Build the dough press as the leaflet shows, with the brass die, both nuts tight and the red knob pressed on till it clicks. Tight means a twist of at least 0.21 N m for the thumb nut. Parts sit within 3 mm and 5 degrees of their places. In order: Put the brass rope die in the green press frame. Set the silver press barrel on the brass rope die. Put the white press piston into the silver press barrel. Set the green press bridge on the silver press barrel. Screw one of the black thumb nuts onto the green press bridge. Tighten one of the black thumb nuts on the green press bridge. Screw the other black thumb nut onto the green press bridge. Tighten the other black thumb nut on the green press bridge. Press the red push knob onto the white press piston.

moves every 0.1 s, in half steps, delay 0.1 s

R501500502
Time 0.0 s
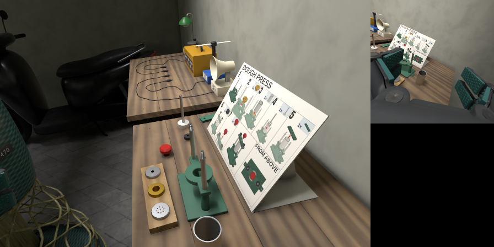C531 R448548285584517551552497415112e298566197

R505506511498502501500
R514518527497504503500
R529528538496510510500
R545530540493518518500
R551526539488524523500
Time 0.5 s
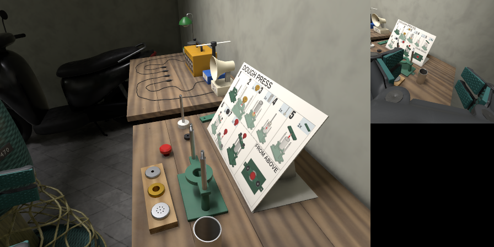C531 R452553291586523546548498412112e305564196

R549524540489526524500
R542526543489526526500
R537530545490528528460
R529532548492528527460
R523532553493528529460
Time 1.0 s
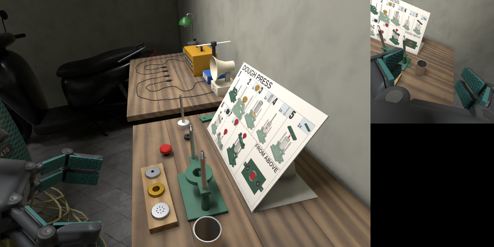C531 R464561302586546523527498404109e337554196

R516534554495528530462
R514536555495526530500e631462542
R511538556497526529500
R509538557497526529500
R506536556500526530500
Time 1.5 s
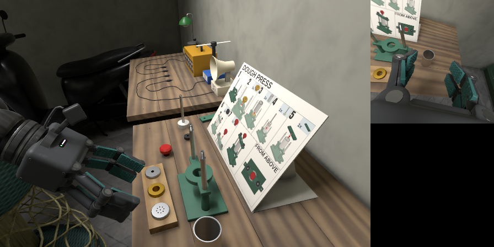C531 R468571316573568501503499400064e372543206

R504536557502526530500
R503538558504526529500
R503538558504526529500
R502536556505526528500e584496566
R500536556507526527500e577504563
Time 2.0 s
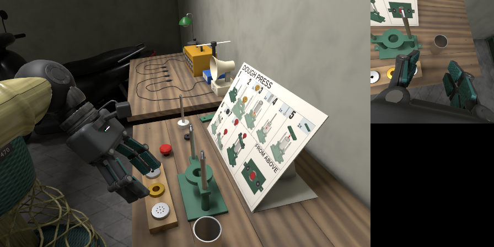C531 R469581332551585488479499402063e399535223

R499538555510526528500
R499538555510526528500
R499538555511524526500
R500538556513524525500
R499540555515526524500
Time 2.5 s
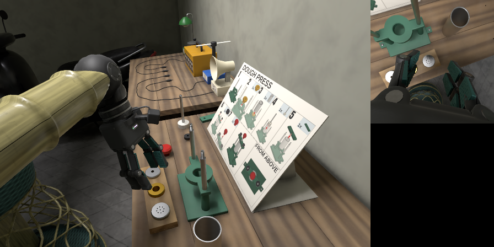C531 R469591346525596487456499410063e416537239

R499540555516526523500e537534536
R498544553516524522500e533542532
R500548552517522519500
R501546543513518514500
R499542529508510508500
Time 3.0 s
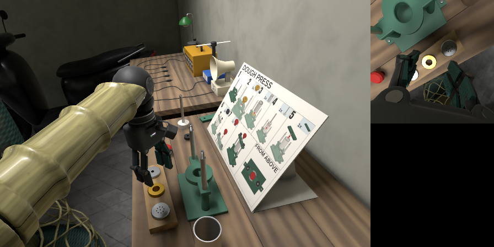C531 R469603361502600497437499423063e426546249

R500528515503504503500
hold
hold
hold
R500500500
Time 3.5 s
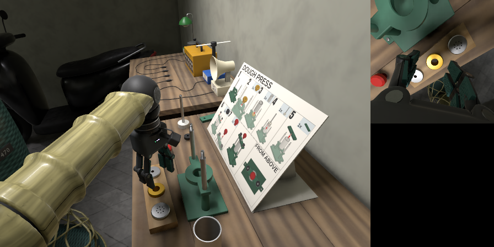C531 R469608363500600499434499425063e428549251

R498502501
R487510499502500499500
R479518496
R485528495
R496536500e501526497
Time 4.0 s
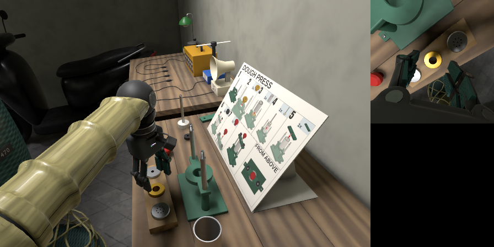C531 R466611363500600500434500425063e428550249

R501542502
R500540500
R500530500
R498518501
R500510500
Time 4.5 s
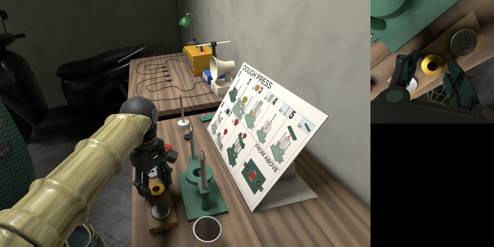C531 R466620363500600500434500425063e428556249

hold
hold
R498498501500500500469
hold
hold
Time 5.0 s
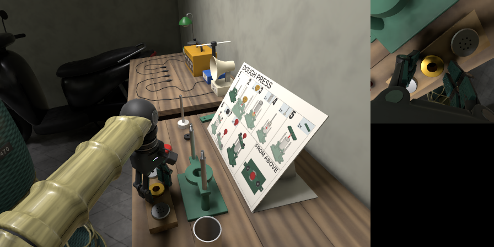C531 R466621363500600500434500425058e428556249

hold
hold
R501488502
R501470502
R504452500500494500500
R509442501501488502500e499476503
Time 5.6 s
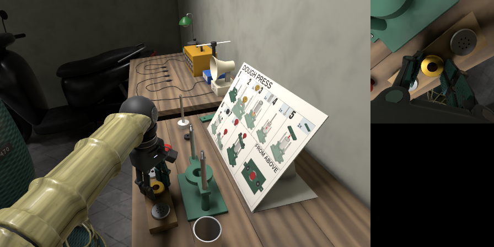C531 R466618363500600500434500425049e428555249

R517440499500478500500e500478506
R526444500500470500500e503480507
R530444500500466500500e505476511
R530446500498464501500e507480512
R530448500498464501500e507484512
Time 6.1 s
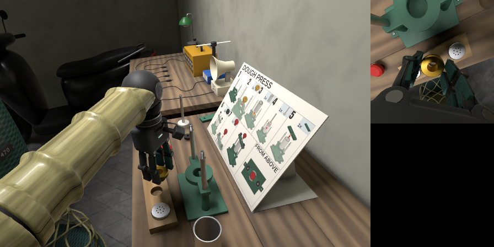C531 R471603363500600501452500412049e428548250

R532448499500464500500e505478511
R532448498500464500500e505480513
R532446498499464498500
R530448500499462498500
R530448500500462500500
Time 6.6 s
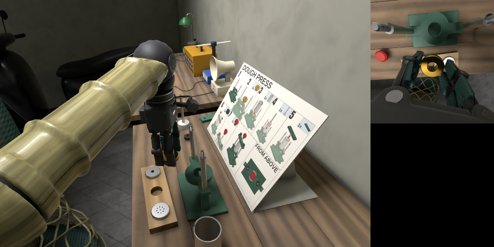C531 R480589362499600500485500401049e430543254

R530448500500466500500
R530450498500468500500
R526456500499474498500
R522462500499484498500
R513474501500492500500e504496509
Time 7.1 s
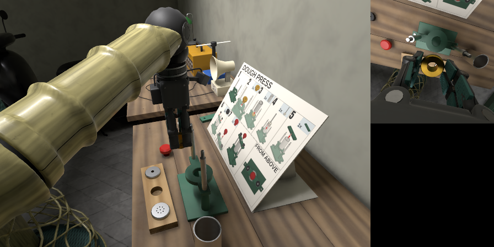C531 R488576362499600500516500401049e431537258

R504488500
hold
hold
hold
hold
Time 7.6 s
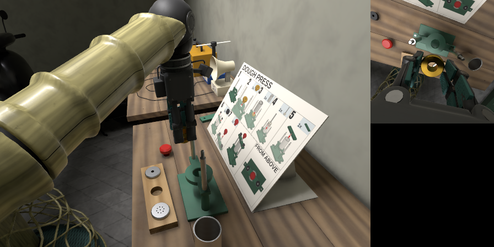C531 R490573362499600500520500402049e432537259

R516510502
R530522505
R536532504
R532536504499500498500
R519546503
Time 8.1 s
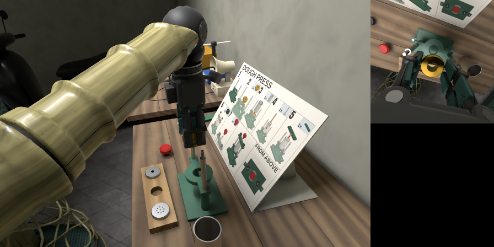C531 R496578362499600500520500402049e433539261

R505556502
R500566500e505540496
R499568498
R500558500500500500500
R498540501
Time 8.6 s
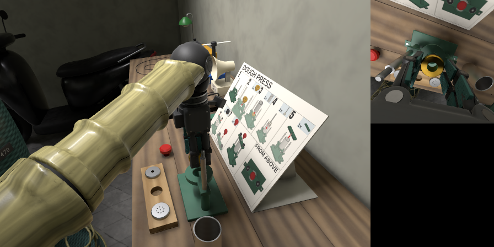C531 R498595362499600500520500402049e435547261

R499526503
R498522501
R498522501
R500522500
R500520500
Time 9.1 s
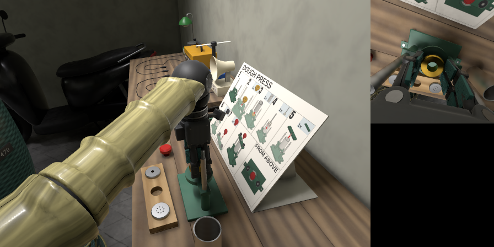C531 R497603363499600500520500402049e435551261

R500516500
R500508500
R500510500
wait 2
R500500500500500500500
hold
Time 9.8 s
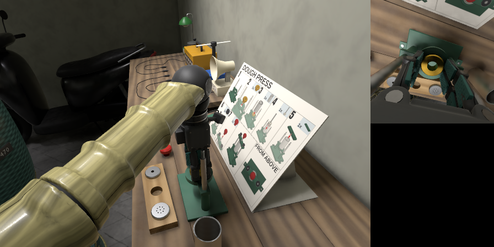C531 R497605362500600500520500402048e435552260

hold
hold
hold
hold
R502510499500500500526
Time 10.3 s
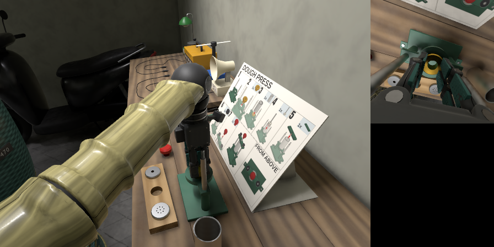C531 R497603363500600500520500402032e435551260

hold
hold
hold
hold
hold
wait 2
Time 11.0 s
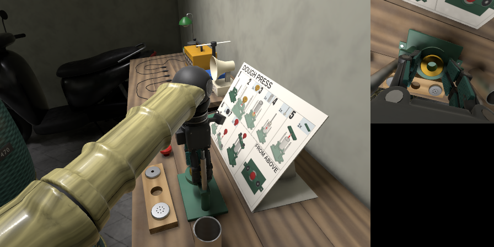C531 R498605362500600500520500402058e435552260

R494490500
R482484499498500501500
R470468495
R461450495
R456440493
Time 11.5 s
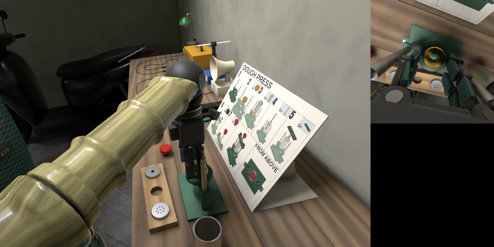C531 R493600362500600499520499402058e434549259

R455440491500500500500e481474475
R458446479501502493500e474484465
R464454461504504483500e459486444
R471466441505506476524
R481482425505508472500
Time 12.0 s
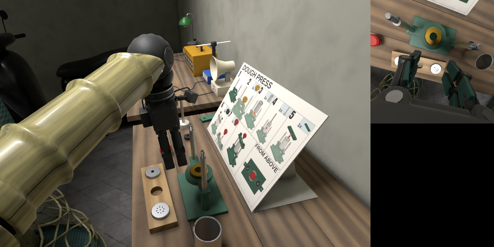C531 R482585355509600501518500402058e426543249

R495498417504508468500
R506512417504508468500e425522419
R514524420504510468500e428534426
R519534422503510466500e428538433
R521536426503508466500e429536439
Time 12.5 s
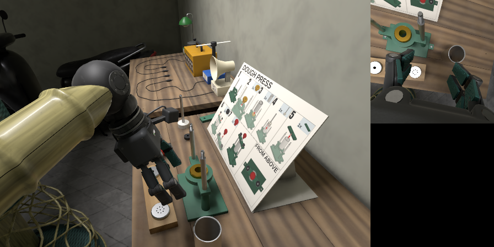C531 R483588333539592503509500400082e407546227

R522536434502506469500e439536452
R522534449501506476500
R521532467501504487500
R515522483500502494500
R506508493
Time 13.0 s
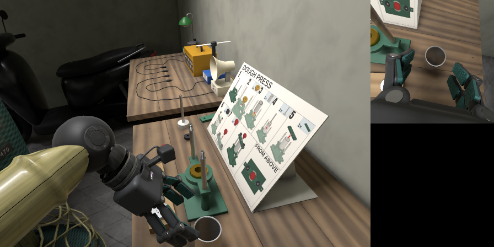C531 R489597319557582502504500400082e393555216

hold
hold
hold
R511516500
R522534500
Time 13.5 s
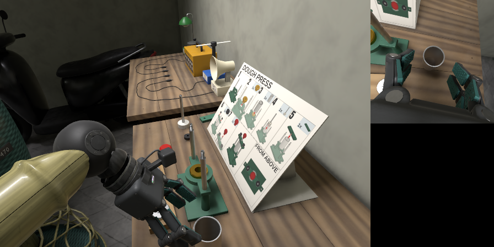C531 R489598318558582502504499400082e392555215

R530548500
R534554503
R531550502502500499500e515528509
R529540501
R520528500500500500500
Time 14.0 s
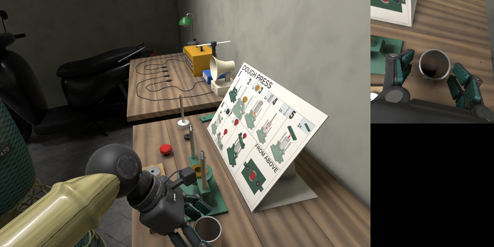C531 R497611318557582502504500400082e396560218

R512516503
R505506502
hold
hold
hold
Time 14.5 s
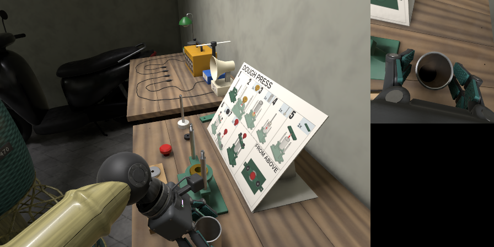C531 R500614318557582502504500400082e398562219

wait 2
R501500502500500500460
R501500502500500500460
R501500502500500500460
R500498500500500500474
R500500500
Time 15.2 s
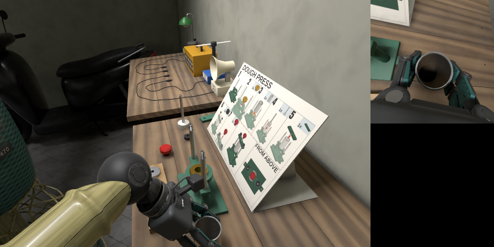C531 R500614318557582502504500400056e398562219

hold
R499490503
R497474503
R490458513
R479446528500496500500
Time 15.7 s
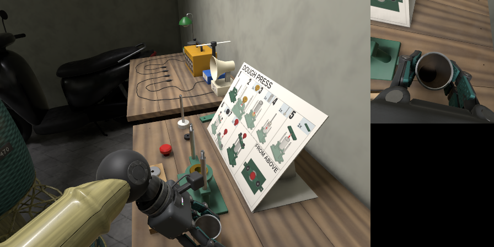C531 R500612319557582502504500400056e398561219

R467440546500494500500
R458442561500492500500e520478517
R459448572500492500500e530482524
R462456579500492500500e537478530
R466458584500492500500e545476540
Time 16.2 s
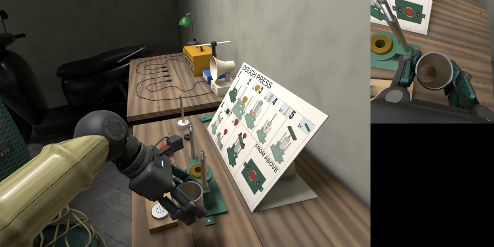C531 R491597331558582506509500400056e402555222

R469460587500492500500
R474460583500492500500
R478462577500492500500
R481466562500494500500
R486474545
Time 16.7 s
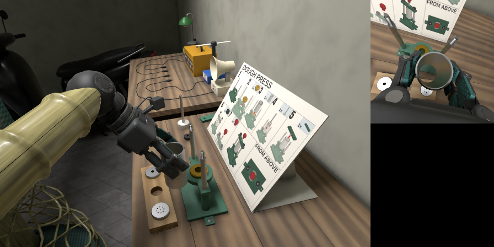C531 R483586353557581510516500401056e414547234

R491484525e516496517
hold
R499500503500498500500
hold
hold
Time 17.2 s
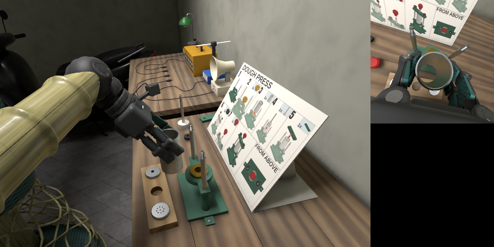C531 R481583360557582510518500402056e418546238

hold
R519500503
R538502508
R555506512
R561508511
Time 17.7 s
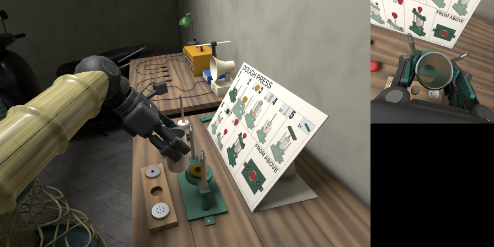C531 R487583361557582511518500402056e419546240

R556514509502500499500
R544518507e515522515
R526520504e510522509
R509520501e504514505
R500518500e500510500
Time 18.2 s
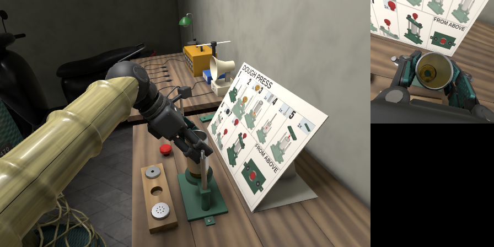C531 R498588363556582511518501402056e424549244

R498518501e499508498
R498516501
R498514501
R498510501
hold
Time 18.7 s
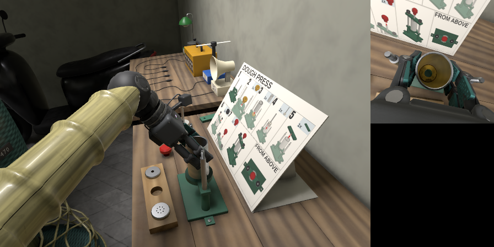C531 R498592363557582511518501402056e424551244

hold
R500502500500500500510
R500502500500500500508
hold
hold
R494490500
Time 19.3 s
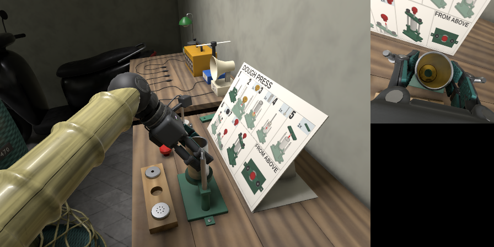C531 R498593363557581511518500402065e424551244

R484474498
R470456495
R458442494
R456438495e485468489
R460444497e489474494
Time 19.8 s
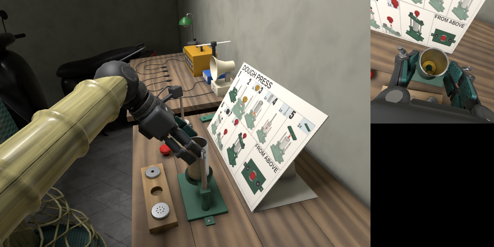C531 R492584362557581511518501402065e421546242

R464452517e502478506
R462458544501496502500
R466470573500492500500
R472484592499490498500
R480496602499488498482e549484575
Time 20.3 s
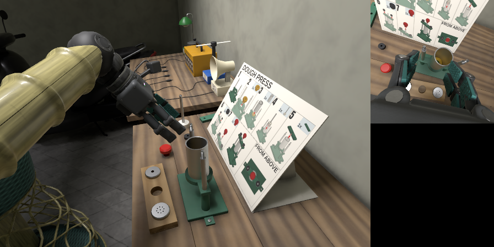C531 R482572370557581513521501402065e423539246

R486506606500488500500e551494579
R488510605500488500500e549500581
R489512607501488497500e547500585
R489514607501488497500e543502586
R488516605502486499500e538504584
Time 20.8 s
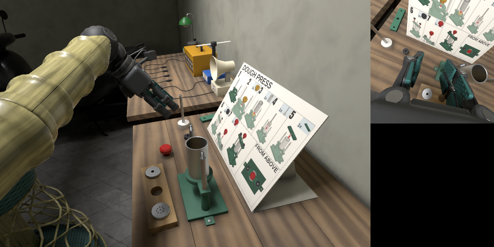C531 R478573398556581519532500405047e436537268

R490516604502486499500e535508583
R490516604501488497500e532506586
R491516606501488497500e529506590
R491516606501488497500e526508591
R493518601502488499500
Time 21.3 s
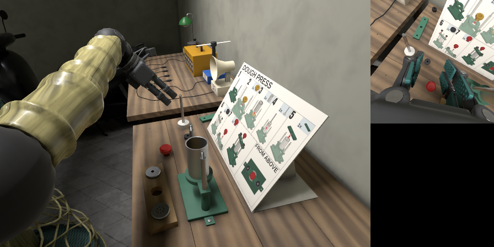C531 R475578427554580525542500409047e446538292

R497522595502488499500
R502522577
R507522553502496499500
R507516527
hold
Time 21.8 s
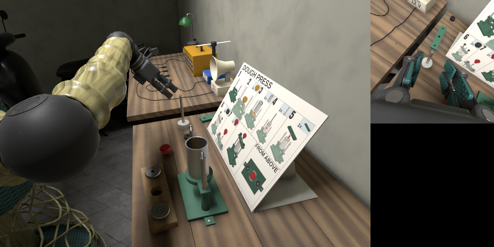C531 R475583449552580530549500413047e450540312

R500500500
hold
hold
R513514505
R524530511499500498500
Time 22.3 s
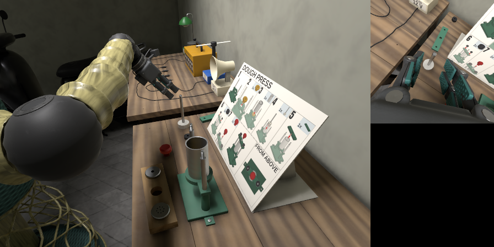C531 R475584451552580530550500413047e450541313

R534544518
R535548522501498497500e506536519
R532544519e505538513
R526538515
R519526509
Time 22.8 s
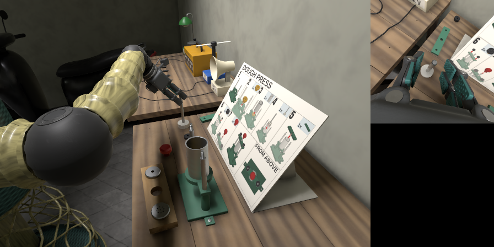C531 R483595455553579531550500414047e451548317

R511518506500500500500
R505508502
R501502502
hold
hold
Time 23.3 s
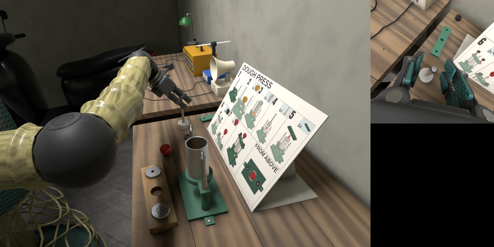C531 R486600456553579531550500414047e452551319

R498500501500500500460
R498500501500500500460
R500500500500500500460
hold
R500496500
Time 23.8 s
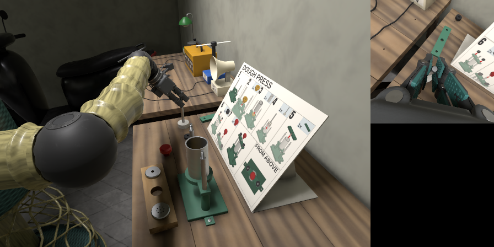C531 R486600457553579531550500413011e452551319

R499480498
R501462491
R498448468
R496442445
R497436427500502500500
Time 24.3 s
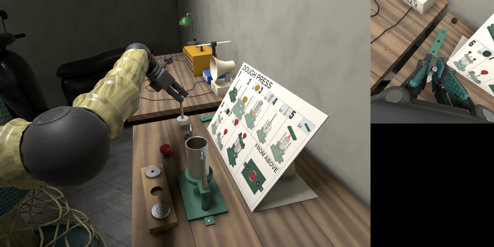C531 R486591452553579531550500413011e451547316

R494434418e484468422
R491436413e481476415
R492436410500502500500
R496438408
R494440409
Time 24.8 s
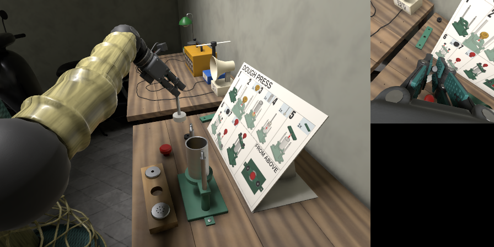C531 R484574429554579530549500413011e447539295

R494442409
R495444406500502500500e465484417
R499446405e463492418
R498450403
R499454400498502501500
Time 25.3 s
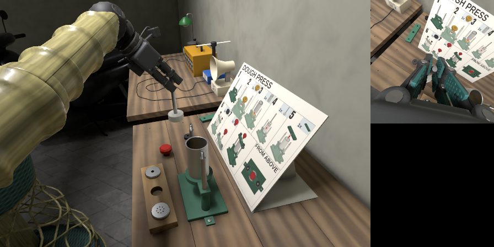C531 R483559404554579530548500412011e438533272

R501456400
R503460399500502500500e449500420
R504468396500502500500e447508420
R509478394e446514423
R511484393500502500500e445520426
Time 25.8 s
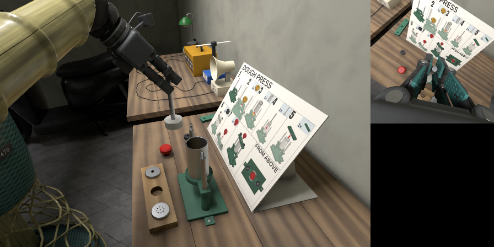C531 R484549377554579529547500412011e424532250

R516496393
R519504396500502500500
R519506401
R516504411498502501500
R512498430e463518464
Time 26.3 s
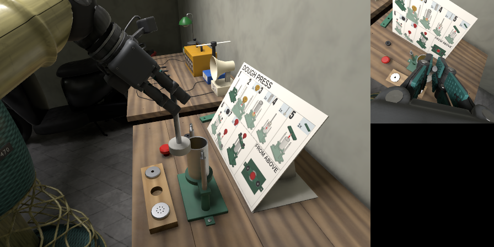C531 R489549349555579529546500411011e408538230

R507492454
R502494480
hold
R499498503
hold
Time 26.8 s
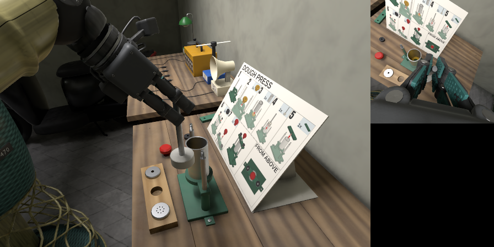C531 R490548340555579528546500411011e403540225

R501498502
R505496517
R510494535
R515492552
R519488561
R521490565e548492547
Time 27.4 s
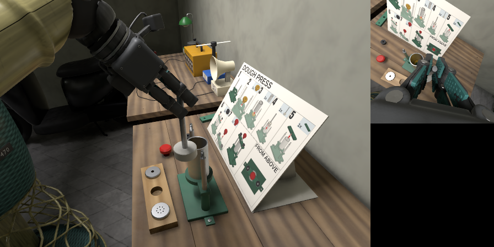C531 R492547347554579528546500411011e407538229

R520496563e545496546
R521510554e535498537
R516518543502500499500
R508522525
R501520508
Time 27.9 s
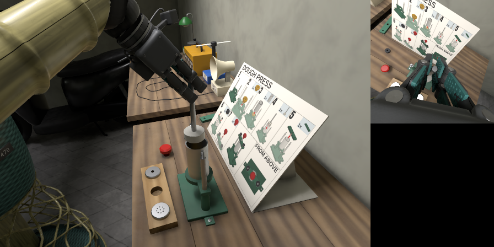C531 R498549362555579528545500411011e418536241

R498518501
R498514501
R499514503
R500512500
R500508500
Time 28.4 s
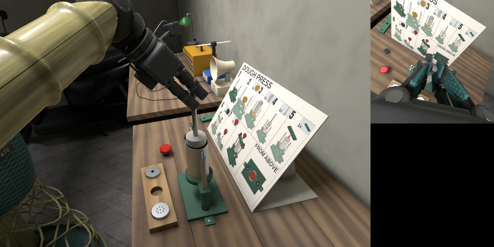C531 R498554363555579528545501411011e419538241

hold
hold
R498498501
hold
hold
R498512501
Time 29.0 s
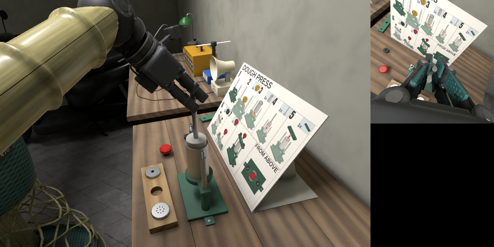C531 R498555363555579528545500411011e419539241

R498526501
R500540500
R500550500e502532495
R500556500
R500556500
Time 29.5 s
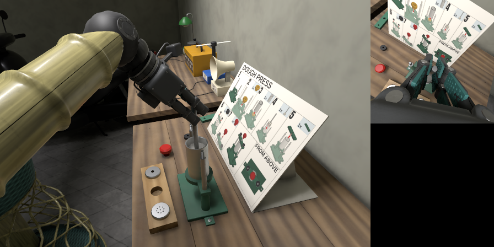C531 R498565363555579528546500411011e419543239

R498548501
R498538501
R498530501
R499518503
R499506503
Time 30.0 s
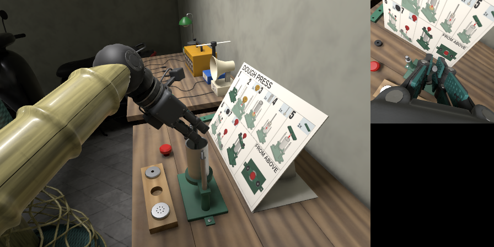C531 R498576363555579528545500411011e418549238

R501504502500500500525
hold
R500502500
hold
R496496500
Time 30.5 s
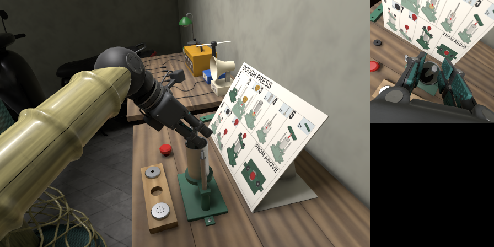C531 R498577363555579528545500411036e418549238

R488484497
R478468490
R469454487e486486488
R466452492e487482490
R468462516e500474504
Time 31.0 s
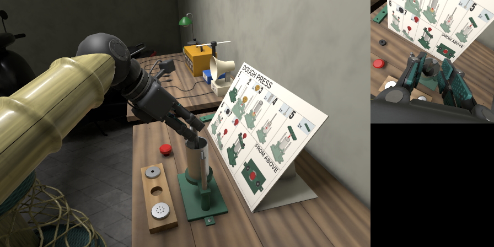C531 R492568361555579528545501411036e415546235

R473470544e521474528
R480484576499502503500e545478555
R487500597497504503500e560478575
R497512606e564480590
R504520607499502503522e562492589
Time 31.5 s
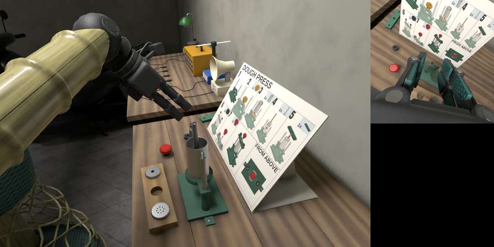C531 R487565378554580527544500410036e424540246

R509528605499504503500e559498594
R515532602499504503500e555502594
R518534603
R520538600501502502500
R525542596499504503500
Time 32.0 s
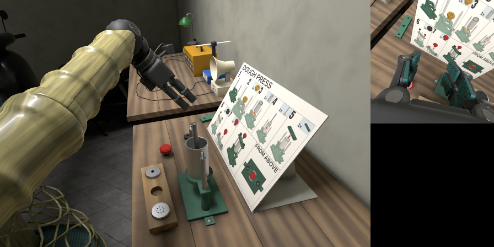C531 R491574408552582524541500409058e441540277

R528542597e537518597
R530544596500504500500e533522599
R531546593501504502500e528522597
R532546591501502502500e523522597
R534548590500502500500e519524596
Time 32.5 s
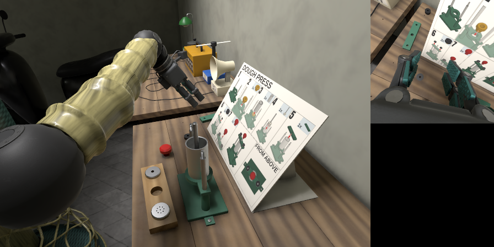C531 R498585432551583521538500407058e448543299

R537550588500504500500e515526598
R539552588501504502500e512528599
R542552584501502502500e507532595
R543554582500502500500e503534594
R542556573500502500500e500534591
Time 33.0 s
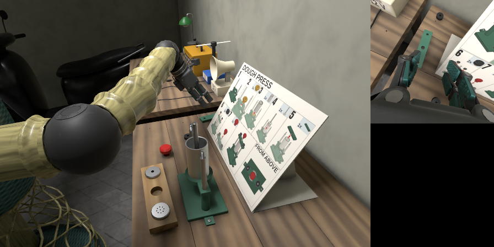C531 R509599456550585519535500406058e452550325

R542554563500502500500e497538580
R534546540e497532555
R526534520
R513520505
hold
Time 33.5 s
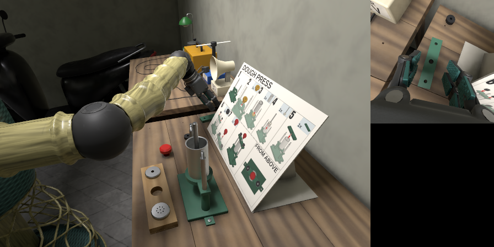C531 R517611468549585518534500406058e451559344

hold
hold
hold
R510512502500502500500
R518524507
R526538511500502500500
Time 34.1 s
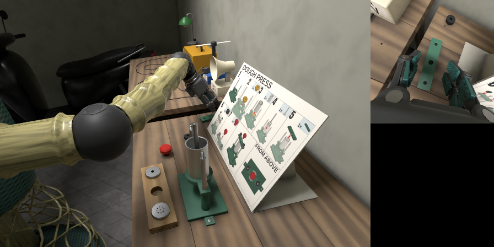C531 R518612468550585518533500406058e451560344

R528542510500502500500
R525538507
R518528506
R512518503
R507512501
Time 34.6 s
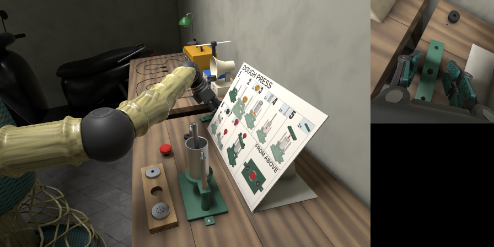C531 R525622470550585517532500405058e450565350

R504508500
hold
hold
hold
R498498501500500500462
hold
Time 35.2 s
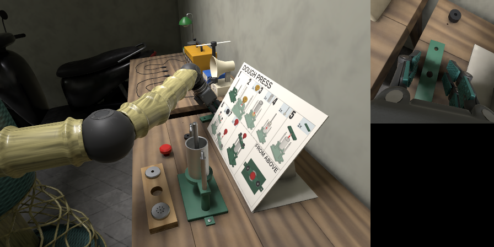C531 R526624471550585517532500405058e450566351

R500500500
hold
hold
hold
R499488498
R497468499
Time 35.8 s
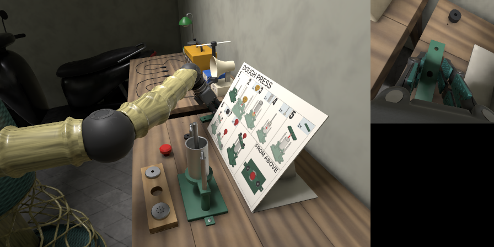C531 R526624471550585517532500405036e450566351

R487440490500496500500
R472420475500486500500
R463408459500476500500
R459410448500468500500
R461412438498464501500e505470398
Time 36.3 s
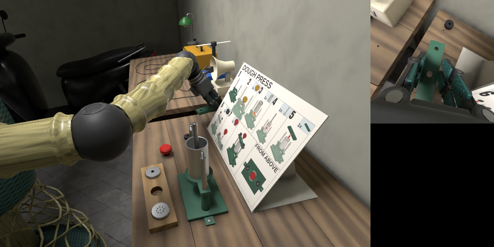C531 R521608466549585522541500409036e451557340

R467414432498464501500
R475418426501462502500
R482422421501462502500
R487428412499462503500
R490432409499462503500
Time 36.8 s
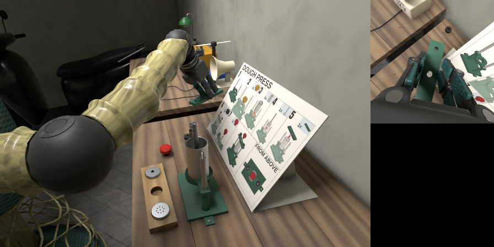C531 R513586447539585537569500428036e451550313

R493438405500462500500e483500409
R495446400500464500500e482512410
R497456395499464503500
R498462392499462503500
R497470390500462500500
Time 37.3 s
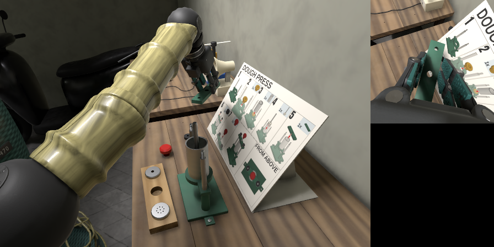C531 R511570418522585548591500458036e445550284

R497474390500462500500e475520430
R496478389498462501500e475522437
R496482389498462501500
R494482388501462502500
R491488387501464502500
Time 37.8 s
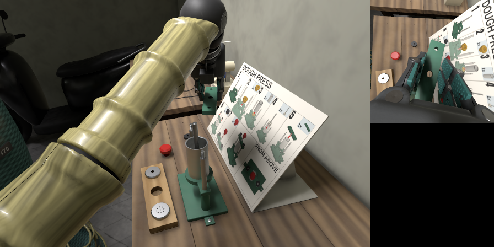C531 R510564391507585552599499488036e440554269

R493486390498466501500e473514453
R491482397498470501500
R492480414498478501500
R492478436
R493486464498496501500
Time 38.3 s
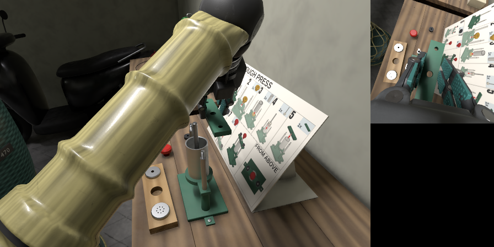C531 R508559361491585552599500517036e432556255

R496492486
hold
hold
R500498500
R492498506502500499500
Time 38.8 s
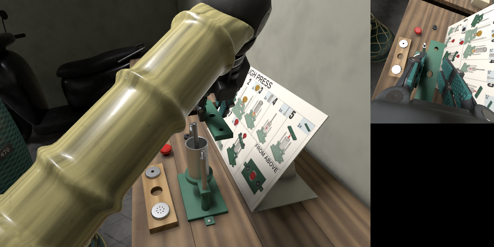C531 R507558358490585552598501518036e431555254

R476498515
R463500524
R456502529503498501500
R463508524
R479514513
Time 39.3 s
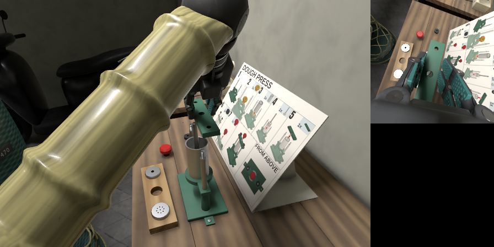C531 R500558363490584553598500518036e430556252

R493518503
R498518501
R500520500e499518498
R500524500
R498528501
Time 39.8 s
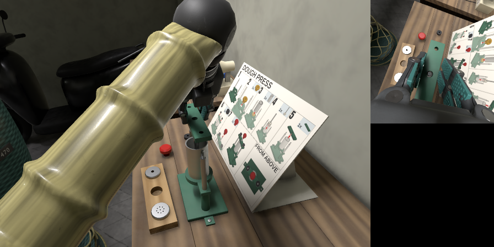C531 R497563364490584553598500518036e429560251

R498532501
R498530501
R501524502
R501516502
R500514500
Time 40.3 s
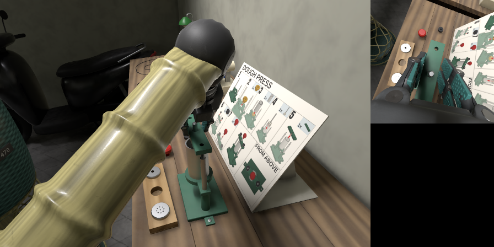C531 R497571365490584553598500518036e428564250

R500510500
hold
hold
hold
hold
R500510500
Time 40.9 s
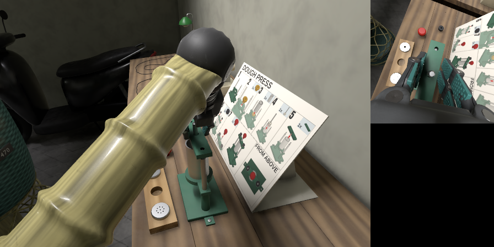C531 R497574365490584553598500518036e428565249

R498520501
R498522501
R500514500
R500506500
R500506500500500500518
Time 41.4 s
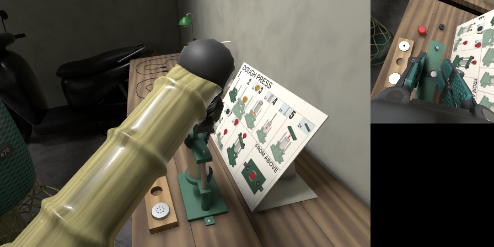C531 R497577365490584553598500518036e428566249

hold
hold
hold
R500496500
R501482491
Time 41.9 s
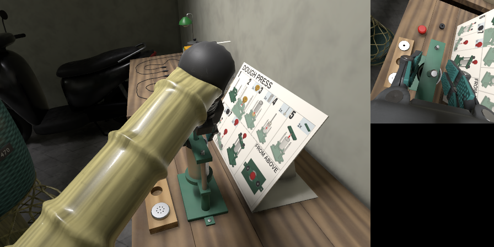C531 R497578364489584553598501518054e428567249

R503466481
R504454472e495486493
R506450474
R504454490497500499500
R499462513496498500500
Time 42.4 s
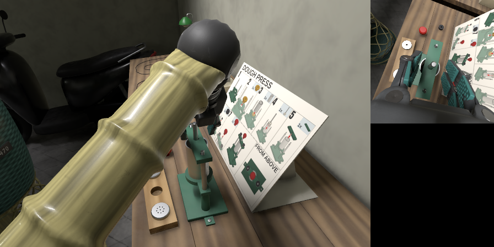C531 R498569359490584553598500518054e427563247

R494474548492494497500
R491488576488492497500
R489508592483490496500
R486526595481488495497e543482575
R487542592481488495500e542494578
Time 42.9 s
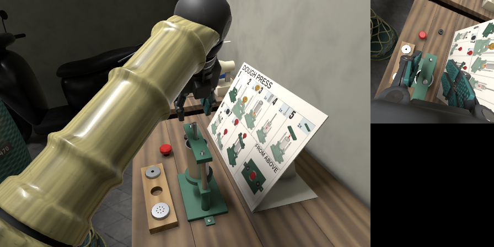C531 R497564373489589545597500524054e434555259

R490550589481488495500
R489554587482488493500
R487562583482488493500
R490562580483488492500
R492564579483488492500e526504578
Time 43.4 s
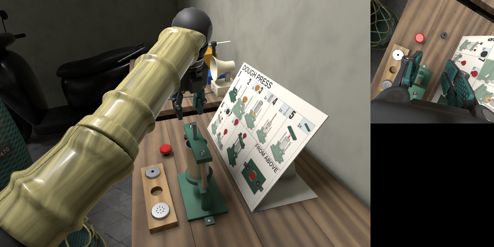C531 R494578397489596527594501535051e444553280

R492564579483488490500e524506583
R491566577483488490500e522508582
R491568576483488490500
R492568573483488490500
R494572568485488491500
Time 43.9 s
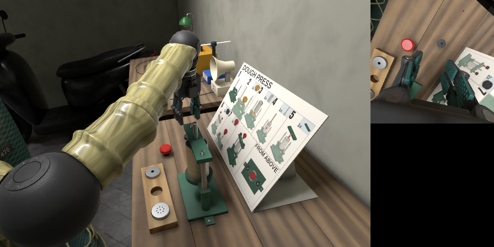C531 R491596418495599510589500546051e450555302

R496566558488490492500
R497552538
R496536521497498497500
R499520507
hold
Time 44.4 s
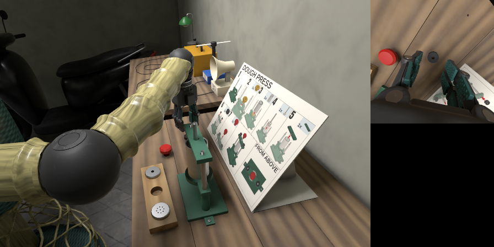C531 R490612431500600500585500552051e452558317

hold
hold
hold
R500518500
R501540502e502530499
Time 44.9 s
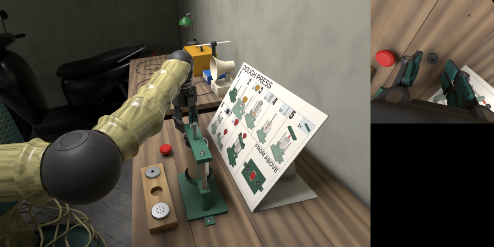C531 R490614431500600500585500552051e452559317

R501550502500502500500
R499548503
R498536501
R500522500
R500512500
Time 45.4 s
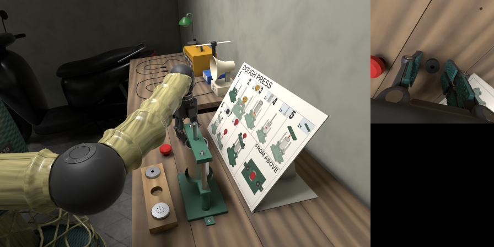C531 R490625431500600500586500552051e452565318

hold
hold
hold
R500498500500500500463
hold
hold
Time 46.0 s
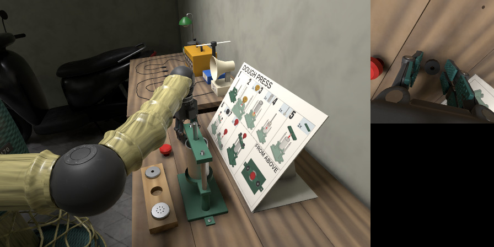C531 R490626431500600500586500552043e452565318

hold
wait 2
R500490500
R499472498
R502448488500494500500
R505428472500486500500
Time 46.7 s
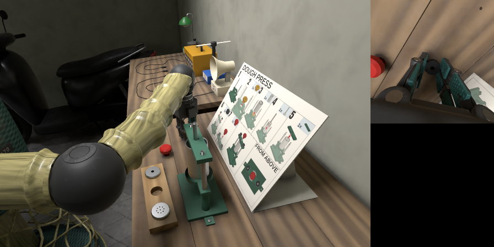C531 R490623431500600500586500552029e452564318

R509416459501480502500
R509412455501474502500e494460459
R509412450500472500500e494464459
R511412448498472501500
R511414443498472501500
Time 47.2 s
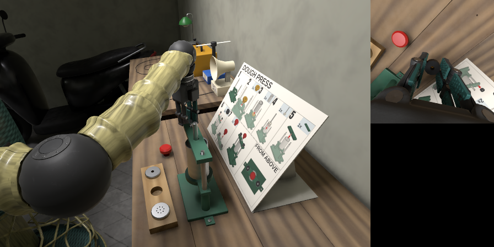C531 R492601421500600501574499568029e451553308

R509418440498472501500
R511422434500474500500
R511430428500472500500e479452446
R511442419498472501500e474446439
R512450410498472501500
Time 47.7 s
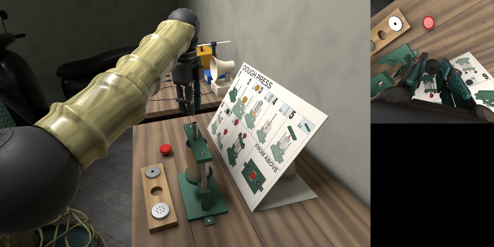C531 R495580404500600501554499584029e447541295

R512460410500474500500
R511472413501478502500e470472434
R509476429499484503500e473462451
R505476450498490501500e480470467
R504484474
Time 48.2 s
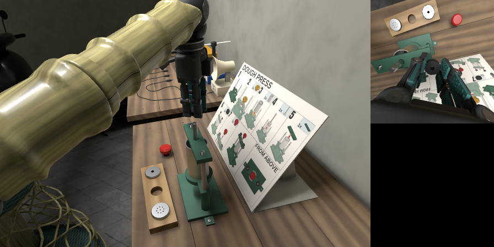C531 R499570381499600501534499594029e440532278

R502492490
hold
hold
R500500500
hold
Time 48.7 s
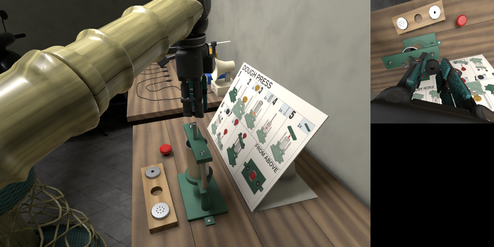C531 R499567377499600500532500595029e438530276

R494506500
R479518502499500498500
R477524503
R486522502
R496518500
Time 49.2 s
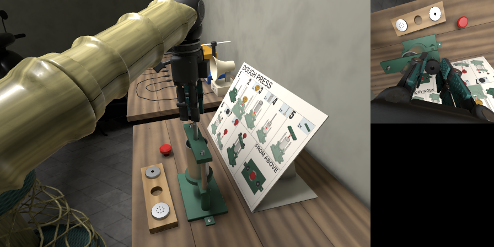C531 R496571377500600500532500595029e438531274

R498516501
R498514501
R498512501
R500510500
hold
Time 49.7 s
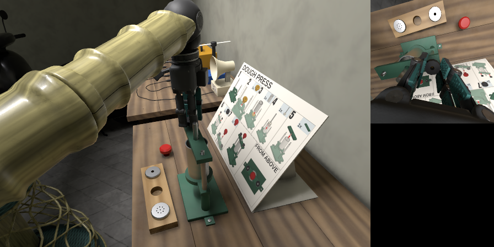C531 R495575377500600500532500595029e438533273

hold
R500506500500544500500
R500506500500588500500
R500506500500604500500e494486496
R500506500500606500500
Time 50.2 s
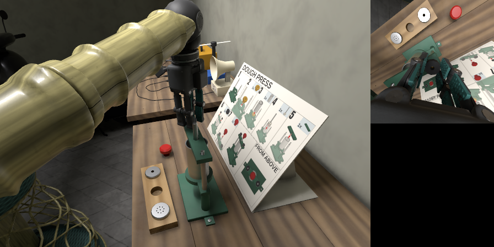C531 R495575377500600500567500574029e437531273

R500506500502606499500
R500506500502606499500e495484498
R500506500500606500500
R501506502499606498500
R503504501499606498500e494482502
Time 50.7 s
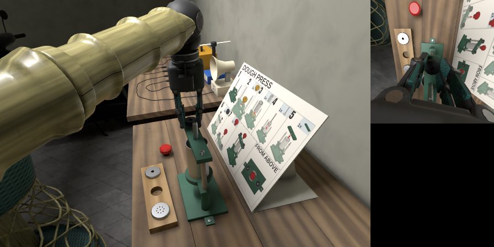C531 R495575377500600500599500485029e436526273

R503504501500608500500
R503504501499608498500
R503504501499606498500
R502504499500606500500
R502504499499606498500e493476503
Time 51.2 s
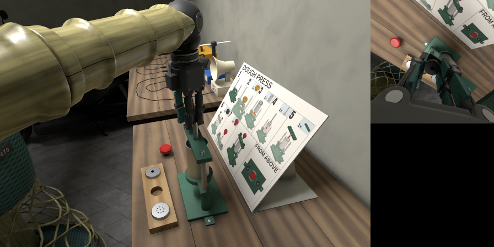C531 R495575377500600500541500409029e434519274

R502504499499606498500
R502504499500606500500
R502504499500608500500
R502504499500608500500e491472508
R502504499500606500500
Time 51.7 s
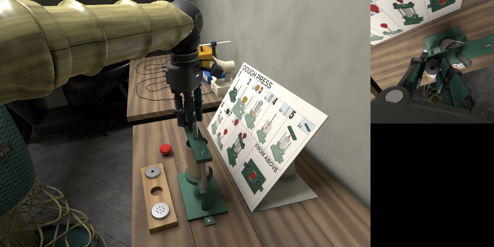C531 R495575377500600500447500415029e431511276

R502504499499606498500
R502504499499606498500
R502504499500606500500e488468512
R502504499500602500500
R501504497499568498500
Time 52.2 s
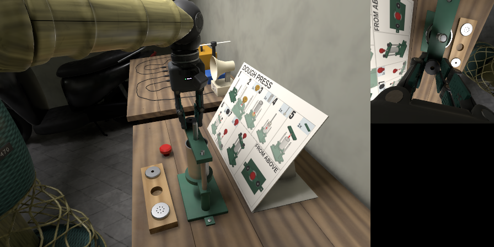C531 R495575377500600500400500498029e428502279

hold
hold
hold
R500500500500500500500
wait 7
R500500500500500500510
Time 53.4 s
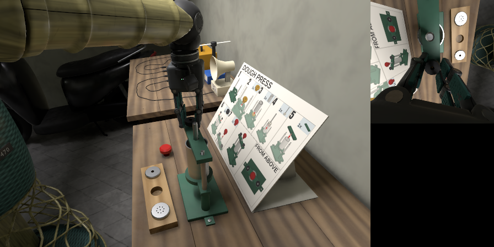C531 R495575377500600501402500518029e427499280

hold
hold
hold
R498500501500494500500
R500500500497458499500
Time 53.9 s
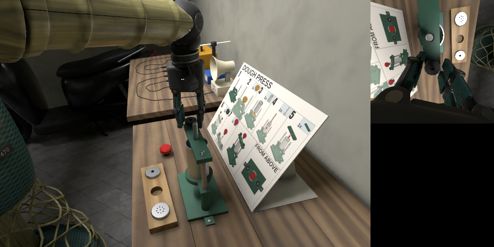C531 R495575377500600501402500517039e427499280

R502502499497418499500
R502502499500398500500
R500502500500396500500e515542483
R498500501500396500500
R500500500498394501500
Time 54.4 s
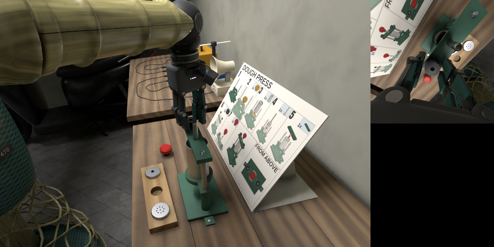C531 R495575377500600500419500441039e430506277

R500500500498394501500
R498500501500396500500
R498500501500396500500e511534491
R500500500498396501500
R501500502498396501500
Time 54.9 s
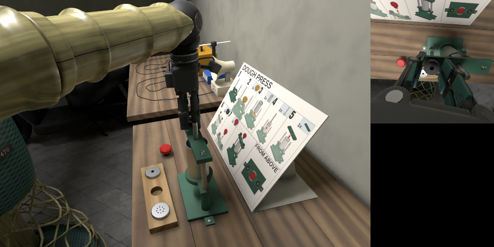C531 R495575377500600500505500400039e432514275

R501500502500396500500
R500500500500396500500e510534493
R500500500500396500500
R500500500498396501500
R500500500498394501500
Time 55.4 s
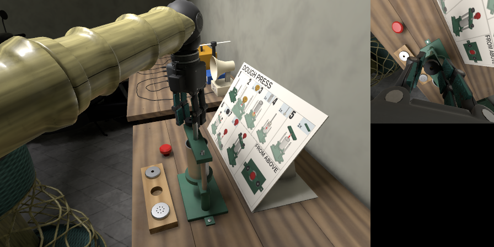C531 R495575377500600500586500448039e435522273

R498500501500394500500
R500500500500396500500e507528497
R500498500498396501500
R501500502498396501500
R499500503500396500500
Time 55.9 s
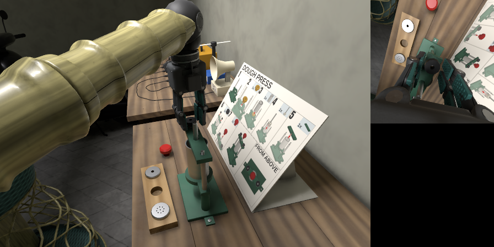C531 R495575377500600500590500543039e437528273

R498500501500396500500e506522500
R500500500498396501500
R501500502498394501500
R499500503500394500500e504520500
R498500501500396500500
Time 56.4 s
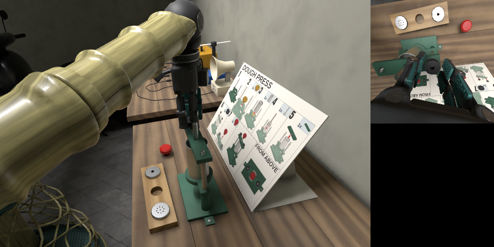C531 R495575377500600500514500599039e438533273

R499500498500396500500
R500498500499396498500e504518500
R500498500499396498500
R500502500498422501500
R501500502498464501500
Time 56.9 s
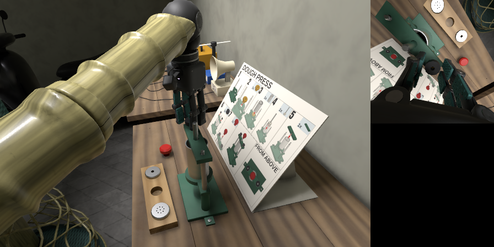C531 R495575377500600500427500568039e439538273

hold
R500498500500500500475
hold
R500500500
hold
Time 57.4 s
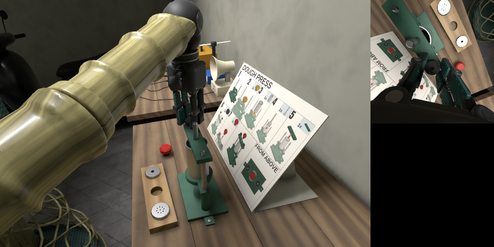C531 R495575377500600500421500562029e439538273

hold
R502500499499528498500
R502500499499572498500e497492497
R502500499500598500500
R502500499500606500500
R502500499499606498500e495482498
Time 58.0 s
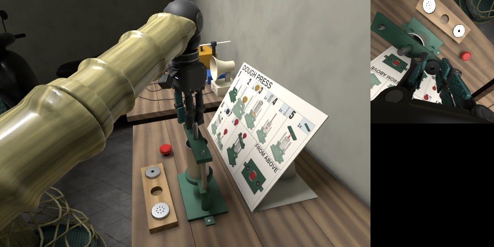C531 R495575377500600500455500589028e439537273

R502500499499606498500
R502500499502606499500
R502500499502606499500e494484496
R502500499499608498500
R502500499499608498500e496484500
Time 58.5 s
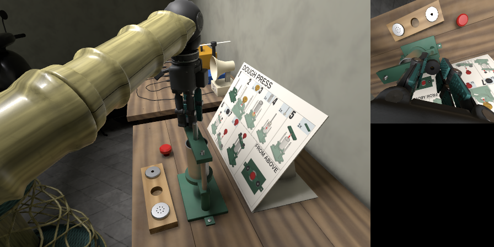C531 R495575377500600500549500587028e438532273

R502500499501606497500
R502500499501606497500
R502500499499606498500
R502502499499606498500
R502502499501606497500e493480499
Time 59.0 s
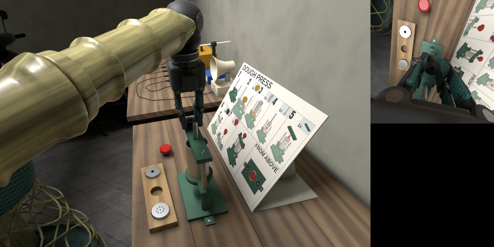C531 R495575377499600500600501507028e436527273

R502502499499608498500
R502502499499608498500
R502502499499606498500e492476501
R502502499499606498500
R502502499499606498500
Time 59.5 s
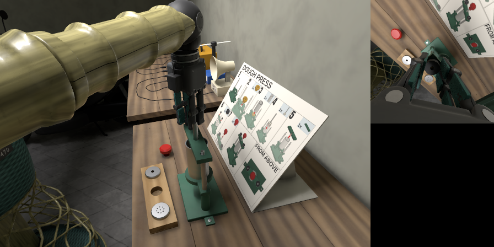C531 R495575377500600500561500421028e434520274

R502502499499606498500e491472504
R502502499499608498500
R502502499499608498500
R502502499499606498500e490470507
R502502499499606498500
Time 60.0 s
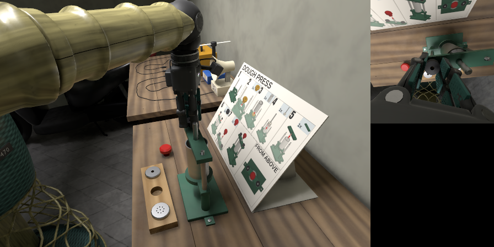C531 R495575377500600500468500405028e432512275

R502502499500606500500
R502502499500606500500
R502502499499606498500e488466512
R502502499499608498500
R502502499500594500500
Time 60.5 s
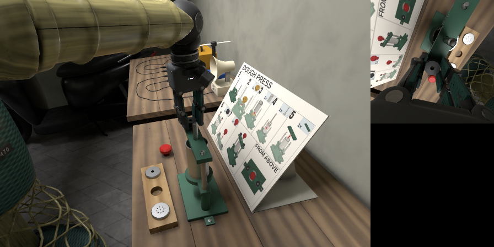C531 R495575377500600500403500474028e429504278

R502502499499554498500
hold
R502502499500504500500
hold
hold
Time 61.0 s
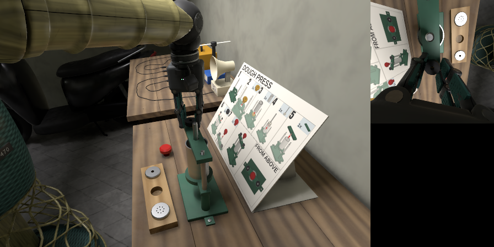C531 R495575377500600500402500518028e427499280

R500500500
hold
hold
hold
R500500500500500500511
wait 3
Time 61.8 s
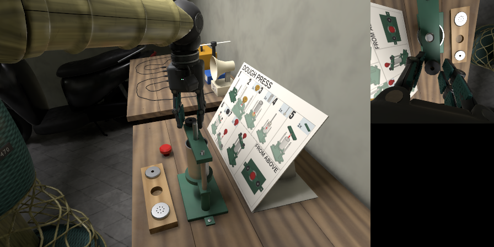C531 R495575377500600500402500518040e427499280

R501500502500492500500
R500500500499456498500
R500502500499418498500
R500502500498400501500
R500500500498396501500e516540487
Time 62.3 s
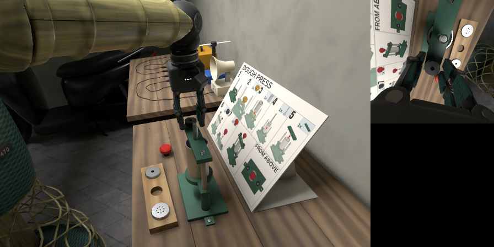C531 R495575377501600500403501477040e428502278

R500500500500396500500
R499500498500396500500
R500500500498394501500
R499500503498394501500
R501502502500396500500e512536493
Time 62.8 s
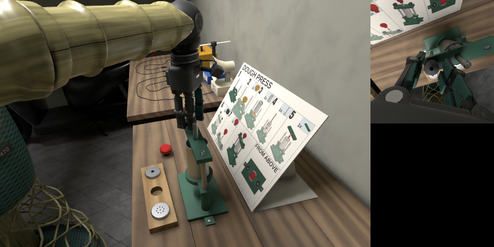C531 R495575377500600500466500406040e431511275

R500500500500396500500
R500500500500396500500
R498498501498396501500
R498500501498396501500e509530496
R500500500500396500500
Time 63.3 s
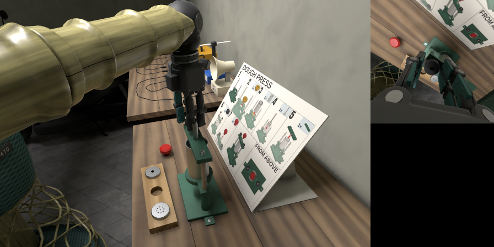C531 R495575377500600500567500426040e435521274

R500502500500396500500
R500500500500396500500
R501498502498394501500e509526501
R501500502498394501500
R501502502500396500500
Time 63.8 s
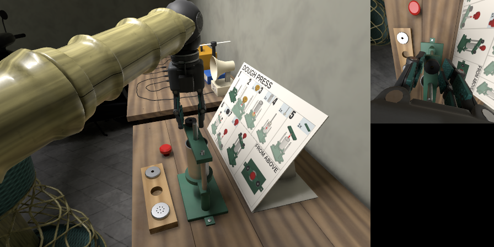C531 R495575377500600500600500505040e436526273

R498500501500396500500
R498498501498396501500e507524501
R500500500498396501500
R500502500500396500500
R500500500500394500500
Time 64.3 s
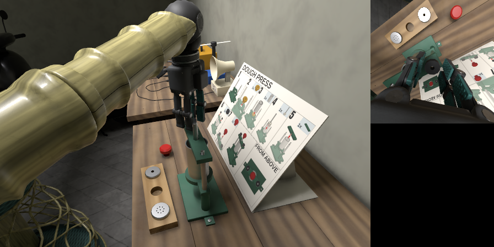C531 R495576377500600500551500586040e438532273

R498498501500394500500
R499500503498396501500e505520502
R500500500497396499500
R500500500499396498500
R500498500500396500500e504518500
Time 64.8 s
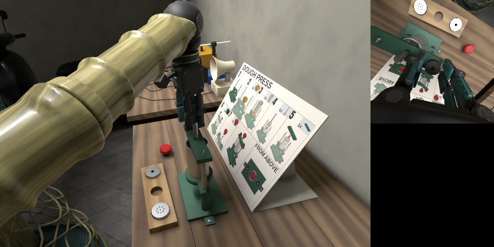C531 R495575377500600500456500590040e439536273

R500500500498422501500
R501502502500466500500
R499500503500492500500
R498498501500500500474
R500500500
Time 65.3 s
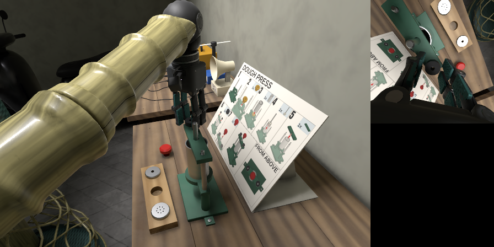C531 R495575377500600500421500562040e439539273

hold
hold
hold
R502500499500528500500
R502500499500570500500
R502500499500596500500e498490501
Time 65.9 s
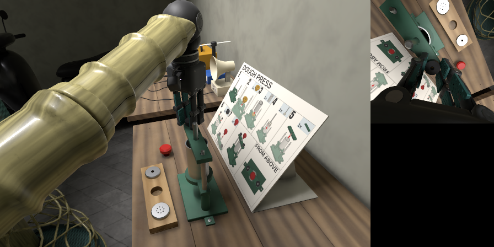C531 R495575377500600500427500568028e439539273

R502500499500604500500
R502500499500606500500
R502500499502608499500
R502500499502608499500e495484498
R502500499502606499500
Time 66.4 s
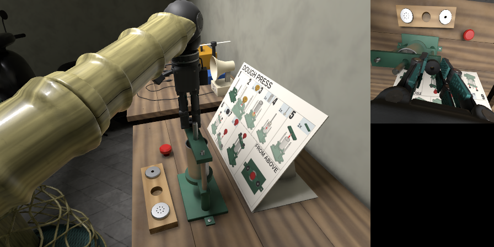C531 R495575377500600500512500599028e438534273

R502500499502606499500
R502500499501606497500e494482496
R502500499501606497500
R502500499501608497500
R502500499501608497500e493480499
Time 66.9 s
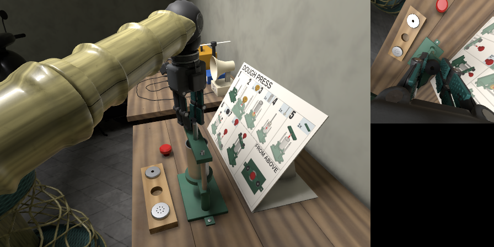C531 R495575377500600500589500545028e437529273

R502500499501606497500
R502500499501606497500
R502500499499606498500
R502500499499606498500e494478500
R502502499499608498500
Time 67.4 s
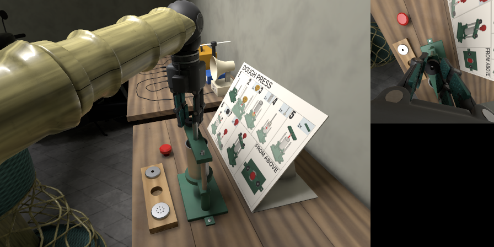C531 R495576377499600500582501442028e435522274

R502502499499608498500
R502502499499606498500
R502502499499606498500e491474504
R502502499499606498500
R502502499499606498500
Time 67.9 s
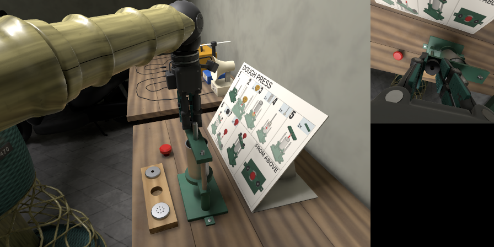C531 R495576377500600500507500400028e433516274

R502502499499608498500
R502502499499608498500e491470508
R502502499499606498500
R502502499500606500500
R502502499499606498500
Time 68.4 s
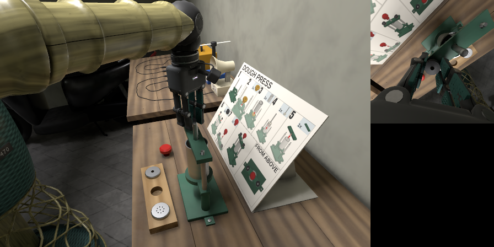C531 R495576377500600500420500439028e431508276

R502502499499606498500e487466514
R502502499500594500500
R502502499500554500500
hold
hold
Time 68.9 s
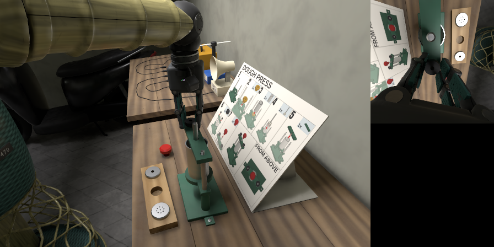C531 R495576377500600500401500517028e427500279

R500500500
hold
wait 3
R500500500500500500511
hold
hold
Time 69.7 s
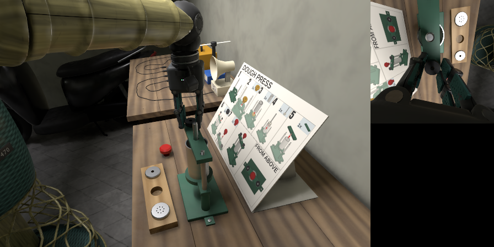C531 R495576377500600500402500517038e427500279

hold
R500500500500478500500
R500500500498436501500
R500502500498406501500
R500502500500396500500
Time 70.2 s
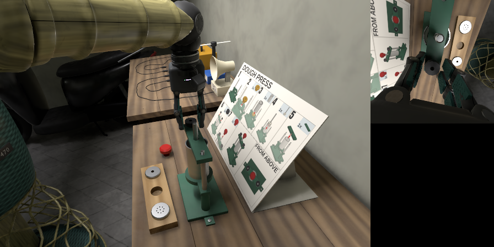C531 R495576377500600500401500486039e428502279

R500500500500396500500e513540484
R500500500499396498500
R501500502500396500500
R499498503500394500500
R500500500500394500500
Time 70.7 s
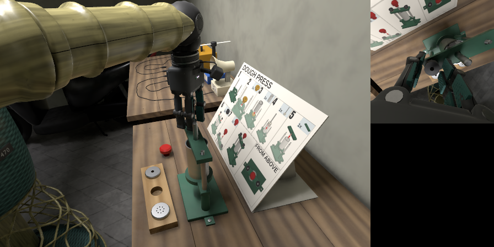C531 R495576377500600500456500410039e431511276

R500500500498396501500e512534493
R500500500498396501500
R500502500500396500500
R498500501500396500500
R500498500500396500500
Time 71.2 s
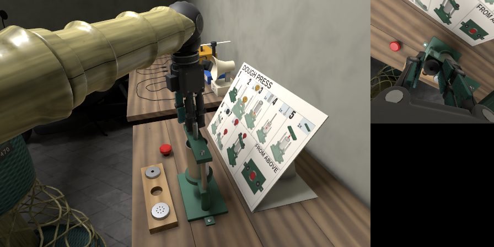C531 R495576377500600500551500414039e434519274

R500500500498396501500e507528497
R501500502500396500500
R500500500500396500500
R498500501498394501500
R499500503498394501500e509528501
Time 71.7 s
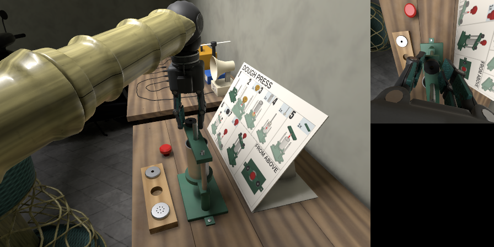C531 R495576377500600500600500495039e436526273

R501500502500396500500
R500502500500396500500
R500500500500396500500
R499500503498396501500
R500500500497396499500e504520500
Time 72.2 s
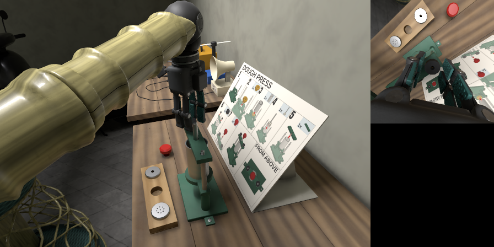C531 R495576377500600500559500580039e437532273

R500500500500396500500
R500500500500396500500
R500500500500394500500
R498500501498394501500e505518502
R500498500498396501500
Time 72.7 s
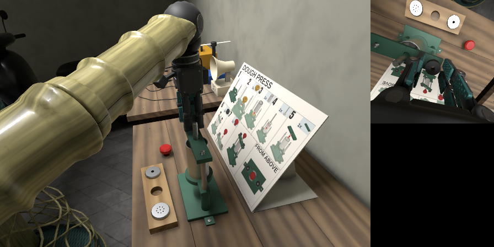C531 R495576377500600500465500594039e439536273

R501500502500406500500
R499500503500444500500
R498500501499482498500
hold
R500498500500500500474
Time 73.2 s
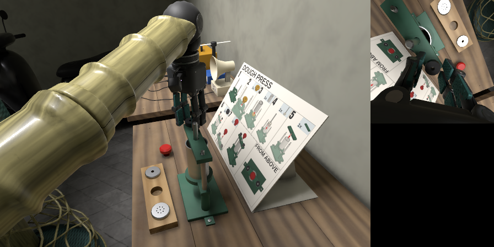C531 R495576377500600500422500562039e439539273

hold
hold
hold
hold
hold
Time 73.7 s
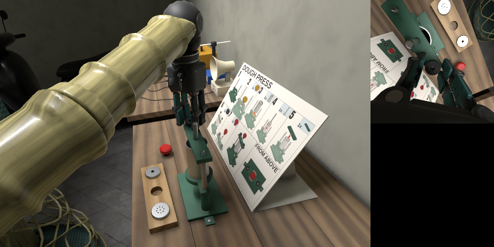C531 R495576377500600500422500562029e439539273

hold
hold
R502500499500510500500
R502500499500548500500e499500498
R502500499500586500500
R502500499500602500500
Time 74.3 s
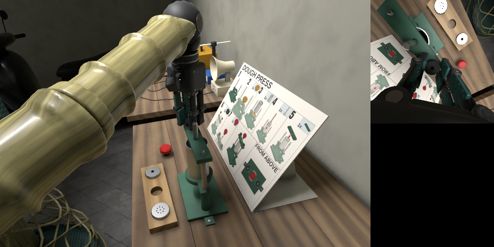C531 R495576377500600500432500573028e439539273

R502500499502606499500e497488499
R502500499502606499500
R502500499502606499500
R502500499502608499500
R502500499502608499500e495484498
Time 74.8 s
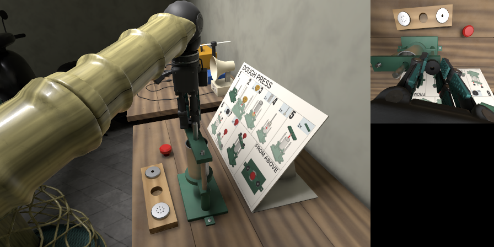C531 R495576377500600500521500598028e438534273

R502500499501606497500
R502500499501606497500
R502502499501606497500e495484498
R502502499501606497500
R502502499501606497500
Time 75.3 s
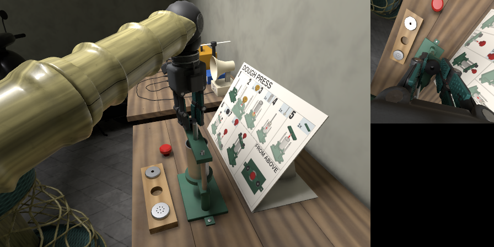C531 R495576377499600500593501536028e437529273

R502502499501606497500
R502502499501608497500e493480499
R502502499499608498500
R502502499499606498500
R502502499499606498500e492476501
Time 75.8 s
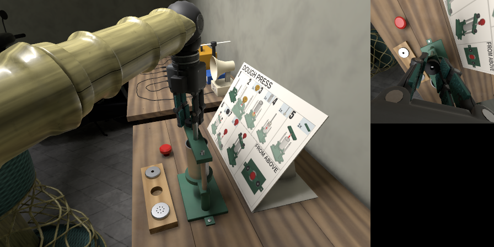C531 R495576377499600500581501442028e435523274

R502502499499606498500
R502502499499606498500
R502502499499606498500e491472504
R502502499499606498500
R502502499499606498500
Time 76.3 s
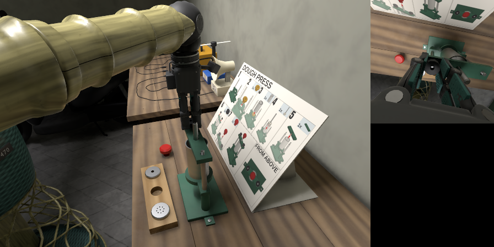C531 R495576377500600501497500400028e433516274

R502502499499608498500e491470508
R502502499499608498500
R502502499500606500500
R502502499500606500500
R502502499500606500500e488466514
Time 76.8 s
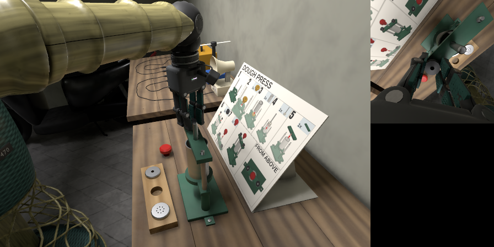C531 R495576377500600501415500448028e430508277

R502502499500604500500
R502502499500574500500
R502502499500532500500
R502502499500508500500
hold
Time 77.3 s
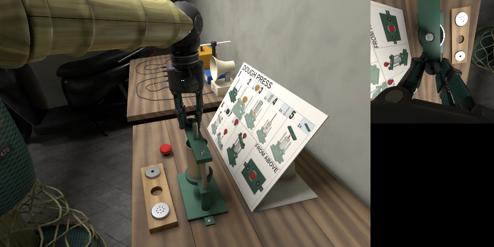C531 R495576377500600500401500517028e428501279

R500500500
hold
hold
hold
hold
R500500500500500500511
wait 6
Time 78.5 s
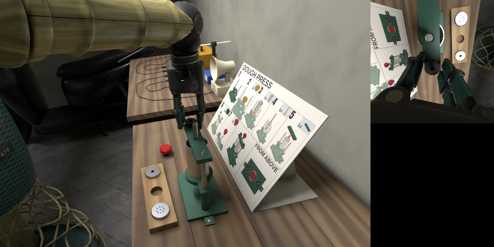C531 R495576377500600500402500518040e427500279

hold
R500500500500476500500
R500502500498432501500
R500502500497402499500
R500500500499394498500e513538486
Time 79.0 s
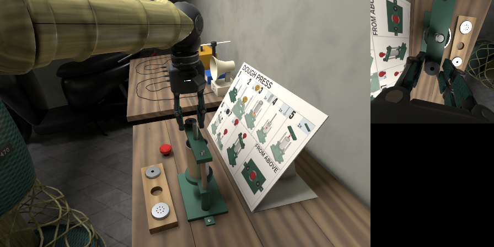C531 R495576377500600500401500485039e428503279

R500498500500394500500
R500500500500394500500
R501502502500396500500
R499500503498398501500e512534493
R500500500498398501500
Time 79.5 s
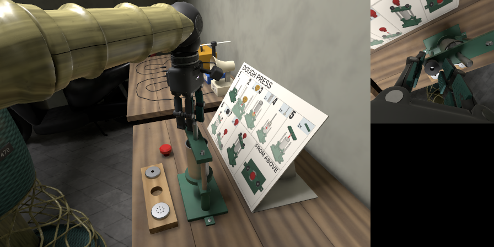C531 R495576377500600500467500405039e432514275

R500500500498396501500
R500500500500396500500
R500498500500398500500e508528492
R500500500500398500500
R500500500500396500500
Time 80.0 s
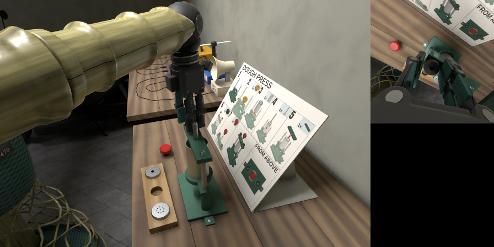C531 R495576377500600500551500414039e434520274

R498500501498396501500e507526497
R499500503498398501500
R501502502498398501500
R500500500500396500500e507526497
R500498500500396500500
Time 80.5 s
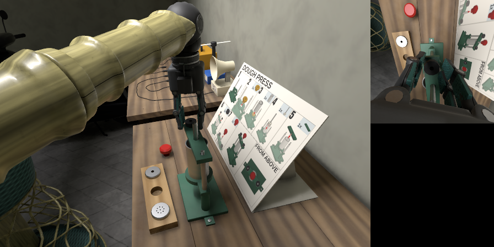C531 R495576377500600500600500494039e436526273

R500500500500398500500
R499500503500398500500
R498500501498396501500e504520500
R500500500498396501500
R501500502500396500500
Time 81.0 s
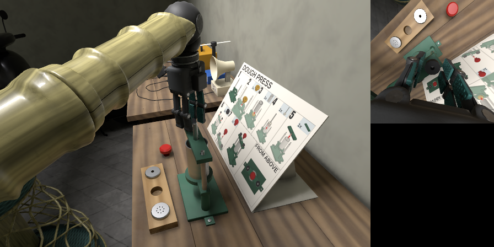C531 R495576377500600500561500579039e437532273

R501500502500398500500e504518500
R498500501499398498500
R500500500497396499500e504518500
R500500500498396501500
R500500500500398500500
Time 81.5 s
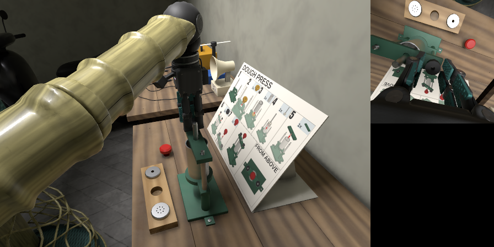C531 R495576377500600500469500595039e439536273

R500500500500414500500e502514499
R500500500498452501500
hold
hold
R498498501502500499474
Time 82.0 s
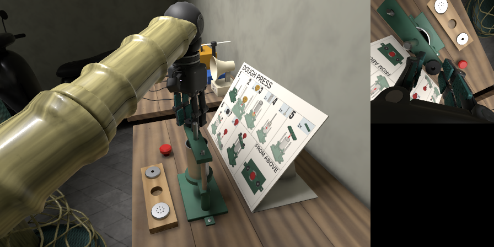C531 R495576377500600500427500568039e439539273

hold
R500500500
hold
R502500499499518498500
R502500499500556500500
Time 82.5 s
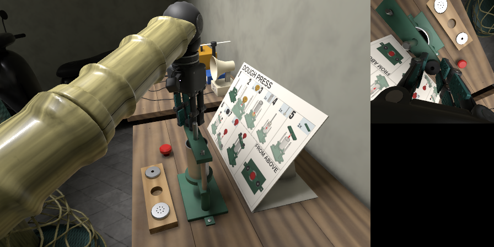C531 R495576377500600501428500569028e439539273

R502500499500588500500e497488499
R502500499500600500500
R502500499500602500500e498488501
R502500499500604500500
R502500499500604500500
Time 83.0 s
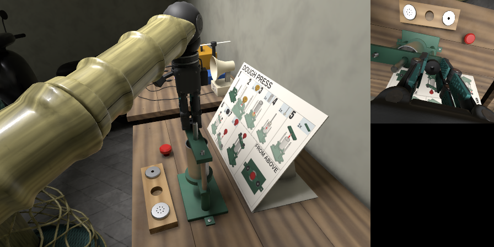C531 R495576377500600500501500600028e439536273

R500500500500602500500
R500500500500602500500e495484498
R500500500502604499500
R502500499502602499500
R502500499502602499500e495484498
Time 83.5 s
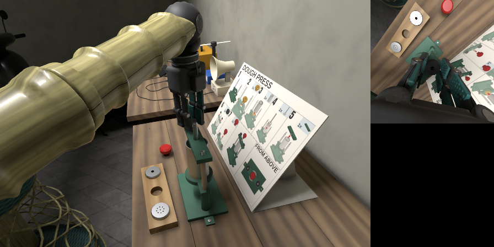C531 R495576377500600500583500556028e437531273

R502500499502602499500
R502500499502600499500
R502500499501600497500e493480499
R502500499499602498500
R502500499499602498500
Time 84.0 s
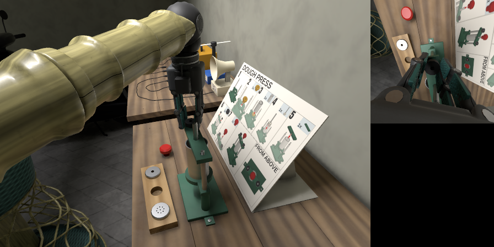C531 R495576377500600500594500465028e436526273

R502502499499604498500e494478502
R502502499499606498500
R502502499499606498500
R502502499499606498500
R502502499499606498500e491474504
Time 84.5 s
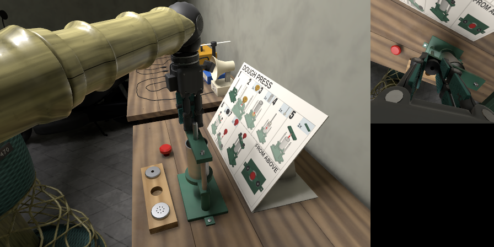C531 R495576377500600500523500403028e434519274

R502502499499606498500
R502502499499584498500
R502502499499542498500
hold
hold
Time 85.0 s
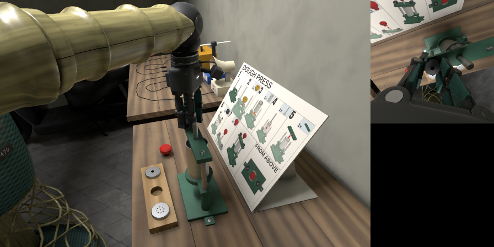C531 R495576377500600500458500409028e432513275

R500500500500500500500
hold
hold
hold
R500500500500500500516
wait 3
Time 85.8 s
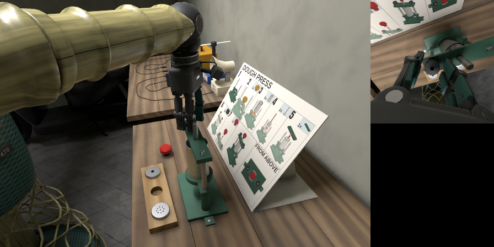C531 R495576377500600500458500409044e432513275

hold
R500488500500502500500
R502470499
R501456502
R500450504
R499454503
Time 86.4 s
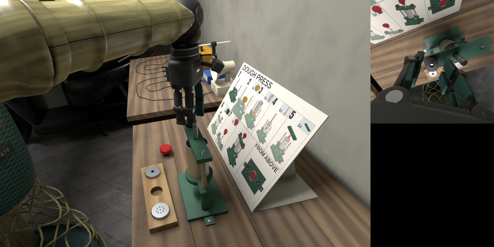C531 R495571377500600500457500410045e431510276

R500464496499500498500
R500480496
hold
R501500502
hold
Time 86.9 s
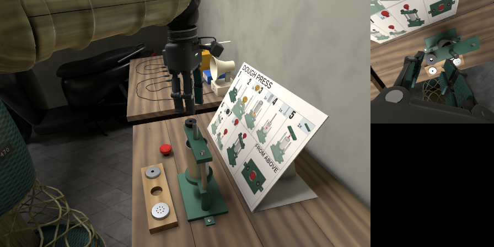C531 R495563377501600500457500410045e430507276

hold
B500500508
B500500523
B500500540
R500500506 B500500553
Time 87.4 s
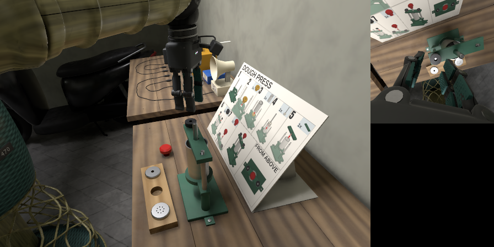C531 R495563382501600500460500408045e433507280

R500500506 B500500560
B500500558
R498500501 B500500550
B500500535
R498498496 B500500517
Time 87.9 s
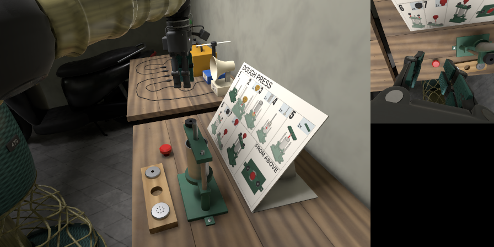C531 R491563421501600500479500402045e451507308

R500498496
R502500495
hold
R498500501
hold
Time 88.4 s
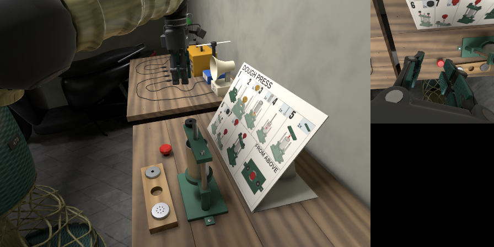C531 R490563425501600500482500402045e453507311

hold
hold
hold
R512510512499500498500
R527522528498498496500
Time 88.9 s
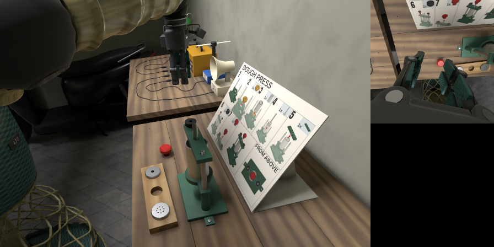C531 R490563425501600500482500402045e453507311

R544534549498496490500
R553540564499494481500
R553542575498492475500
R552542582496490471510
R554540586496490471500
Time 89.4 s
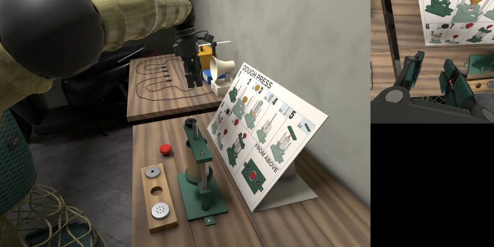C531 R504574443518598498488500401049e456510331

R554540588498490470500
R554540586498490470500
R557542582498488470500
R562546576500488470500
R569550566503490471500
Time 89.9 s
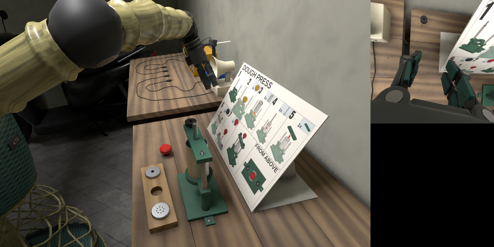C531 R518585464539592498497499400055e455514351

R576554551503490471500
R581558537500490470500
R584562525502490469500
R584564514503490471500
R581564507504490474500
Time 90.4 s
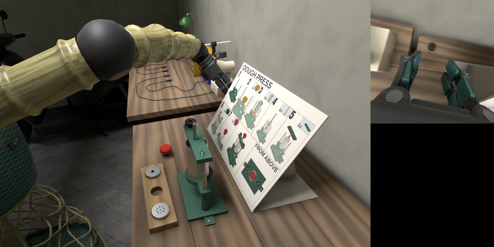C531 R539601475561579503506499400055e456525366

R571558505503490477500
R554546503502494484500
R536532502
R518514501
R506504498
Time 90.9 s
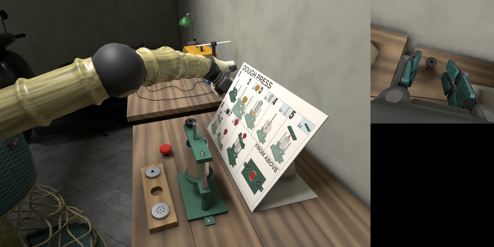C531 R554613476571570507511500401055e457537371

hold
hold
R512510502
R522520501
R532530504501498497500
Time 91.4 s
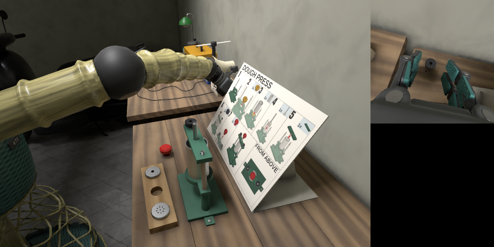C531 R556615476571570507511500401054e457539372

R536532504501498497500
R532530504
R525522502
R516516502
R512510502
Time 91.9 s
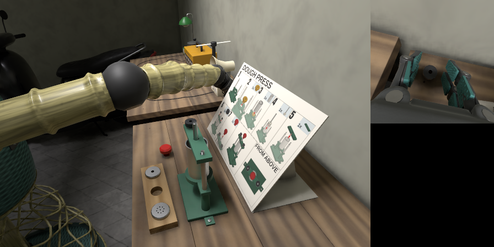C531 R564622477571570508511500401055e457549377

hold
hold
hold
hold
hold
R500500500500500500461
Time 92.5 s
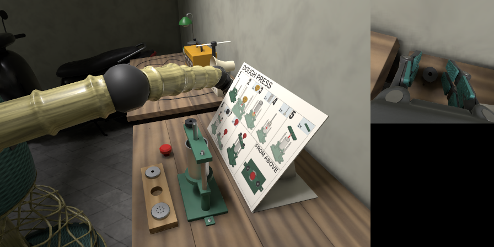C531 R565623477572569508511500401055e457551378

hold
hold
hold
hold
hold
R496488500
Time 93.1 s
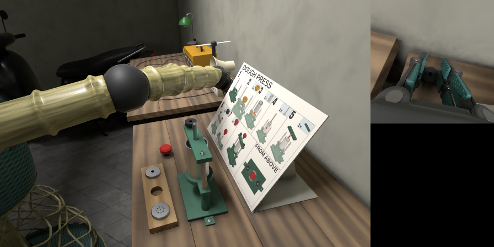C531 R565623477572569508511500401031e457551378

R488470498
R480446498
R469426498
R459412496500498500500
R450408495500494500500
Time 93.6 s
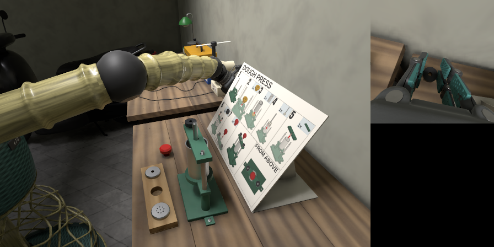C531 R560611477572569509512500401031e457542374

R442408492499494503500
R437412490499494503500
R434416487499494503500
R431420479501494502500
R430424469500494500500
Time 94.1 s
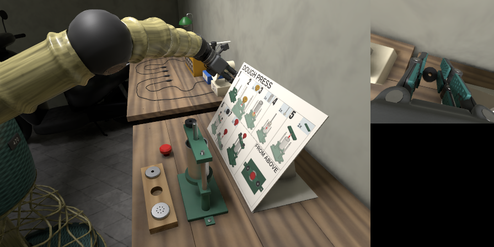C531 R544587474571569513518500402031e456520361

R435426458498494501500
R443430446499494503500
R452434431499494503500
R466438419501494502500
R480442411501494502500e486468395
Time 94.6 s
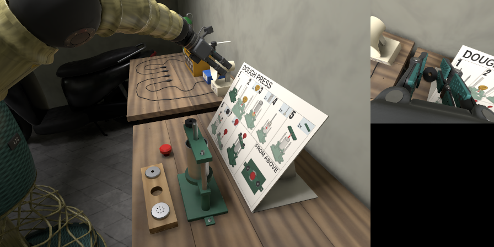C531 R528568459571569517524500403031e452502341

R491450406499494503500e486478395
R500456402498494501500e484484396
R506458402500494500500
R512464399500494500500
R515470396498494501500
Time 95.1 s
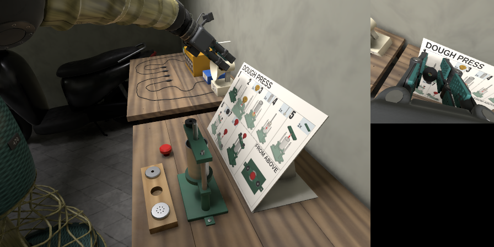C531 R527556434569569522529500404031e447496313

R513474397498492501500
R510478396501492502500
R510484396501494502500
R507492393500494500500
R499502394500494500500
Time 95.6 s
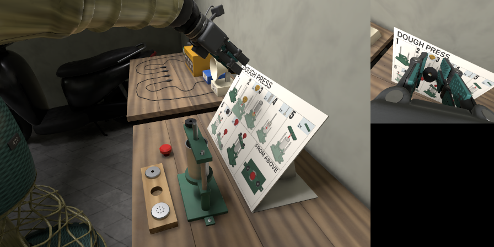C531 R530550405568569526536500407031e440498285

R489512396500494500500
R481520399498494501500e460536404
R473526405498494501500e458540407
R462534410500494500500
R451538414500494500500
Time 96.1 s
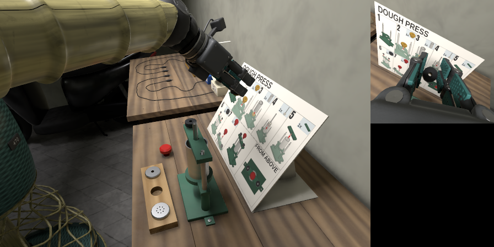C531 R526555378566569530541500409031e430506259

R442540420499494503500
R440534425499494503500
R440522430
R450510439
R465500454
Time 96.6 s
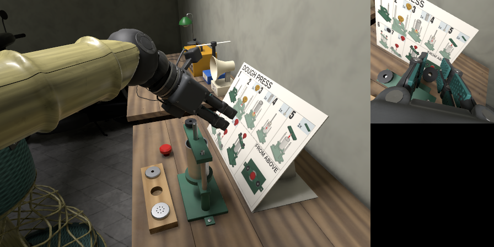C531 R510563356565569533545500411031e414518235

R482494473
hold
R500498500
R501500502500498500500
hold
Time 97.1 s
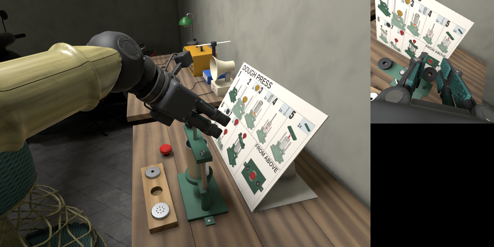C531 R507563351564569533545500411031e408521229

hold
R490508496
R479520491
R475526487499500498500
R476528489
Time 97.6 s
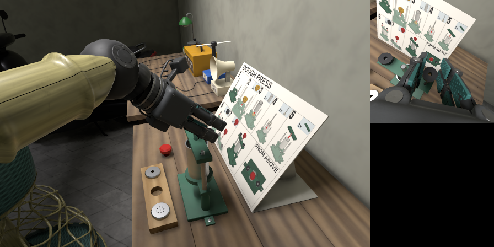C531 R504566350564569533546500411031e406523227

R487524495
R496518500
R500514500
R498512501
R498510501
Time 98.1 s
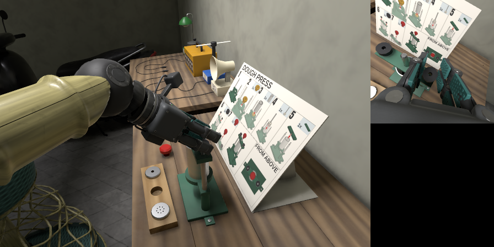C531 R501572348564569533546500411031e405526225

R501510502
R501506502
hold
hold
R500500500
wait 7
R500500500500500500512
hold
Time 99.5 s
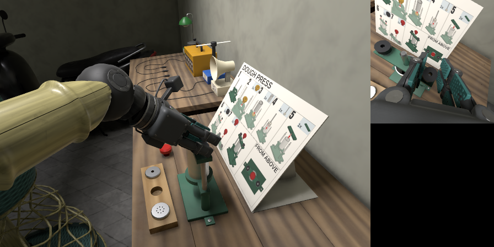C531 R501573348564569533546500411031e405527225

hold
R499498503
R499498503498500501500
R498498501493498509500
R498496501491496519500
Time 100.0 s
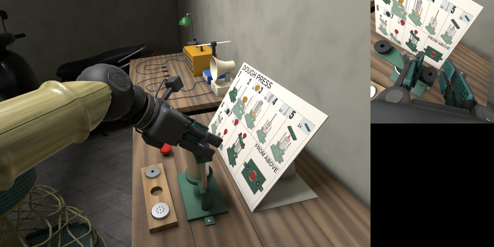C531 R501573348564569533546500411043e405526225

R499496503488494523500
R499500503485492526500
R498502501484490529500
R501500502482488529500
R499500503481488527500
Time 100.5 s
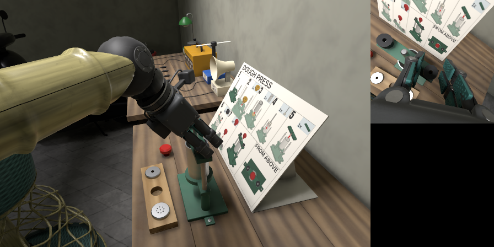C531 R501573348543586527553500415043e411517233

R498502501480486526500
R498504501480484526500
R498504501480484526500
R498506501479484526500
R498506501478484525500
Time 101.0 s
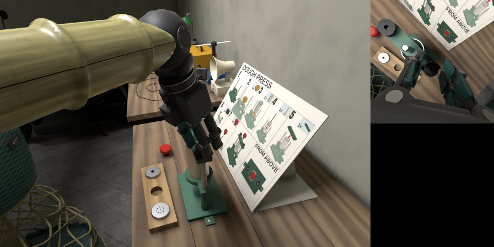C531 R501574348520597516563500422043e418511242

R498506501477482523500
R497506499478474520500
R497504499486444513500
R500502500495416504500e514522503
R500500500498402501500
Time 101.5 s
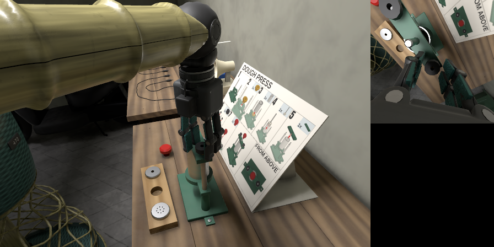C531 R500575348500600500583500444043e426508253

R500500500500400500500
R499498503500400500500
R498500501499398498500
R500500500499398498500
R501500502500400500500
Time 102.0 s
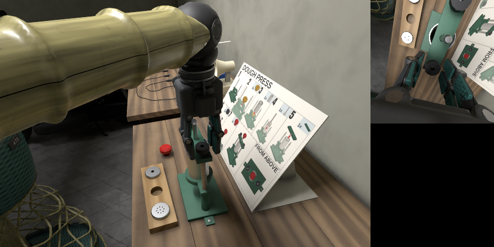C531 R500575348500600500594500533043e428514252

R501500502498400501500
R498498501498410501500e507520495
R498500501500446500500
R500500500500482500500
hold
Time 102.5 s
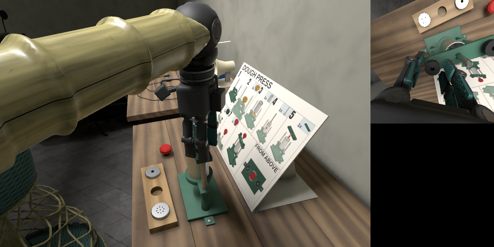C531 R500575348500600500542500591043e430518251

R499500503
R499500503
hold
hold
R499498503
hold
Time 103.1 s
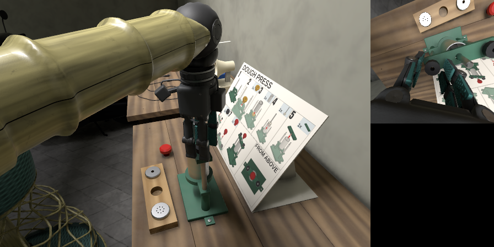C531 R500575348500600500541500591043e430518251

hold
hold
R500500500
R502500499500500500471
hold
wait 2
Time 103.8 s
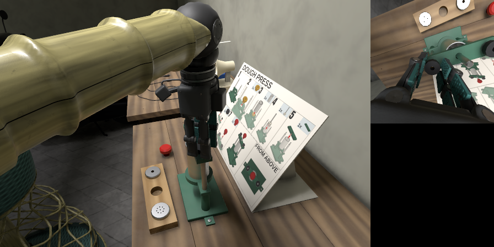C531 R501575348500600500541500591030e430518251

R500500500500506500500
R500502500500542500500
R500502500500580500500
R500502500500598500500
R501504502500602500500
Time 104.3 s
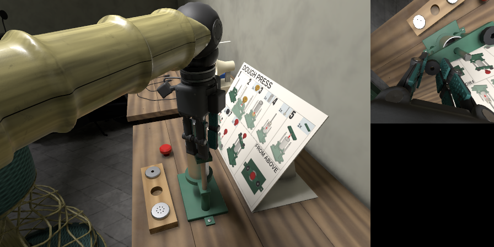C531 R501575348500600500567500575029e430517251

R501504502500602500500e494486502
R500504500502602499500
R500504500502602499500
R500504500499602498500
R501504502499602498500
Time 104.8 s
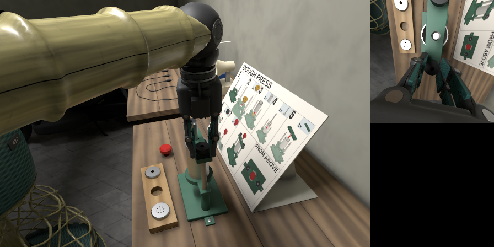C531 R501575348500600500599501488029e428511252

R501504502499602498500
R501504502500602500500e494480507
R501504502499602498500
R501504502499602498500
R501504502500602500500
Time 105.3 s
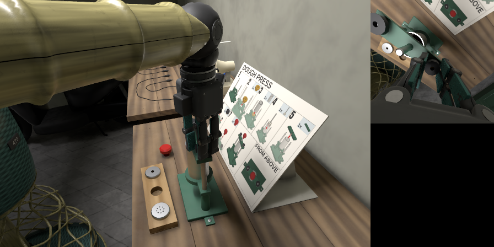C531 R500575348500600500548500412029e426505255

R501504502500602500500
R501504502499602498500e491476510
R501504502499602498500
R500504500500602500500
R500502500500602500500
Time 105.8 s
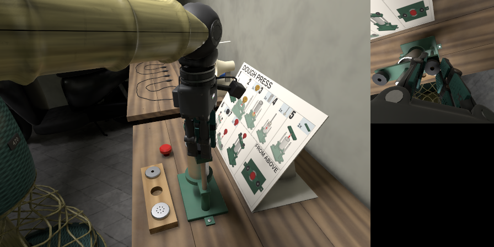C531 R500575348500600500455500410029e424498258

R500502500500602500500
R500502500500602500500
R501502502499602498500e490466522
R500502500500602500500
R500502500500594500500
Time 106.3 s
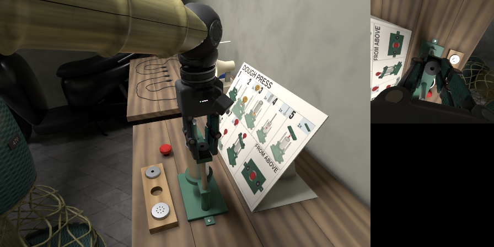C531 R501575348500600500401500485029e420488263

R500502500499558498500
R500502500497522499500
hold
hold
R500500500500500500500
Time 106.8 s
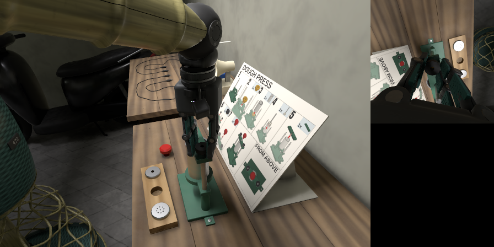C531 R501575348500600500405500531029e419483267

hold
hold
hold
R500500500500500500500
hold
hold
hold
R500500500500500500510
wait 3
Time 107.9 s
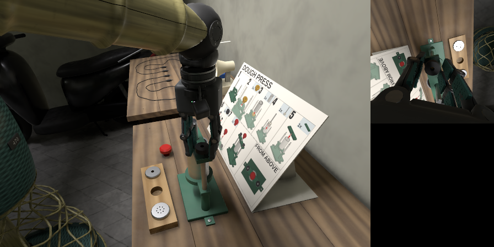C531 R501575348500600500405500531039e419483267

hold
R499500503500468500500e507524482
R501502502500424500500
R501504497500398500500
R500500500500392500500e514544472
R499498503500392500500
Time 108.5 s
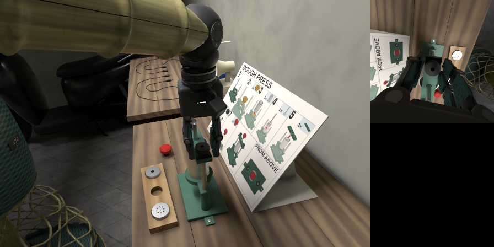C531 R501576348500600500401500485039e421490262

R498500501500394500500
R500500500500394500500
R500498500500394500500
R499500503500396500500
R499500503500396500500
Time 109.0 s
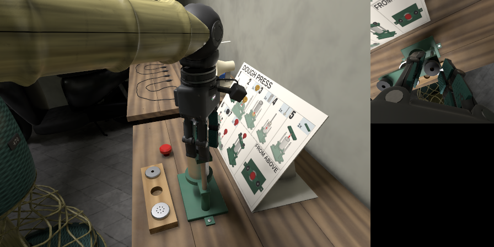C531 R501576348500600500460500408039e424499257

R500500500500396500500
R500498500500396500500e510532487
R498500501500396500500
R498500501500396500500
R500500500500396500500
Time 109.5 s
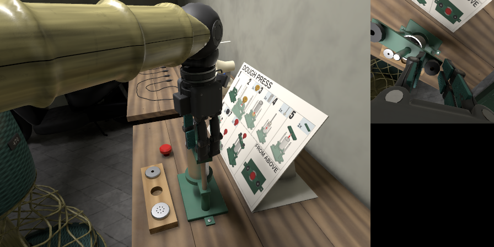C531 R501576348500600500554500416039e427507254

R501498502500394500500
R501500502498394501500
R499500503497396499500
R498500501500396500500e508526492
R498498501500396500500
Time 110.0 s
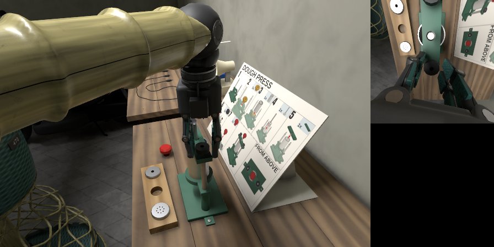C531 R501576348500600500600500499039e428513252

R500500500500396500500
R501500502500396500500
R498500501498394501500
R498498501498394501500
R501498502500396500500e507522497
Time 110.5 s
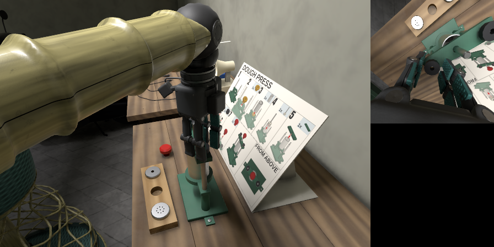C531 R501576348500600500556500583039e430518251

R501500502500396500500
R500502500498396501500
R498500501498396501500
R499498503500396500500
R498498501500414500500
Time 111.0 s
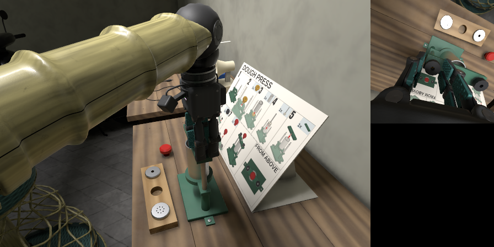C531 R501576348500600500463500593039e431523250

R500500500500456500500
hold
hold
R498498501500500500475
hold
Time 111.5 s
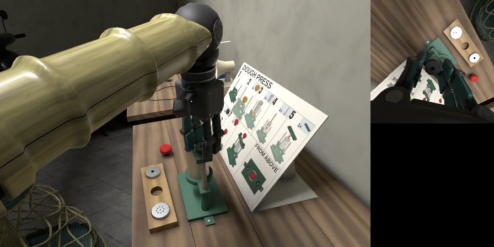C531 R501575348500600500430500571039e432524250

hold
hold
R500500500500520500500
R500500500500562500500e501498502
R500500500500594500500
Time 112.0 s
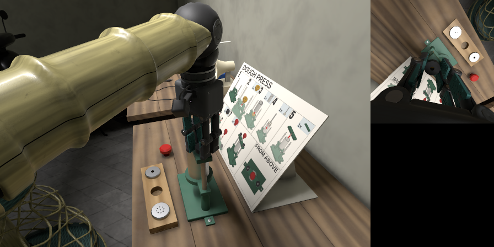C531 R501575348500600500434500575029e432524250

R500500500500604500500
R500500500500604500500
R500500500500604500500
R501500502500604500500
R501500502500606500500e497488503
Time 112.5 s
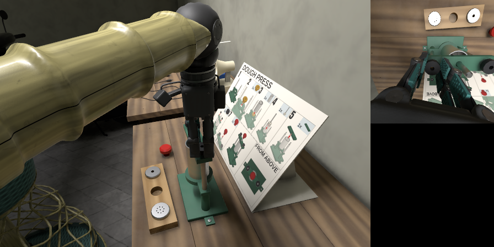C531 R501575348500600500521500598029e431520250

R500500500500606500500
R500500500500604500500
R500500500499604498500
R501500502499604498500
R501500502500606500500
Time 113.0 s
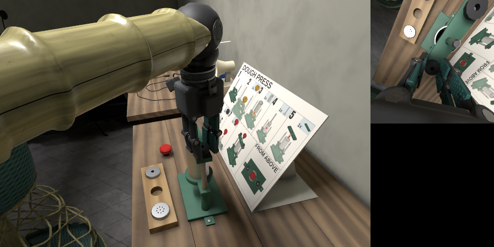C531 R501575348500600500593500537029e429515252

R500500500501606497500e494484502
R500500500499604498500
R500500500499604498500
R501500502499604498500
R501500502499606498500
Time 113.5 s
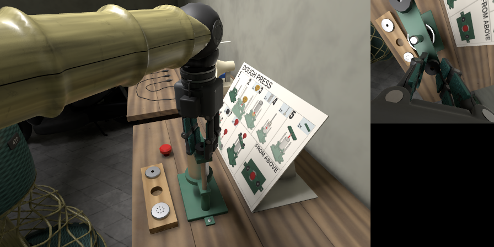C531 R500575348499600500582500443029e428510253

R501500502499606498500
R500500500499604498500
R500500500499604498500e492480508
R500502500499604498500
R500502500499604498500
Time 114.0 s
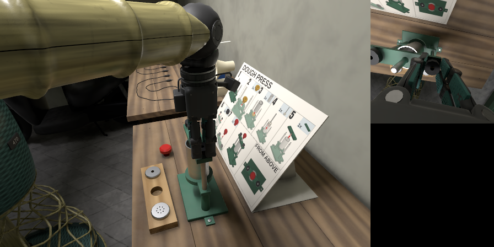C531 R501576348499600500497500400029e425503255

R501502502499604498500
R501502502499606498500
R500502500500606500500
R500502500500608500500
R500502500499610498500e490466522
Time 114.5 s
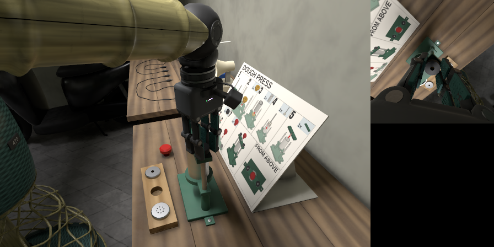C531 R501576348500600501415500447029e423495259

R500502500500610500500
R500502500500596500500
R500502500497554499500
hold
R500502500500502500500
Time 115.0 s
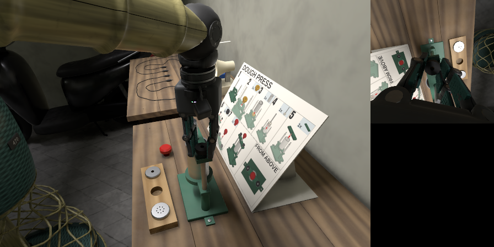C531 R501576348500600500404500529029e420486265

hold
hold
R500500500500500500500
hold
hold
hold
R500500500500500500500
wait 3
R500500500500500500510
hold
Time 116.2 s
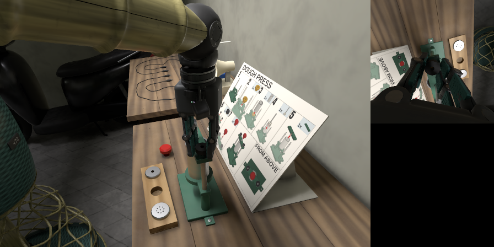C531 R501576348500600500405500531029e420486265

hold
hold
R499498503500496500500
R499500503500464500500
R500500500497426499500
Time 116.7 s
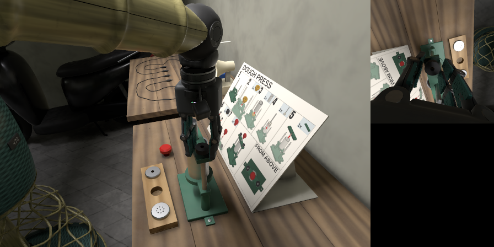C531 R501576348500600500405500530039e420486265

R500502500498402501500
R500500500500394500500
R501500502500392500500
R498500501500394500500
R499500503500394500500e513540479
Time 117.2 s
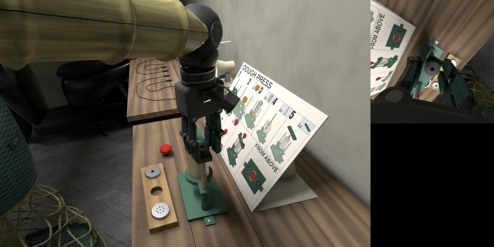C531 R501576348500600500415500447039e423494260

R500500500500396500500
R500500500500396500500
R499500503500396500500
R498500501498396501500
R498500501498396501500
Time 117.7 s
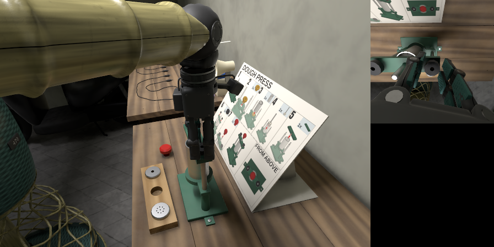C531 R501576348500600500498500400039e425503255

R501498502500394500500
R500500500500394500500
R500500500500396500500e509530490
R499500503500396500500
R500500500498396501500
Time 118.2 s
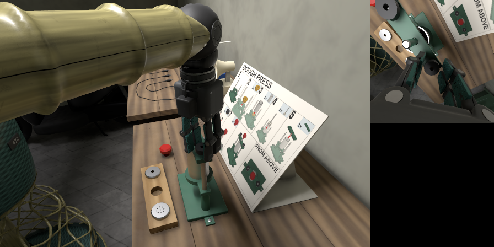C531 R501576348500600500582500443039e427510253

R498500501498396501500
R499498503500396500500
R500500500500396500500
R500500500498396501500e507522495
R499500503498396501500
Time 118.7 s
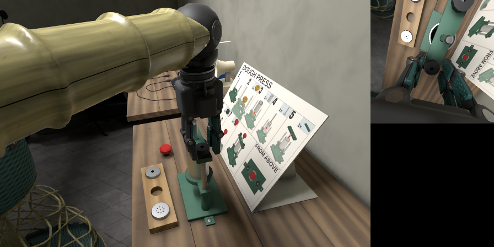C531 R501576348500600500593500537039e429515251

R499500503498396501500
R501498502500394500500
R500500500500394500500
R500500500498396501500e507524495
R498500501498396501500
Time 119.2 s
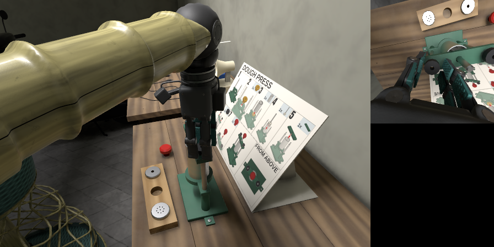C531 R501576348500600500520500598039e431520250

R499500503500396500500
R500498500500396500500
R500500500498416501500
R500500500500456500500
R499500503
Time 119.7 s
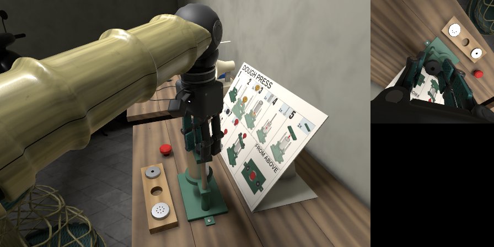C531 R501576348500600500434500575039e432525250

hold
R499498503498500501475
hold
R500500500500500500500
R500500500
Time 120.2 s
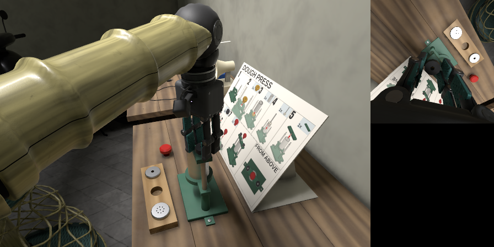C531 R501576348500600499430500571030e432525250

R500500500500520500500
R500500500500562500500
R500500500500594500500
R500500500502604499500e496490500
R500500500502604499500
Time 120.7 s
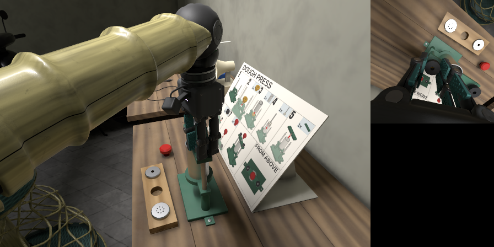C531 R501576348500600500463500593029e432523250

R500500500500604500500
R500500500502604499500
R501500502502604499500
R501500502500606500500e496488502
R501500502499606498500
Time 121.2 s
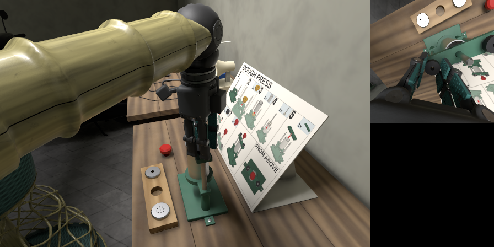C531 R501576348500600500557500582029e430518251

R501500502501604497500
R501500502501604497500
R501500502499606498500
R501500502499606498500
R501500502501604497500
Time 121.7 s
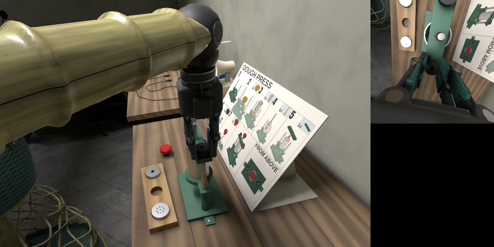C531 R500576348499600500600501498029e429513252

R501500502501604497500e493484503
R501500502499604498500
R501500502499604498500
R501500502499606498500
R503500501499606498500
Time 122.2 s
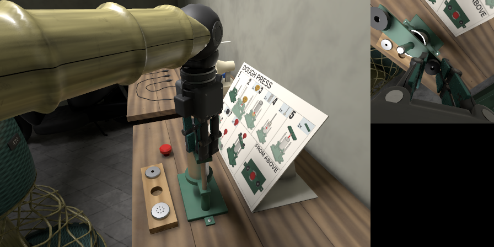C531 R500576348499600500554500416029e427508254

R503500501499604498500
R503500501499604498500e493476509
R503500501499604498500
R502502499499604498500
R502502499499606498500
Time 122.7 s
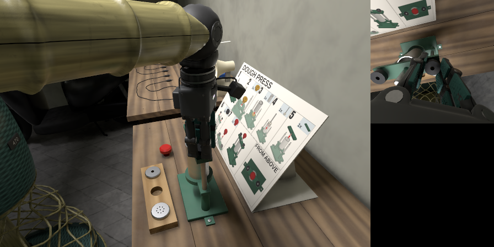C531 R500576348500600500459500409029e425501256

R502502499499606498500
R500502500500608500500
R500502500500610500500e489466520
R500502500500610500500
R500502500498596501500
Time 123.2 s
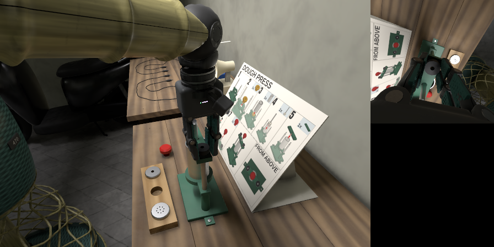C531 R501576348500600501401500486029e422491261

R500502500498554501500
hold
R500502500500502500500
hold
hold
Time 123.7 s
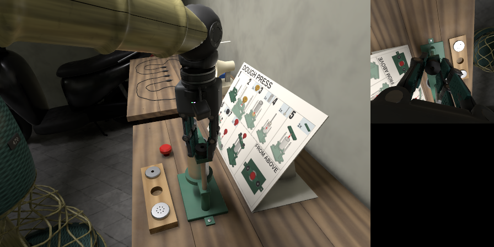C531 R501576348500600500405500530029e420486265

R500502500500500500510
hold
hold
hold
R498498501500484500500
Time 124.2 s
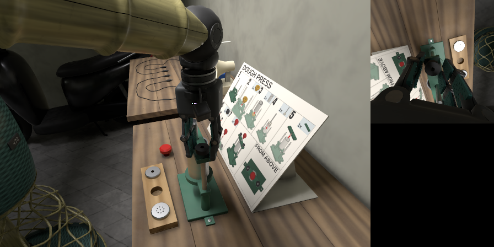C531 R501576348500600500405500531039e420486265

R498498501500444500500
R500500500500408500500e513538475
R500500500500392500500
R501500502500390500500
R499498503499392498500
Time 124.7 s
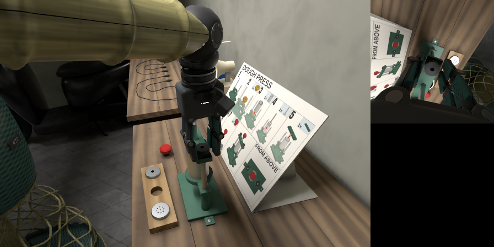C531 R501576348500600500407500463039e422493260

R499500503500394500500
R500500500498396501500e511536485
R500500500500396500500
R498500501500396500500
R498498501500396500500
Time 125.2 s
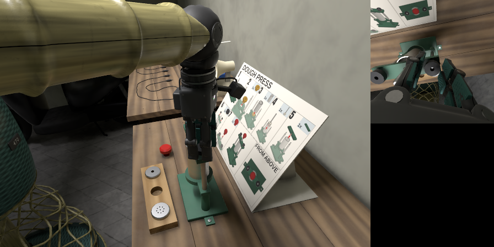C531 R501576348500600500480500402039e425502256

R501500502498396501500
R501500502500396500500
R500500500500396500500
R498500501500394500500
R499500503500394500500e509528492
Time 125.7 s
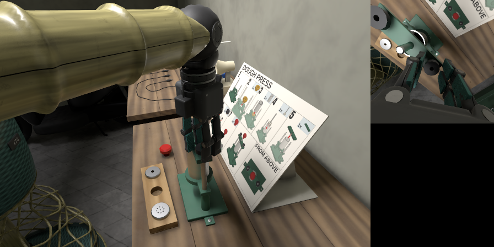C531 R501576348500600500571500429039e427508253

R501500502498396501500
R500500500498396501500
R498500501500396500500
R498498501500396500500
R500500500500396500500
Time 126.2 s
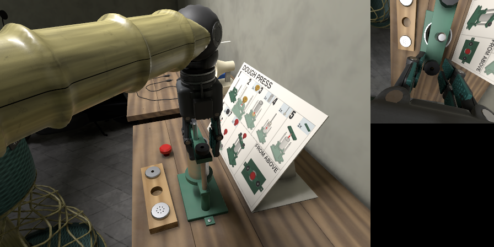C531 R501576348500600500598500520039e429514252

R501500502500396500500e509526496
R499500503498396501500
R498500501498394501500
R498500501500394500500
R500498500500396500500
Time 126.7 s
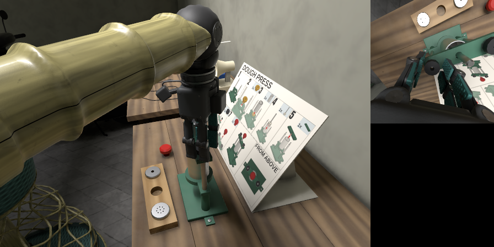C531 R501576348500600500537500593039e431520251

R500498500500396500500
R501500502498396501500
R499500503498396501500e508522499
R499498503500402500500
R500502500500440500500
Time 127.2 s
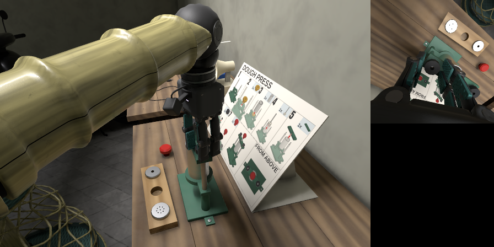C531 R501576348500600500444500583039e432524250

R500500500500478500500
hold
R498498501500500500475
hold
hold
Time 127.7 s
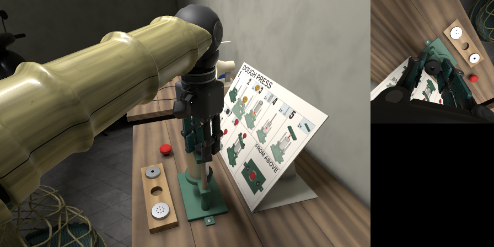C531 R501576348500600500430500571029e432526250

hold
R500500500500508500500
R500500500500544500500
R500500500500584500500
R500500500500602500500
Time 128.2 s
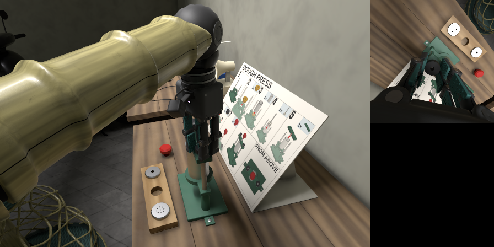C531 R501576348500600500447500585029e432525250

R500500500500604500500
R500500500500604500500
R500500500500604500500e496488502
R500500500499606498500
R500500500499606498500
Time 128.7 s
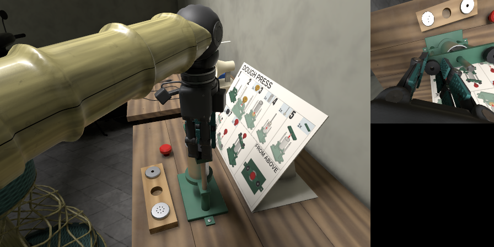C531 R501576348500600500541500591029e431521250

R500500500500604500500
R501500502500604500500
R501500502499604498500e494486502
R501500502499604498500
R500500500499606498500
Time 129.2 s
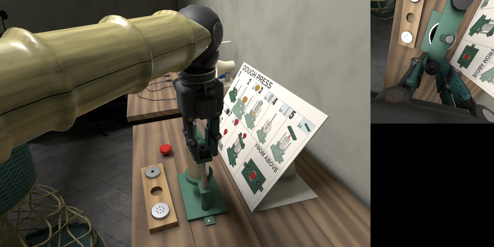C531 R501576348499600500599501516029e429516252

R500500500499606498500
R500500500499604498500
R501500502499604498500
R501500502499606498500
R501500502499606498500e494480507
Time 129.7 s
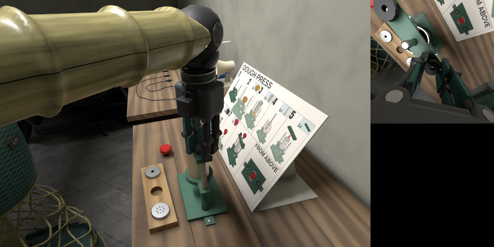C531 R500576348499600500568501426029e428510253

R501500502499604498500
R500500500499604498500
R500502500499604498500
R501502502499604498500
R501502502499604498500
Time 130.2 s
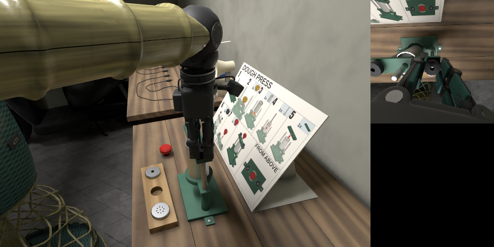C531 R500576348500600500476500403029e425503255

R501502502500606500500e493474514
R500502500500606500500
R500502500500604500500
R500502500500604500500
R500502500500606500500e490466522
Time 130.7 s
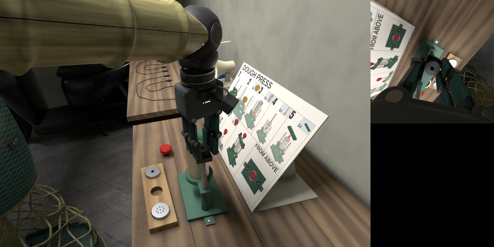C531 R501576348500600500406500466029e423495259

R500502500500608500500
R500502500500576500500
R500502500498532501500
hold
hold
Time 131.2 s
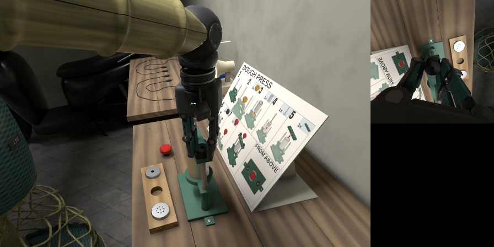C531 R501576348500600500405500530029e420487264

R500502500500500500510
hold
hold
hold
R499498503500486500500
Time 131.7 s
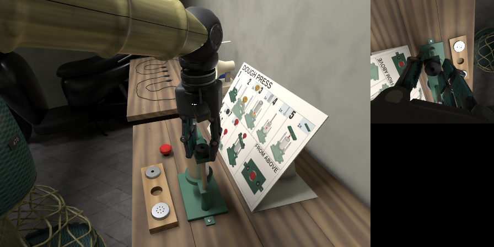C531 R501577348500600500405500530039e420487264

R501498502500444500500
R500500500500408500500e514538477
R500500500500394500500
R500500500500394500500
R499498503499396498500
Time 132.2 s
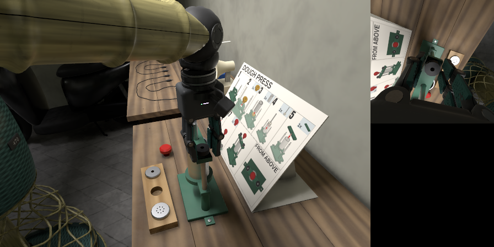C531 R501577348500600500407500464039e422494260

R499498503499396498500
R498500501498396501500
R500500500498396501500e513536486
R500500500500396500500
R500500500500394500500
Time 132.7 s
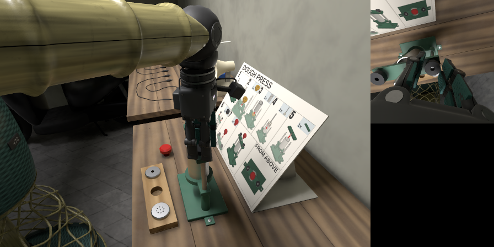C531 R501576348500600500478500402039e425502256

R498500501500394500500
R499500503498396501500
R498500501498396501500
R500500500501396502500
R500500500501396502500
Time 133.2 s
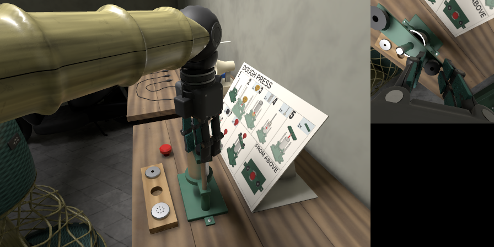C531 R501576348500600500570500428039e427509253

R501500502500396500500e510530493
R499500503500396500500
R498500501500396500500
R500498500500394500500
R501498502498394501500
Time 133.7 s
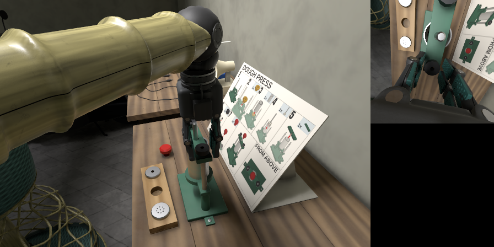C531 R501577348500600500598500518039e429516251

R499500503498396501500
R499500503500396500500
R500498500500396500500
R500500500500396500500e507524495
R501500502500396500500
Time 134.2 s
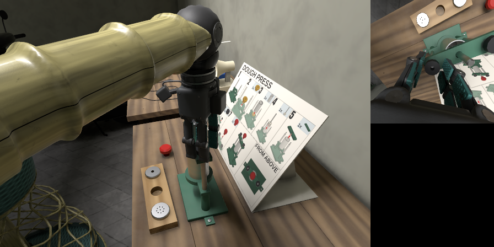C531 R501576348500600500539500592039e430520251

R498500501500396500500
R498500501500394500500
R498500501500394500500
R500500500497400499500
R500500500497436499500
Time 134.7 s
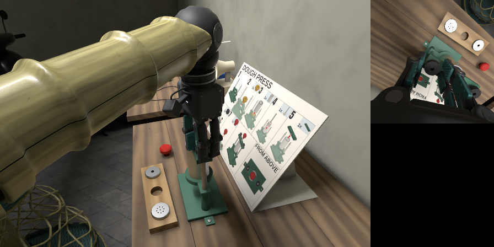C531 R501577348500600500445500584039e432525250

R499498503500476500500
hold
R500500500500500500475
R500500500
hold
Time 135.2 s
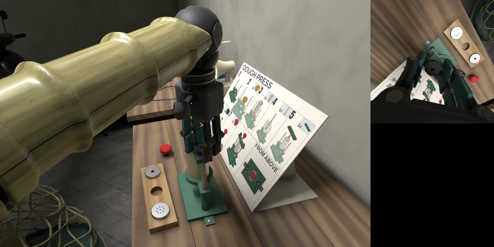C531 R501577348500600500430500571034e432525250

hold
R500498500500506500500
R500498500500540500500e500500500
R500498500500582500500
R500498500500602500500
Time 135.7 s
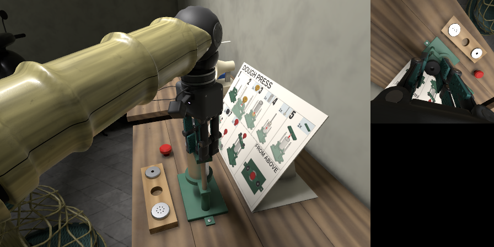C531 R501577348500600500446500584028e432525250

R500498500500606500500
R500498500500606500500
R500498500500606500500e496488502
R500498500500606500500
R500500500501606497500
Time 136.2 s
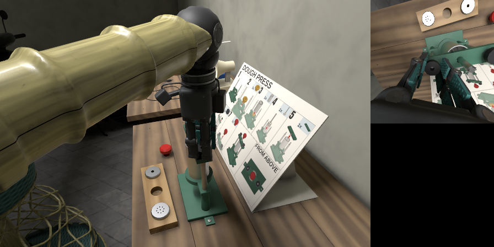C531 R501577348499600500541500591028e431521250

R501500502499606498500
R501500502499606498500
R501500502501604497500
R500500500499604498500e494486502
R500500500499606498500
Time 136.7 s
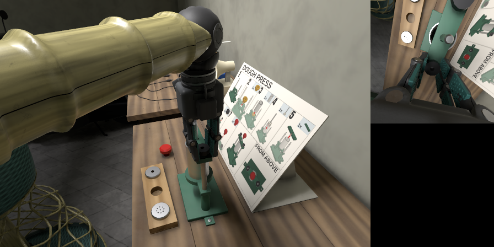C531 R501577348499600500599501516028e429516251

R501500502499606498500
R501500502499606498500
R501500502499608498500
R501500502499608498500
R501500502499606498500e493480505
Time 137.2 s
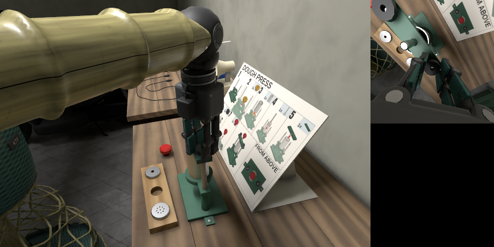C531 R500577348499600500567501426028e428510253

R501500502499606498500
R500500500499608498500
R500500500499608498500
R501500502499602498500
R501500502499568498500
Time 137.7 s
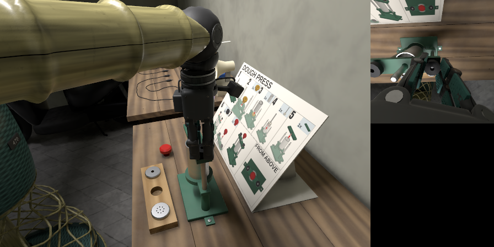C531 R500577348500600500476500403028e426504255

R501500502499530498500
hold
R500500500500504500500
hold
R500500500500504500516
hold
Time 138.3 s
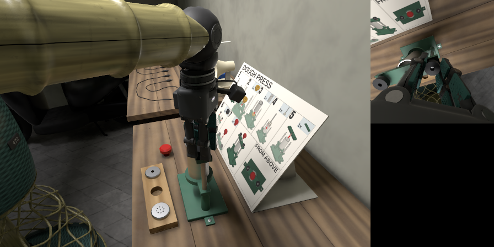C531 R500577348500600500457500410028e425501256

R501498502500502500500
hold
R500496500
R500482500
R498460501
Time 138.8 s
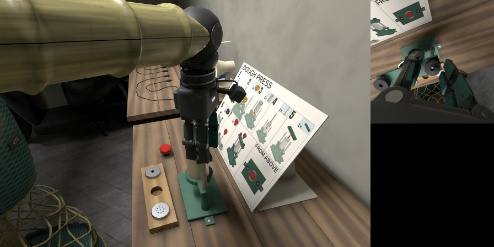C531 R501577348500600500456500410044e425501256

R497442503499498498500
R498438505498494496500e491482504
R490448522497490493500e493482509
R478468540494484492500
R460490560493478488500
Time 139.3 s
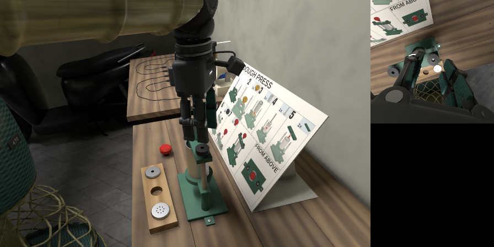C531 R499563351504600499461500408044e422495258

R448508578495472483522
R442524583496470480500
R443536581496470480500
R447546579497470482500
R446552577499468481500e520496533
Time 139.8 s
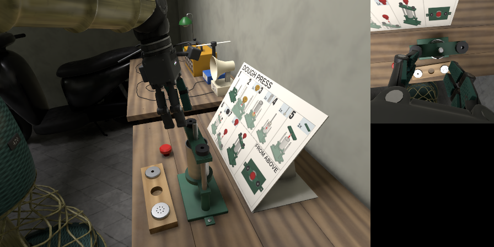C531 R487566369519598497484500401067e423490265

R449558574500468480500e524500531
R451562573502470480500e526500535
R454566571503470481500
R455572569505468481500
R460576565507468480500
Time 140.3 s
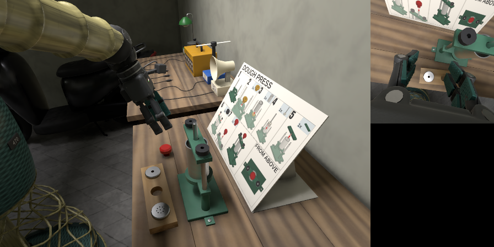C531 R473582389537593504512499401066e430489276

R463578561507468480500
R471580556506472482500
R479580548507476486500e547548539
R491566534505484491500e541548526
R500546522503492497500e529536518
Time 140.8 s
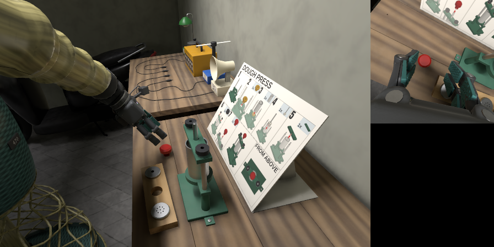C531 R464603405549585520538499408066e440495289

R505522511e515518509
R502508504
R500500500502500499500
R500500500
R500500500
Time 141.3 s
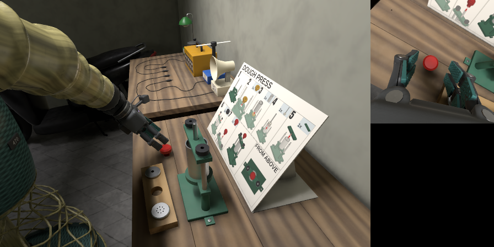C531 R464609408550584523541500409066e444500291

R500502500
R506510504
R514522507
R522536510
R525542513
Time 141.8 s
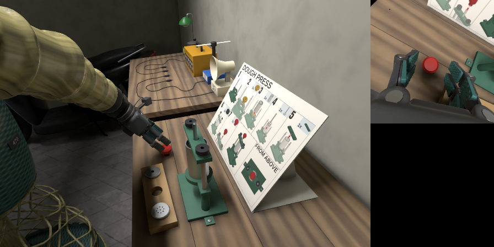C531 R466613409550584523541500409066e446502292

R523538512
R517528510
R511520506
R508514503
hold
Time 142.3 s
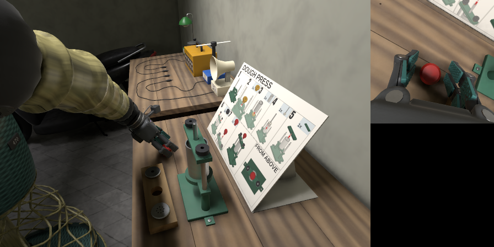C531 R471621411550584523541500409066e450508297

R501502502
hold
hold
R500500500498500501461
hold
hold
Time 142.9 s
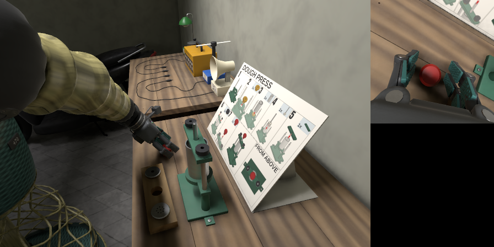C531 R472622411550584522541500409062e451509297

hold
R500496500
R499482498
R500462496
R502440484
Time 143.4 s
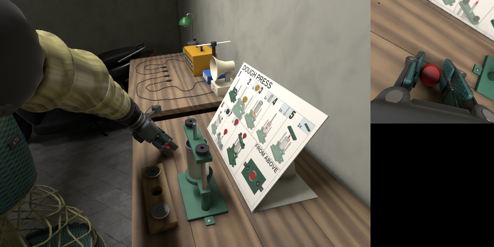C531 R472620411550584522541500409042e450508297

R505422470
R507414456
R509412449
R508412447500500500500
R507412445
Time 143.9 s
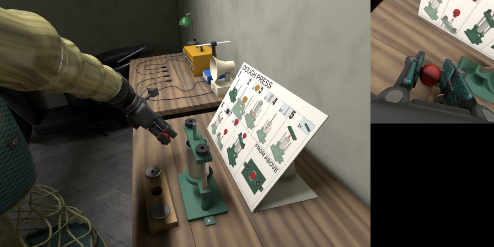C531 R473600402550584523541500409042e438496283

R511414443
R513416443
R520422439e445498427
R527426434e448508429
R534430431e450512432
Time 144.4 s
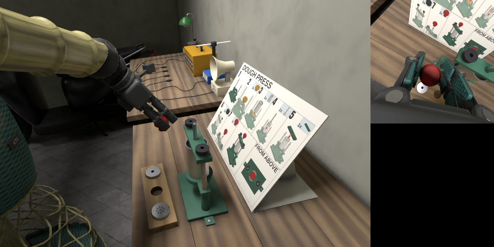C531 R477577387550584523542500409042e422491262

R537432432e453514440
R534436436499500498500e459516448
R532442441
R523452456
R512466471
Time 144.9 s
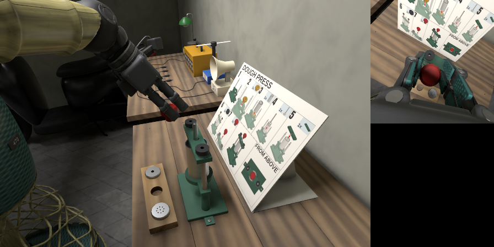C531 R486560369550583523542500409042e410495246

R505480487
R503494497
hold
hold
R515500500
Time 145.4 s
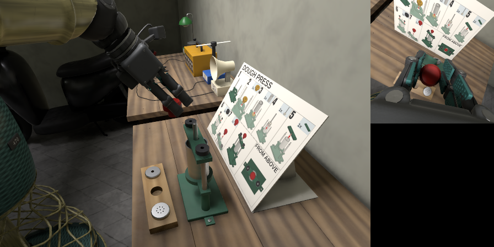C531 R488555364550583523542500409042e407496243

R535502500
R551508498
R553512497
R536516498500500500500
R518518501
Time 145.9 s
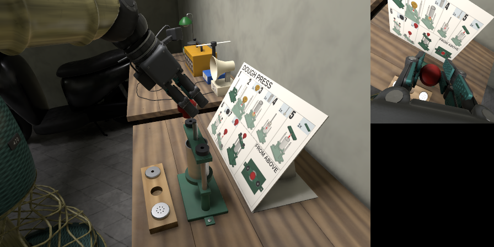C531 R497557364550584523542500409042e411496246

R507516501
R500516500
R498516501
R498514501
R501508502
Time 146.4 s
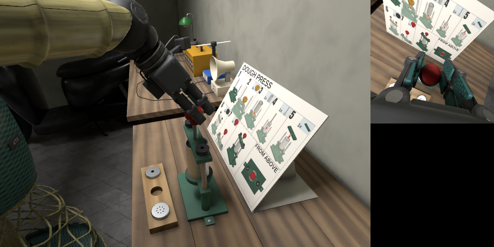C531 R500562364550584523542500409042e413498247

hold
hold
hold
R498504501
R498510501
R500512500
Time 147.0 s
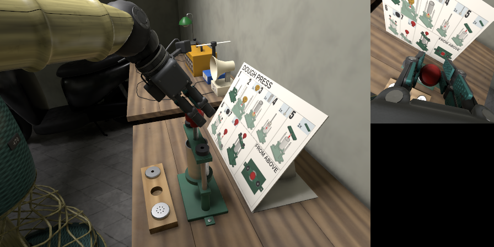C531 R500563364550584523542500409042e413498247

R500512500
R500514500
R501518502
R501522502
R503526501
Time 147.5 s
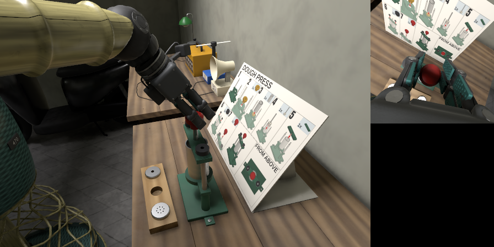C531 R500564364550583523542500409042e414499247

hold
hold
R503514501
R503504501498502501518
R503502501
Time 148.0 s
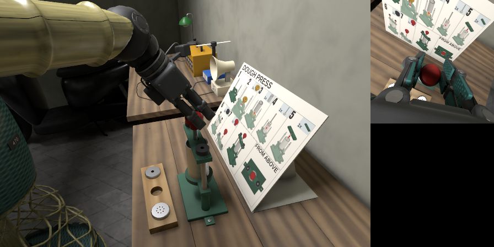C531 R500564364550583523542500409042e414499246

R501502502500500500500
hold
R497496499
R492486497
R482470493
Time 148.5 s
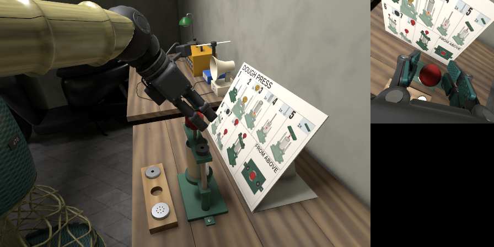C531 R500564364550584523542500409060e414498247

R471454488
R466442486
R469430487498500501500e471490482
R473420488
R478418490
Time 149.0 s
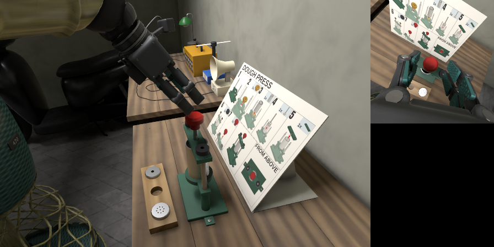C531 R492549360550584523542500409060e407496242

R482424493
R485444495
R490464498
R497482499
R498492501
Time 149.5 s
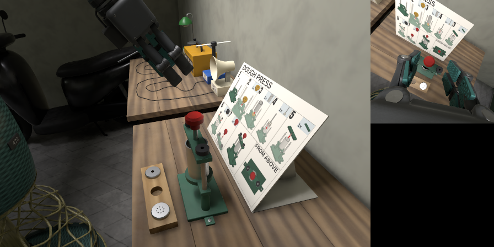C531 R488534358550584523542500409060e401493241

hold
hold
R500500500
hold
hold
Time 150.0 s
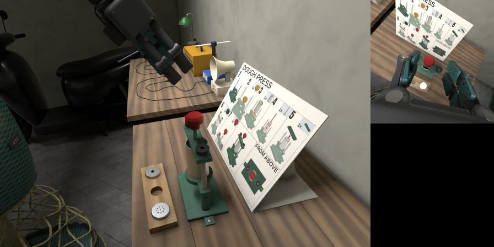C531 R488534358550584523542500409060e401492241

hold
hold
hold
hold
hold
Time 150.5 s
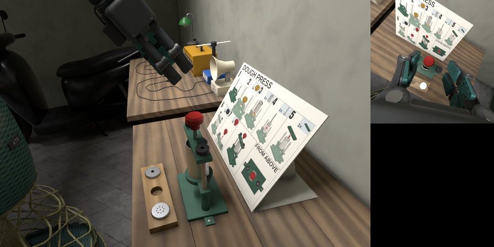C531 R488534358550584523542500409060e401492241

done
